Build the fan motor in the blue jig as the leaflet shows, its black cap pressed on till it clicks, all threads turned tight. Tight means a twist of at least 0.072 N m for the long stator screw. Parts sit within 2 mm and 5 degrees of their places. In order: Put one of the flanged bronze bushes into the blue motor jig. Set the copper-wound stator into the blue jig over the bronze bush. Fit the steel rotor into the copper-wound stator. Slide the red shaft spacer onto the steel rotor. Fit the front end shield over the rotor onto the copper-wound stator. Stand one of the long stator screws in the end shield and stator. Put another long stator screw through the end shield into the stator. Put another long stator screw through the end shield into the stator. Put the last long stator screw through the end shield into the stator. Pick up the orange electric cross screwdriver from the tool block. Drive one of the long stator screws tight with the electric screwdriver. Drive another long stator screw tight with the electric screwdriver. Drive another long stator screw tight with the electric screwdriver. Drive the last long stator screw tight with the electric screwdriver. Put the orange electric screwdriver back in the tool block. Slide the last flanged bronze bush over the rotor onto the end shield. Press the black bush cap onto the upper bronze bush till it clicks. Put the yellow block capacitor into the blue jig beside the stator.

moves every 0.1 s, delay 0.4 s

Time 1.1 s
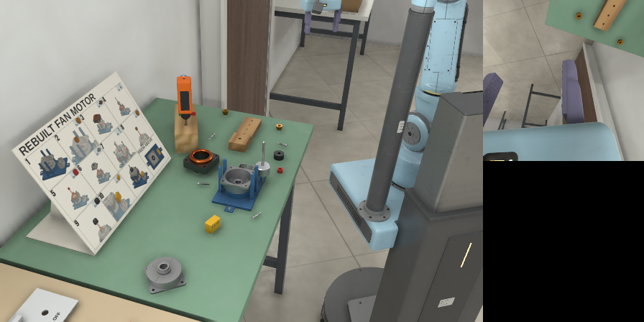C535 R551612569499600500403499477072e626567539

hold
B500500502
B499500508
B499500517
B498500526
B498500534
B497500541
B497500548
B496501555
B496501561
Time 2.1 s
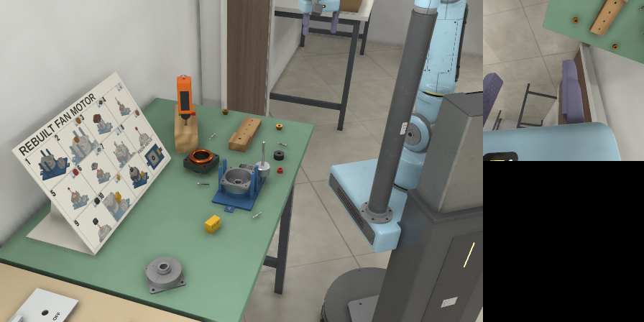C535 R548612563499600500404499471072e625567538

B495500566
B495501571
B495502575
B495502577
B494502579
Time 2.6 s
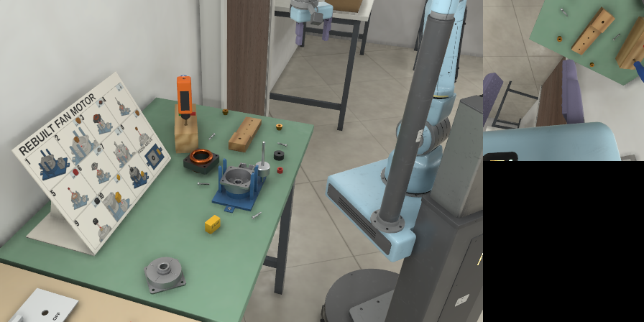C535 R542612542500600500412499452072e622567532

B494503581
B495504581
B495503581
B495503581
B496504579
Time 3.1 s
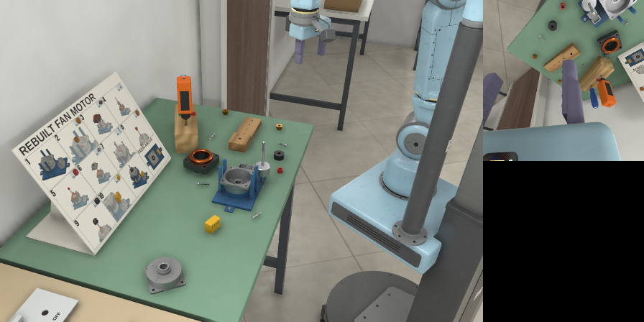C535 R540612510500600500430499429072e619567523

B496504576
B496504571
B497504565
B498504560
B498503555
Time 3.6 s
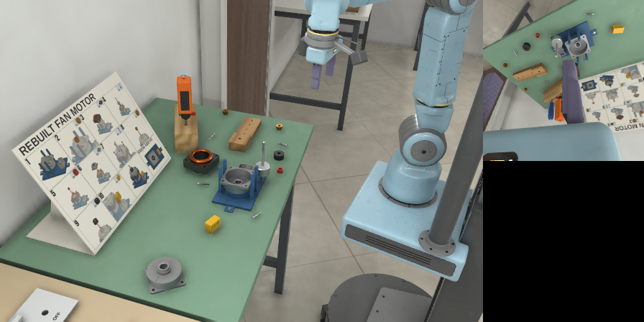C535 R547612477500600500455500411072e619567514

B498502549
B499502541
B499502533
B499502525
B500502517
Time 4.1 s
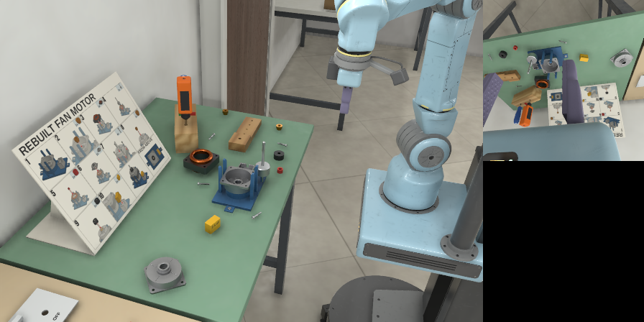C535 R559612454500600500477500403072e619567507

B500501508
hold
hold
hold
hold
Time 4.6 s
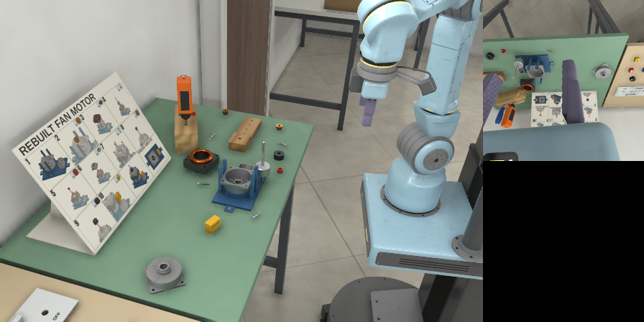C535 R565612444500600499487499401072e620567504

R500501502500500500462
R498507511
R496513523500501500500
R493519535
R492524542500501500500
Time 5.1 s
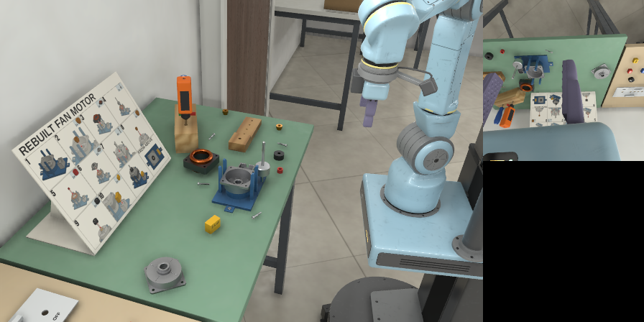C535 R565612445500600499487499401072e620567504

R491527546500502500500
R491528548
R491527549501502500500
R491527548501502500500
R491528548500502500500
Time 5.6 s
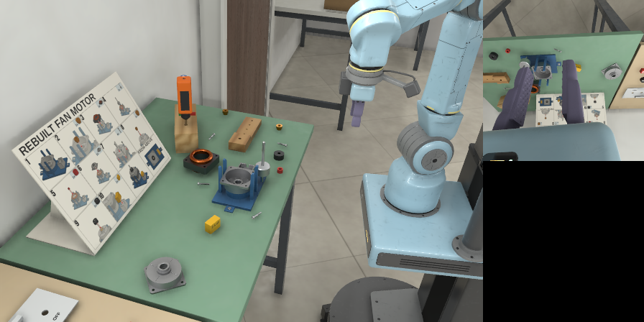C535 R561622461500600499485499401034e630566507

R490528548
R491527548501502500500
R491527547
R490528547501502500500
R490528548
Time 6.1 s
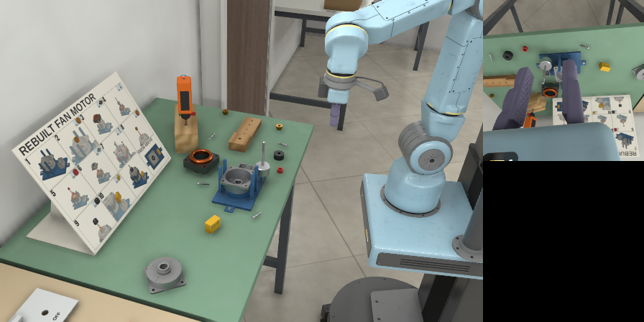C535 R556638488500600499482499402034e632567508

R491528548500502500500
R491527548500502500500
R490528548
R490528548501502500500
R490528548
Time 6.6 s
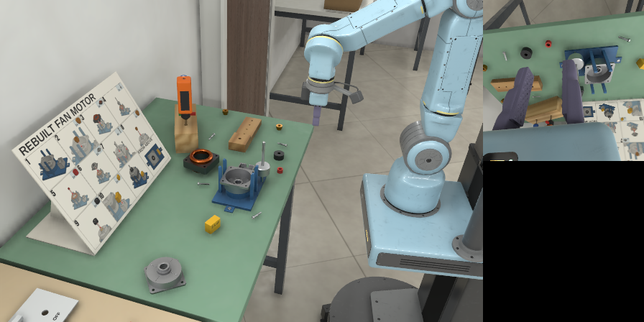C535 R551653514500600500479500402034e622566511

R490528548500502500500
R490528548
R490528548501502501500
R490528548
R489528548500502500500
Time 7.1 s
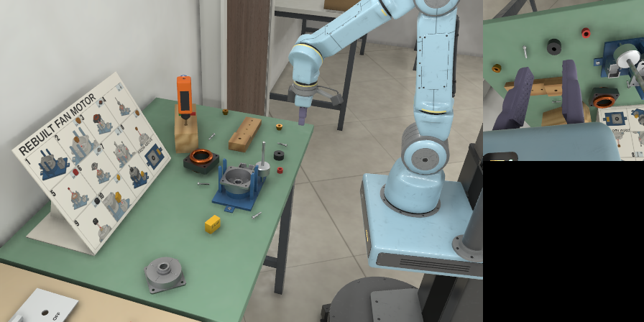C535 R546668540500600500475500403034e604569519

R489528547500502500500
R490528547
R491525542501502500500
R492521536
R495514524
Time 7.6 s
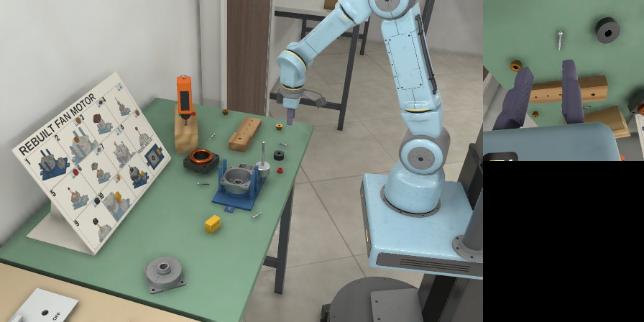C535 R540684567500600499472499404034e586578535

R497507513500501501500
R498502505
hold
hold
R500500499
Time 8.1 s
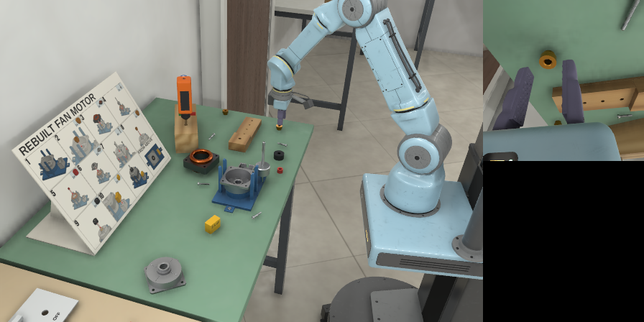C535 R536695585500600500470500405034e578586547

hold
R499501499
R497502499
R497505500
R499507500
R500509500
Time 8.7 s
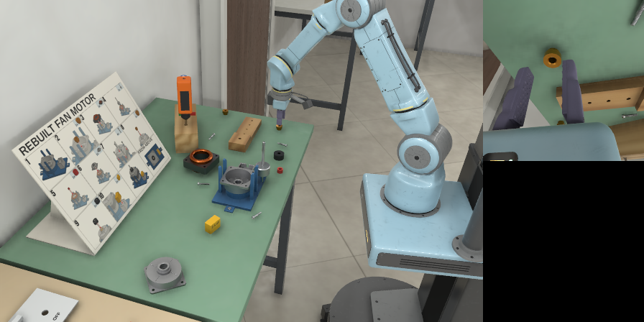C535 R536695586500600500470500405034e577586547

R501510500
R501509501
R501507502
hold
R500501502
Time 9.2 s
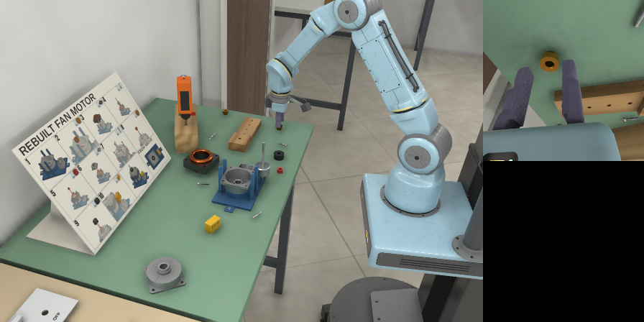C535 R535698586500600500470500405034e575588548

R500499502500499500478
hold
R500500500
hold
hold
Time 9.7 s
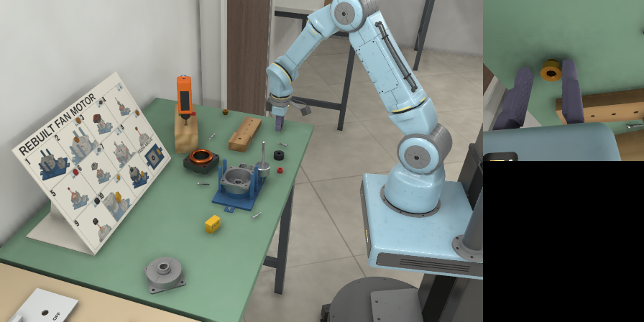C535 R536701587500600500470500405034e575589550

hold
hold
R500500500500500500490
hold
hold
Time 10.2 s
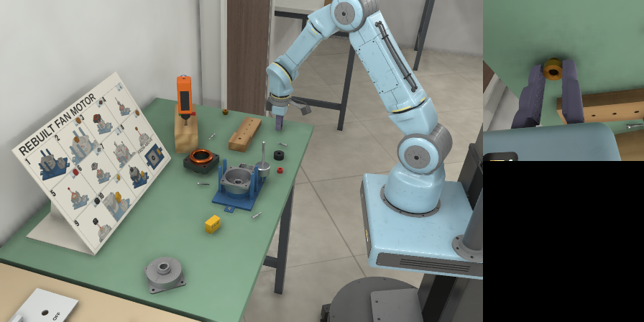C535 R536701587500600500470500405020e575589550

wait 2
R500491500
R499481498
R496473489
R491470478
R486471465
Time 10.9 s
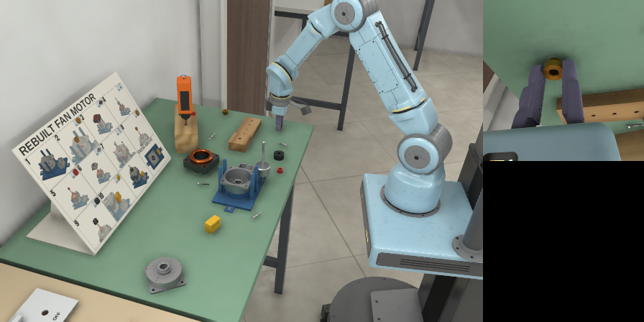C535 R536700587500600500470500405020e575589549

R483474456
R481478451
R480481450
R479483448
R480486448
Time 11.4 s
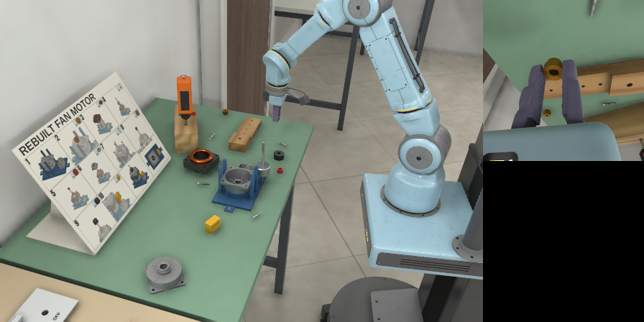C535 R530684572500600500470500405020e580581536

R480488448500500500500
R479490447
R479492447
R479494447
R479497447
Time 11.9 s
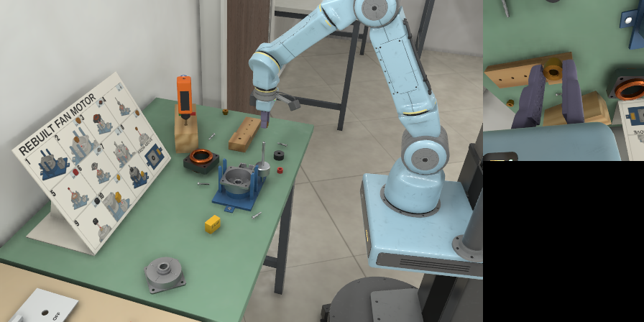C535 R519676544500600500470500405020e581578522

R479501447
R480507449
R482512454
R488520469
R494525484
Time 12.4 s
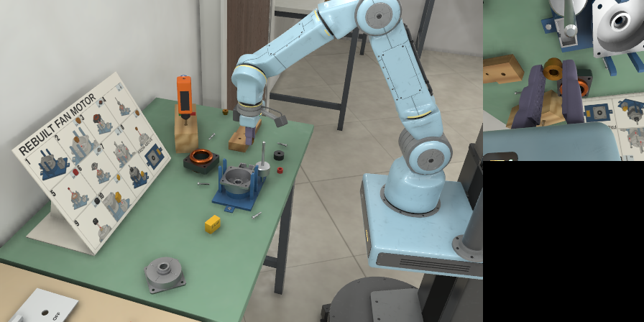C535 R508673515500600500470500405020e576579511

R498522494
R500515498
R500507500
R500502501
hold
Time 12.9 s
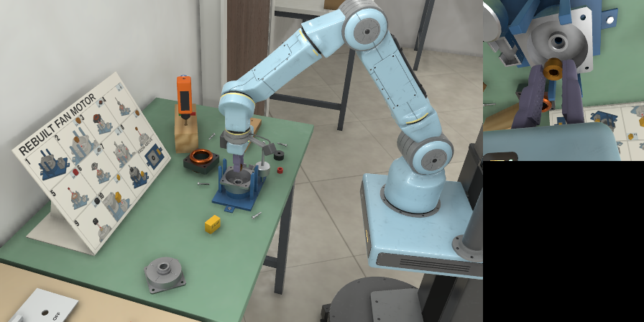C535 R502683500500600500470500405020e568585505

hold
R500503500
R500506499
R500510499
R500512500
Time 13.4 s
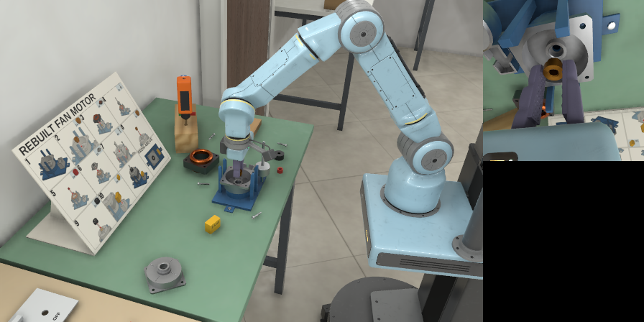C535 R502685500500600500470500405020e567586505

R500511500
R500509500
R500506500
R500504500
hold
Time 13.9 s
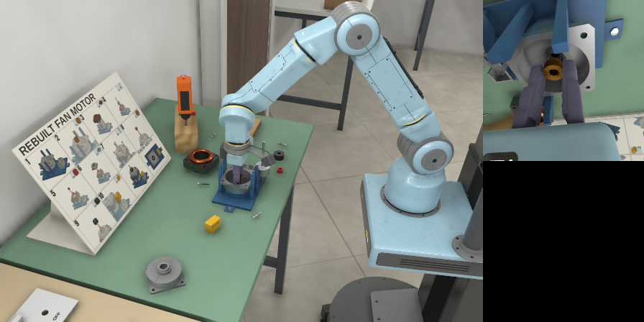C535 R502690500500600500470500405020e564588505

R500501500
hold
hold
R500501500500500500510
R500501500500500500508
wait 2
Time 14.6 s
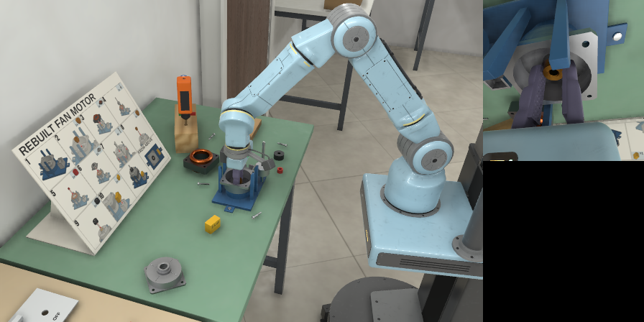C535 R502692500500600500470500405020e563588505

R500500499
R500500498
R499496497
R499487498
R500476500
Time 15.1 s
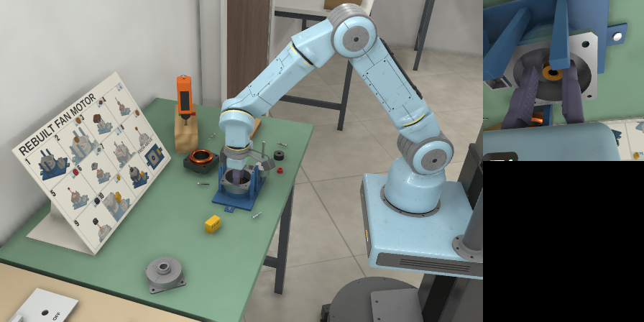C535 R502692500500600500470500405028e563588505

R499469501
R494469505500503500540
R485475512500507500540
R474486522500510500540
R464498531500514500533
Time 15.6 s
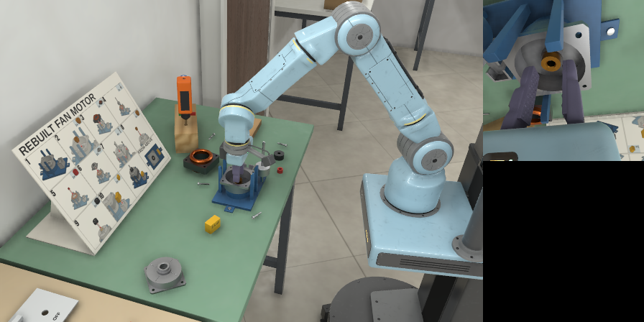C535 R502685499500600500470500405028e568585505

R458507536500517500500
R457514537501518500500
R460518534501517500500
R464521531500515500500
R473519524500511501500
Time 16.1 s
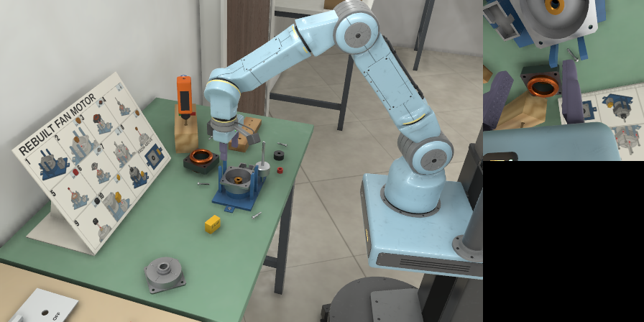C535 R489676510500600500453500412071e560591509

R484515514500506501500
R493509505500503501500
R497504502
hold
R500500500500500500500
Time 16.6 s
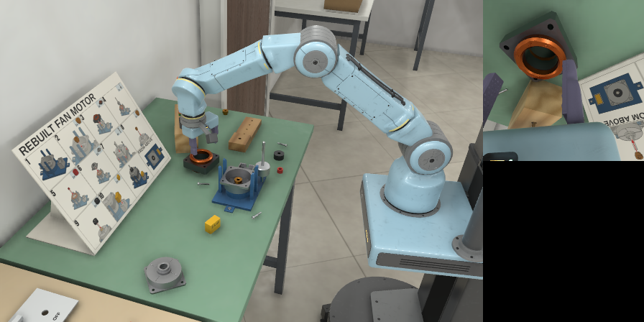C535 R470686526500600500432500427072e545607514

hold
R501502499
R501505499
R500507499
R500508499
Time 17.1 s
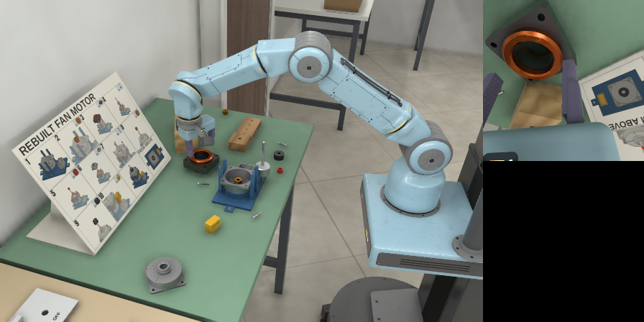C535 R469688527500600500430500428072e544608514

R500507500
R500508500
R500509500
R501507500
R501504501
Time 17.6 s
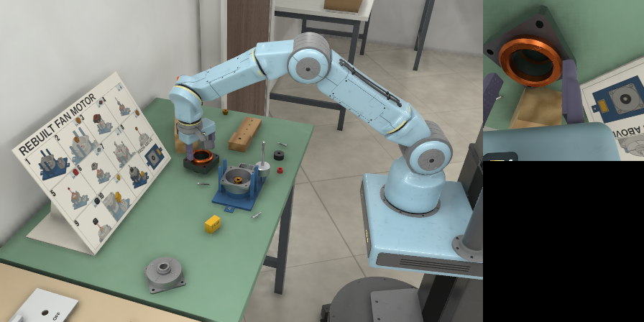C535 R469691527500600500430500428072e543609514

hold
hold
R501500500500500500487
hold
hold
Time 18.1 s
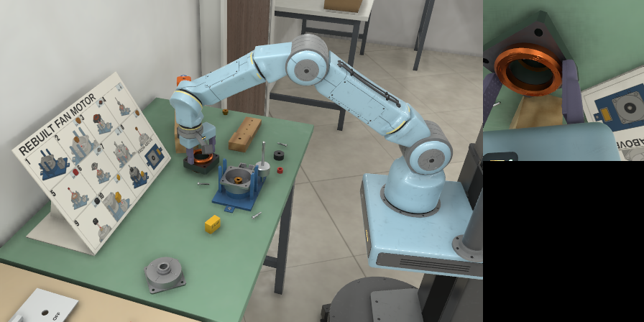C535 R470694527500600500430500428072e543610514

hold
hold
hold
R500491500500500500490
R500481499
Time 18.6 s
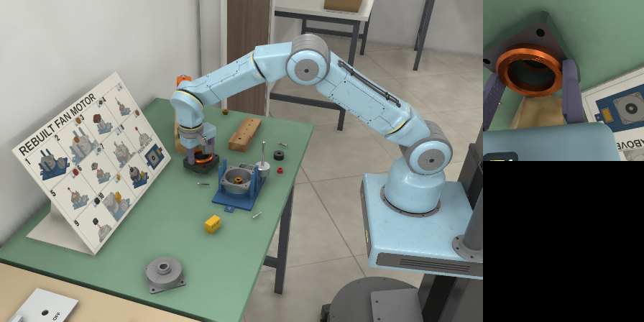C535 R470694527500600500430500428066e543610514

R503465496501499500500
R508454491501498500500
R515452483500497500500
R522457476500496499500
R528465470501494499500
R531471467501494500500
R533478464500494500500
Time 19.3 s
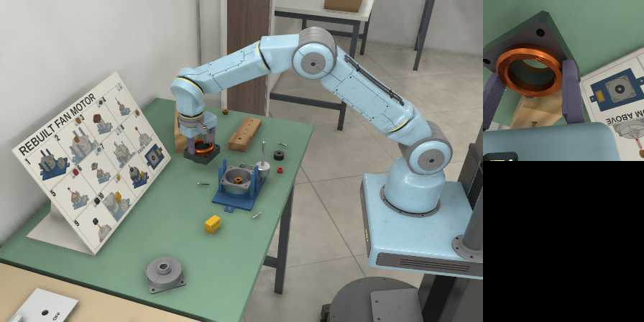C535 R472679524499600500432499427066e550601512

R533485463500493499500
R531493465501493499500
R528501470501494500500
R519511480
R510517490500498499500
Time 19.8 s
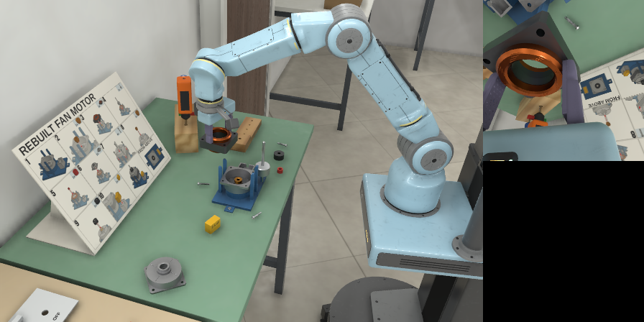C535 R488664507499600499440499420066e567586505

R503517497
R501511500
R501505500
hold
hold
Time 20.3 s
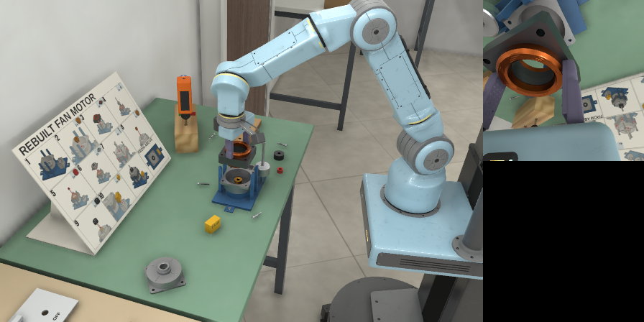C535 R498669495499600499446499416066e571583501

hold
R501501500
R501505499502500499500
R501506499
R500504500
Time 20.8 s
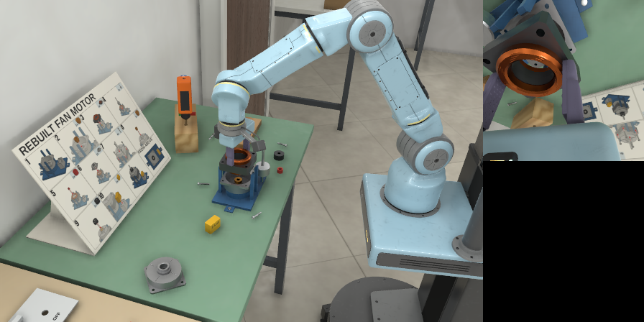C535 R498672495500600499446499416066e570584501

R501505501
R501508501
R501510500
R500509500
R500506500
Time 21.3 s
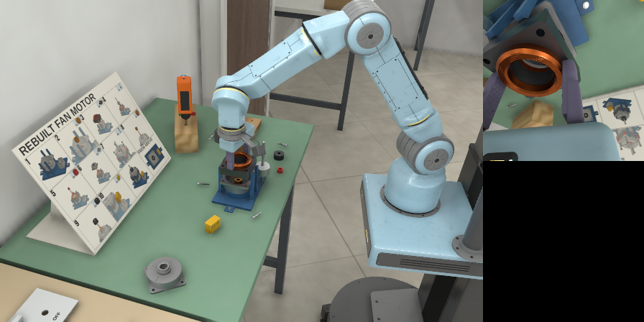C535 R499676495500600500446500416066e569585500

R500504500
R501503500
R501502500
hold
hold
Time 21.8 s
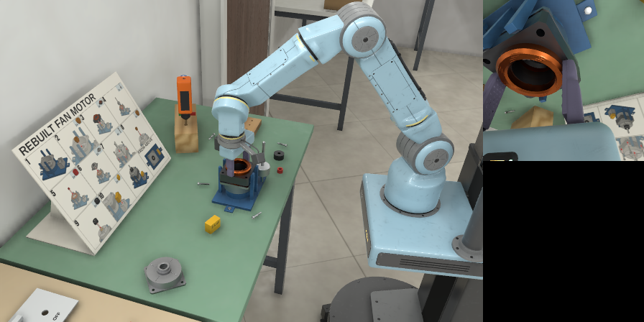C535 R499681495500600500446500416066e567586500

R500501501500500500510
hold
hold
hold
R500500499
R500500498
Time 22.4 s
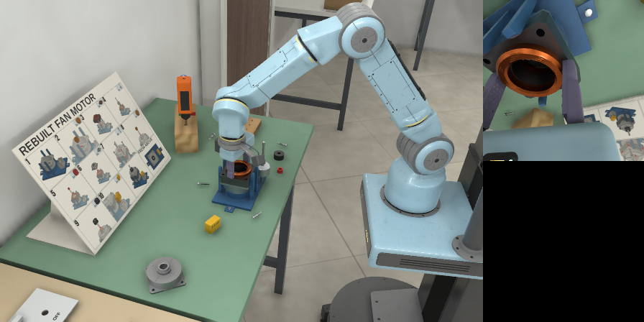C535 R499682495500600500446500416069e566587500

R499496498
R499489499
R500480500
R500472500
R503469503500500500460
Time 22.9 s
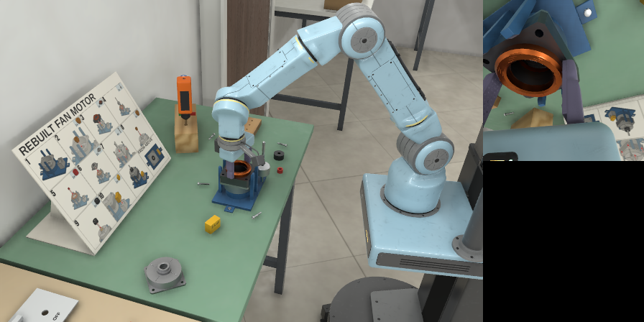C535 R498681494500600500446500416072e566587500

R509470509500500500460
R517474516500500500460
R524482522500500500460
R528492525
R531499528
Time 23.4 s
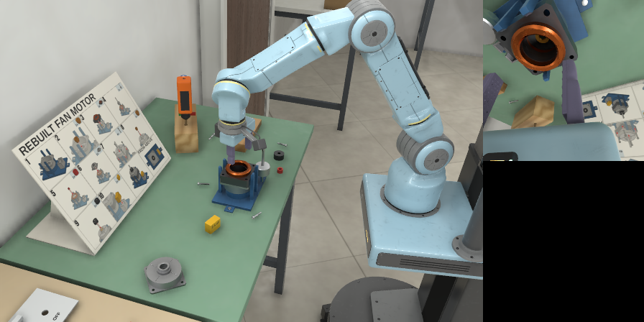C535 R500667496500600500446500416064e573582501

R527503525
R520504518500501500500
R512504510
hold
R501500501
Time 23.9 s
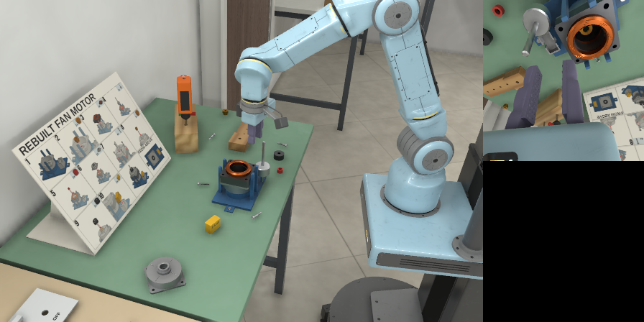C535 R515663509500600500446500416024e586575507

hold
hold
R501501499
R501503498
R501508498
R500515499
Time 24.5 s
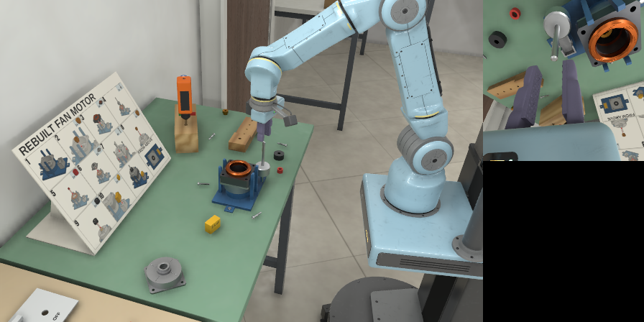C535 R518664512500600500445500416024e589574508

R500519500
R501520501
R501516500
R500512500
R501509501
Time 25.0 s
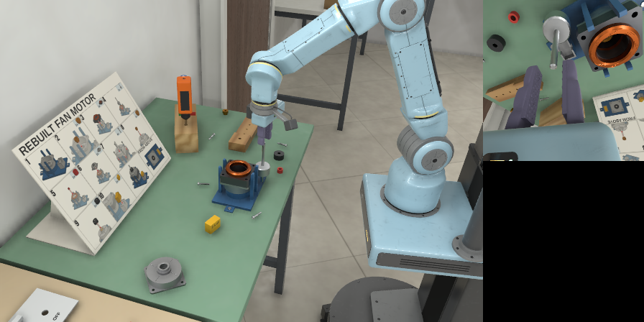C535 R518669511500600500445500416024e586575508

R501506503
R502502503
R502501503
R502500502
hold
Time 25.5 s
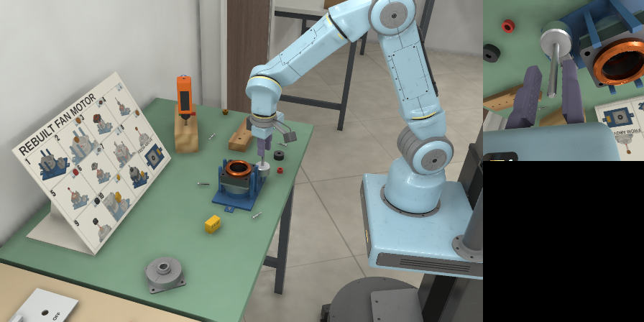C535 R519676512500600500445500416024e583576508

hold
R500500500500500500475
hold
hold
hold
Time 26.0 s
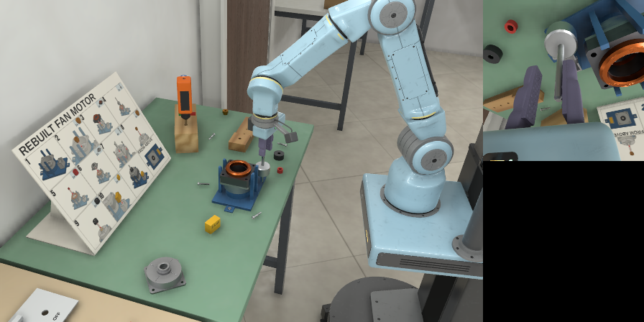C535 R519677513500600500445500416024e583576508

hold
hold
hold
hold
R500491500
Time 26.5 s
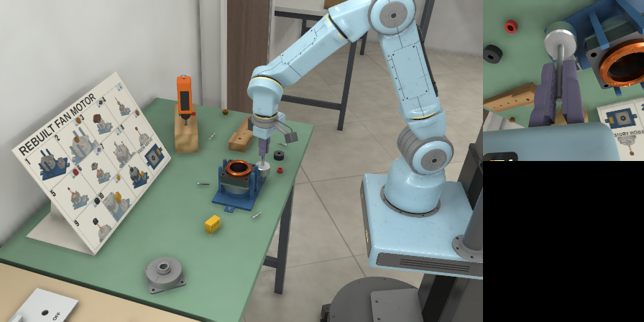C535 R519677513500600500445500416007e583576508

R500480500
R499466500
R498456499
R492456495
R483462489
R472475481
R465485476
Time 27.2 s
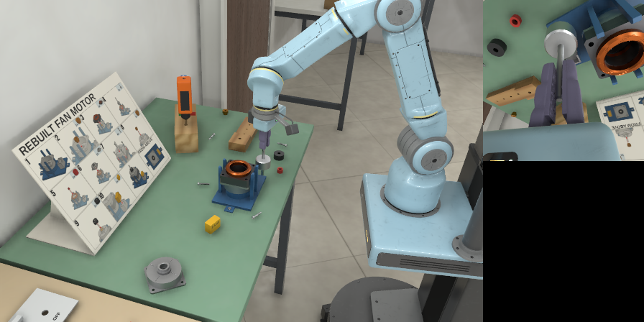C535 R519666513500600500445500416007e590573509

R469499478
R477511484
R489520492
R497524497
R501521501
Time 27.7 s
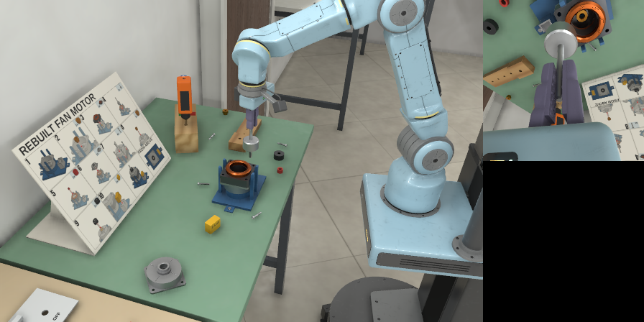C535 R507651504500600500445500416007e582576505

R501514501
R501507500
hold
hold
hold
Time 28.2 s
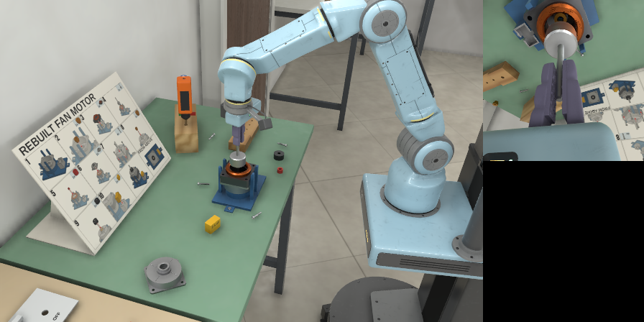C535 R502662501500600500445500416007e577579504

R500500500
R501502500
R501504500
R501505500
R501505500
R500505500
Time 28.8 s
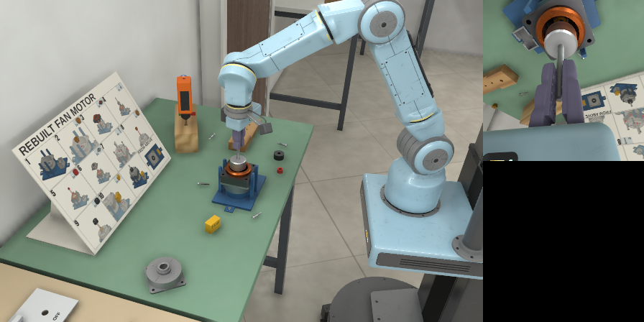C535 R503664501500600500445500416007e576580504

R500504500
R500503500
R500502500
R500503500
R501504500
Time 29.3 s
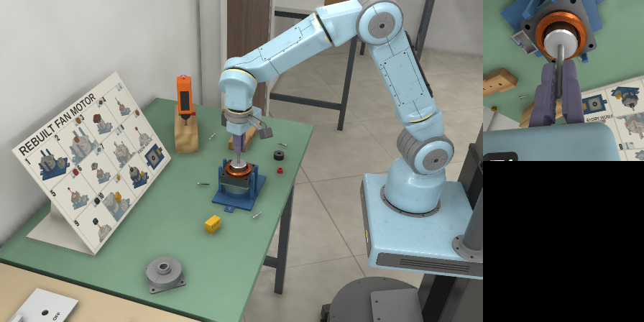C535 R503667501500600500445500416007e575580504

R501503500
R500503500
R500503500
R500503500
R500503500
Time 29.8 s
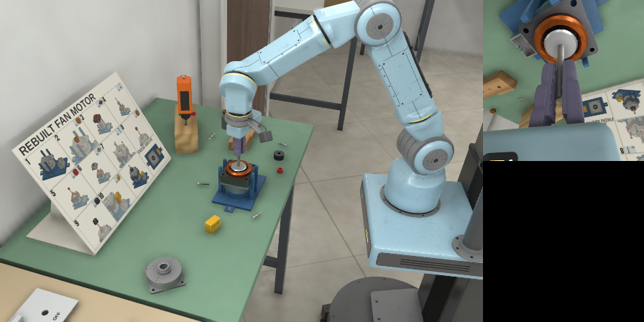C535 R503669501500600500445500416007e575581504

R500503500
R500502500
hold
hold
R500501500500500500516
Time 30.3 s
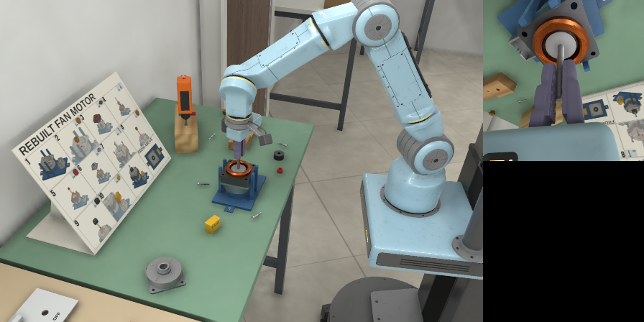C535 R503672501500600500445500416007e574581504

hold
hold
hold
R500500499
R498500497
R497498495
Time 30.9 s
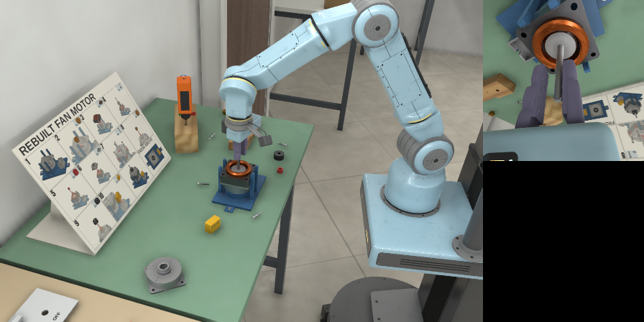C535 R503672501500600500445500416023e574581504

R498490496
R499482499
R500474501
R500472501
R504474504
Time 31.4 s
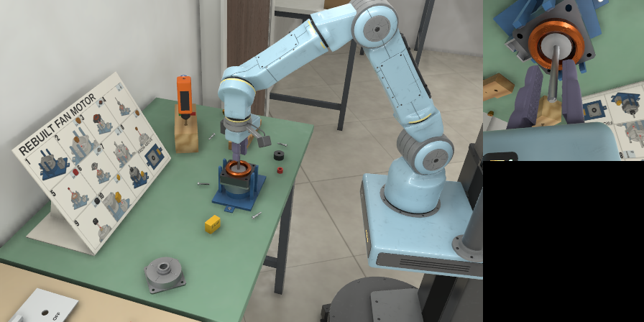C535 R502670499500600500445500416023e574581503

R508483508500500500507
R515497514
R522511520
R527522524
R530529527
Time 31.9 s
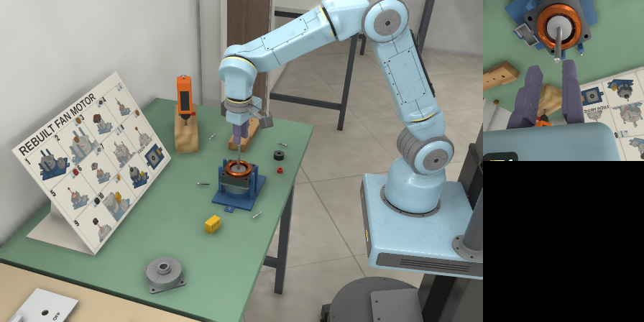C535 R504657501499600500445500416025e580578504

R531533527
R530535526500500499500
R527537524
R525538522
R521538519
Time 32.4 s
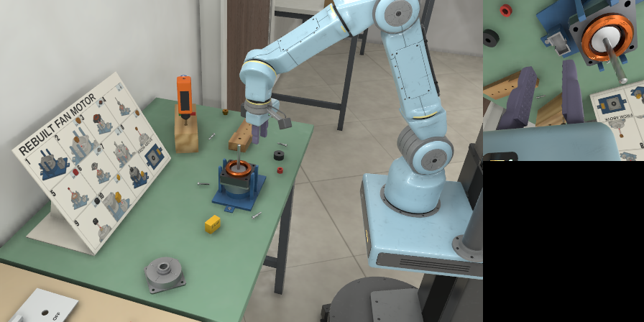C535 R518670514499600500445500416030e586575509

R517536515
R510528509
R506519504
R502509501
hold
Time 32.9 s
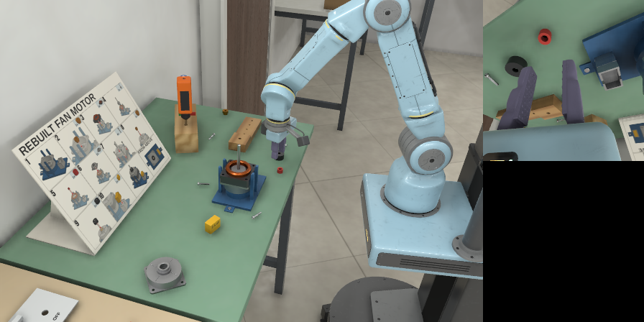C535 R530690526500600500445500416030e581577514

hold
R499503499
R499507498
R500507498
R500506499
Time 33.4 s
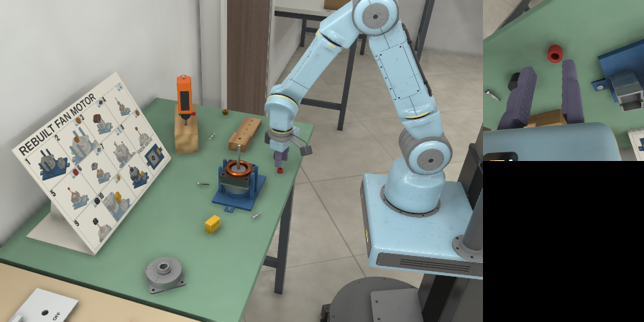C535 R532696527500600500445500416030e578579515

R500507500
R500507500
R500505501
R501504501
R501503502
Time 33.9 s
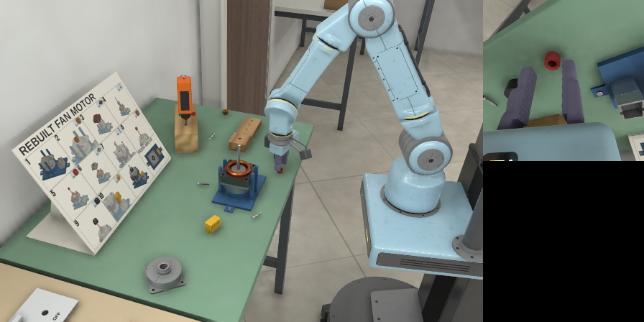C535 R532699526500600500445500416030e575581515

R502501502
hold
hold
R500500500500499500482
hold
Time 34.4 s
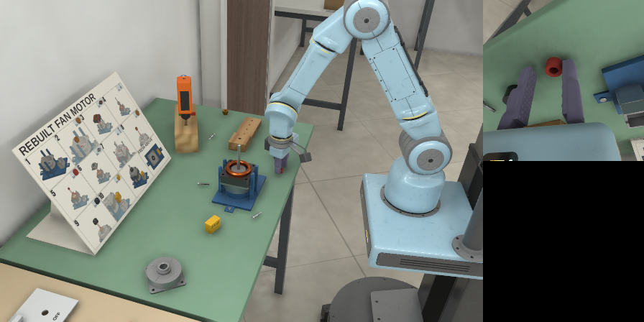C535 R532701527500600500445500416030e573581515

hold
hold
R500500500500500500493
hold
hold
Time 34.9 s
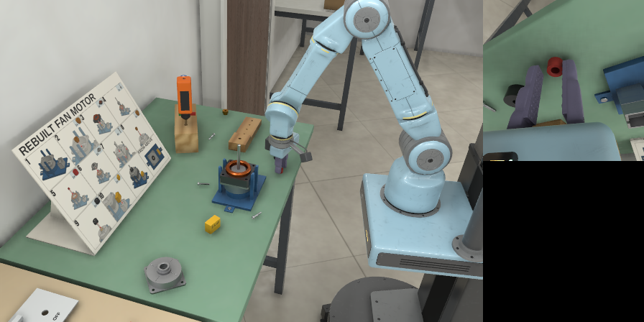C535 R532701527500600500446500416016e573581516

R500500500500500500504
hold
hold
hold
hold
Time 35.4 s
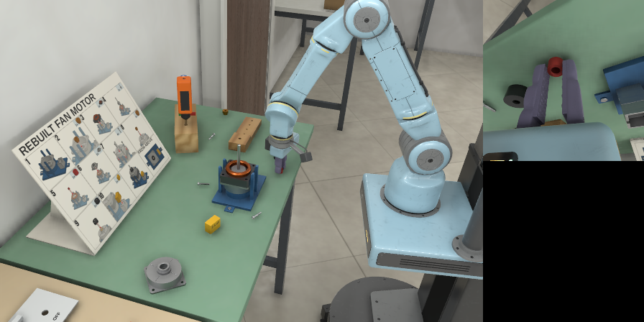C535 R532701527500600500446500416016e573581516

R500490500
R498479499
R493466495
R486457489
R480453483
R474456478
R470459474
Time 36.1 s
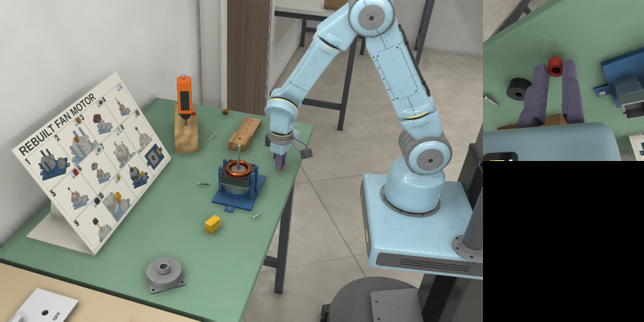C535 R532695526500600500446500416016e579578514

R468461472
R466463471
R465468471500501500500
R469475474
R475483478
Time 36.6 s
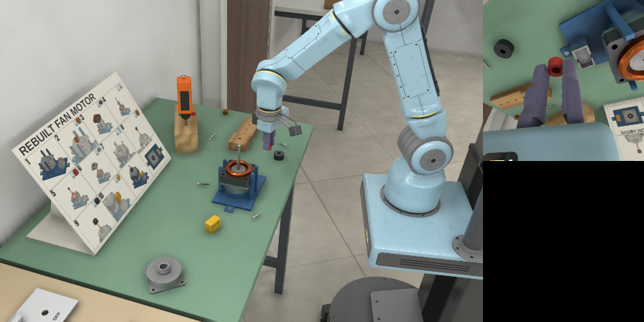C535 R519671515500600500446500416016e586575509

R483492486
R491499492
R496501497
R499501499
hold
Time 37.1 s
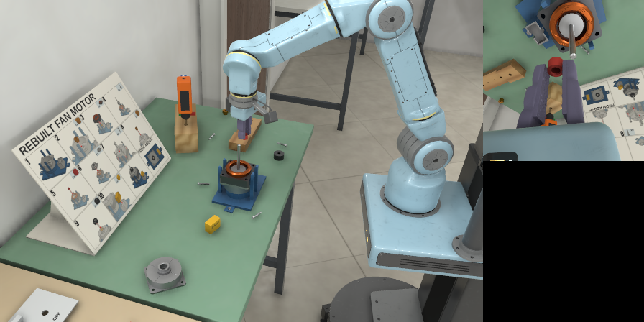C535 R503656502500600500445500416016e579578504

hold
R501504500
R501508500
R501513500
R500516500
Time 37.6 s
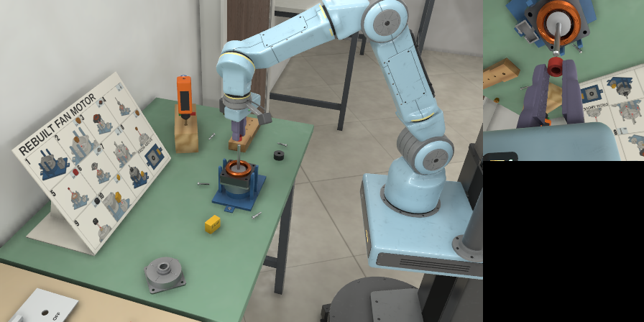C535 R502657500500600500445500416016e578579504

R500519500
R500522500
R500523500
R501522500
R501519500
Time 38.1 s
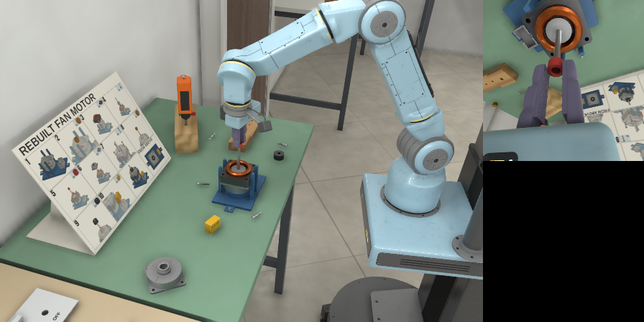C535 R502664500500600500445500416016e576580504

R500515500
R500511500
R500509500
R500506500
R500504500
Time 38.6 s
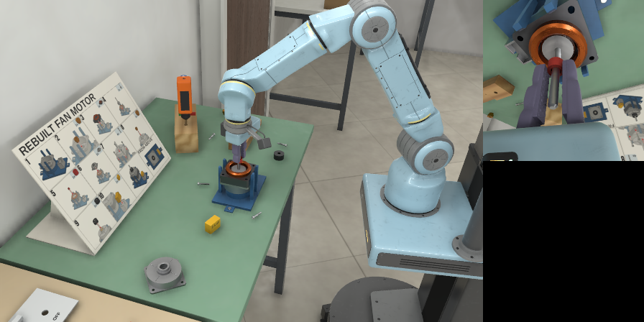C535 R502675500500600500445500416016e572583503

hold
R500501499
hold
R500500500
hold
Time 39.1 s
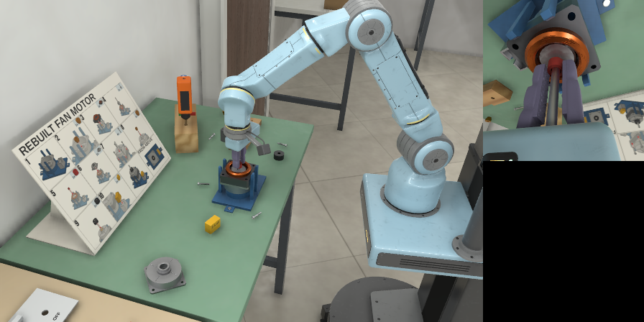C535 R502678500500600500445500416016e570583503

R500500500500500500510
hold
hold
hold
hold
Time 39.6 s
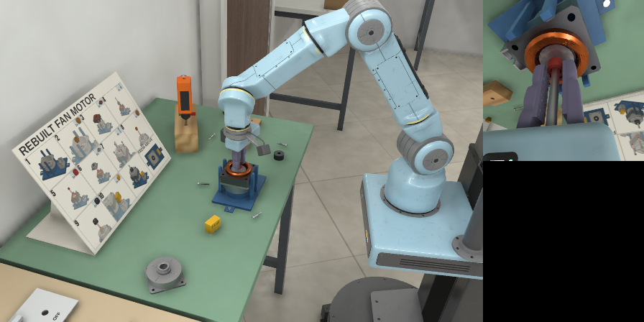C535 R502678500500600500445500416019e570584503

R499500499
R499498498
R499491498
R500483499
R500475500
R499469500
R499465500
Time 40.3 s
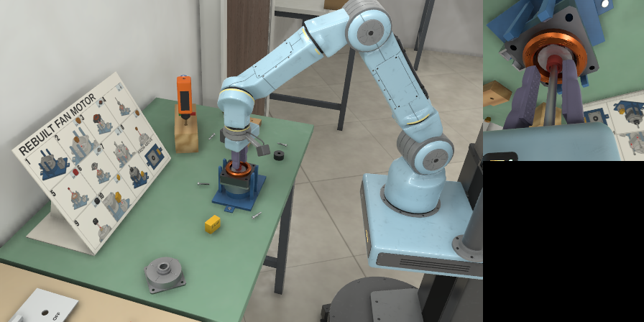C535 R502677500500600500445500416026e571583503

R499465499500499500520
R495471491500497501500
R491481482499494502500
R485494470499489503500
R481505461499486504500
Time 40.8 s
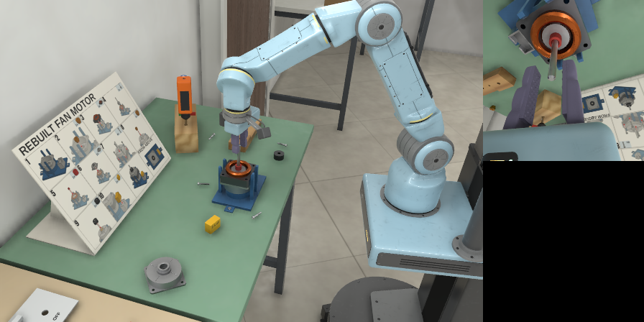C535 R502662499500600500446500416026e577579503

R477514454499484505500
R476519452499483505500
R477521453499483505500
R477523453499483506500
R477523454500484506500
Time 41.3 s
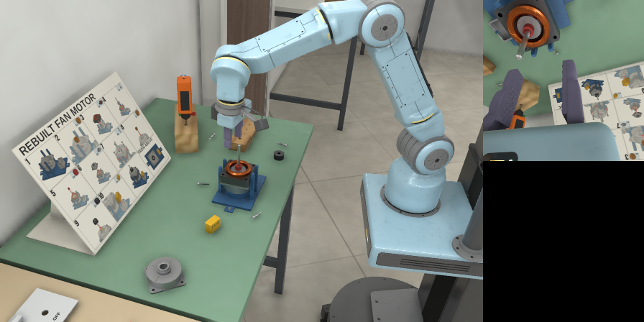C535 R494657485495600498462497408046e572583498

R477525453500484506500
R477526454500484507500
R477526455500484507500
R478526455501484506500
R478527455501485506500
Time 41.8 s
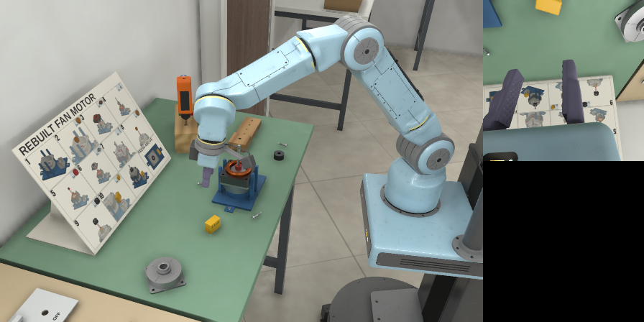C535 R482668459486599495493494400046e560595488

R479526457501486506500
R481523462501487506500
R485518471501490505500
R490512480501493504500
R494506491
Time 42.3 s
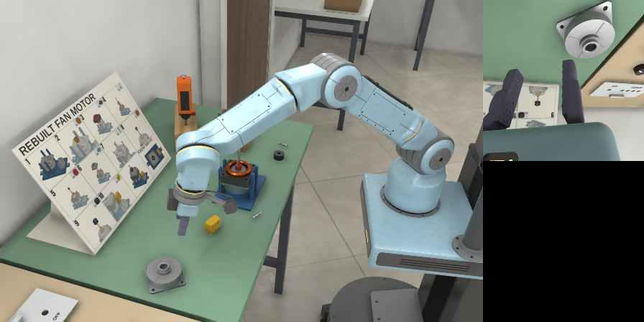C535 R470682434477597491523496403046e549613475

R498502497
hold
R500500500
hold
R500504500
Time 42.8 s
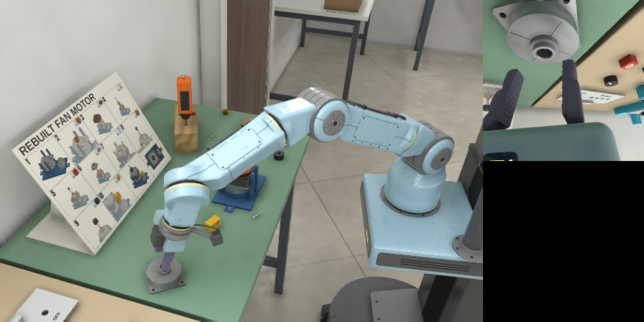C535 R464690423473596489536500407046e546622469

R500507500
R501508500
R501507500
R500508500
R500509500
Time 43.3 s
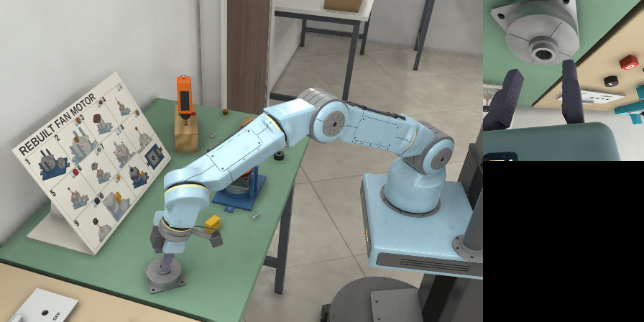C535 R464691423472596489536500407046e545623469

R500508501
R499506501
R499503502
R499500503
hold
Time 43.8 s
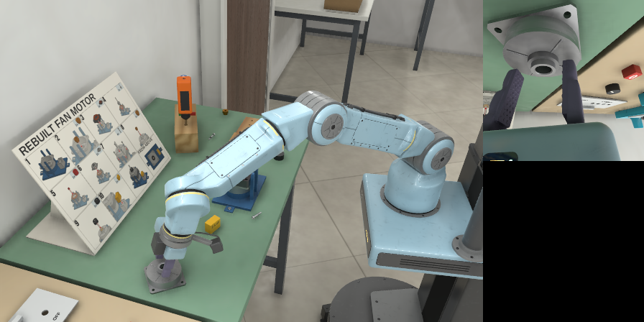C535 R464695423472596489536500407046e545624469

hold
R500500500500500500477
hold
hold
hold
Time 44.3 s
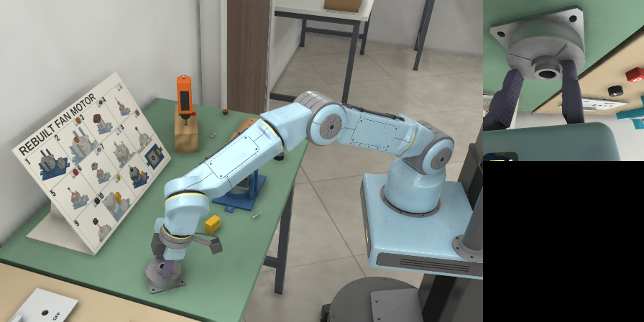C535 R463696424472596489536500407046e544624469

hold
hold
hold
hold
R500491500
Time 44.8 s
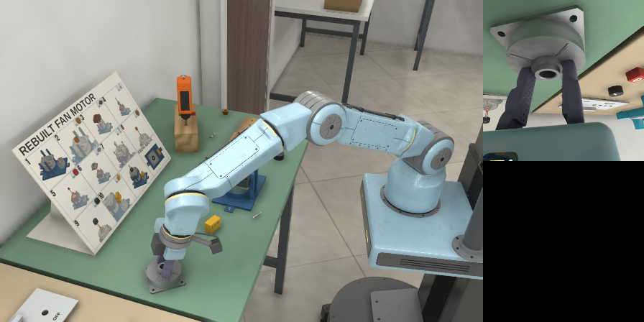C535 R463696424472595489536500407031e544624469

R501481502
R505469510500502500500
R510463519500505499500
R514460529500508499500
R517463536501509499500
R520466540501510499500
R522467542500511500500
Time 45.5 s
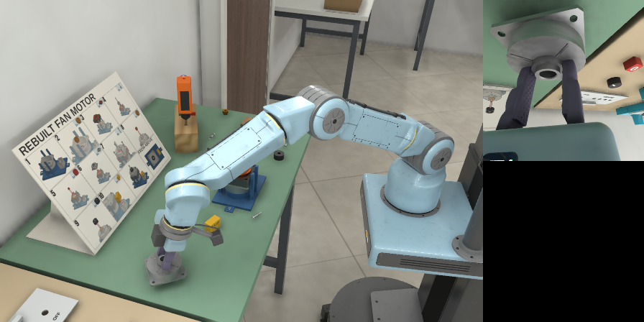C535 R465686427472596490534500406031e548615472

R522469544500511500500
R522471545501511499500
R522474545501512499500
R523475546500512500500
R524476546500512500500
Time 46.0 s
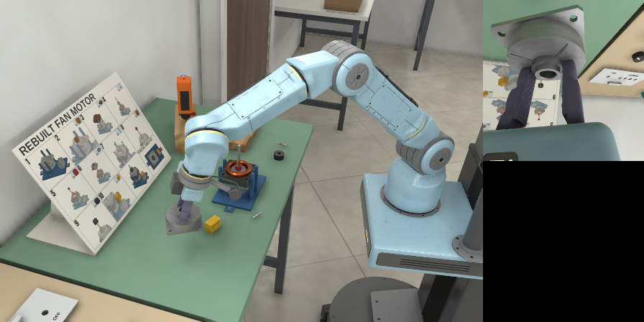C535 R475667447471596495516500401031e562594484

R524478548501513500500
R524481548501512500500
R524484548500512500500
R523490547500512500500
R520499542501511501500
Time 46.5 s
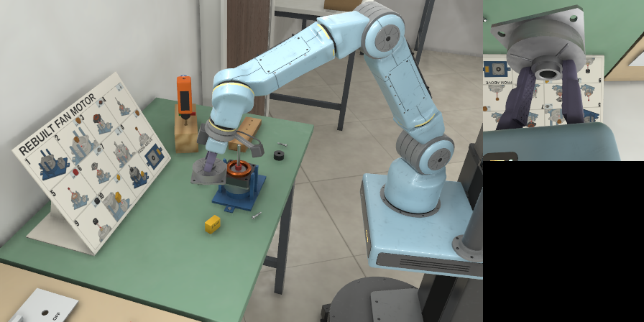C535 R488654472471596502493500400031e578580495

R514512528501508501500
R508523515500504500500
R503530506
R501531502
R501530499
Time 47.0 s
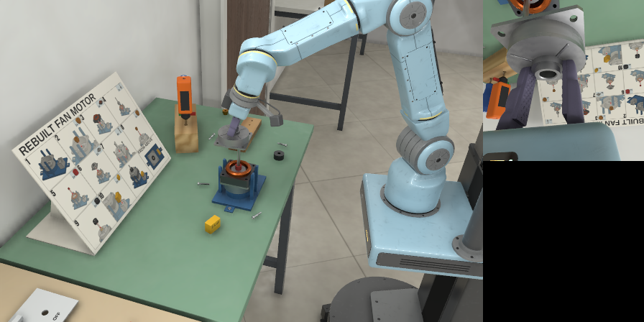C535 R500649496471595508472500404031e590573502

R500528499
R500521500
R500514500
R501506500
R501502500
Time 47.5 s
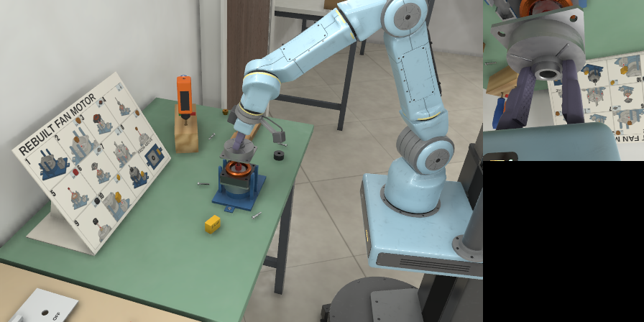C535 R501665499472595509470500405031e584576501

hold
hold
R500503500
R500506500
R500507500
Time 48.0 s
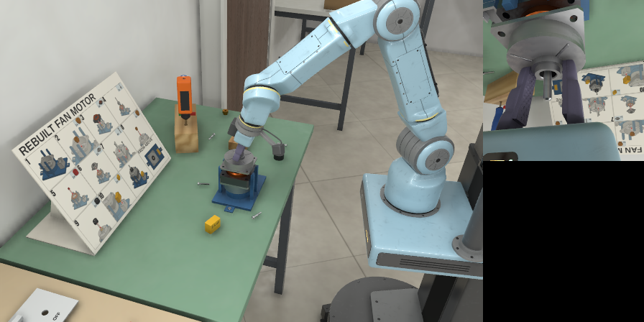C535 R501671499472595509470500405031e583577501

R500506500
R500506500
R500506500
R500505500
R501504499
hold
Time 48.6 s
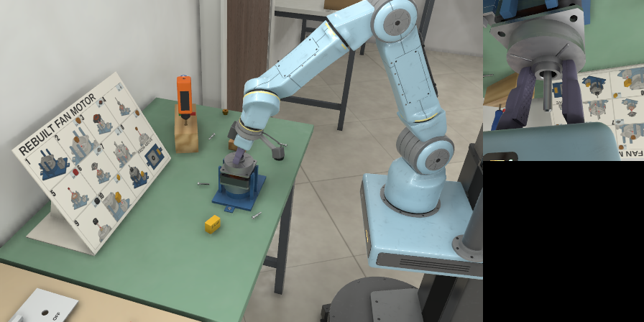C535 R501674499472595509470500405031e581578500

R501501500
hold
hold
R500499500500500500500
hold
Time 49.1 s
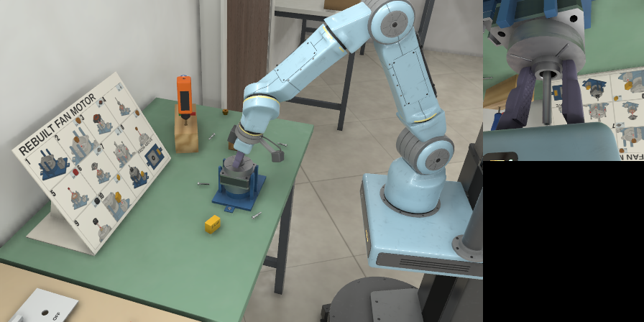C535 R501676499471595509470500405031e580578500

hold
R500500500
R500500500500500500510
hold
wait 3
R500500499
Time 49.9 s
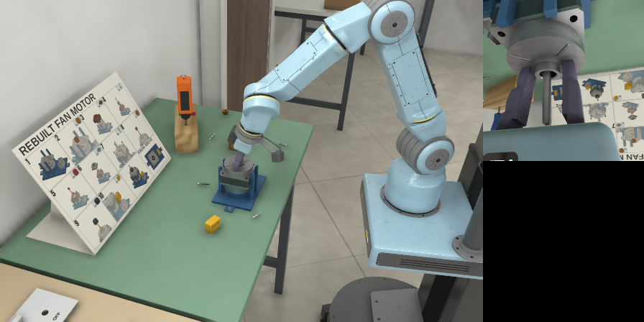C535 R501676499471595509470500405037e580578500

R500501497
R500495498500500499500
R500486499
R500477500
R499471500
R499469500
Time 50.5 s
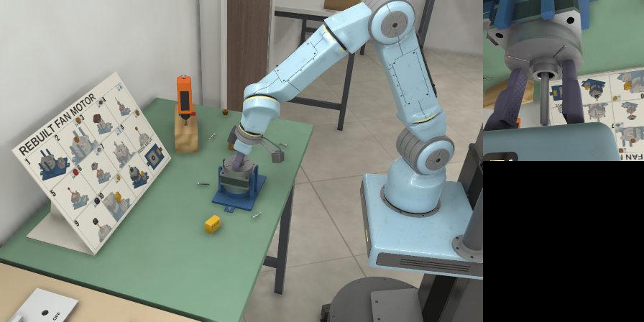C535 R501675498472596509470500404041e580578500

R499469500500500500479
R495480502500499496500
R487496506500497489500
R478514509499495482500
R474527512498493478500
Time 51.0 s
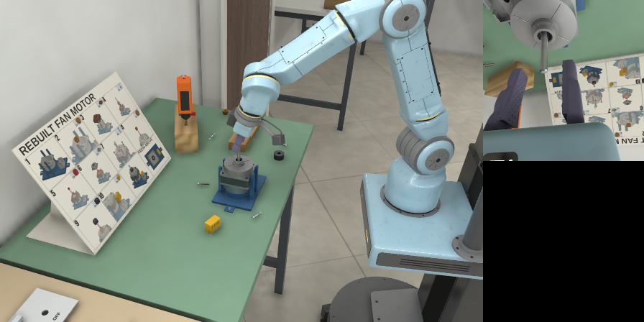C535 R501660498472596509470500405041e587575502

R472535513498492477500
R471538513497493477500
R474537512496493478500
R477535511496494480500
R479533509496495483500
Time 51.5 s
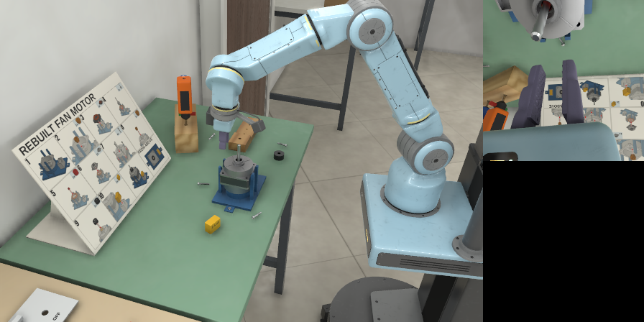C535 R490668503503600505482506402020e564588504

R482531507496496485500
R485529506497496487500
R488526505497497490500
R492523503498498493500
R496516502
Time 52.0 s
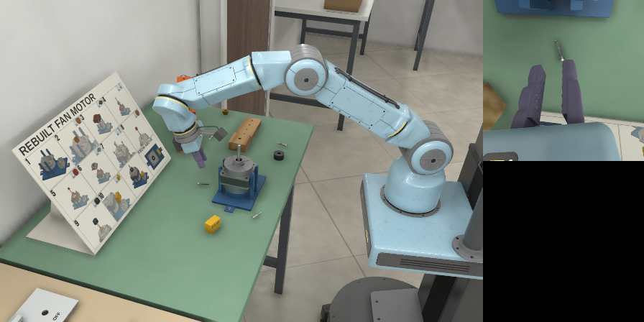C535 R477686508538593501494503400020e537620508

R498507500499500499500
hold
R500500500500500500500
hold
hold
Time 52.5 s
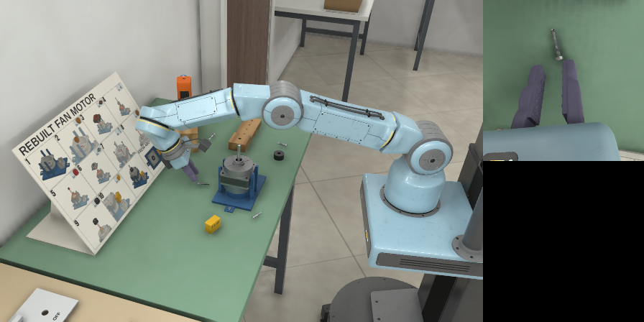C535 R473696510548588499498500400020e529639509

R501503499500497500500
R503505498500495500500
R504506498500496500500
R505507499
R504508500
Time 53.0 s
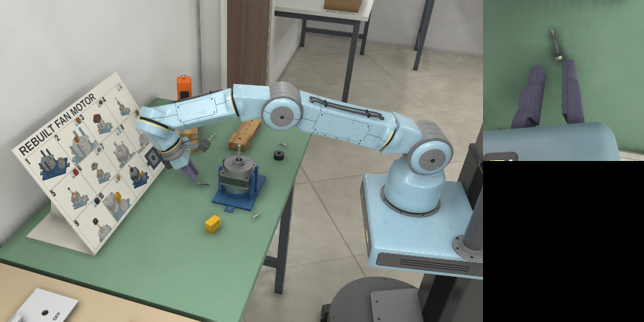C535 R473697510548588500500500400020e529639509

R503506501
R503504502
R502503503
R501503503
R501503501
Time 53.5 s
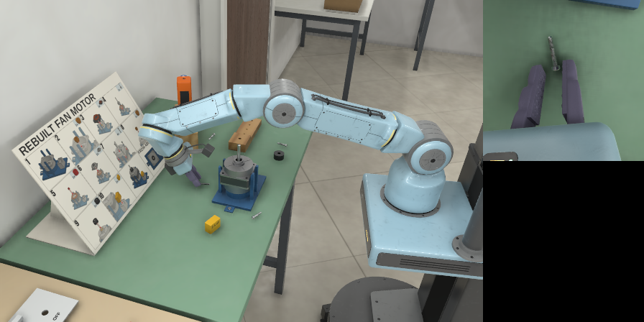C535 R475701509548588502503500400020e530636509

hold
hold
R501502501500500500480
hold
hold
hold
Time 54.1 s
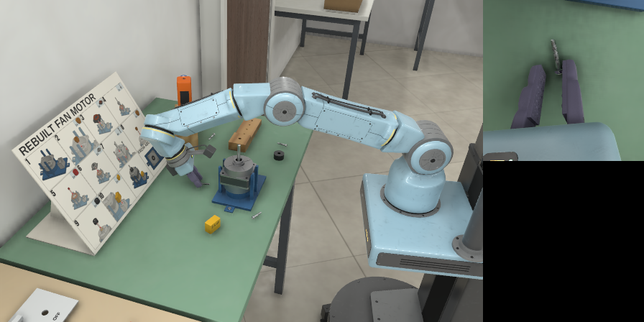C535 R476701510548588502503500400020e530635509

hold
R500502500
hold
hold
R500492500
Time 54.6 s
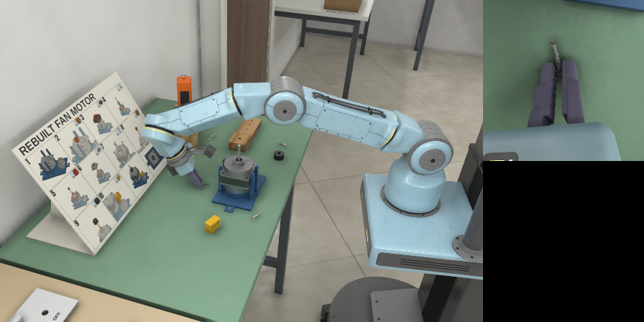C535 R476701510547588501503500400008e530635509

R500480500501500500500
R502463499503502501500
R504451498506504502500
R508445495512507505500
R512445492519511508500
R517450490524515512500
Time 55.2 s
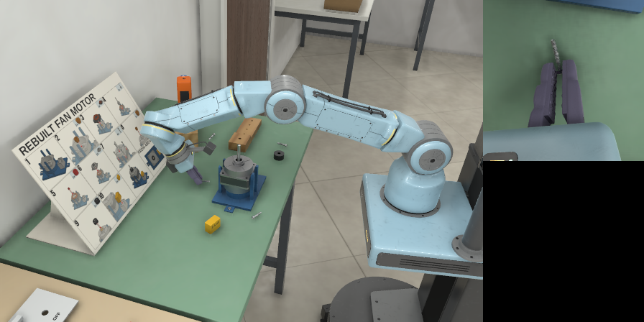C535 R476696510547588502503501400008e532631508

R519457489526517516500
R520466488526518519500
R519474488526519521500
R519480488524518522500
R519484488522517524500
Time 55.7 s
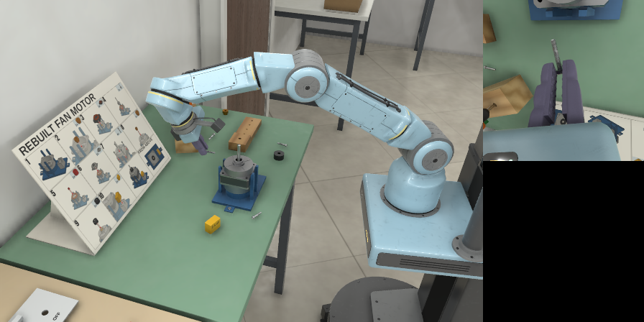C535 R483668506536591522480531407008e547606496

R519489488519516525500
R518493488518515526500
R517497488516514527500
R517500488514513528500
R517505489512511528500
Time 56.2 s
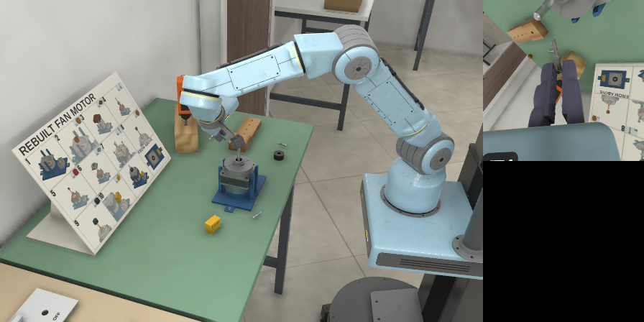C535 R493656500512584554435547440008e567591481

R516512489511510527500
R515518490509509526500
R512528492507506520500e504509480
R508535495504503512500e495513482
R503531498501502506500
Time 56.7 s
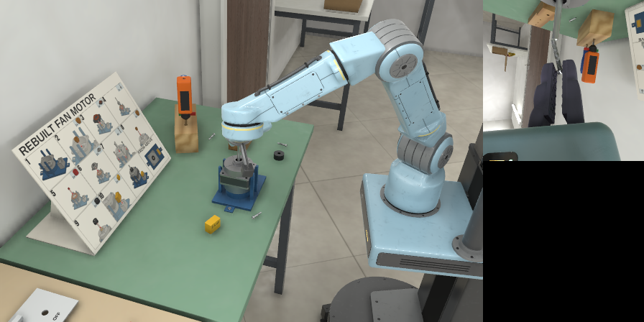C535 R503656494489566574407518469008e581587469

R502519499
R501508500
R500503500500500500500
hold
hold
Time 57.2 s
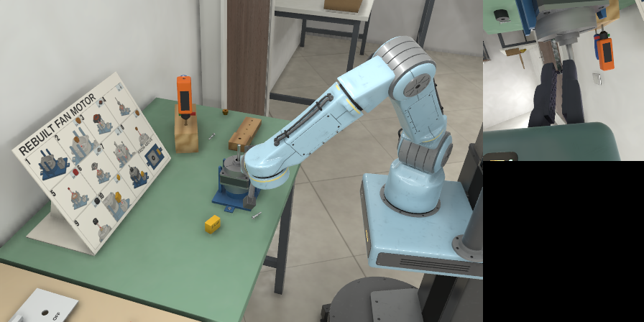C535 R508671491479555581402495478008e580592460

hold
R499500502500500501500
R498502504500501501500
R499503503
R500504501
R501504500
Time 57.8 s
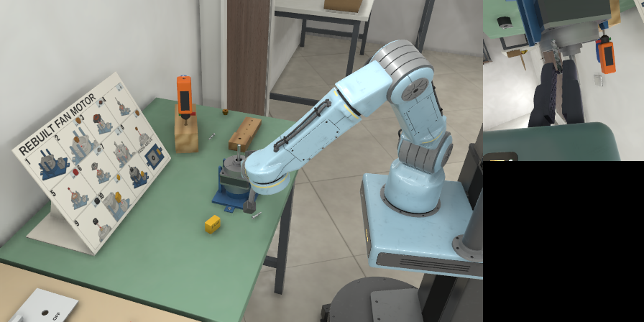C535 R508672491479555581402495478008e580593460

R500505500
R500505500
R500504501
R500504501
R500505500
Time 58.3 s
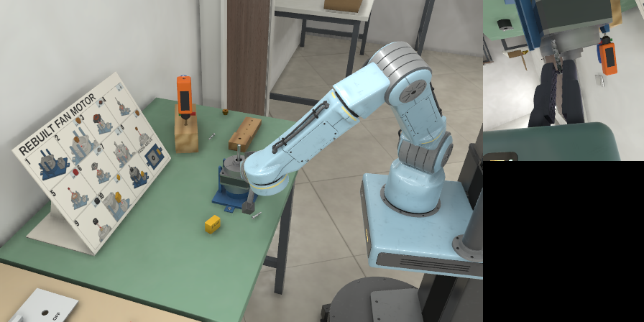C535 R507674492480554581402494479008e579594460

R500505500
R500500500
hold
hold
hold
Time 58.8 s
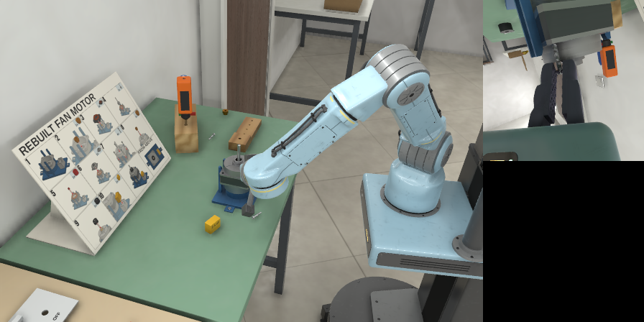C535 R507676492479554582402494479008e578595459

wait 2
R500501500
R500502500
R500503500
R500505500499500500500
R500500500500500500500
hold
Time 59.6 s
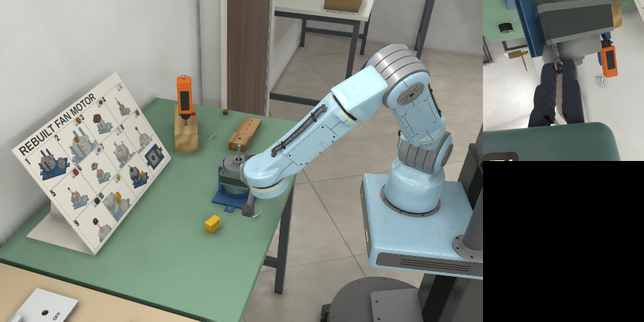C535 R507676492479554581402494479008e578595459

R499500500499500500500
hold
R500500500
hold
hold
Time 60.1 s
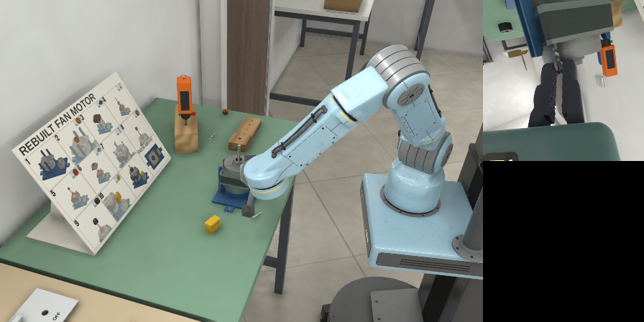C535 R507676492479554582402494479008e578595459

R500499500
R500497500
R500496500
R500496500
R500495500
R500495500
hold
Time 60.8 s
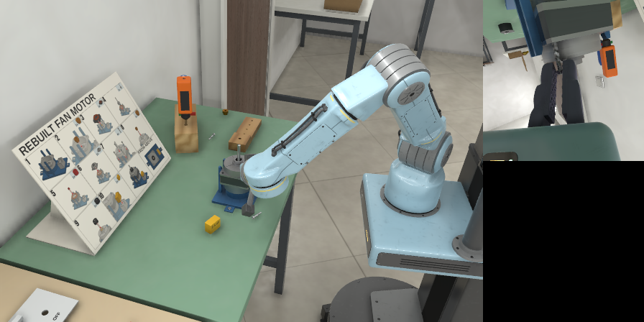C535 R507675492479555581402494479008e579594460

hold
hold
hold
R500501501500499500500
R499503501
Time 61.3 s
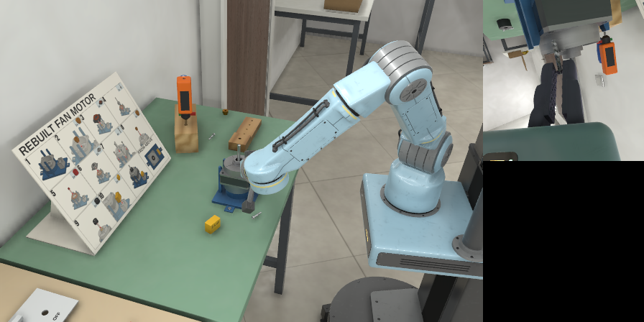C535 R507673492479555581402494479008e579593460

R499504501
R500504500
R501504500
R500505500
R500500500
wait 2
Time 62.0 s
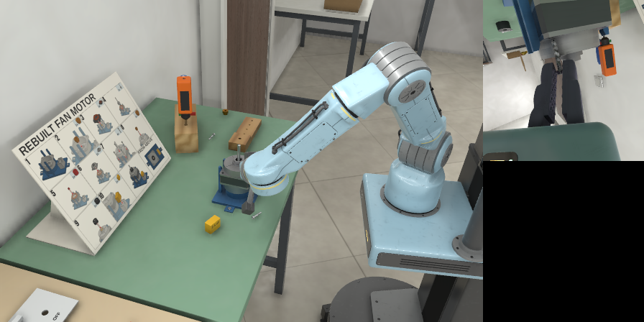C535 R507675493479555581403494478008e579594460

hold
hold
hold
hold
R500498500
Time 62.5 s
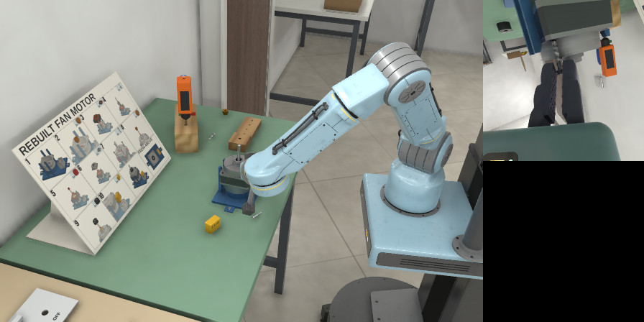C535 R507675493479555581403494478008e579594460

R500497500
R500496500
R500496500
R500497500
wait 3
R500501499
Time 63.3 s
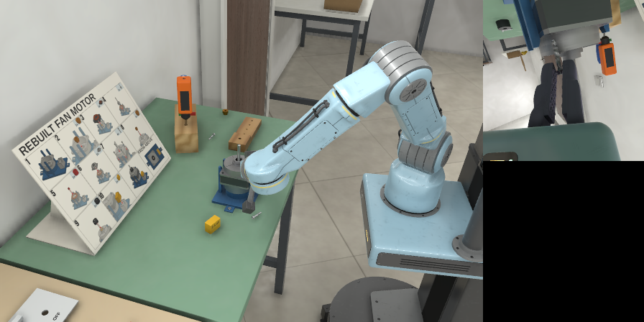C535 R507673493479555581403494478008e579593460

R501502498500501499500
R501503498
R500504499
R500505500
R500505500
R500505500
R500505500
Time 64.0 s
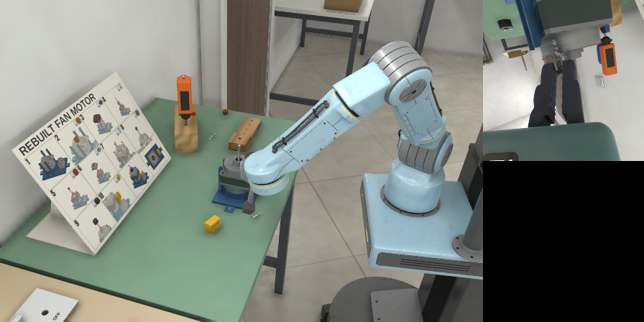C535 R507674492480555581402495479008e579594460

R500505500
R500504500
R500504500
R500504500
hold
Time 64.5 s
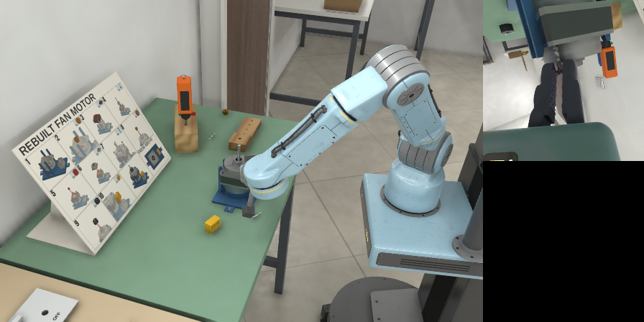C535 R507677492480555581402495479008e578595459

R500501500
hold
hold
R500500500500500500510
R500500500500500500506
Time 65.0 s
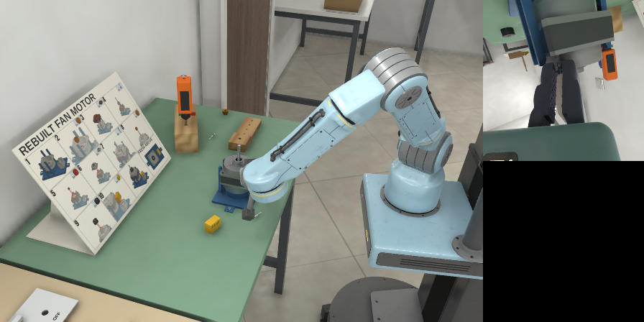C535 R507679492480555581402495479008e577596458

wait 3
R499500500
R498498499
R499492496
R501484493
R501482495
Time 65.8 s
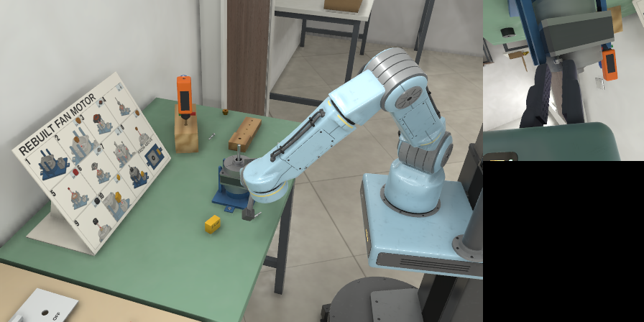C535 R507679492480555581402495479014e577596458

R500484498500499499500
R501488498501497492500
R502492497502494483500
R502501495502491475500
R502508494502489469500
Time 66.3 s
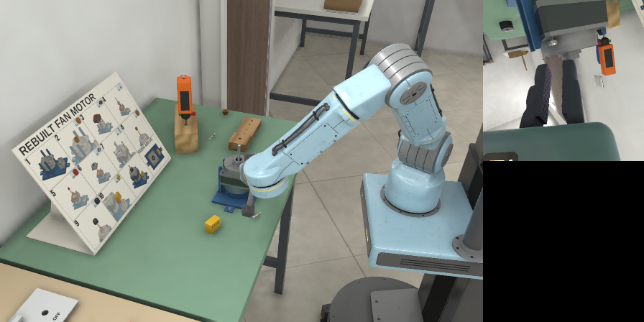C535 R507672490480555581402495479014e580593460

R502511494501488466500
R503512494499488466500
R503513494498487466500
R503513493497486466500
R503514493495486467500
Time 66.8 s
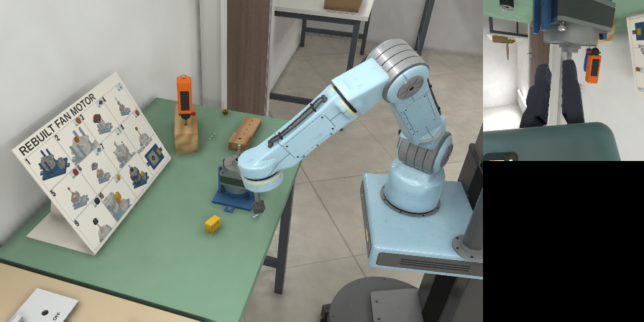C535 R508672487491559580413535465014e576594462

R503514494494486467500
R503514494493486467500
R503514493492485467500
R503514493490485468500
R503514493489486469500
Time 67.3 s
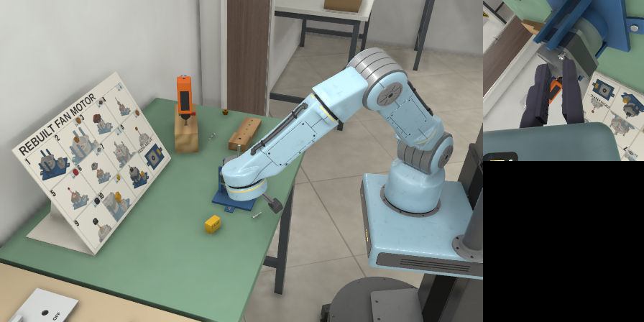C535 R510679484510564577462574444014e567600464

R503513493487486470500
R503514493486485470500
R503514494485485470500
R503514493484485471500
R503513493484486473500
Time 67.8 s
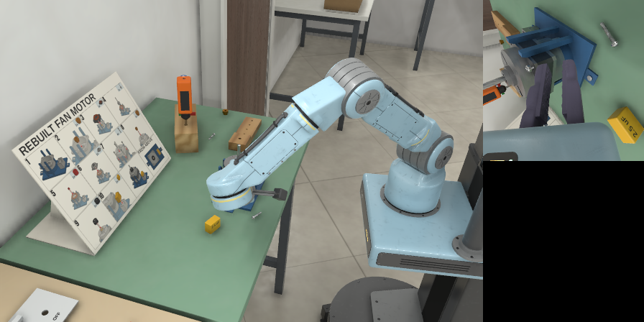C535 R511686480529565570524566429014e558607467

R502512494485487476500
R501510495487490481500
R501506497491494488500
R501503499495497494500
R501501499
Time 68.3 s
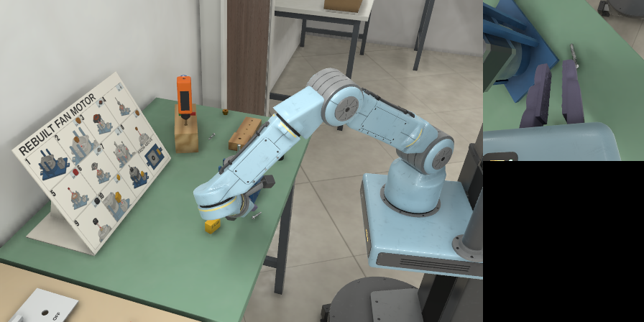C535 R513693476545564562568519430014e549614471

hold
R500500500
R500500500500500500506
R501503501500502500500
R503506501500503500500
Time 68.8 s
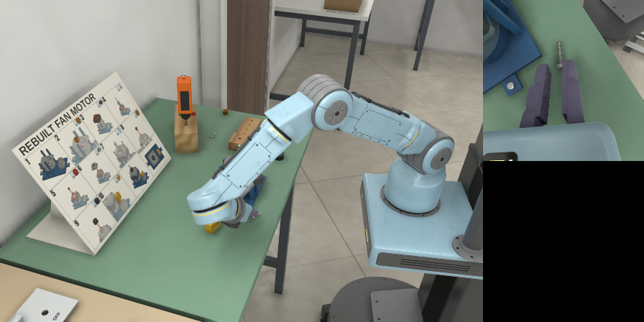C535 R513696475550564558576500435014e547616472

R503508502
R503508503500501500500
R503508503
R502506503
R500505503
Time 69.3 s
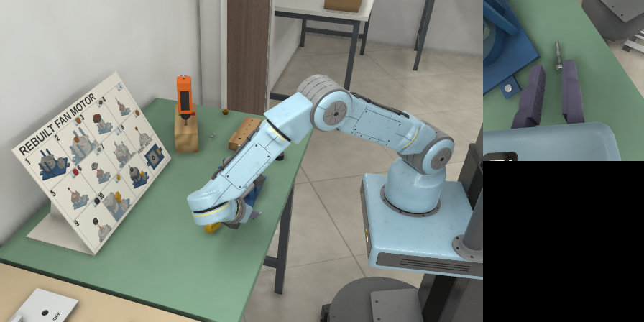C535 R514698475552564557574500433020e547617473

R499504503
R499503502
R500502502
R500502502500500500480
hold
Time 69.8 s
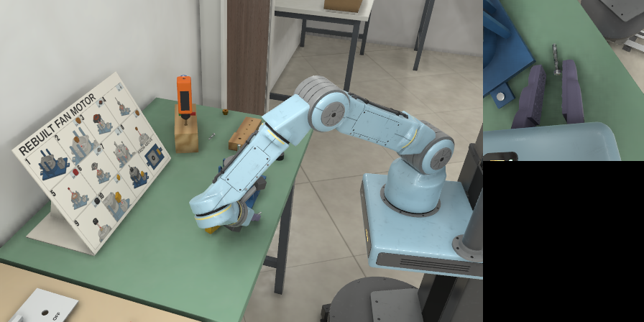C535 R515701477552564557574500432020e546618474

hold
hold
hold
hold
hold
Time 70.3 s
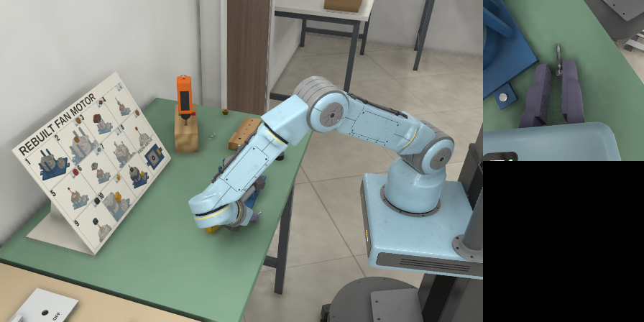C535 R515701477552564557574500432008e546618474

hold
R501492499
R501480500
R499463502497499499500
R498452505493498498500
R496446509487497497500
R494446514481495496500
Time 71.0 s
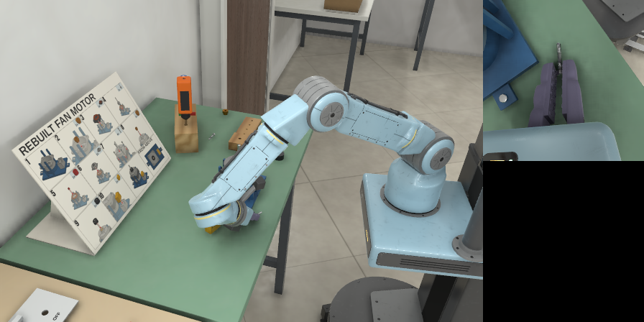C535 R515699477552564557574500432008e547616474

R491450519474492496500
R490455523468489496500
R490464525465487497500
R489471525465486500500
R489478525465485503500
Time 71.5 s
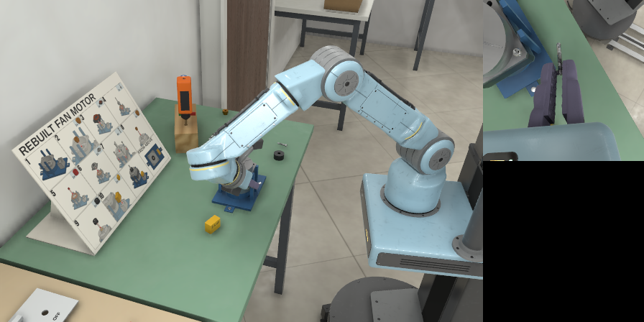C535 R513672482552573544578481440008e556598488

R489483525465484505500
R488488525466484508500
R488492525467484510500
R488498525469484513500
R488505525469485515500
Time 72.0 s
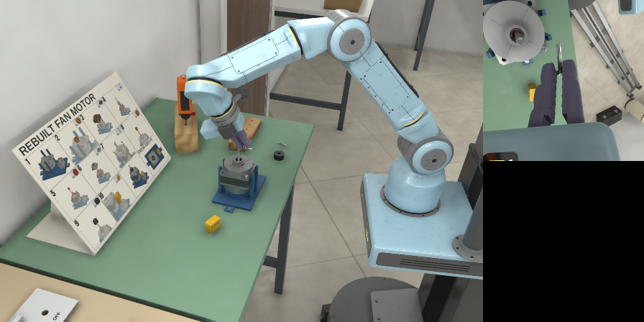C535 R507655496545589503588456486008e561590511

R489516523472486516500
R490527520476488516500
R494537513485492511500
R498540506494497505500
R500531500498499502500
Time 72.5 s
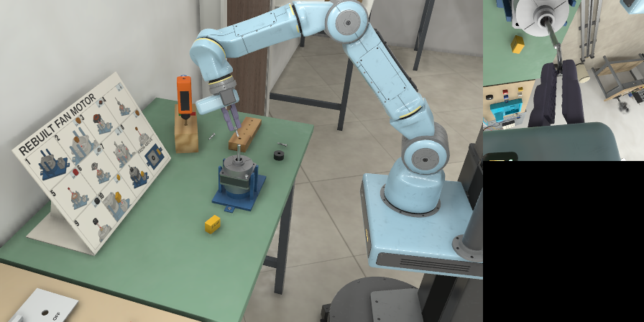C535 R500654509530587461593484534008e564590532

R500519500
R500508500
hold
hold
hold
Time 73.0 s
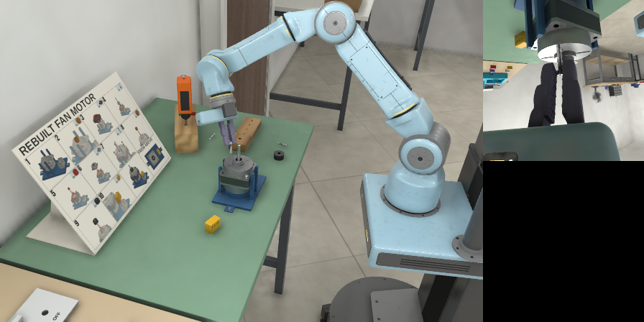C535 R498670514522582447589505545008e561596541

R500500500500503500500
R500501499500507499500
R501501499500510499500
R501501499501512500500
R500501499501510500500
R500503499
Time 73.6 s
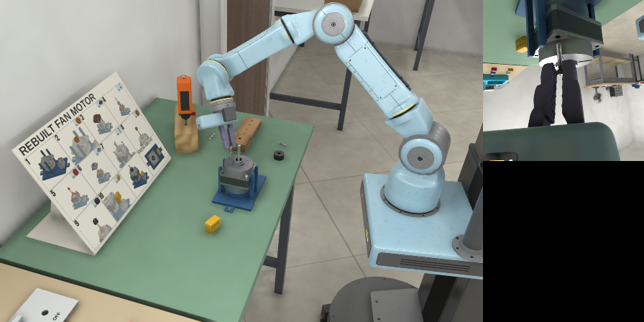C535 R498672514521582446591505542008e561596541

R500505500
R500505500
R500505500
R500505500
R500505500
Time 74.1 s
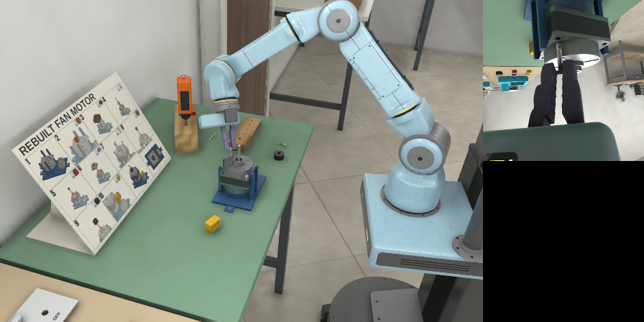C535 R498674513513582445596503528008e563594540

R500505500
R500505500
R500504500
R500504500
R500505500
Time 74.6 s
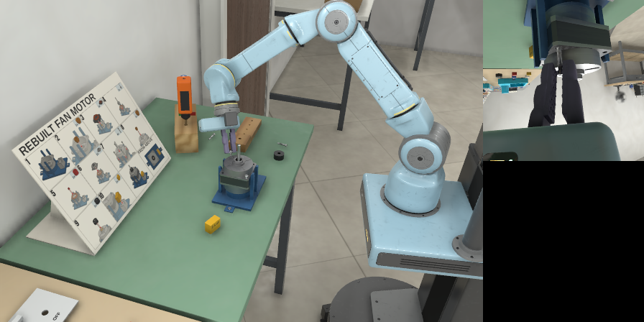C535 R498676513513582445596503528008e562595541

R500504500
hold
hold
R500500500500500500510
R500500500500500500506
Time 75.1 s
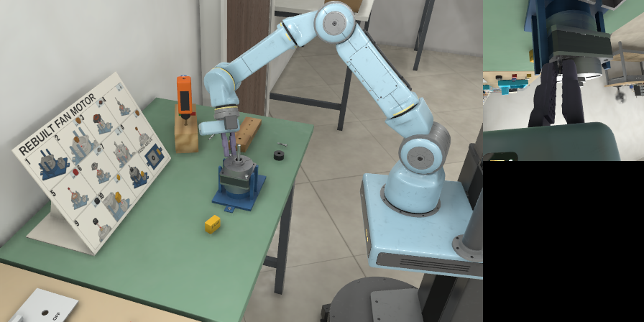C535 R498679513513582444596503528008e561596541

hold
hold
hold
R501500500
R502498501
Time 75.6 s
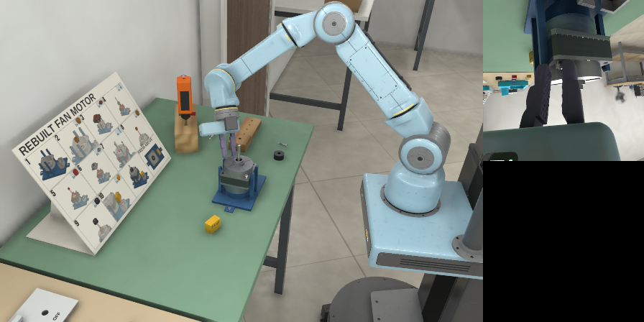C535 R498679513513582445596503528014e561596541

R501490503
R500482505500500500506
R499478504
R499479503500502499500
R498482507500510495500
R496486514501519490500
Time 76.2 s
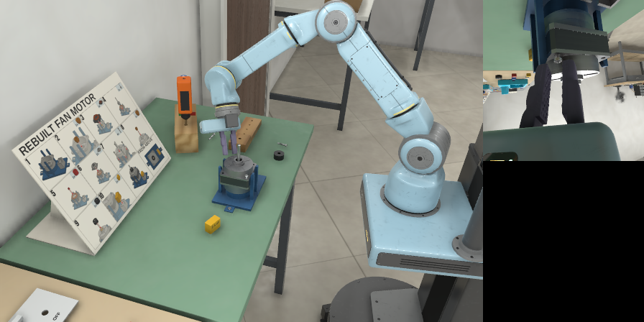C535 R499675515513582445596503528014e563594541

R494494519501527485500
R494501521501531483500e497502497
R494505523501532482500
R494507523501533481500
R493509523500533481500
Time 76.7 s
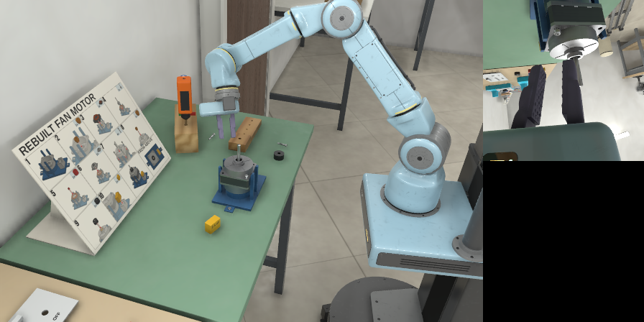C535 R497667520510581442599490502020e565592541

R493510523499532481500
R494510523498532481500
R494511523498532480500
R494510522497531480500
R494511523497531480500
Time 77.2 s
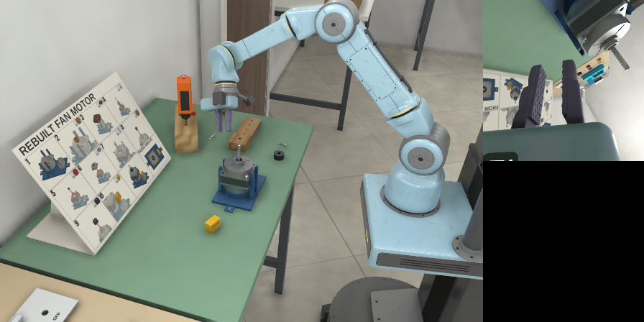C535 R493670533501579438573457447020e562595541

R493512523496532480500
R493512523495532479500
R494512523495530479500
R494512523494530479500
R494513523493530479500
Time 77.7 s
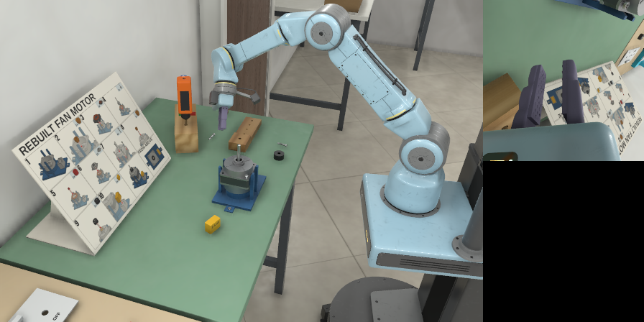C535 R490676546493576435510436424020e557601544

R494513523493530479500
R494513523492530478500e487519505
R493513523491530478500
R493514523491529478500
R494514523490529478500
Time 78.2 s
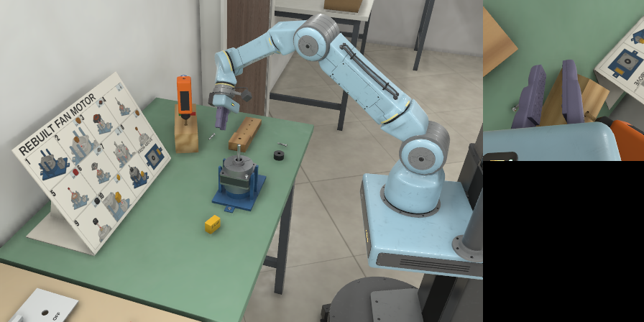C535 R486683558484572432445437445020e551610548

R494513523490528478500
R494513523489528478500
R494513522489526479500
R494512520490523481500
R495509515492518485500
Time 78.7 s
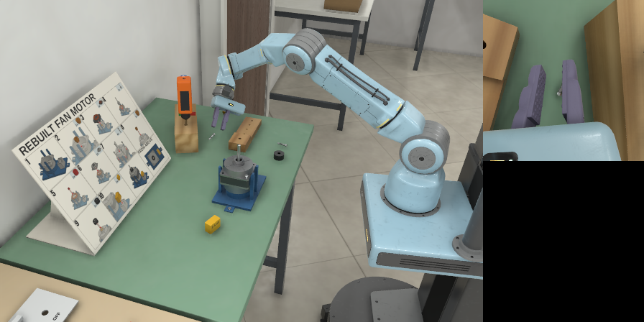C535 R483690571476568430406465498020e545622552

R497506510494513490500
R499504505497507495500
hold
R500500500
hold
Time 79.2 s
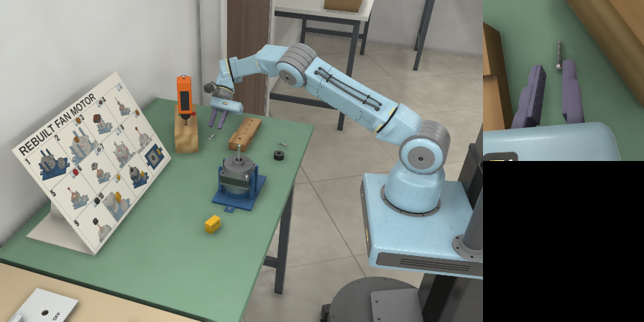C535 R480696580470564429407499538020e543633558

R500500500500500500500
R500503497500503500500
R500505494500506500500
R500506493
R499507495
R498508496
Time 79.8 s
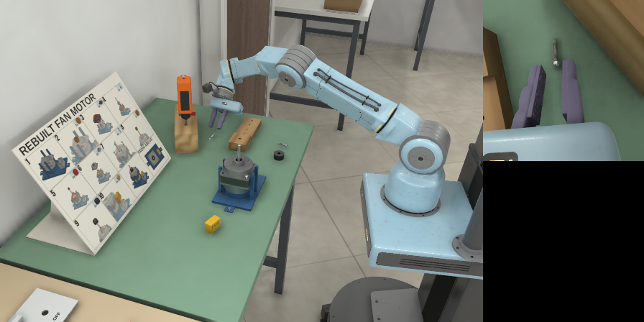C535 R480697580468564430409500541020e542633557

R499506496
R501504497
R502504498
R501503498
R501504498
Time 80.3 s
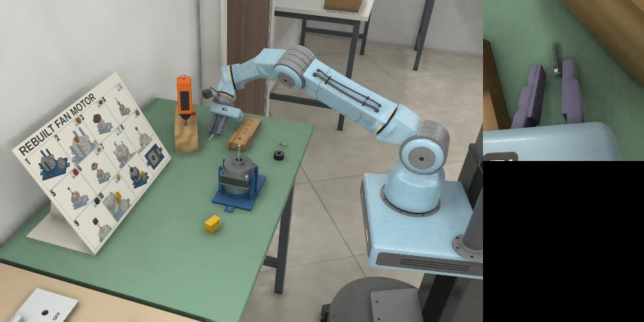C535 R479700578466564431410500544020e541633555

R501504498500500499480
hold
hold
hold
hold
hold
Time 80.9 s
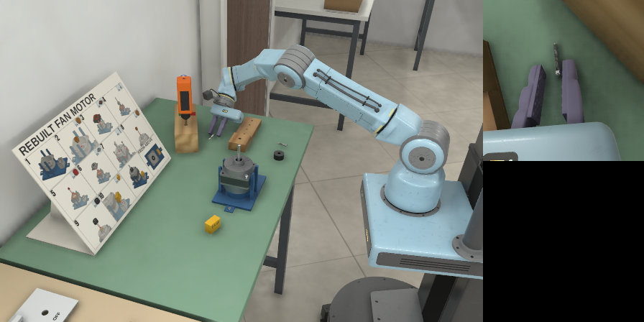C535 R480701577465563431411499545018e541632554

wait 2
R500495498e499498495
R500484497
R500466497501500499500
R501454498
R500448494502500497500
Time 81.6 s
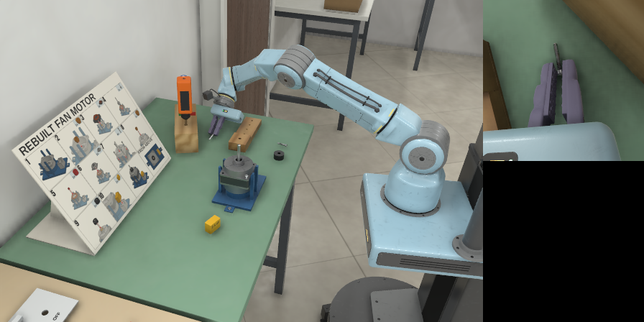C535 R480700577465564431411500545008e541632554

R501447490503501495500
R501449484505502492500
R502451479507502490500
R503455472509502487500e505474464
R505460468511503485500
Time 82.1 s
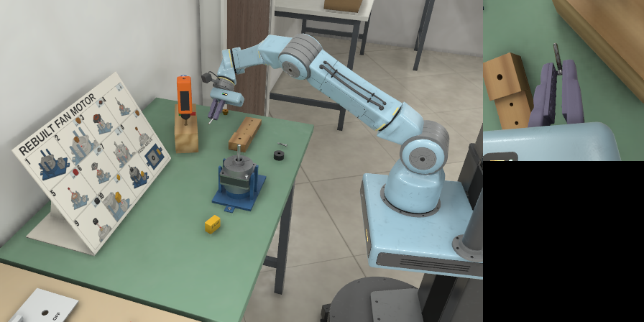C535 R480679575468567433411502545008e546618548

R505467461514505483500
R506474457516506481500
R506482453518506480500
R507488451520507480500
R507495450521508480500
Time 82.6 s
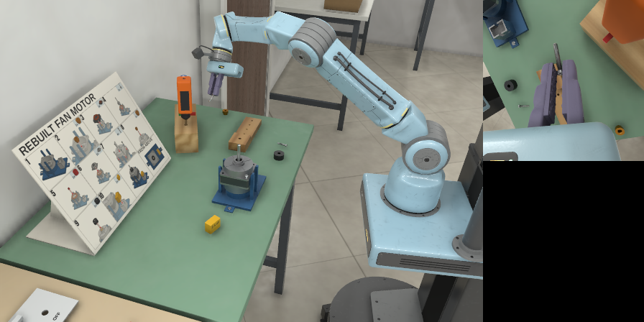C535 R482655560482583447415515551008e549603527

R507500450522508481500
R507506450523508483500
R507510450524508484500e497519446
R507515451524508485500e496526448
R506521452524508487500
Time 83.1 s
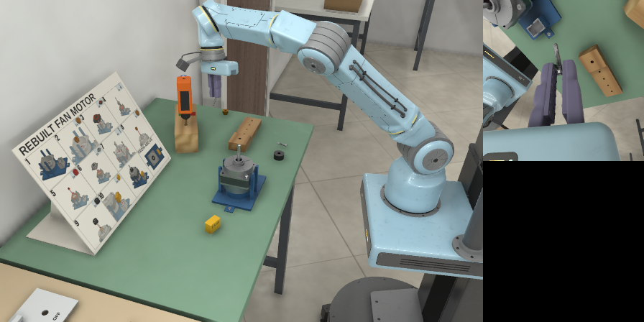C535 R486648534511597480431522569008e550601499

R506525457523507489500
R505530461520505490500
R504533474514503493500
R502532487508502497500
R501524495
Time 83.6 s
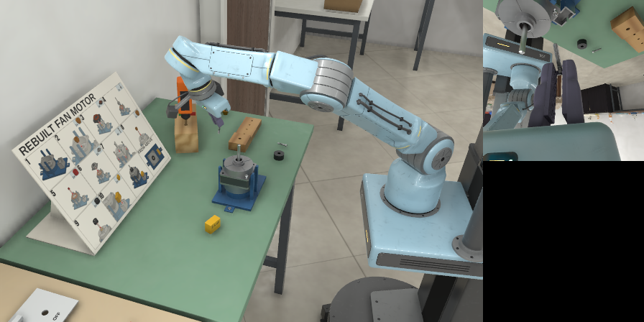C535 R490655507537591520447503585008e549615472

R500516499
R500507500
R500502500
hold
hold
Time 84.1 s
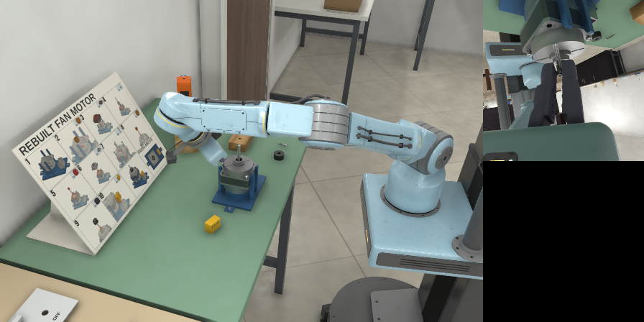C535 R492671497546582534451492587008e547626462

hold
R500501500
R500502499
R500504499
R500505500500499500500
R500505500
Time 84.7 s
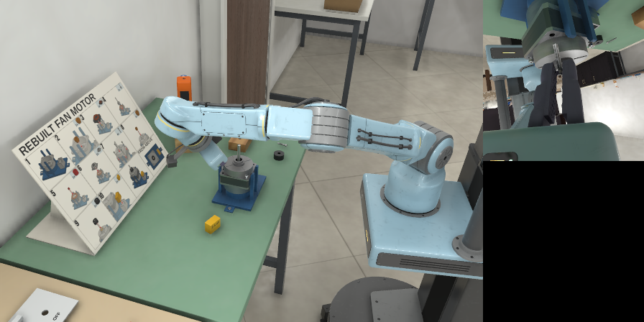C535 R492672497546582534451492587008e547626462

R500505500
R500505500
R500505500
R500505500
R500505500
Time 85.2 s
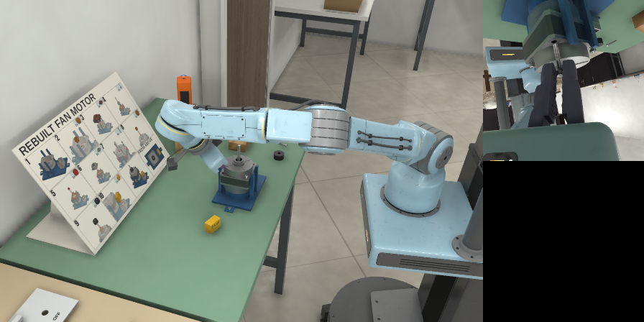C535 R492675497546582534451492587008e547627461

R500505500
R501505500
R500505500
R500505500
hold
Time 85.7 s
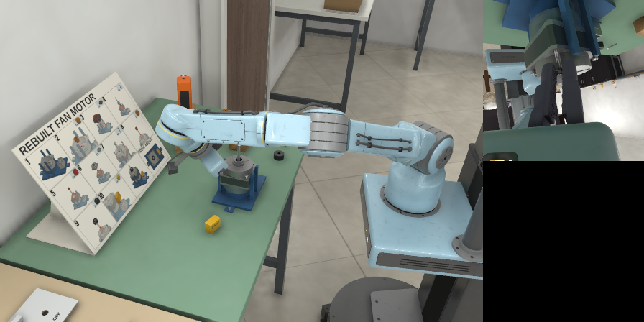C535 R492677497546582534450492586008e547629461

R500501500
hold
hold
R500500500500500500510
R500500500500500500506
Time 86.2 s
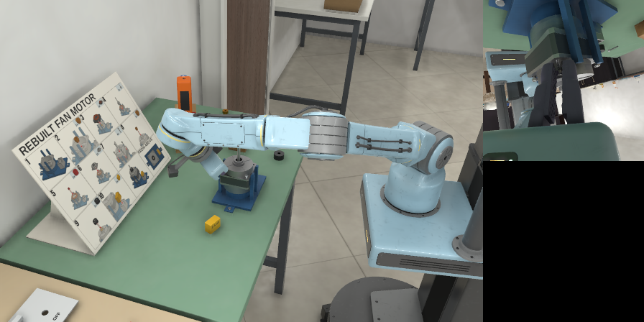C535 R492679497546582534450492586008e547629460

hold
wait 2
R499500502
R498495501
R496486499
R496479497500500500506
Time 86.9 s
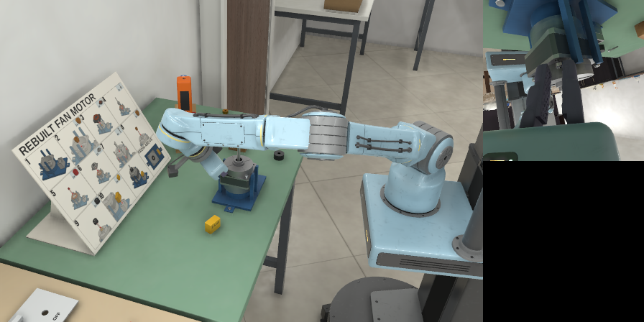C535 R492679497546582534450492587014e547630460

R498477499
R501472502500501500500
R504462505501502502500
R509460512502503506500
R516467520502506510500
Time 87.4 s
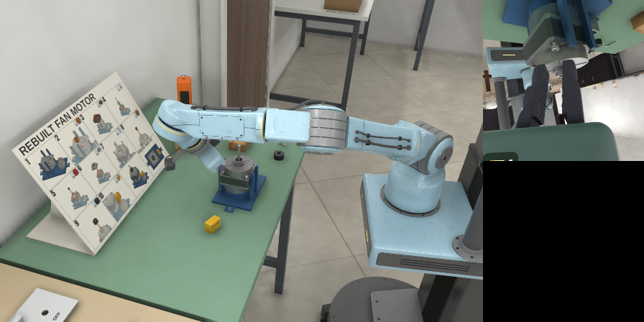C535 R490671497546582534450492586020e547626463

R523481528502509514500e525478485
R528494534503511517500e527483479
R530506536503512518500e524489480
R531515539502513518500e520494482
R532520540501513519500e515498484
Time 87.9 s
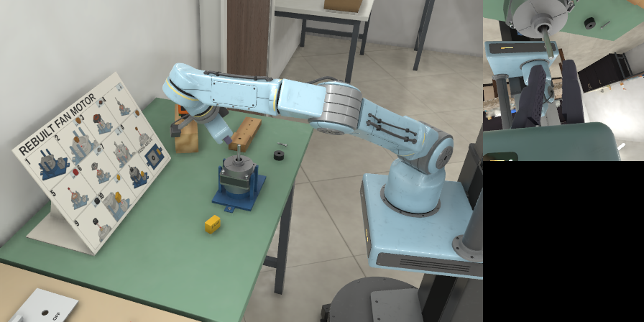C535 R497655506537587532461483590020e555613463

R532523539501513519500
R532526538500513518500
R531529538498514518500
R530530537497513517500
R530531537497513516500
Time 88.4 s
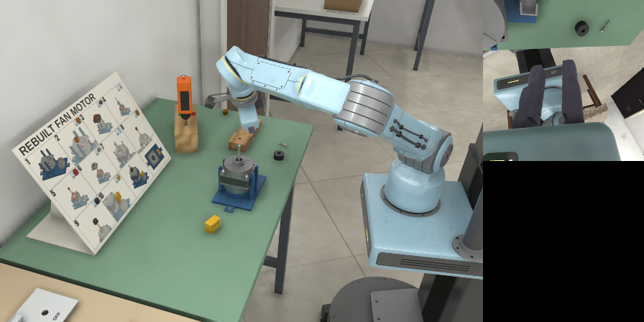C535 R514663527512595529492472596020e565610454

R529532535496513516500
R529534535495513516500e483492533
R528533534494512515500e480492541
R526531531494511514500
R522527527495510512500
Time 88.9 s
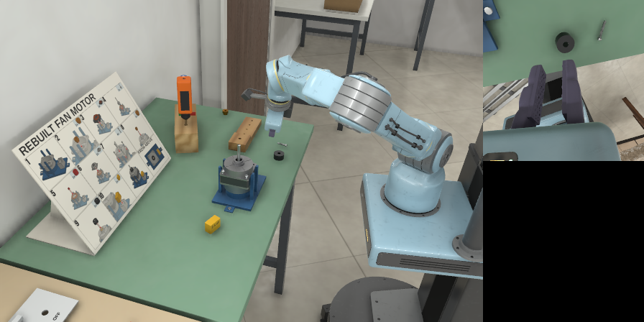C535 R530680547488597523525480595020e561608460

R517521520496507509500
R510513512497504506500
R504505506
R500501501499501501500
hold
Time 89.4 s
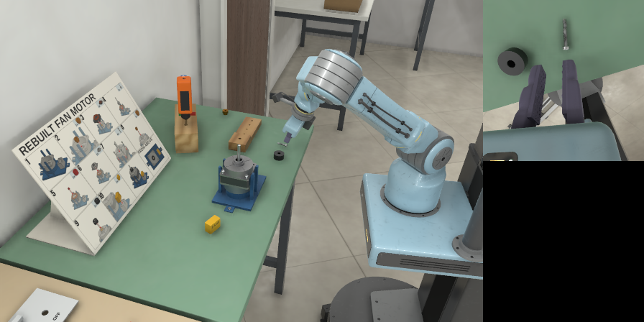C535 R543695563469593518546497589020e551605484

R500500500
R499501500500502500500
R495503501500507500500
R492505501501509500500
R493507502501506500500
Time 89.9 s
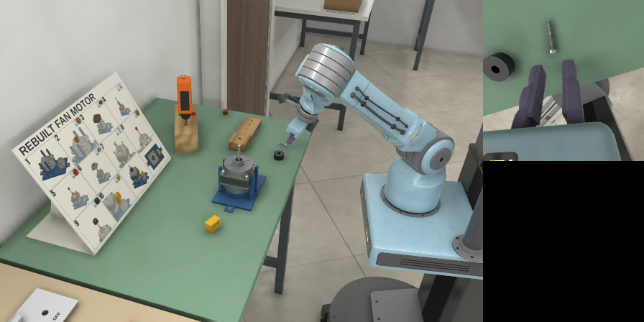C535 R544697564467593517547500588020e550605488

R495508502500502500500
R496507502
R497506501
R497504500
R497503499
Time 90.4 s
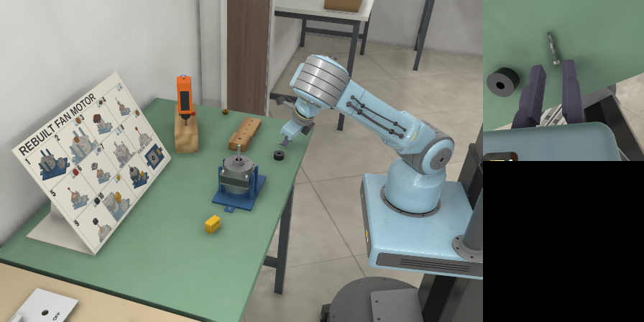C535 R541700565469593521556500583020e546611485

R498503499
hold
R500501500
R500500499500500500480
hold
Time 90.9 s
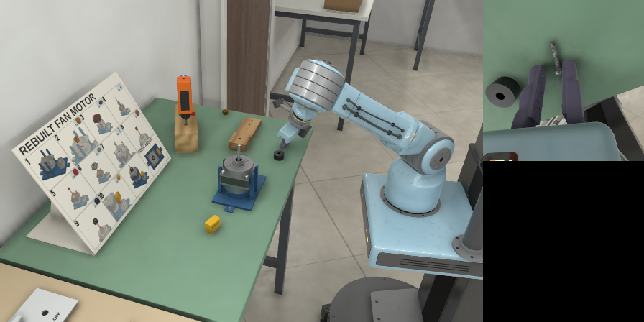C535 R539702565469593521556500583020e545613485

R500500500
hold
hold
hold
R500490500
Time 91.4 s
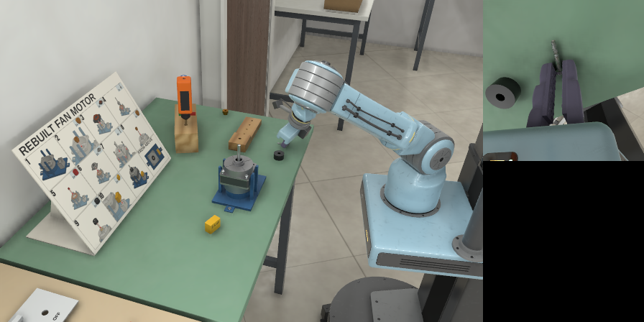C535 R539702565469593521556500583008e545613485

R499480498498502501500
R495471489492509505500
R489467479485517510500
R487468471480522512500
R486472468476524513500
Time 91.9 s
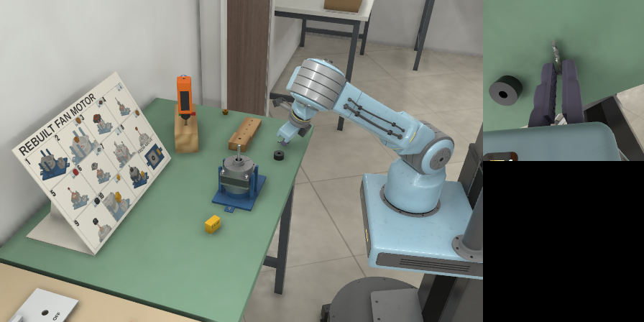C535 R539698565469593520557501582008e547609484

R485476467474525511500e522483492
R485478468473525510500
R485480467472524508500
R486481468470523506500
R486482467469522505500
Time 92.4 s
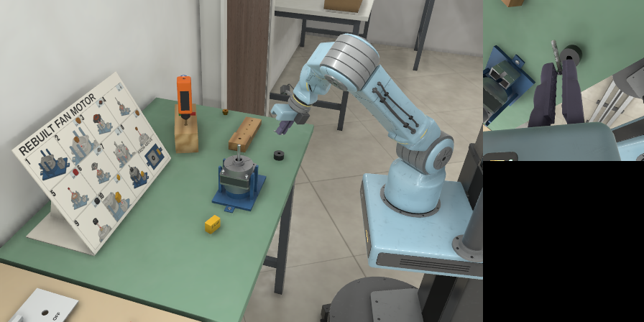C535 R533682550454589499579541546008e562596479

R485483467468521503500
R486484467468520501500
R486486469468519500500
R490490475474514499500
R492494482481509498500
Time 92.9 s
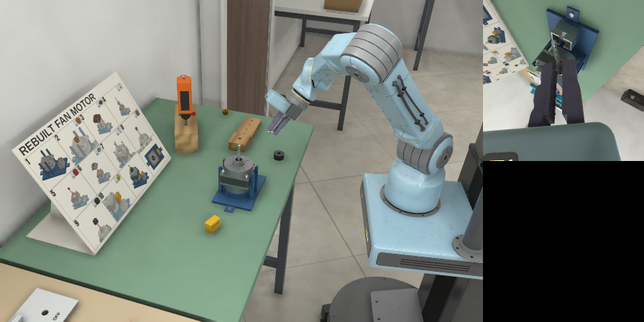C535 R525671532440576474580557481008e571590476

R494495485484507498500
R494495485484507498500e491512488
R494496485484507498500e475533472
R493499484483507497500e468545467
R493500485483506497500e471545472
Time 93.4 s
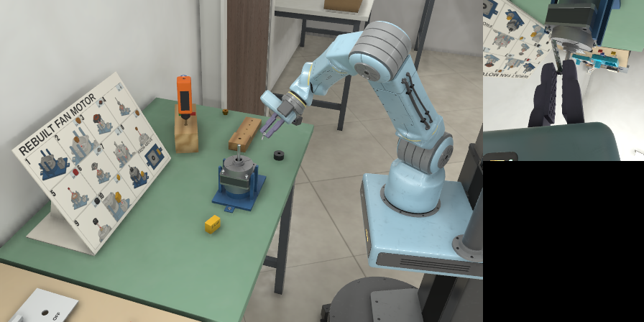C535 R519666519433562458571536440008e573589475

R494499485483506497500e476541478
R494506486484505497500e482531486
R495516488486504498500e486521496
R497519492490503498500e489513501
R499516496
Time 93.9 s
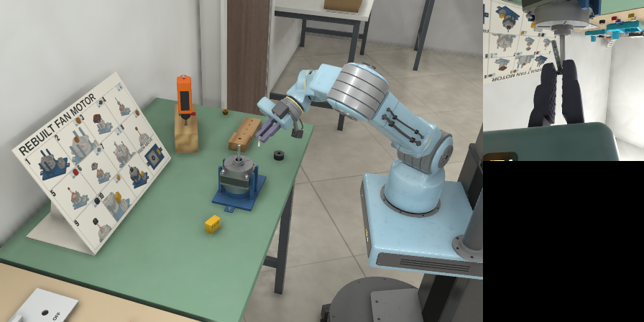C535 R516664510431551449564511424008e560610461

R500511500
R500505501
hold
hold
hold
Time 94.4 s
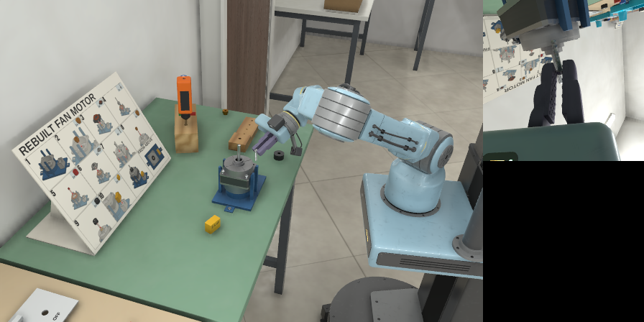C535 R514672507430545445561498421008e554617460

R499500500
R496501500499501500500
R495502500
R497503500
R499504500
R500505500
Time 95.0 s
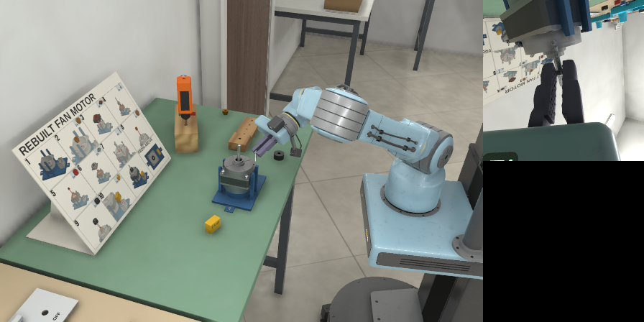C535 R514673507430545445561497421008e554618460

R500505500
R500504500
R500504500
R500504501
R500504501
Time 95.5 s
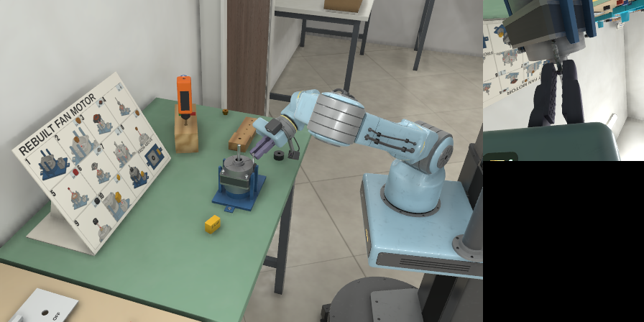C535 R513675507429544445560497420008e552620460

R500504500
R500504500
R500503500
R500501500500500499500
hold
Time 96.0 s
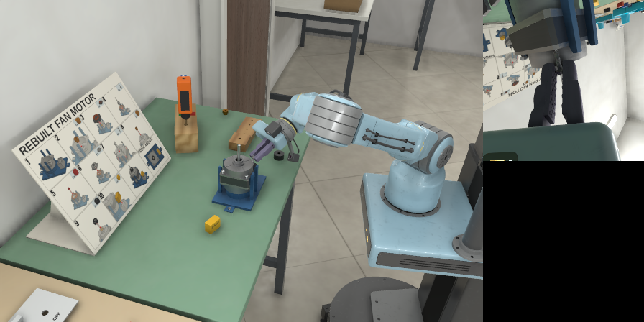C535 R513677507429544445560497420008e551621461

hold
R500500500500500500510
R500500500500500500506
hold
hold
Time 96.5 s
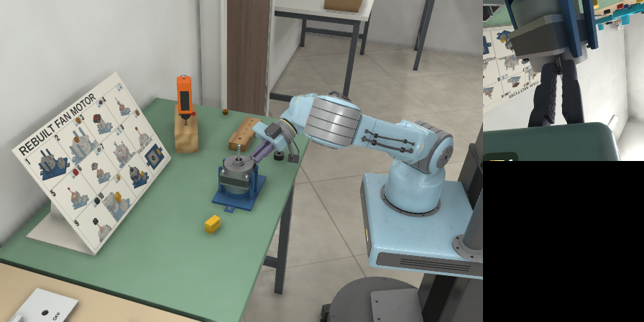C535 R513678507430545445560497420008e551621461

hold
R501500499
R502499498
R505492501
R507485504
R505481504
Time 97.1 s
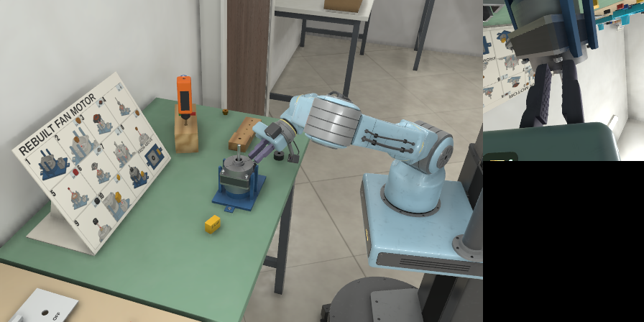C535 R513678507430545445560497420014e551621461

R502479501
R504470500e512492492
R509460500e515492489
R516455499e520486490
R522453499e525479493
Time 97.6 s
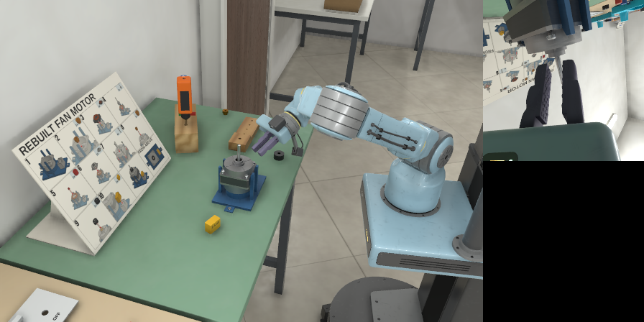C535 R515670508430545445560497420014e555615461

R526454499e527476495
R527456500e528476497
R529457500e530477497
R530457500e532478498
R529460499e531479498
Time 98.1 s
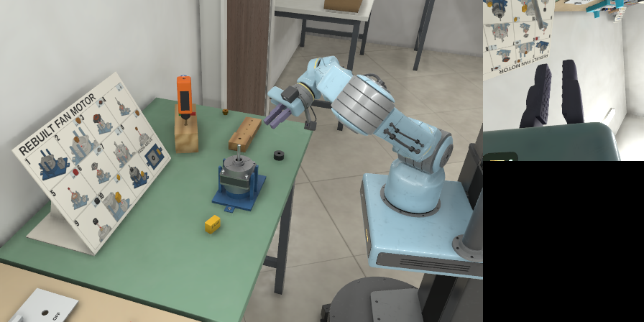C535 R525646508430545445560497420014e567606456

R527464499e529482499
R521473500e523486500
R515482500e516491501
R507491500
hold
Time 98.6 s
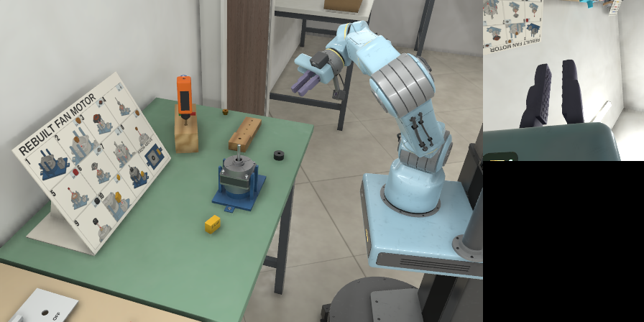C535 R541624508430545445560497420014e583595454

hold
R500500500500500501500
hold
hold
R499501500500499500500
R499502500501498499500
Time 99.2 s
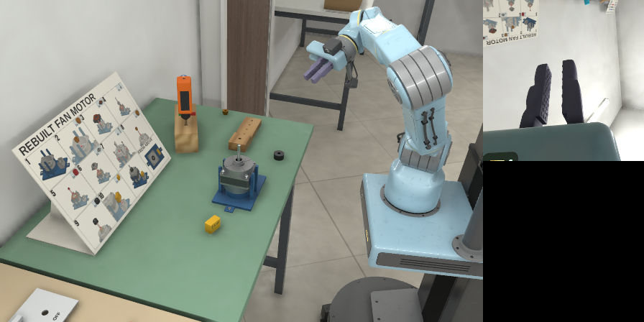C535 R545619508430545445560497420014e587593454

R499503501502497499500
R499504501502496499500
R499505501503495498500
R499507502504494498500
R498508502504492498500
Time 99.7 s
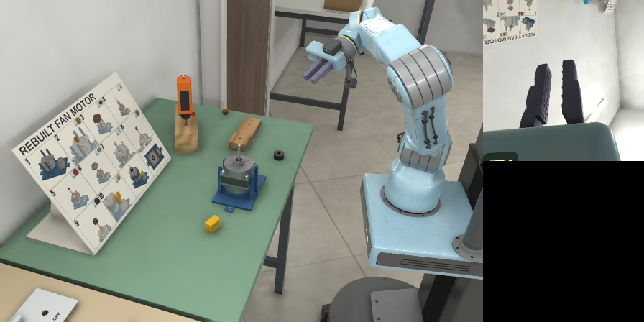C535 R545620508431546444562497421014e587592455

R498508503505490498500e495496510
R499509502506489498500
R499509502506488498500
R500510503506486498500
R500510503506484499500e496493515
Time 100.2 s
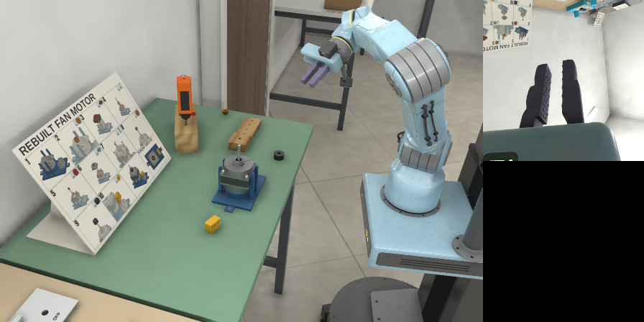C535 R544623509440552439571500430014e586590459

R500510503506482500500e496493516
R501510503506480500500e497492517
R502509503505479501500e499492517
R502508503505478503500e499492518
R502507504505476504500e500492518
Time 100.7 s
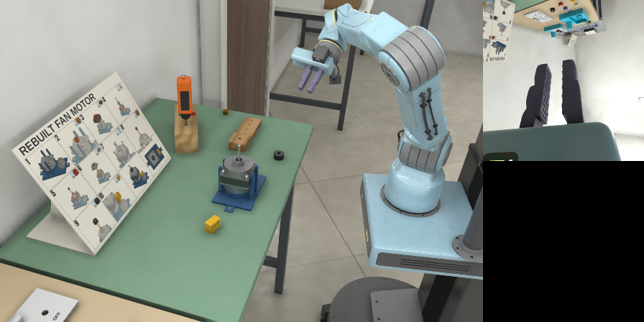C535 R544628510458561432587505451014e585586467

R503506505505474505500e501491519
R503505505504473506500e502491520
R503504506503471508500e503492520
R502503506503470509500e504492520
R501501506502469510500e505492519
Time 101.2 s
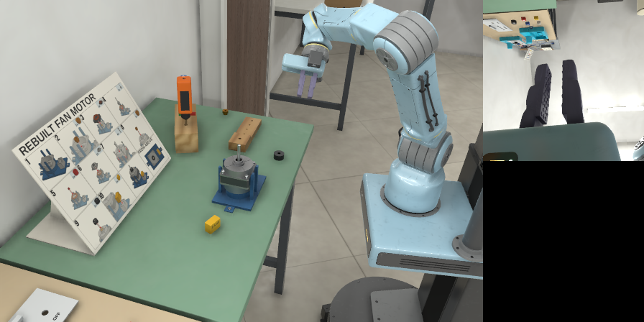C535 R545633512486567427599513493014e584582477

R501500507501467512500e505492519
R500501507501466514500e505493518
R499501506500465516500e506494516
R497501506498463517500e505495516
R496501506497462517500e504496515
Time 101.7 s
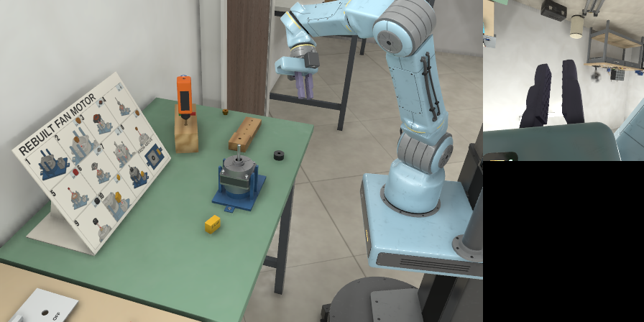C535 R546635515515571432583528548014e586577488

R495501505496461517500
R493502503494462517500
R492503502493462517500
R492503501493463516500
R491502500493463515500
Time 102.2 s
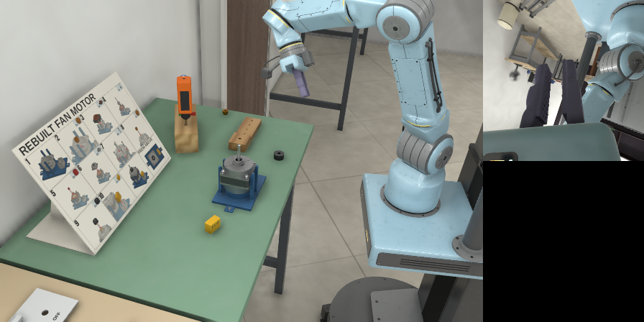C535 R545635518534578448522548585014e589575496

R490502499493463515500e502498509
R490502499492464514500e504497509
R490500498492464514500e503498508
R488501497492464513500e502499506
R489500496493465512500e502499505
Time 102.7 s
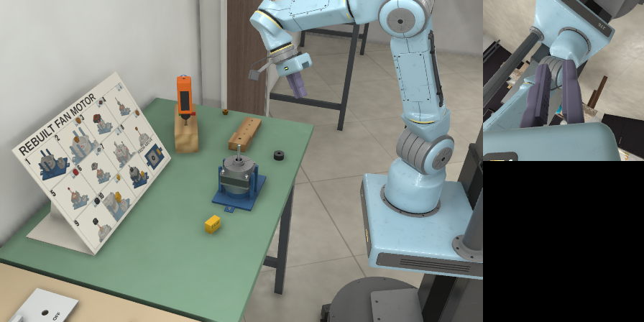C535 R540637519540585465448552567014e590573501

R488499496493465512500e503498505
R488498495493466512500e503498505
R488498495494467511500e503499505
R489497494495468510500e503499504
R489496493495468510500e503499504
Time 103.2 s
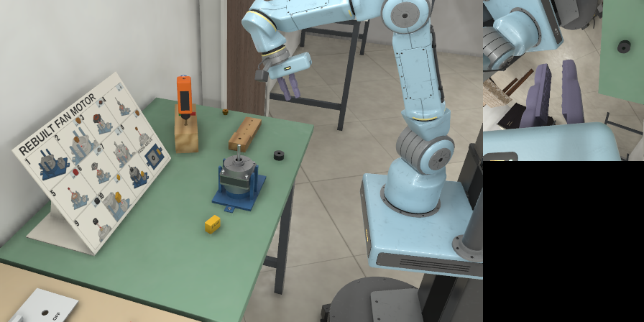C535 R534637517536591479408539509014e591573504

R489495493495469509500e504498504
R489495493496471509500e503498503
R489495492497472509500e504499503
R490495492498473508500e504499503
R490494492498475507500e503499502
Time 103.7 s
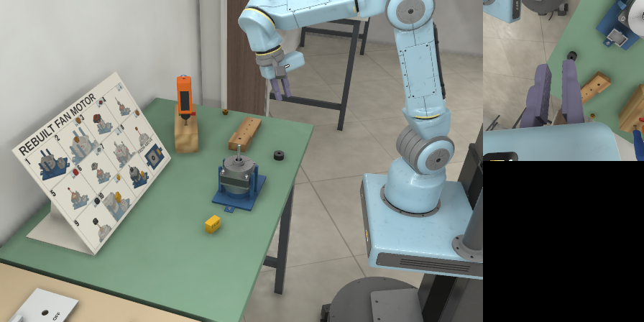C535 R528635514527596489416518449014e593572507

R491494492498476507500e503499502
R492494493499478506500e504499502
R493493493499479506500e503499502
R493494493499481506500e503499501
R494494493499483505500e503499501
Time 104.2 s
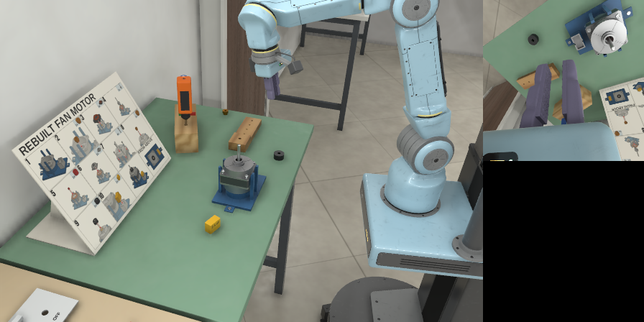C535 R522632510516599496450504413014e595571508

R494495494500485504500e502499501
R495496495500487504500e502499501
R496496495500488504500e502499501
R497496495500490503500
R497497496500492502500
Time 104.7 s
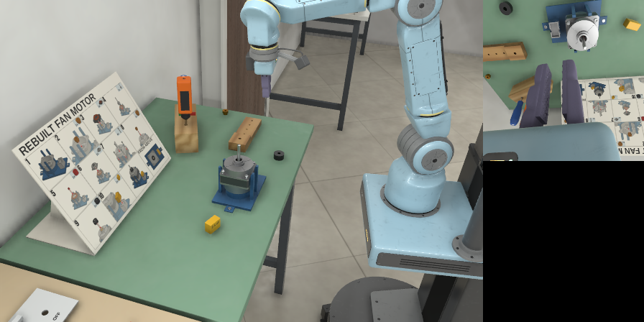C535 R519629506506600499485500401014e596571509

R498498498500494502500
R498499499
R499499499500498500500
R500500499500499500500
R500500500
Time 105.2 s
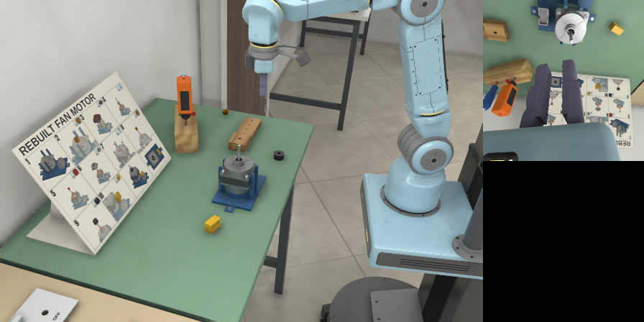C535 R517627503501600500505500400014e597570509

hold
hold
R491504510500500503540
R481508522499500507540
R473511532499499510540
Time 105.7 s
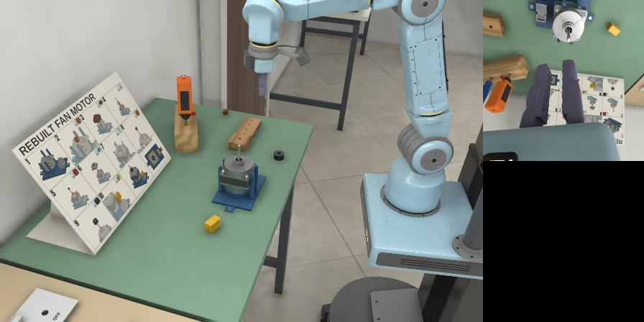C535 R517626503500600500507500400014e597571509

R468513538499499512533
R464515541499499513500
R462516544499499514500
R461515545498499514500
R462514545498499514500
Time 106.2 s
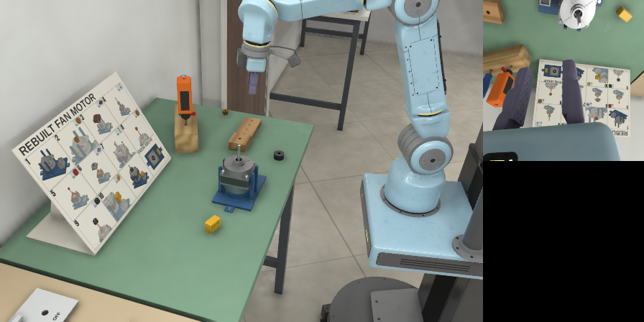C535 R508630513489599499508500400048e593572512

R461515545499500514500
R462515544499500514500
R463515542499499514500
R467513538499499513500
R475509530499500510500
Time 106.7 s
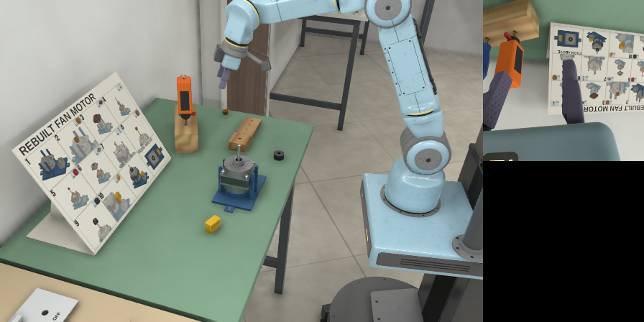C535 R487638537465593496510499401060e581577521

R482506520500500507500
R491503510500500504500
R497501503500500502500
hold
hold
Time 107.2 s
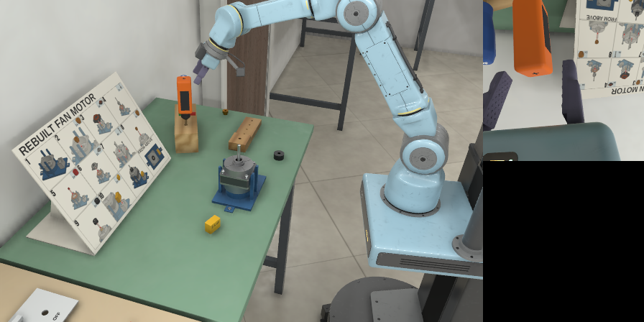C535 R470645557446584494511500401060e571585533

R497504498
R494508497
R490514498500499500500
R488518499
R487520499
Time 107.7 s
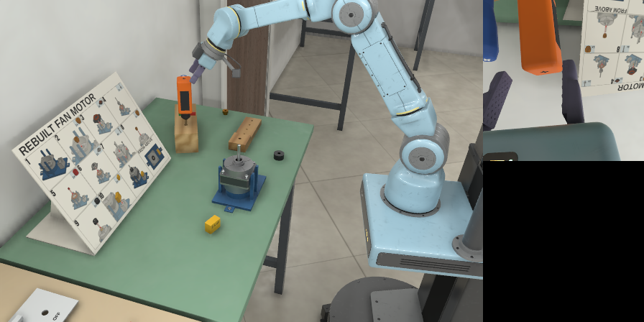C535 R468645558444582494511500401060e571586534

R488518498
R491514500
R493510502
R495505504
R497503505
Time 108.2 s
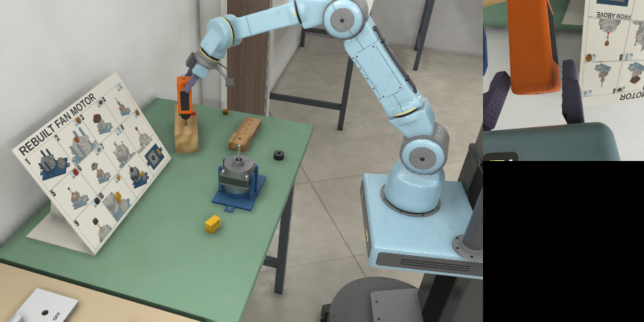C535 R462654557444583493512500401060e564591536

hold
R499500502
R500500501500500500460
R500500501500500500460
R500500500500500500460
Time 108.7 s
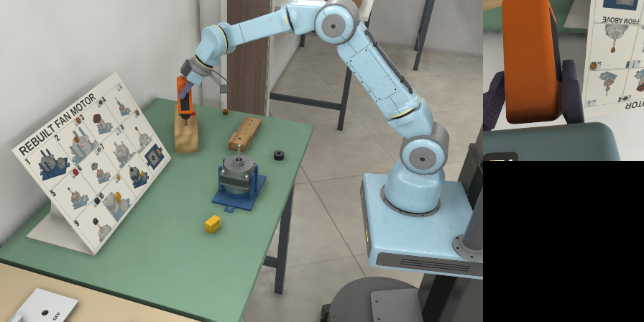C535 R459658559444583493512500401060e562594537

R500500499500500500460
R500500500500500500490
R500500500500500500490
R500500500500500500490
hold
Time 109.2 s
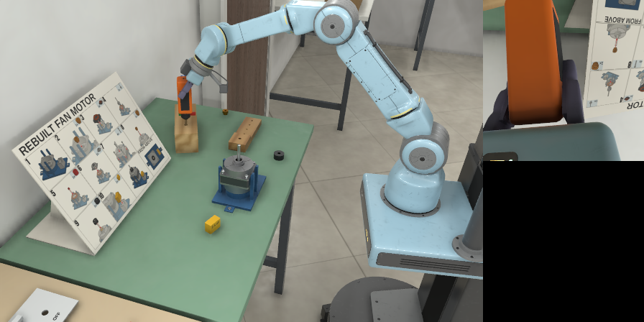C535 R459658559444582493512500401042e562594537

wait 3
R500493500
R500485500
R500474500
R500468500
R500467500
R500469500
R500475500
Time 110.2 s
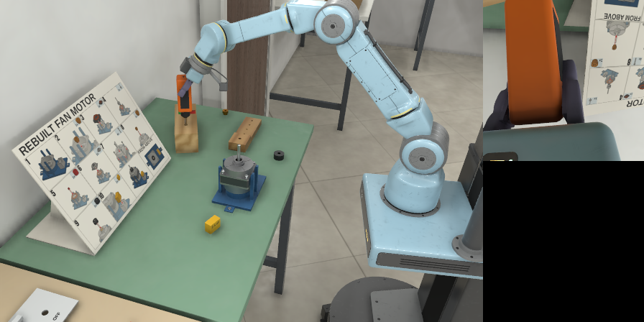C535 R459654559444583493512500401041e563593536

R501482499
R506490492500498500500
R513495482500496500500
R520496473500495500500
R524495468501493499500
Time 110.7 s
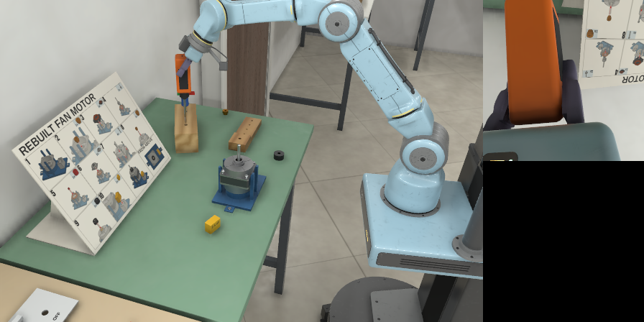C535 R459638559444583493512500401041e564591535

R526495465501492499500
R527496463500492500500
R528496462500492500500
R528496463500492499500
R527496463500491499500
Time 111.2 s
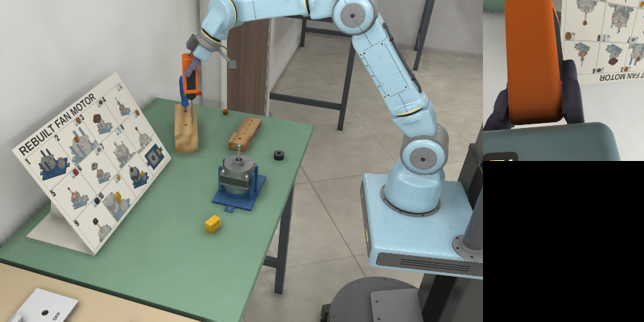C535 R469636546445583488521500402041e575582529

R527495463500491500500
R527495463500492501500
R527495463500492500500
R525496466500493500500
R522497471500494500500
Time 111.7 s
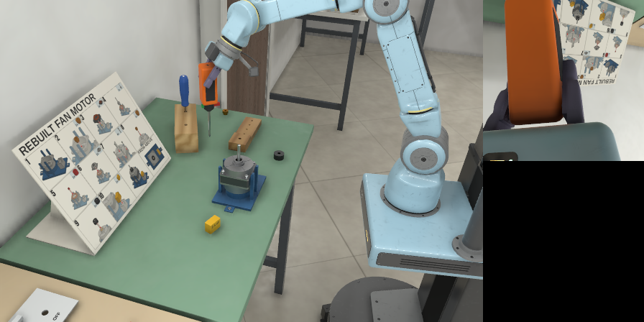C535 R483634526448583480536500407041e589574522

R515497480500495500500
R508498488500497500500
R503499496
hold
hold
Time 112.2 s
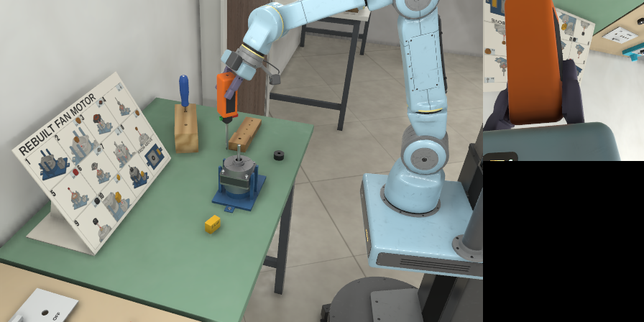C535 R497632508451583473548500412041e600570517

hold
R501500501
R501502501
R501504501
R500506500
R500506500
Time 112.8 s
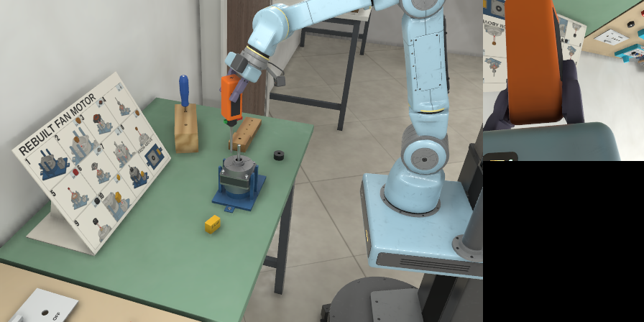C535 R498632506451583472549500413041e601570516

R500506500
R501506500
R500505500
R501505500
R500506500
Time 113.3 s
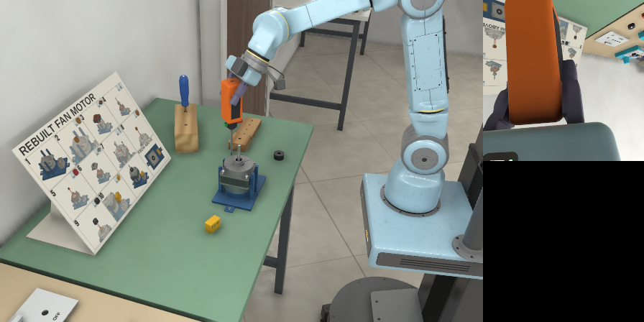C535 R498635506451583472549500413041e600570517

R500508500
hold
R500509501
hold
R499509500
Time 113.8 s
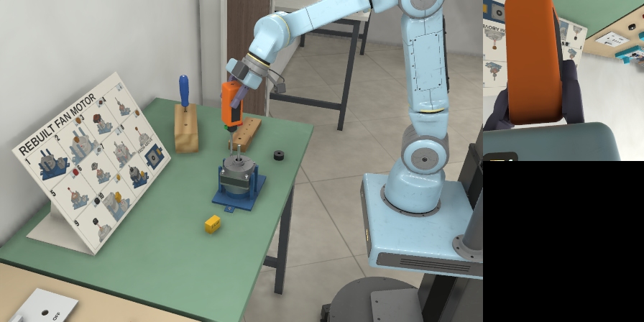C535 R498637506450582473549501413041e600570517

hold
hold
hold
hold
hold
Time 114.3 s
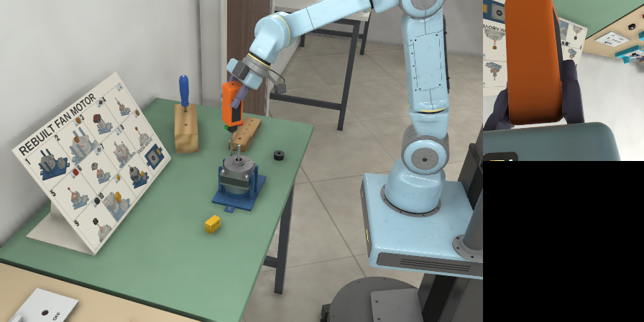C535 R498637506450582473549501413042e600570517

hold
hold
hold
hold
hold
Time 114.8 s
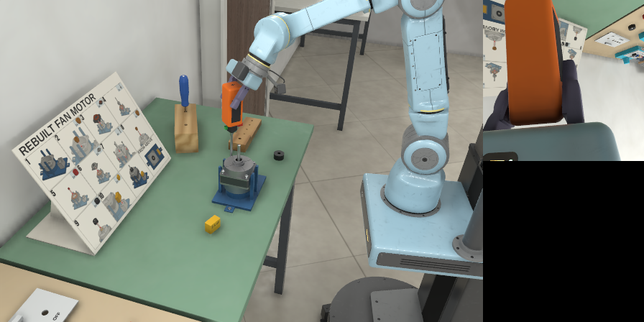C535 R498637506450582472549501413041e600570517

R499508501
hold
hold
hold
hold
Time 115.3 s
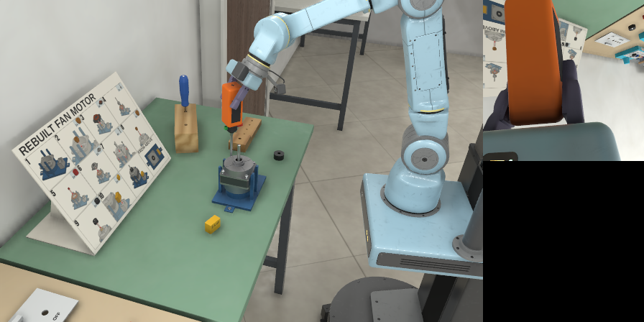C535 R498637506450582472549501413041e600570517

hold
hold
hold
R500507500
hold
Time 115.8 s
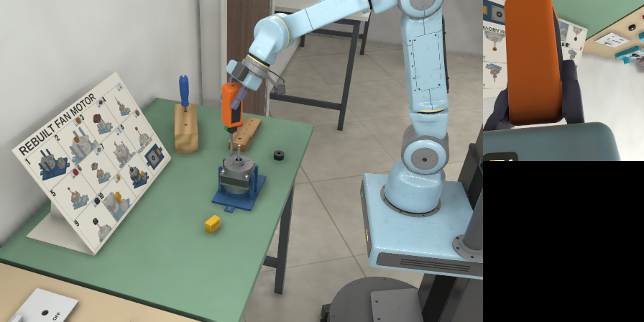C535 R498638506450582472549501413041e600570517

hold
hold
hold
hold
hold
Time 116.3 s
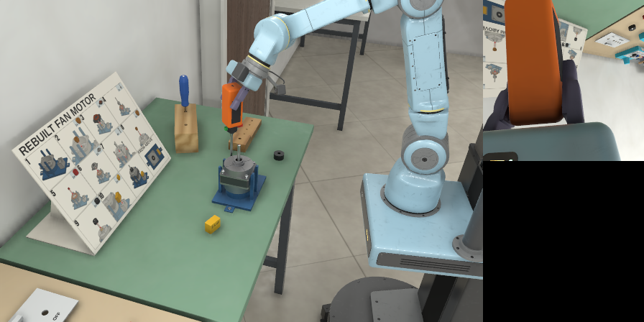C535 R498638506450582472549501413041e600570517

R499507502
hold
hold
R499507501
hold
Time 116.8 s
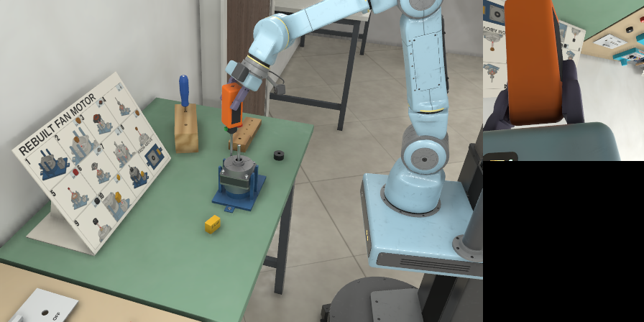C535 R498638506451582472551501414041e600570517

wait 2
R499500501
R499492501
R499485501
R499480500
R495477494
R489491487
R486498478
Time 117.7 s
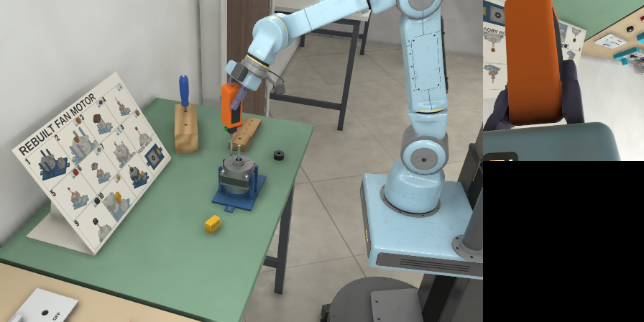C535 R498638506452583471550499414041e599570517

R490499472
R495501472
R499505477
R502506487
R503507495
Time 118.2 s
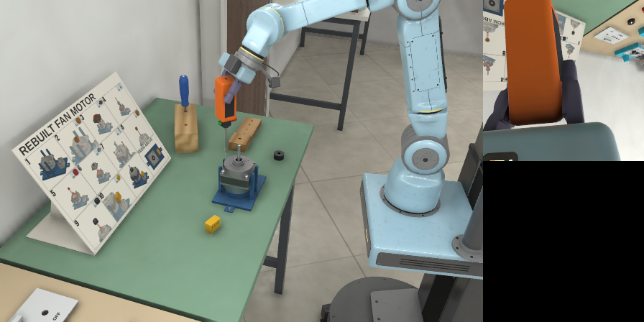C535 R493631499451583472549500413041e597571515

R502505500
hold
hold
R500501500
R500502500501500500500
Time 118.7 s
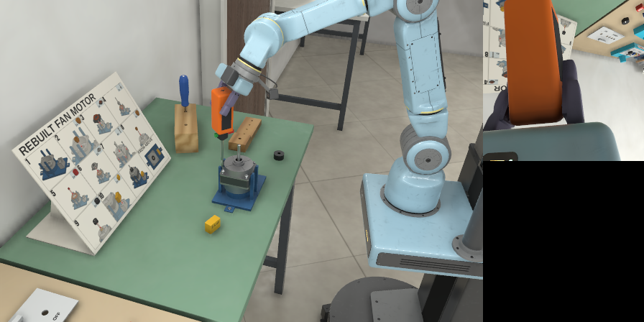C535 R493634491451583472549500413041e596571513

R501503500
R501503500
R501504500
R500505500
R500505501
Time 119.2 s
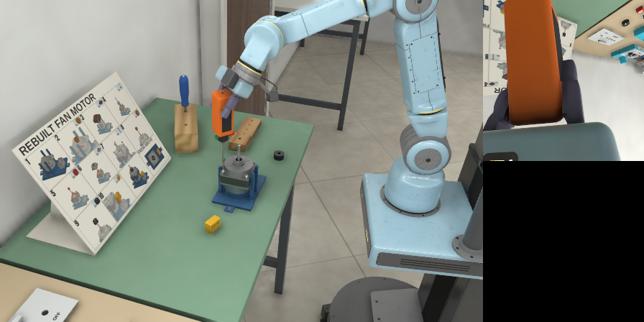C535 R493636491451583473549501413041e595571513

R500507501
R499508501501500499500
R499509501
hold
hold
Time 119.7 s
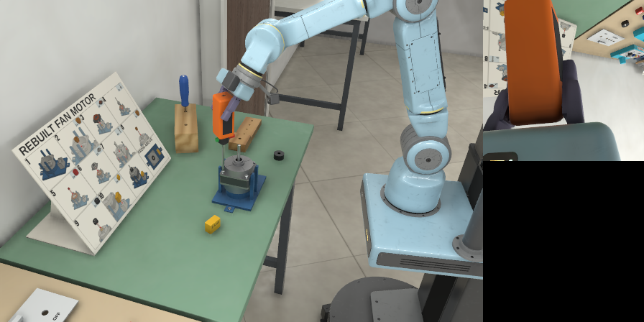C535 R493637491451583472549500413041e595571513

hold
hold
R499509502
hold
hold
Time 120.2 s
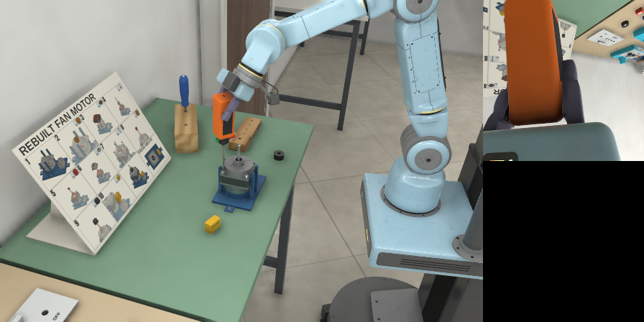C535 R493637491451583473550501413041e595571513

R499509501
hold
hold
hold
hold
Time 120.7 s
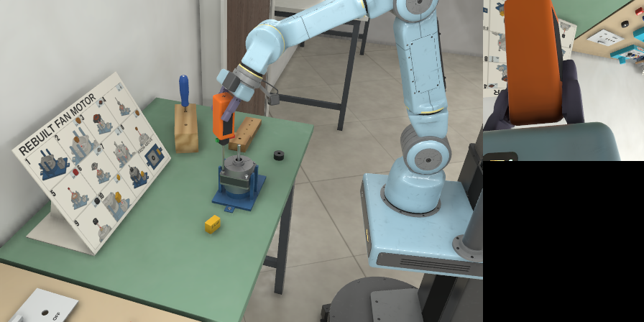C535 R493637491451583472550500413041e595571514

hold
hold
R499508502
hold
R499508501
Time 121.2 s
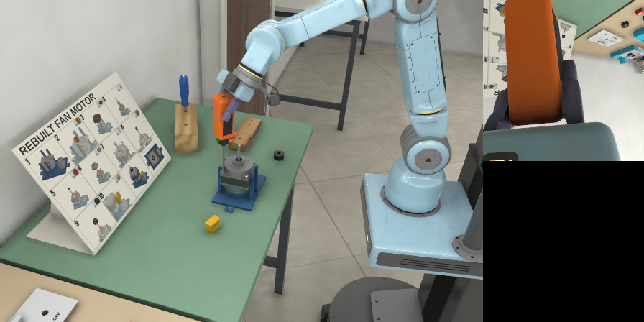C535 R493637491451583472550500413041e595571514

hold
hold
hold
hold
hold
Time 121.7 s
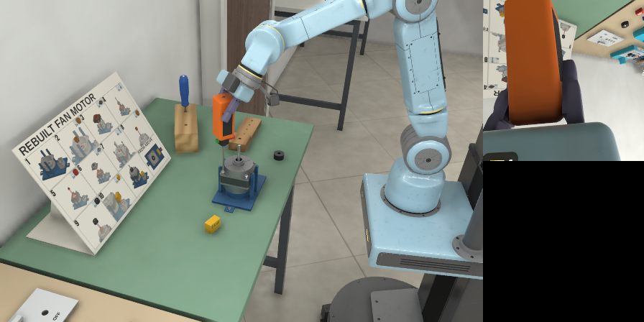C535 R493638491451583472550500413041e595571514

hold
hold
R500507501
hold
hold
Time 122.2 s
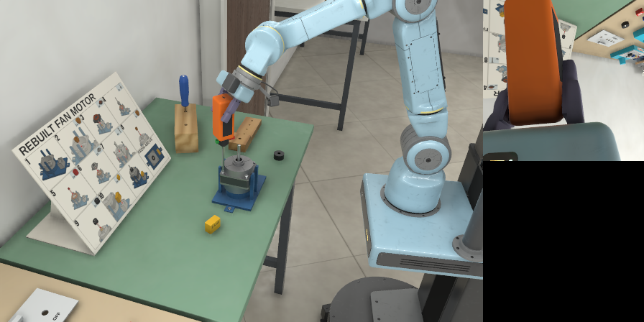C535 R493638491451583472550500413041e595571514

R499507502
R499507502500502499500
hold
hold
hold
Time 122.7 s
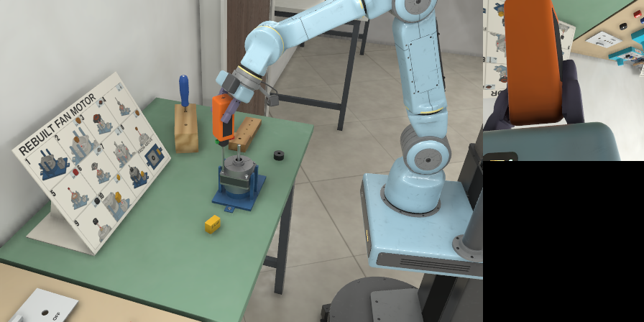C535 R493638490452583472552501414041e594571514

R499508502
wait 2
R499500502
R499493502
R499486502
R501480500
R508476494
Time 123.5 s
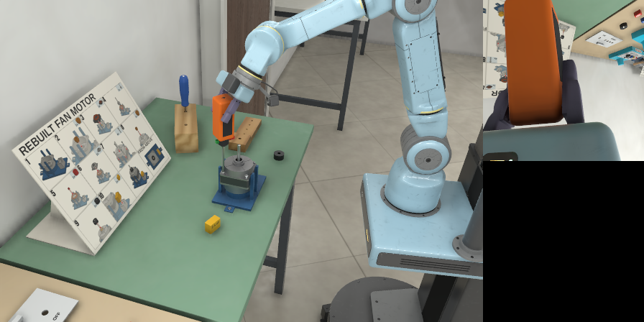C535 R493638491451583472551501414041e595571514

R517486488
R522498487
R528500490
R529501494
R523505499
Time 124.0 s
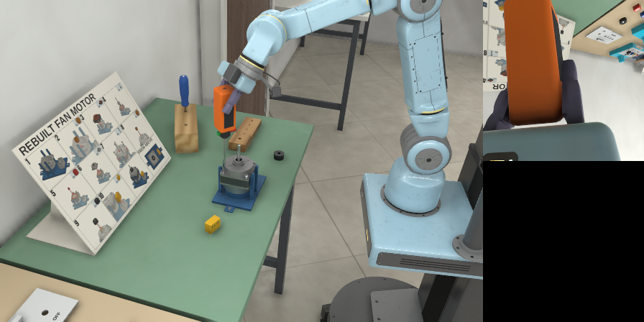C535 R496631488451583473549501413041e599570512

R513508502
R505507502
R500505502
hold
hold
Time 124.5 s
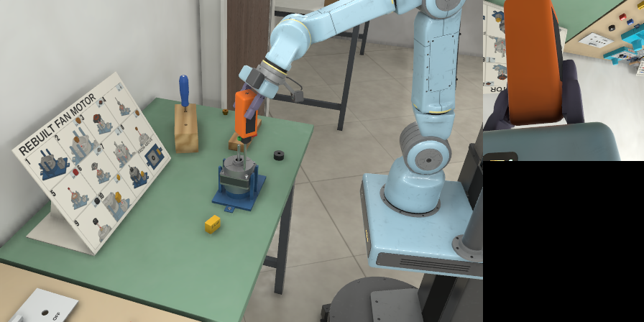C535 R508633486452583473550500413041e610568511

hold
R500501500
R501502500
R501503500
R500502500
R500504500
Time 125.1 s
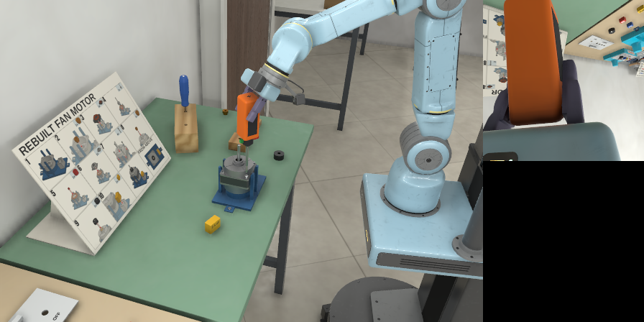C535 R508635486452583473550500413041e609568511

R500505500
R500505500
R500507500
R500509500
R499510501
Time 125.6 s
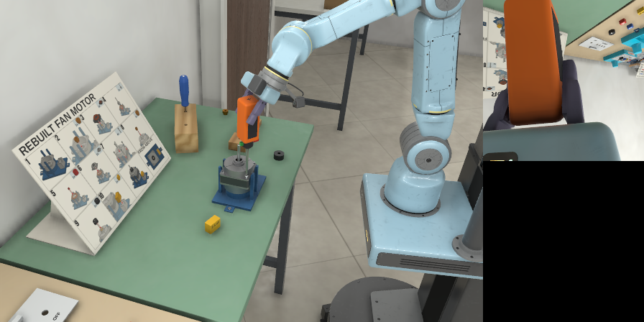C535 R508636486452583473550500413041e609568511

hold
hold
hold
R499510501
hold
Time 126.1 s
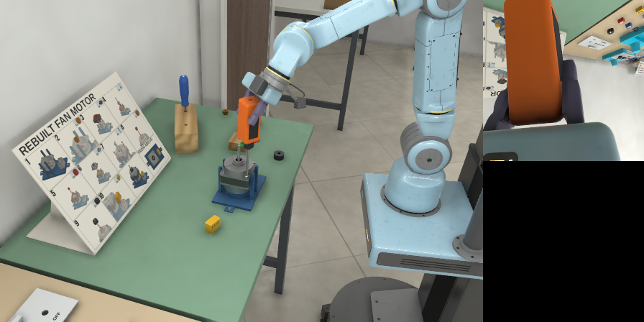C535 R509636486451582472550500413041e609568511

hold
hold
hold
hold
hold
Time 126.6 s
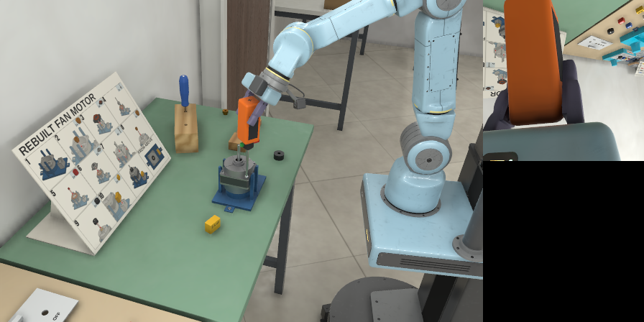C535 R508637486450582472550501413041e609568511

R499510502
hold
hold
hold
hold
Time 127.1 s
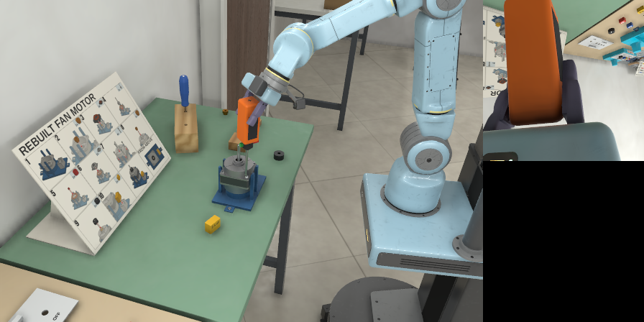C535 R508637486451582473550501413041e609568511

hold
hold
hold
hold
hold
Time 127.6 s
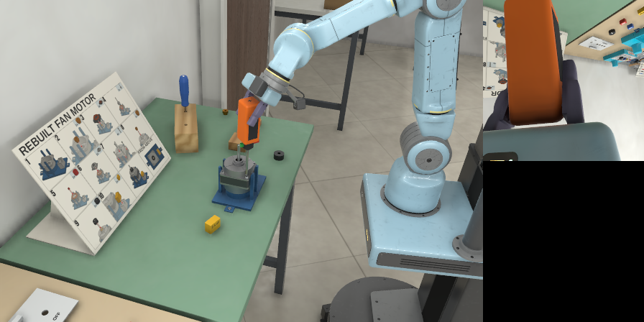C535 R509637486451583473550501413041e609568511

hold
hold
R499507501
hold
hold
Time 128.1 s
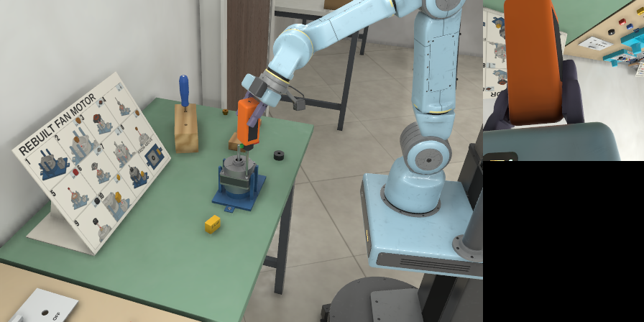C535 R509638486451583472550501413041e609568511

R500507502
hold
hold
hold
hold
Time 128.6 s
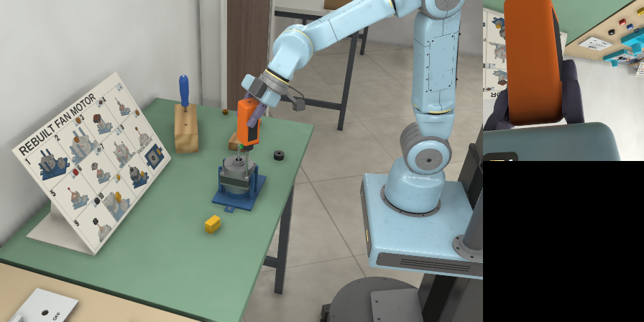C535 R508638486451583472550501413041e609568511

hold
hold
R499507502
hold
hold
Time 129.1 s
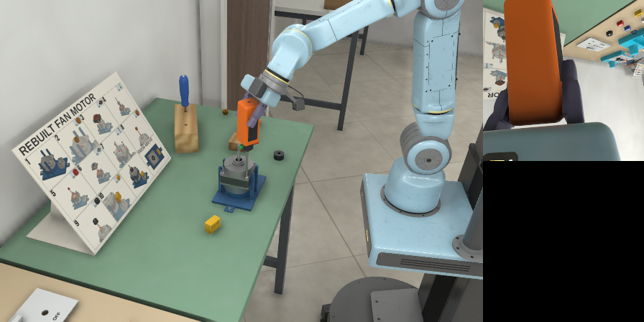C535 R509638486451583472551501414041e608568511

R499500502
R499492502
R500486502
R502480502
R509476507
R516484514
R513498523
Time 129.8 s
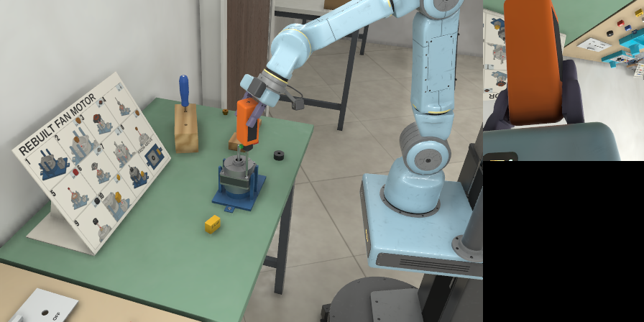C535 R508638486453583471551499414042e608568511

R511501529
R507502528
R501505522
R498508513
R499508505
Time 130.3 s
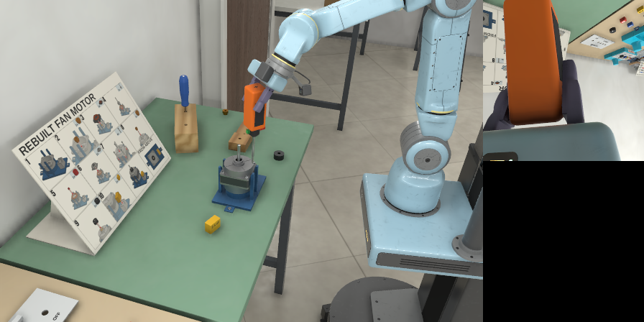C535 R514631495452583473549500413041e616567511

hold
R500501500
hold
hold
R500501500
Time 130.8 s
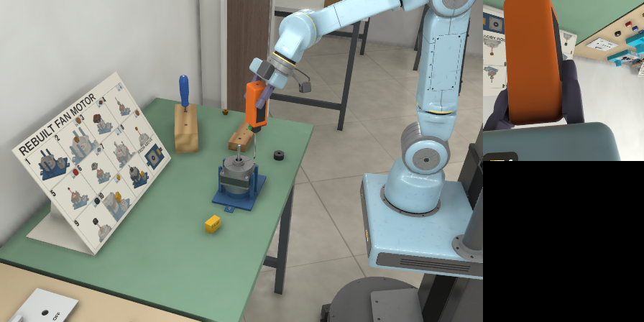C535 R513634501452583473550500413041e615567512

R500502499
R500503499
R500503500
R500504500
R500505500
R501505500
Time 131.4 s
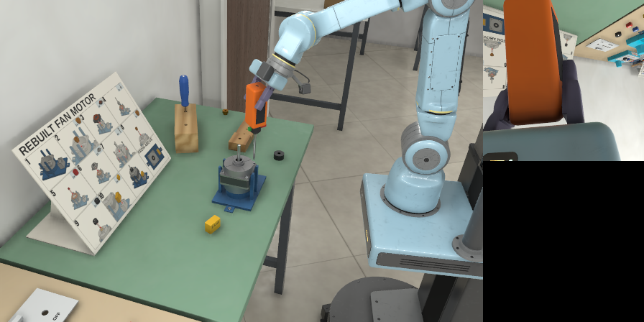C535 R513635501452583473550500413041e614567512

R501507501
R500508501
R499509501
R499509501
hold
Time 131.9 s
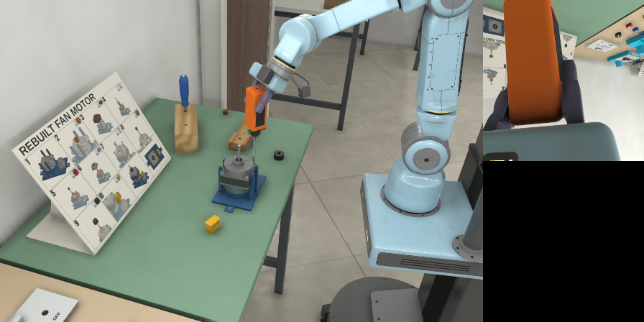C535 R513637501451583473550501413041e614567512

hold
R499509501
hold
hold
R499509501
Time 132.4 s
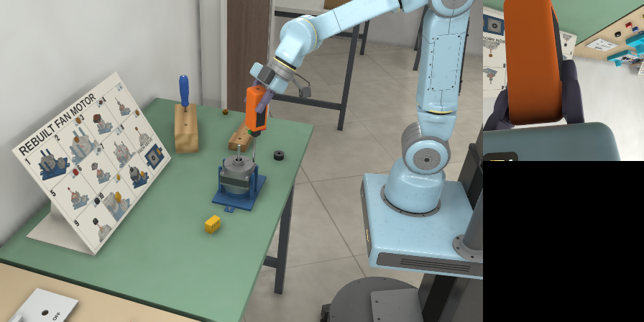C535 R514637501450582472550501413041e614567512

hold
hold
hold
hold
hold
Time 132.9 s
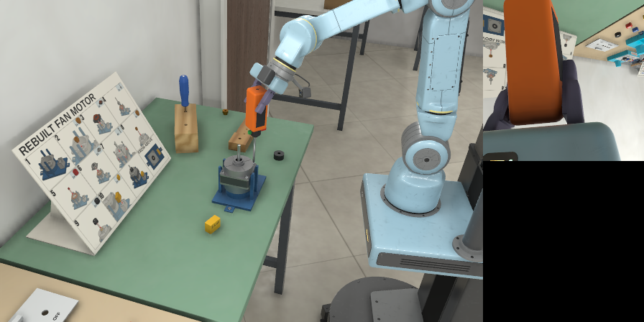C535 R513637501450582472550501413041e614567512

hold
hold
R499508501
R499508501
hold
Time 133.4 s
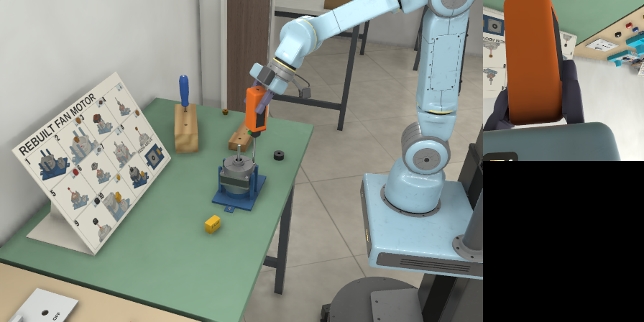C535 R513637501451582472550501413041e614567512

hold
hold
R499508501
hold
hold
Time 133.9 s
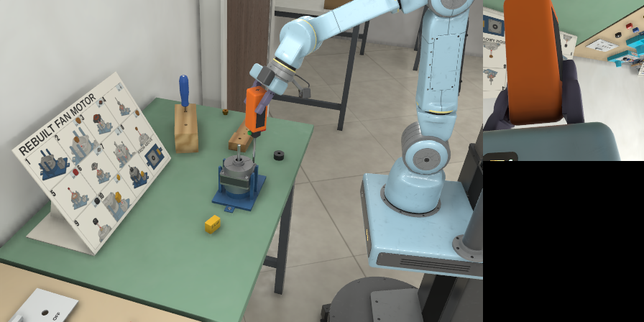C535 R513638501451583472550501413041e614567512

hold
hold
hold
hold
hold
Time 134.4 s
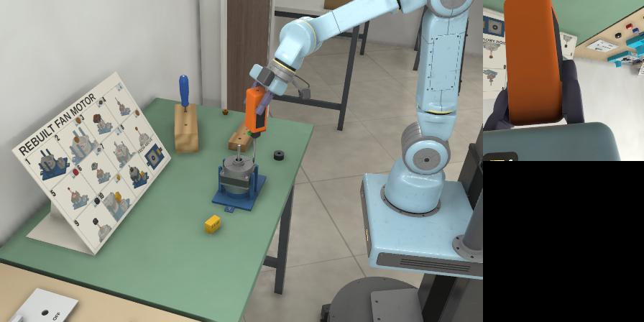C535 R513638501451583472550501413041e614567512

hold
R500507502
hold
hold
hold
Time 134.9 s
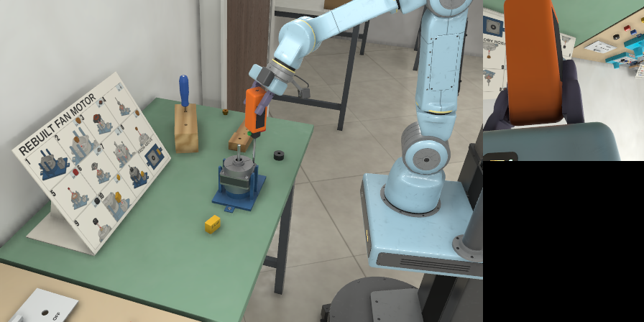C535 R513638501452583472552501414041e613567512

hold
R499508501
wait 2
R499499501
R499491501
R500483501
R501474501
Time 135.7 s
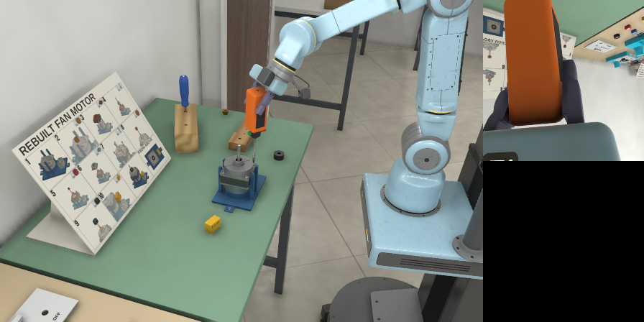C535 R513638501451583472551501414041e614567512

R502472501
R497481503
R489482512500502499500
R481482522500504500500
R472488530500506500500
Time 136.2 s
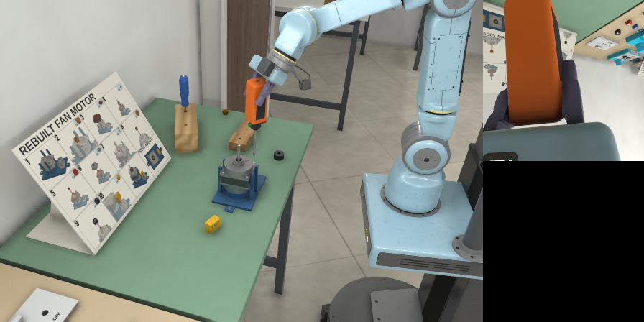C535 R513630501451583473549501413041e616567511

R468492534500507500500
R466496536501507500500
R466499537501507500500
R466501537500508500500
R466502537500508500500
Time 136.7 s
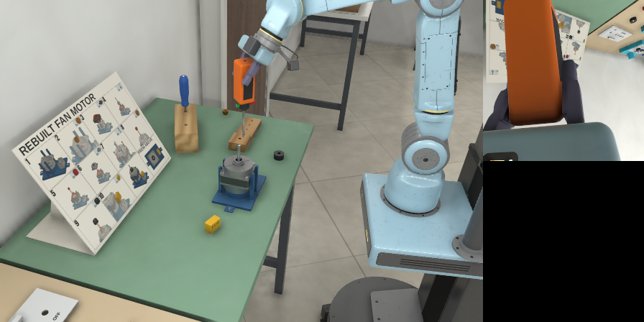C535 R502622514450584477542500409041e607568515

R466504537500507500500
R467506537500507501500
R467508537501508501500
R467510535501508501500
R467513535500507501500
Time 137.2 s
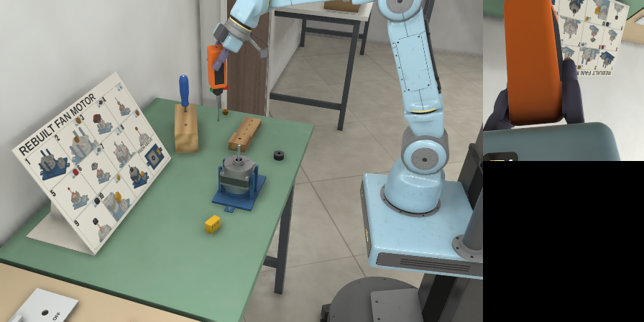C535 R483623534448584484530500404041e588575523

R470516534500506501500
R475520528500506501500
R481522520500505500500
R490519511
R497514504
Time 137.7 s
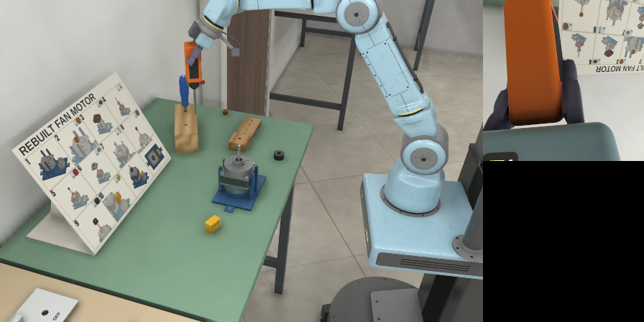C535 R465629554446583491517500401041e569586531

R501507499
hold
hold
hold
hold
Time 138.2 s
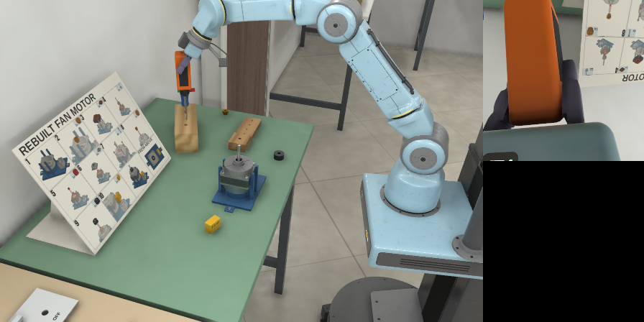C535 R459639559445583493512500401041e563592535

R501503500
R501507500
R500507500
R500506500
R501510500
R501515500
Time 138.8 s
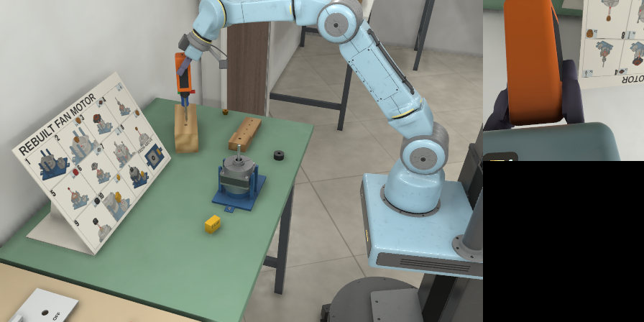C535 R459640559445583493512500401041e563592535

R501518500
R501519500
R501518500
R501518500
R501514500
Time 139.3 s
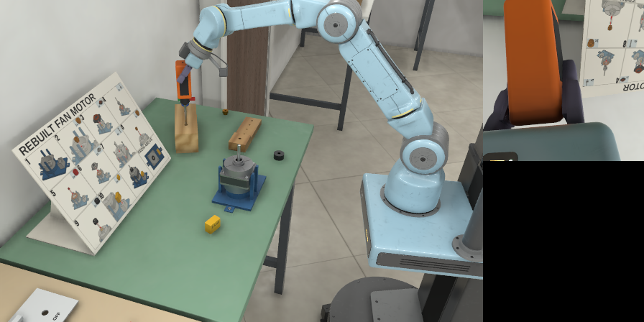C535 R459647559445583493512500401041e563592535

R501510500
R501507500
R501506500
hold
hold
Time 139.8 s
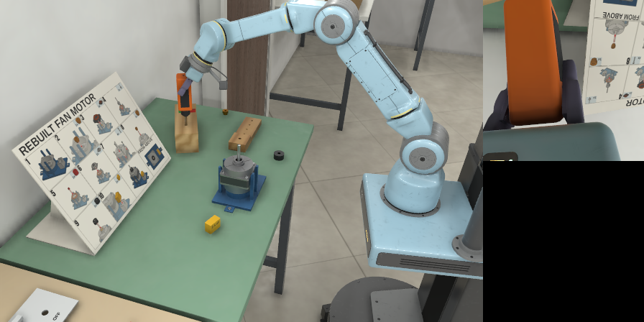C535 R459656559445583493512500401041e562594537

hold
R501500501500500499518
hold
R501500500
hold
hold
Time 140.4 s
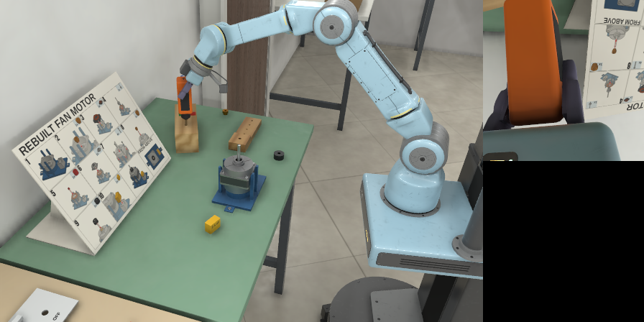C535 R459658559445583493512500401043e561594537

hold
R500499498
R502498495
R505494494
R510486497
R514479500
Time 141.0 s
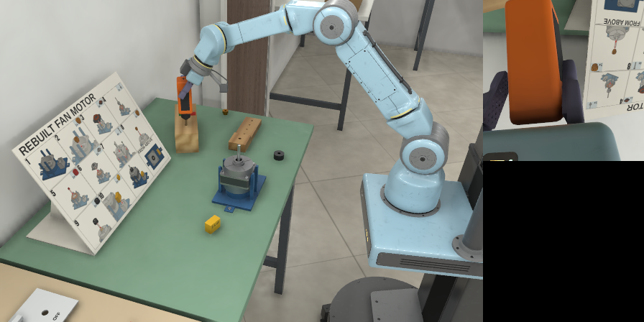C535 R459658559445584493512500401059e561594537

R517474502
R515475502500500500500
R510478501
R508483504500500499500
R510488510500501497500
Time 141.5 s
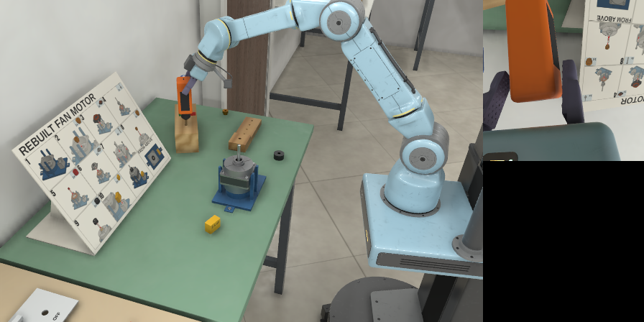C535 R464651557445583493512500401059e568588534

R512498518500501495474
R514513525500502492500
R515527532499503489500
R516535537500503488500
R515540539500503488500
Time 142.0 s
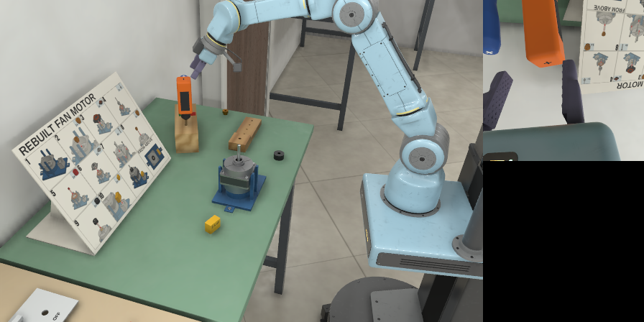C535 R471641561448585494511500401059e572585535

R515542538500504488500
R515542537500504487500
R514542536501503488500
R514543537501503488500
R513542535501503488500
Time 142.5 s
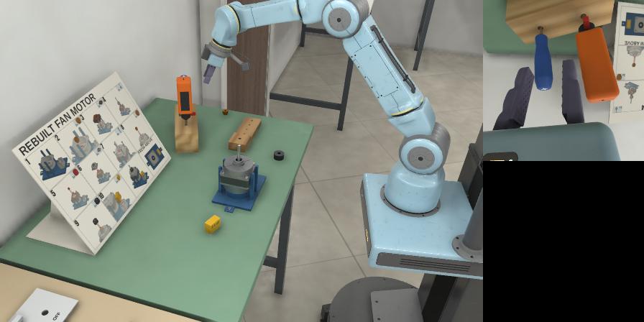C535 R479658579466594496506498400033e565594544

R512541534501504489500
R512539532501504490500
R510534527501503491500
R507524519501501494500
R505514512501501496500
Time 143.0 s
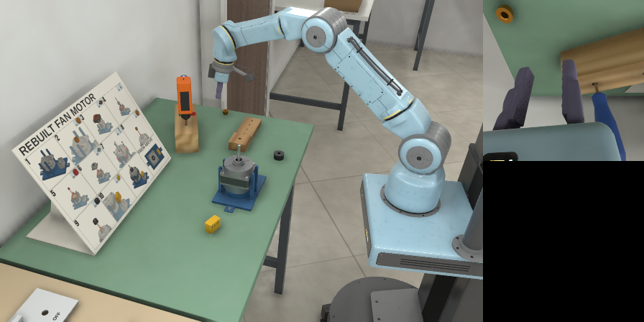C535 R486681599488599498499498400033e555610555

R502505505
hold
hold
hold
R500504499
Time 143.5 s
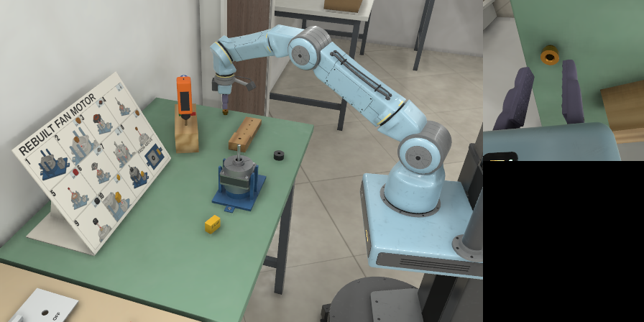C535 R490695610500600500494500400033e550622561

R500508499
R500510499
R500510500
R500509501
R500507502
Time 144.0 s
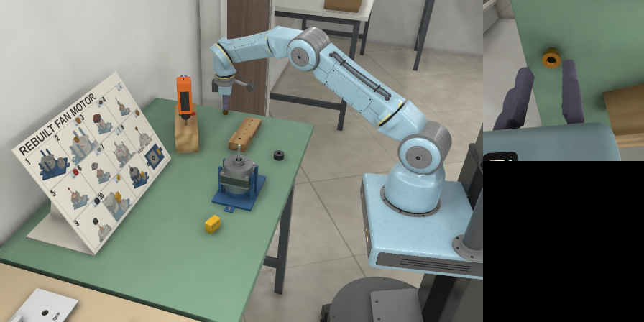C535 R490696610500600500494500400033e550622561

R500503502
R500500502
R500500502
hold
hold
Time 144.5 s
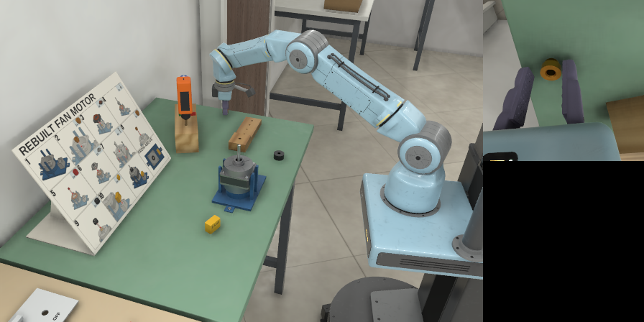C535 R490700611500600500494500400033e550624561

R500499500500500500478
hold
hold
hold
hold
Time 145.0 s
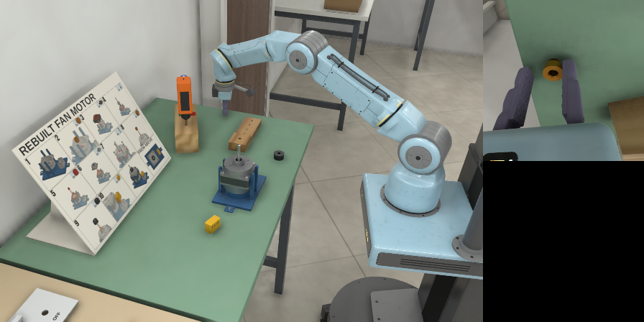C535 R490700611500600500494500400031e550624562

hold
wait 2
R500491499
R500481497
R501472488
R503470476500501500500
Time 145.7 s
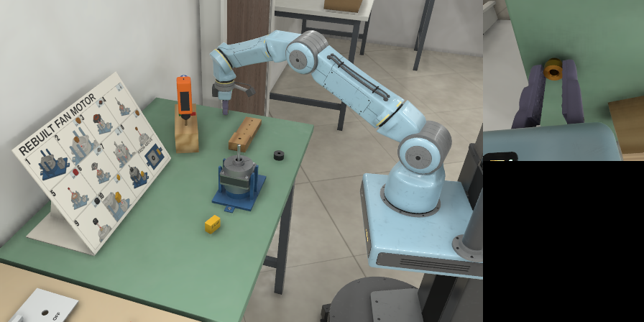C535 R490700611500600500494500400019e550624562

R504468462500503500500
R505471453500504500500
R505474448500503500500
R506476448500503500500
R506478447500504499500
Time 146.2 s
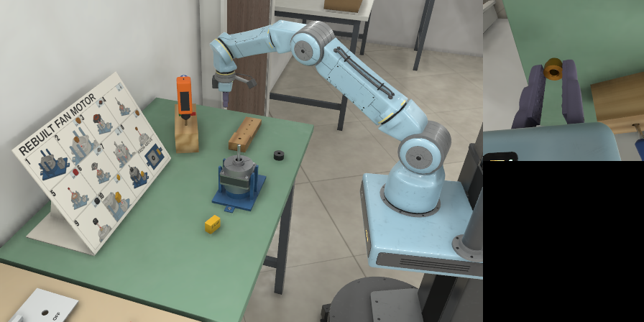C535 R491686601500600500492500400019e553612554

R506479446500504499500
R506481445500503500500
R506482446500503500500
R505483445500504500500
R505483445500504499500
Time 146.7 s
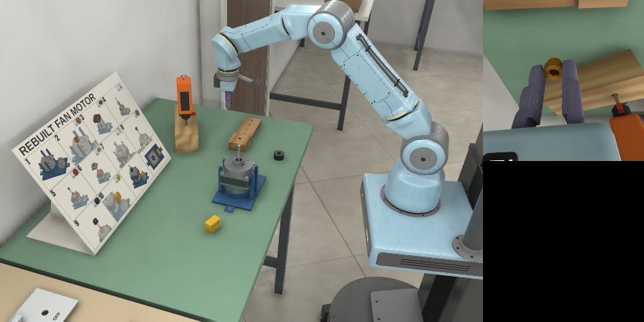C535 R495673572500600500485500401019e561594535

R506483444499504499500
R506485444499504500500
R506486444500503500500
R505487444500503500500
R505488444500504500500
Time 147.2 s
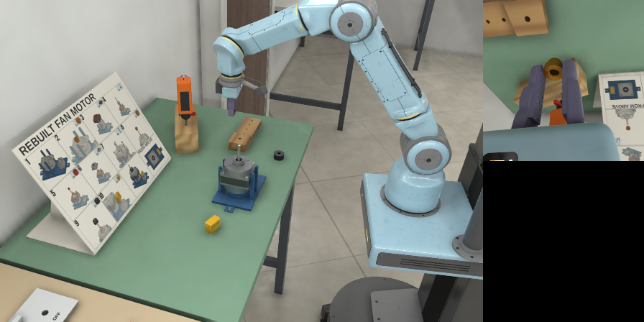C535 R498664542500600500478500402019e570584519

R506489445500504500500
R505492453500503500500e509496479
R504495463500502500500
R502499477
R501501488
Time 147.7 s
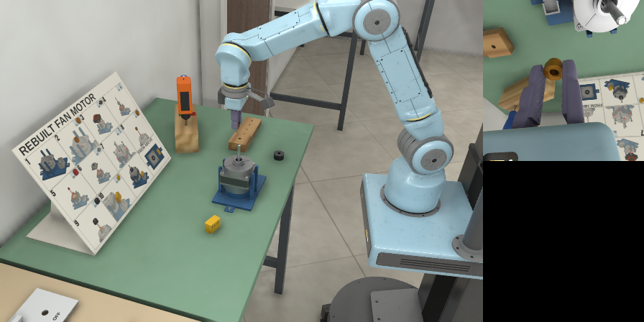C535 R501657512500600500471500404019e577579506

R500502495
hold
hold
R500500500500501500500
hold
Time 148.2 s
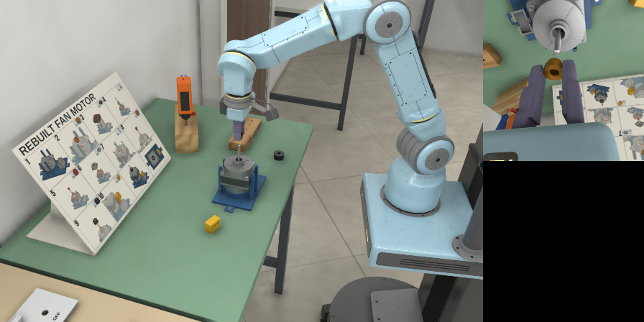C535 R502656500500600500469500405019e579578501

hold
R500503501
R501506500
R500513500
R500519500
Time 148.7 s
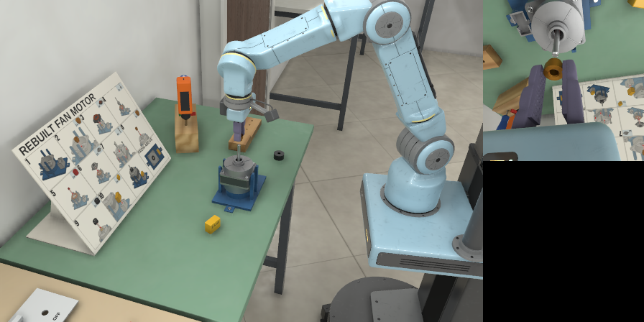C535 R502657500500600500468500405019e579578501

R500523500
R500522500
R500519500
R500515500
R500512500
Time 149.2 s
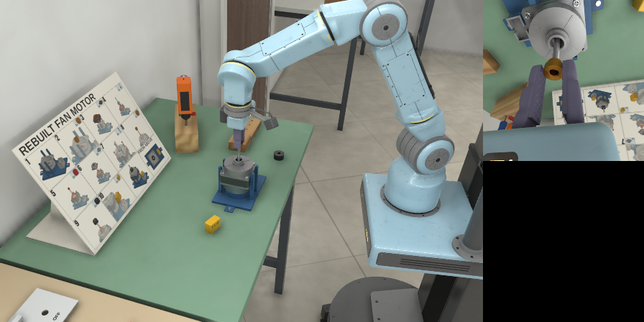C535 R503665500500600500469500405019e576580500

R500509500
R500506500
R500504500
hold
hold
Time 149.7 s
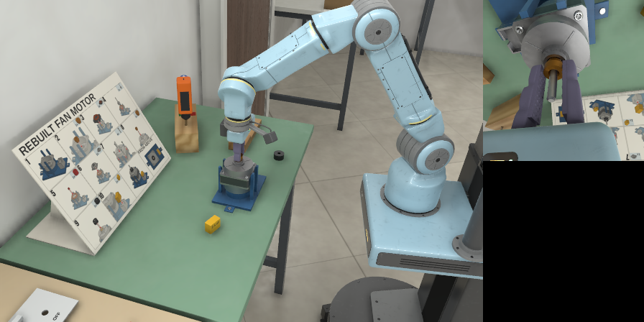C535 R502673500500600500468500405019e573582500

R500501500500500500510
hold
hold
hold
R500500499
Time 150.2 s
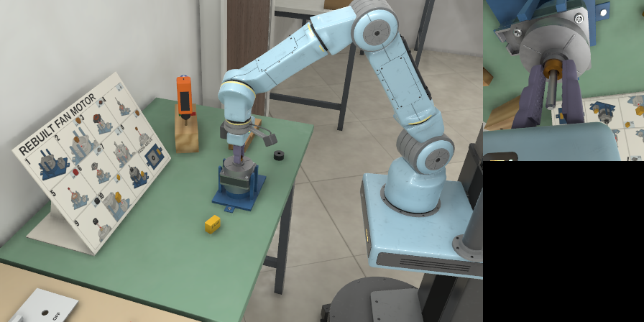C535 R502673500500600500469500405021e573582500

R500500498
R499496497
R499488498
R500479500
R500472500
R500470501
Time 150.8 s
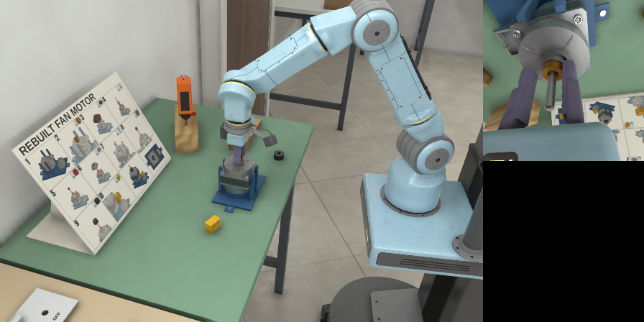C535 R502673499500600500468500405030e573582499

R501469503
R506477509500500500515
R512492517
R517506525
R522517532
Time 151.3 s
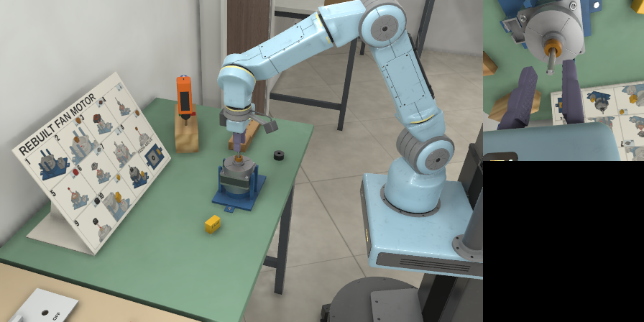C535 R502660499500600500469500405030e578579501

R525524536
R525527537
R525530536
R525532535
R524533534
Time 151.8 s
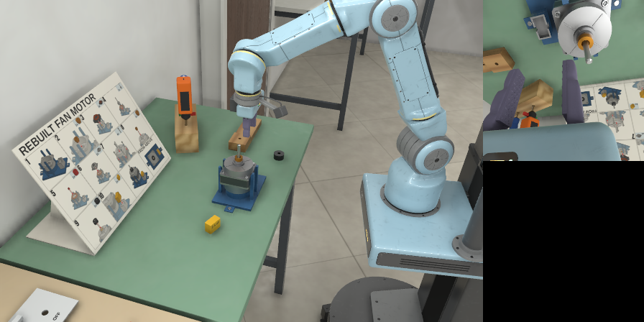C535 R511661512500600500469500405045e584575506

R523534533
R521534531500500500500
R519534528
R515529521
R509521513
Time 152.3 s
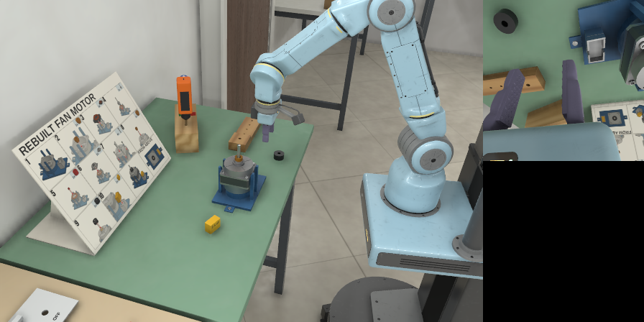C535 R524678531500600500469500405045e583576514

R505513506
hold
hold
hold
R499504499
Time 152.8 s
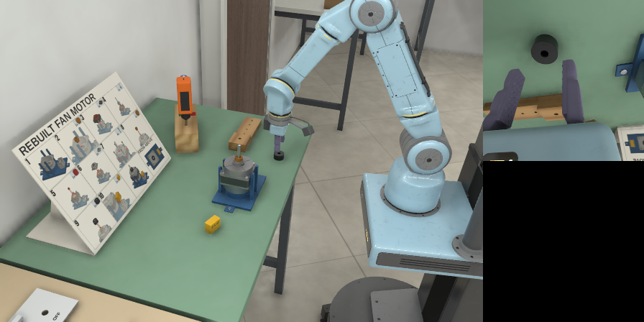C535 R532694543500600500469500405045e577579520

R499508499
R499509499
R500508500
R500510500
R500511500
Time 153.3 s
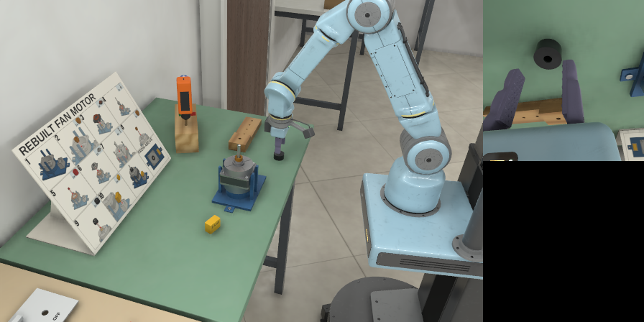C535 R532696542500600500469500405045e575580520

R501508501499500500500
R501505502
R501503503
R500502502
hold
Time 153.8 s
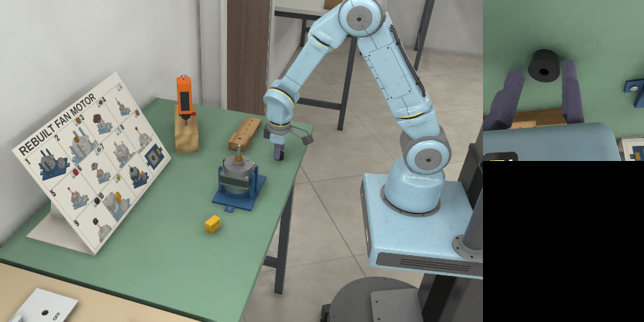C535 R532701542500600500468500405045e572583522

hold
R500499500500500500478
hold
hold
hold
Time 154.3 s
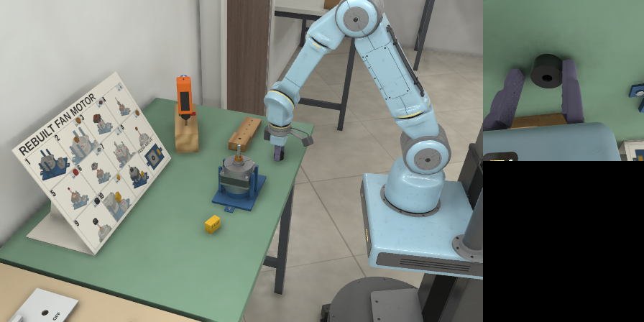C535 R532702544500600500469500405045e571583523

hold
hold
hold
hold
R500491500
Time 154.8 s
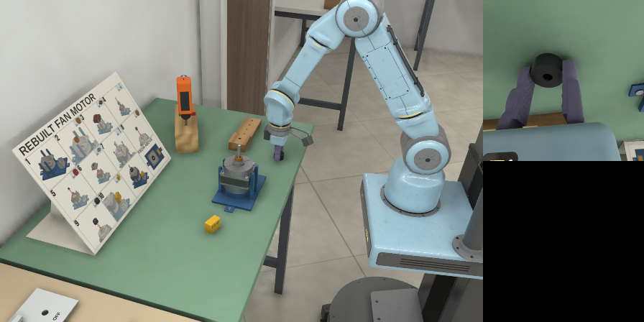C535 R532702544500600500469500405031e572583523

R499481498
R494469491
R488462483
R482459474
R478461468
R475463465
R474465463500500500500
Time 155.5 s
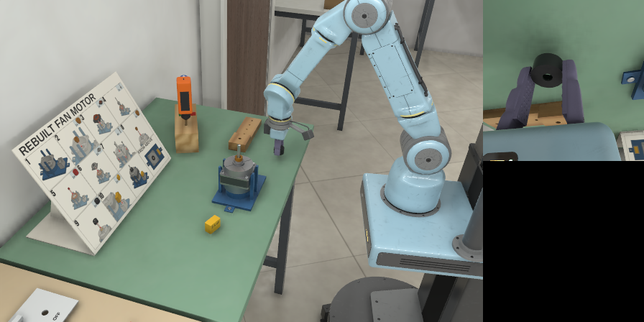C535 R530692541499600500469499405031e579578518

R474467462
R473469461
R473472460
R472474460
R476480465
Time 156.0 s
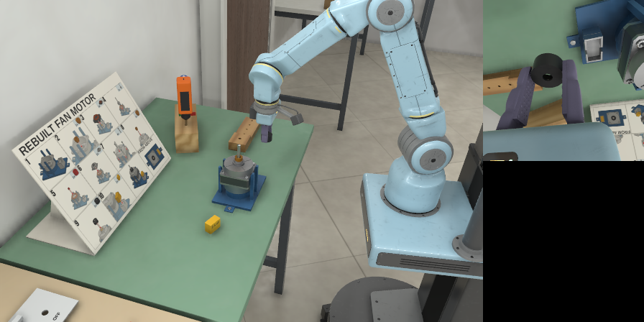C535 R518671523500600500468500405031e585575509

R481488472
R487496482
R493502491
R498503497
hold
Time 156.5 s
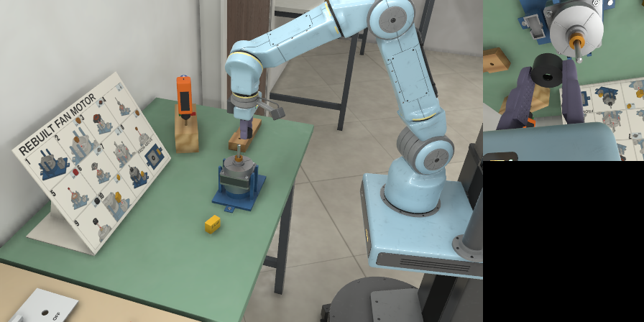C535 R505657502500600500469500405031e580578502

hold
hold
R500504500
R500508500
R500511500e497503495
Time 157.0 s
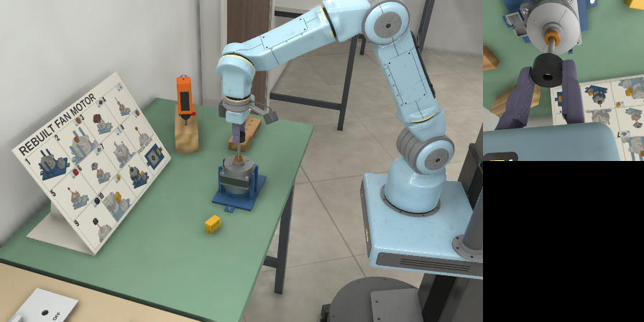C535 R502657498500600499469499405031e578579501

R500512500
R500517500
R500521500
R500519500
R501515500
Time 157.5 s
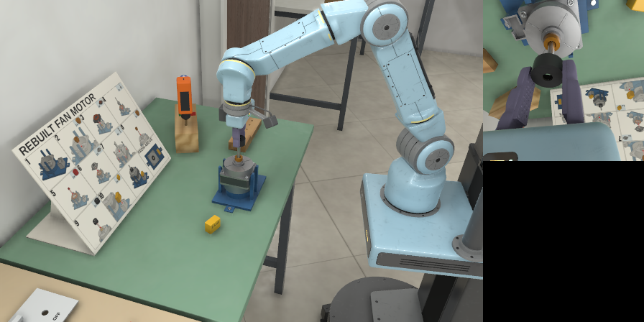C535 R502662498500600499469499405031e577580500

R500511500
R500509500
R500506500
R500504500
R500505500
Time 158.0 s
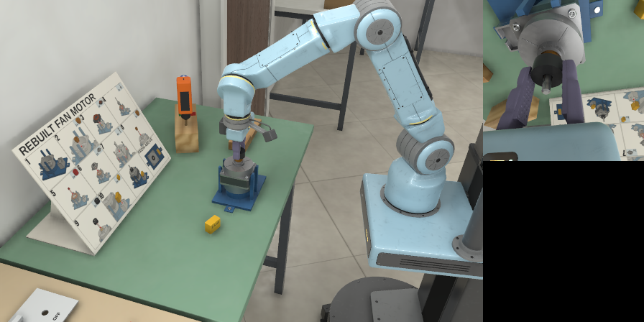C535 R502671498500600499469499405031e573582499

R501506500
R501506500
R501506500
R501508500
R501510500
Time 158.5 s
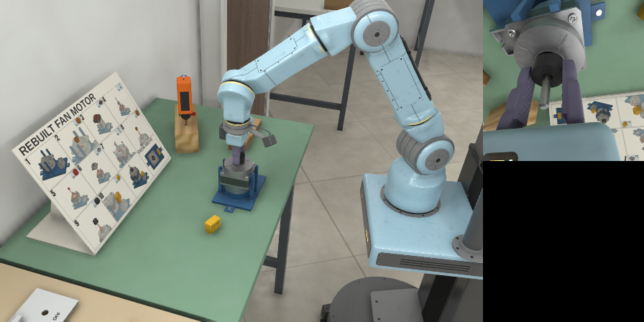C535 R502674498500600499469499405031e572583499

R501510500
R501511500
hold
hold
R501504500
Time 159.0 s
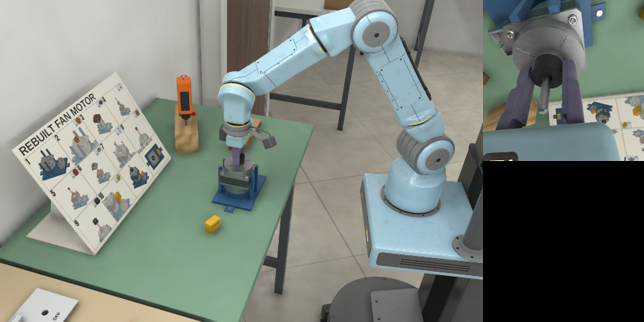C535 R502675498499600500469500405031e572583499

R501501500
hold
R501500500
hold
hold
hold
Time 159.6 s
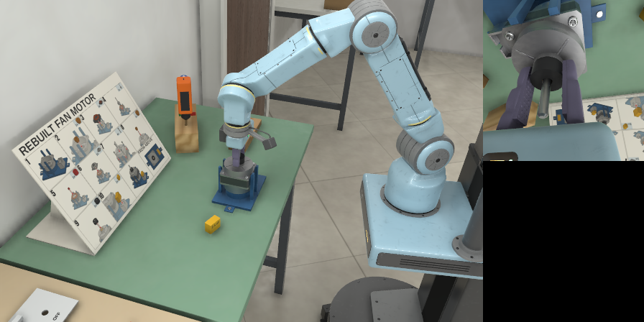C535 R502675498499600499469499405031e572583499

R501499500
hold
hold
R500500500500500500500
hold
hold
hold
R500500500500500500510
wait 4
R500499498
R500496497
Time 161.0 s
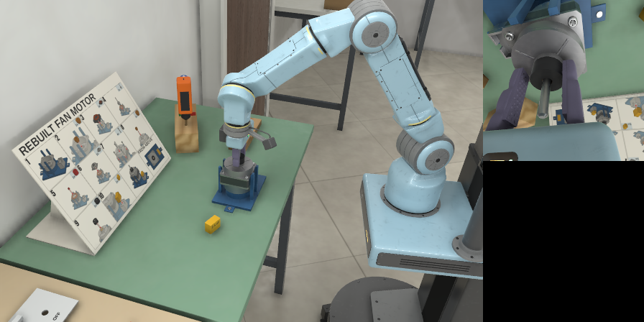C535 R502675498499600499469499405041e572583499

R499488498
R499480500
R500473500
R500469499
R499468498500501499500
R496473494500502499510
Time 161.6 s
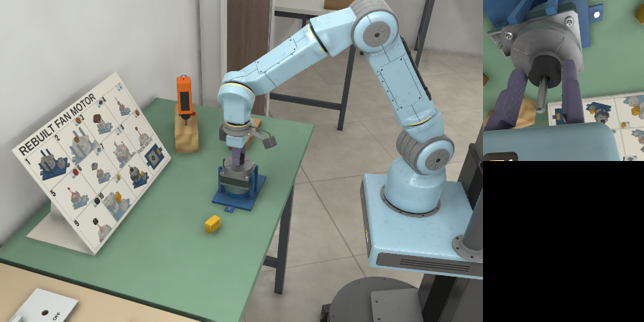C535 R502672498499600499469499405041e574582499

R492485484500504500500
R487499475501505500500
R483514466500507500500
R481524462500509500500
R481530462500509500500
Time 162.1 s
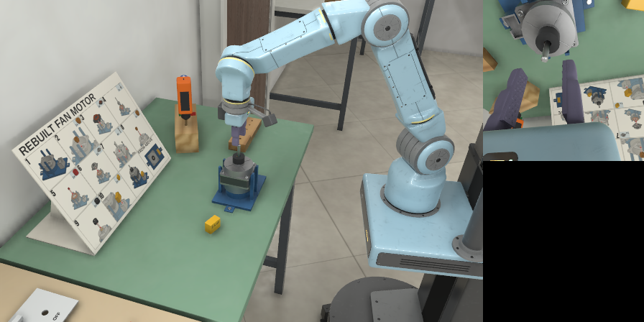C535 R501656496500600499467499406049e577580499

R482534464500508500500
R483538467500508500500
R485540470500507501500
R488541475500505501500
R492538482500504500500
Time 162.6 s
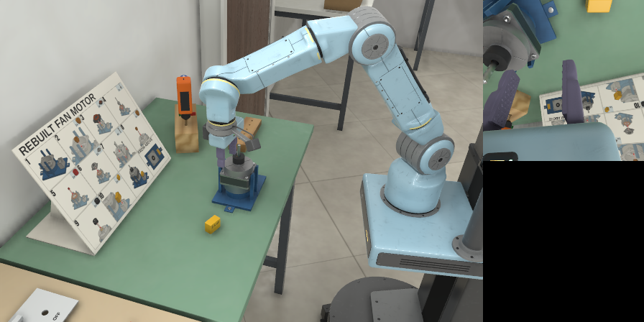C535 R491667477500600500453500412051e565590487

R495530490
R498519496
R500508499
hold
hold
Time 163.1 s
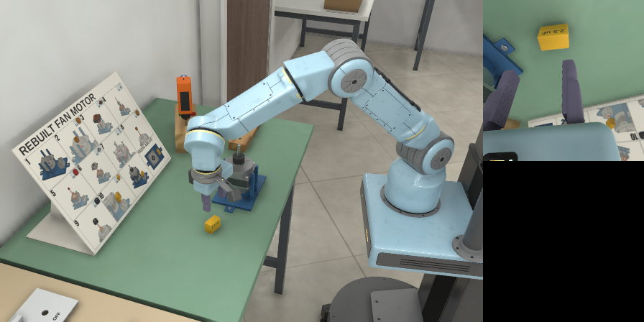C535 R484688463501600500444501417051e555603478

hold
R499504499500504500500
R499508499500507501500
R499510499500505500500
R500509500500502500500
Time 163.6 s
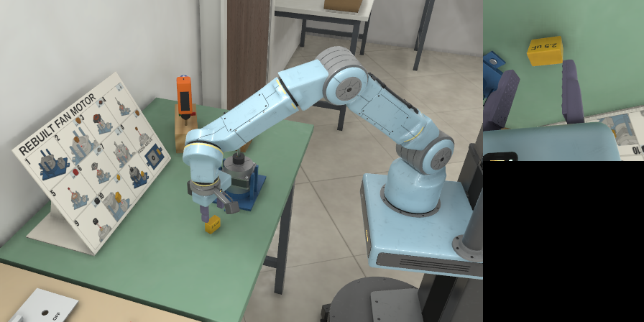C535 R484691462500600500444500417051e555603478

R500510500
R501510500
R500509501
R501506501
R502503502
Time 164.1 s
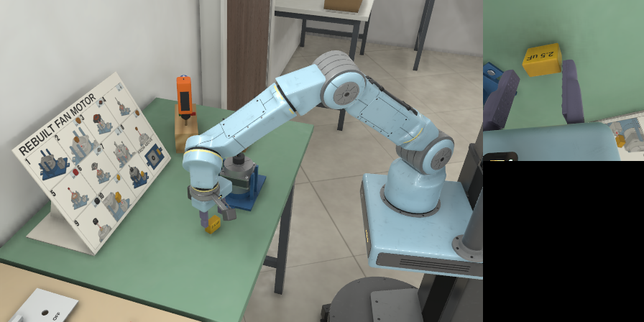C535 R484696462500600500438500421051e553606477

R502501502
hold
hold
R500500500500500500481
hold
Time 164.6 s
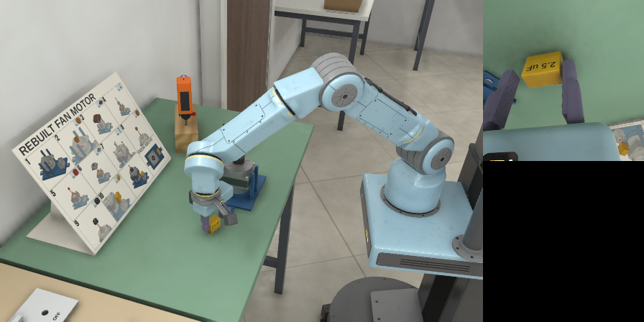C535 R485699463500600500438500421051e553606477

hold
hold
hold
hold
R500500500500500500491
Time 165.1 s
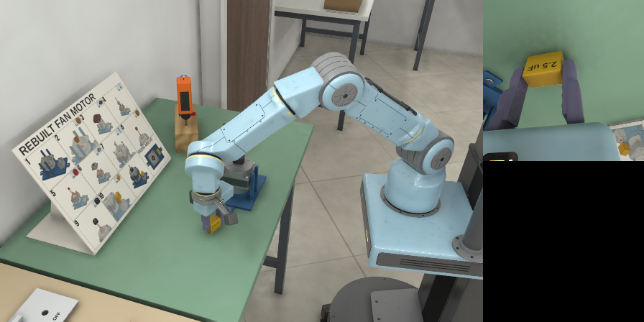C535 R485699463500600500438500421037e553606477

hold
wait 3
R500490500
R500478501500499500500
R502462505500495500500
R505453511500490500500
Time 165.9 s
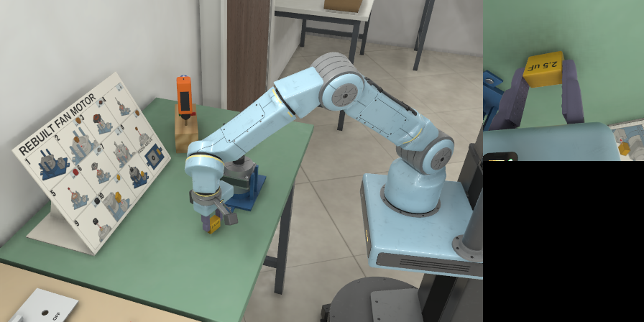C535 R485699463500600500438500421037e553606477

R510449519500482500500
R513450526500475499500
R516455531500468499500
R518460535500464499500
R520467538500463499500
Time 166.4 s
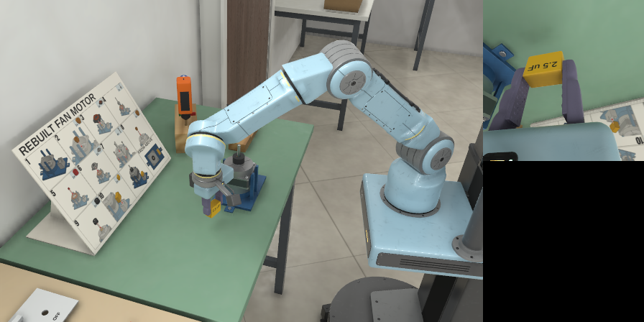C535 R486681466499600500448500415037e560596483

R520474538500462499500
R519481538500462500500
R519486538500462500500
R520493538500462499500
R520500538500462499500
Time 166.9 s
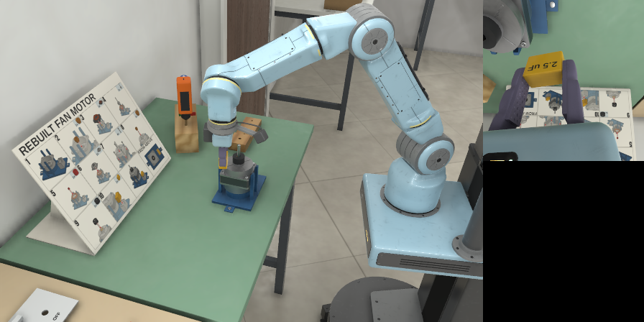C535 R496659485500600500508500400037e573582499

R520511538499462500500
R519521536499463500500
R516535530500469500500
R513546523500477500500
R508548513500486500500
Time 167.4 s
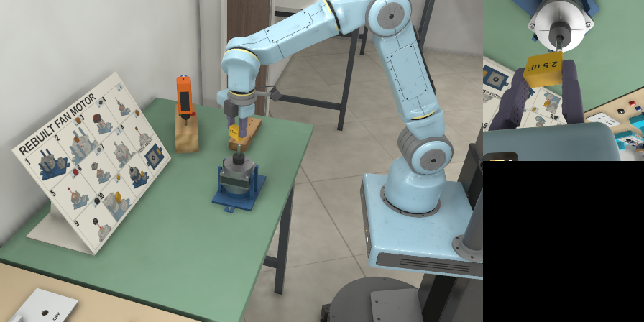C535 R507655506500600500572500430037e583576511

R503544506500494500500e480511502
R501532502
R500518500
R501508500
hold
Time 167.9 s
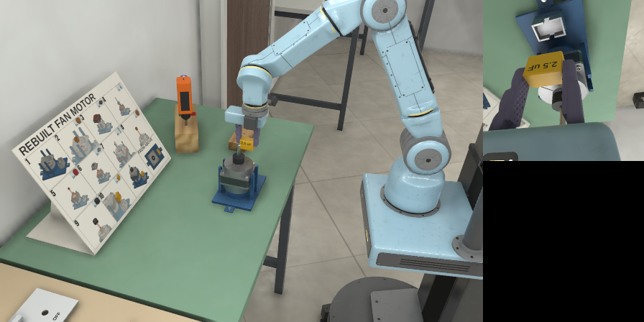C535 R513677518500600500595500468037e577579517

R500499500500499500500
hold
hold
R498501501
R497502502
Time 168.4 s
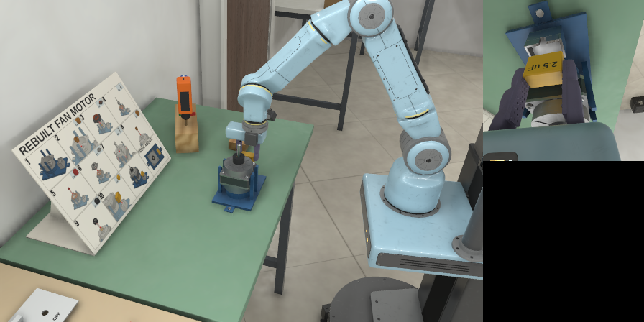C535 R514685519500600500595500468037e575581517

R498504501
R499505500
R500509500
R500513500
R500512500
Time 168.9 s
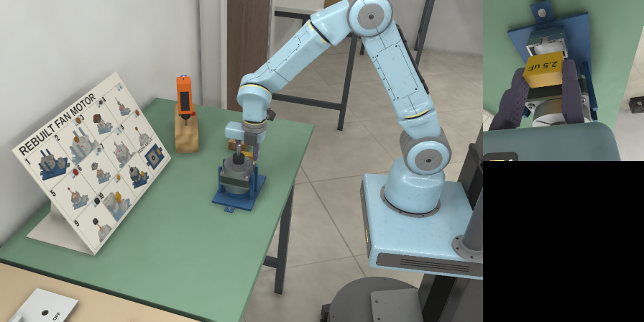C535 R513685519500600500595500469037e574581517

R500508500
R500506500
R500505500
hold
R500501500500499500500
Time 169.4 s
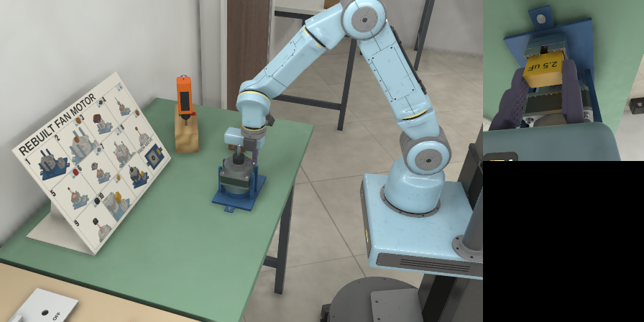C535 R513690519500600500595500469037e571583518

hold
hold
R500501500500500500510
hold
hold
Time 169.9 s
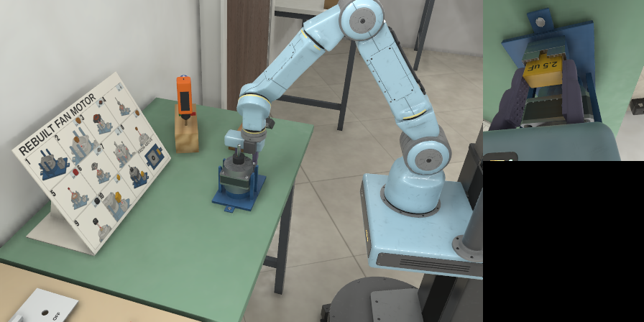C535 R513691519500600500595500469037e570583518

hold
R500500500
R502500499
R502496499
R501489500
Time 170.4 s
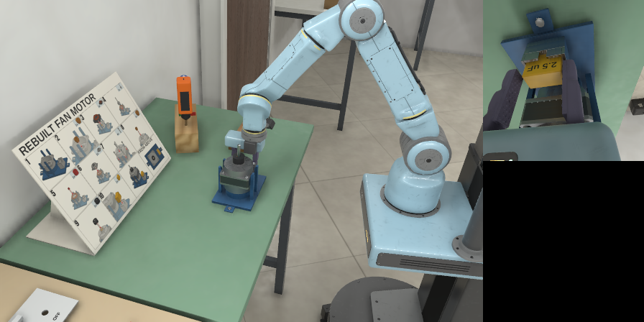C535 R513692519500600500595500469047e570583518

R500481500
R500474500
R500466500
R500458500
R500453500
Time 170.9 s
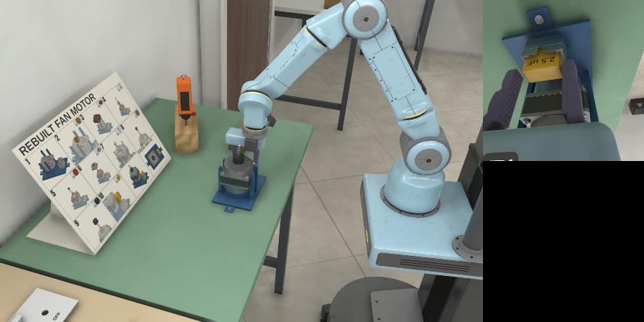C535 R513687519499600500595500470047e573581518

R500455500
R499463500
R499473500
R499484500
R500493500
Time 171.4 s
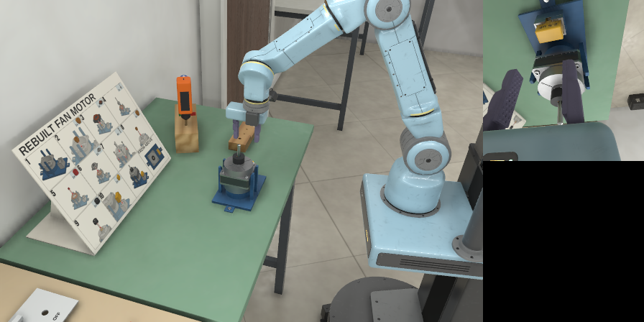C535 R514665519499600500595501470047e585575516

hold
hold
hold
hold
hold
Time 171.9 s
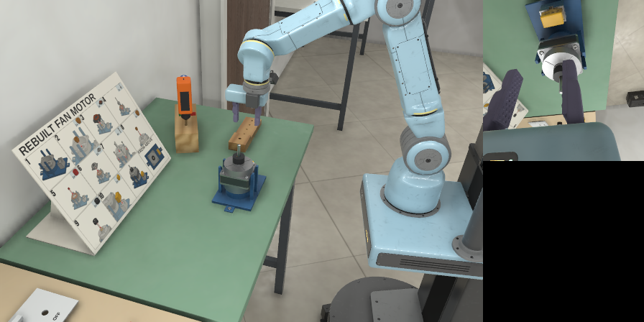C535 R513657519499600500595500470047e588574516

hold
hold
hold
hold
hold
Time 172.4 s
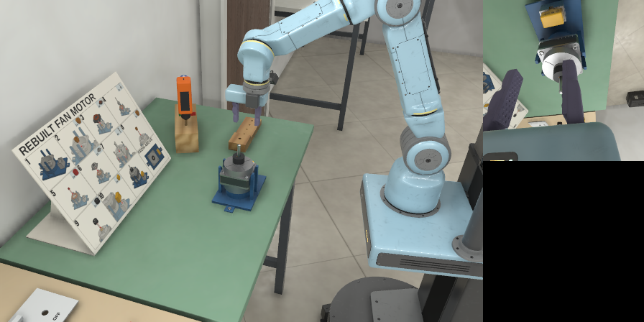C535 R513657519500600500595500470047e588574516

hold
hold
hold
hold
hold
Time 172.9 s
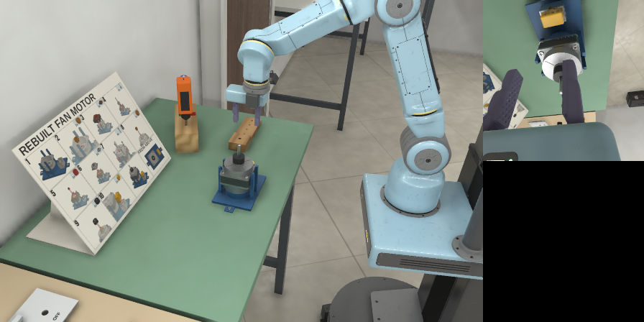C535 R513657519500600500595500470047e588574516

done
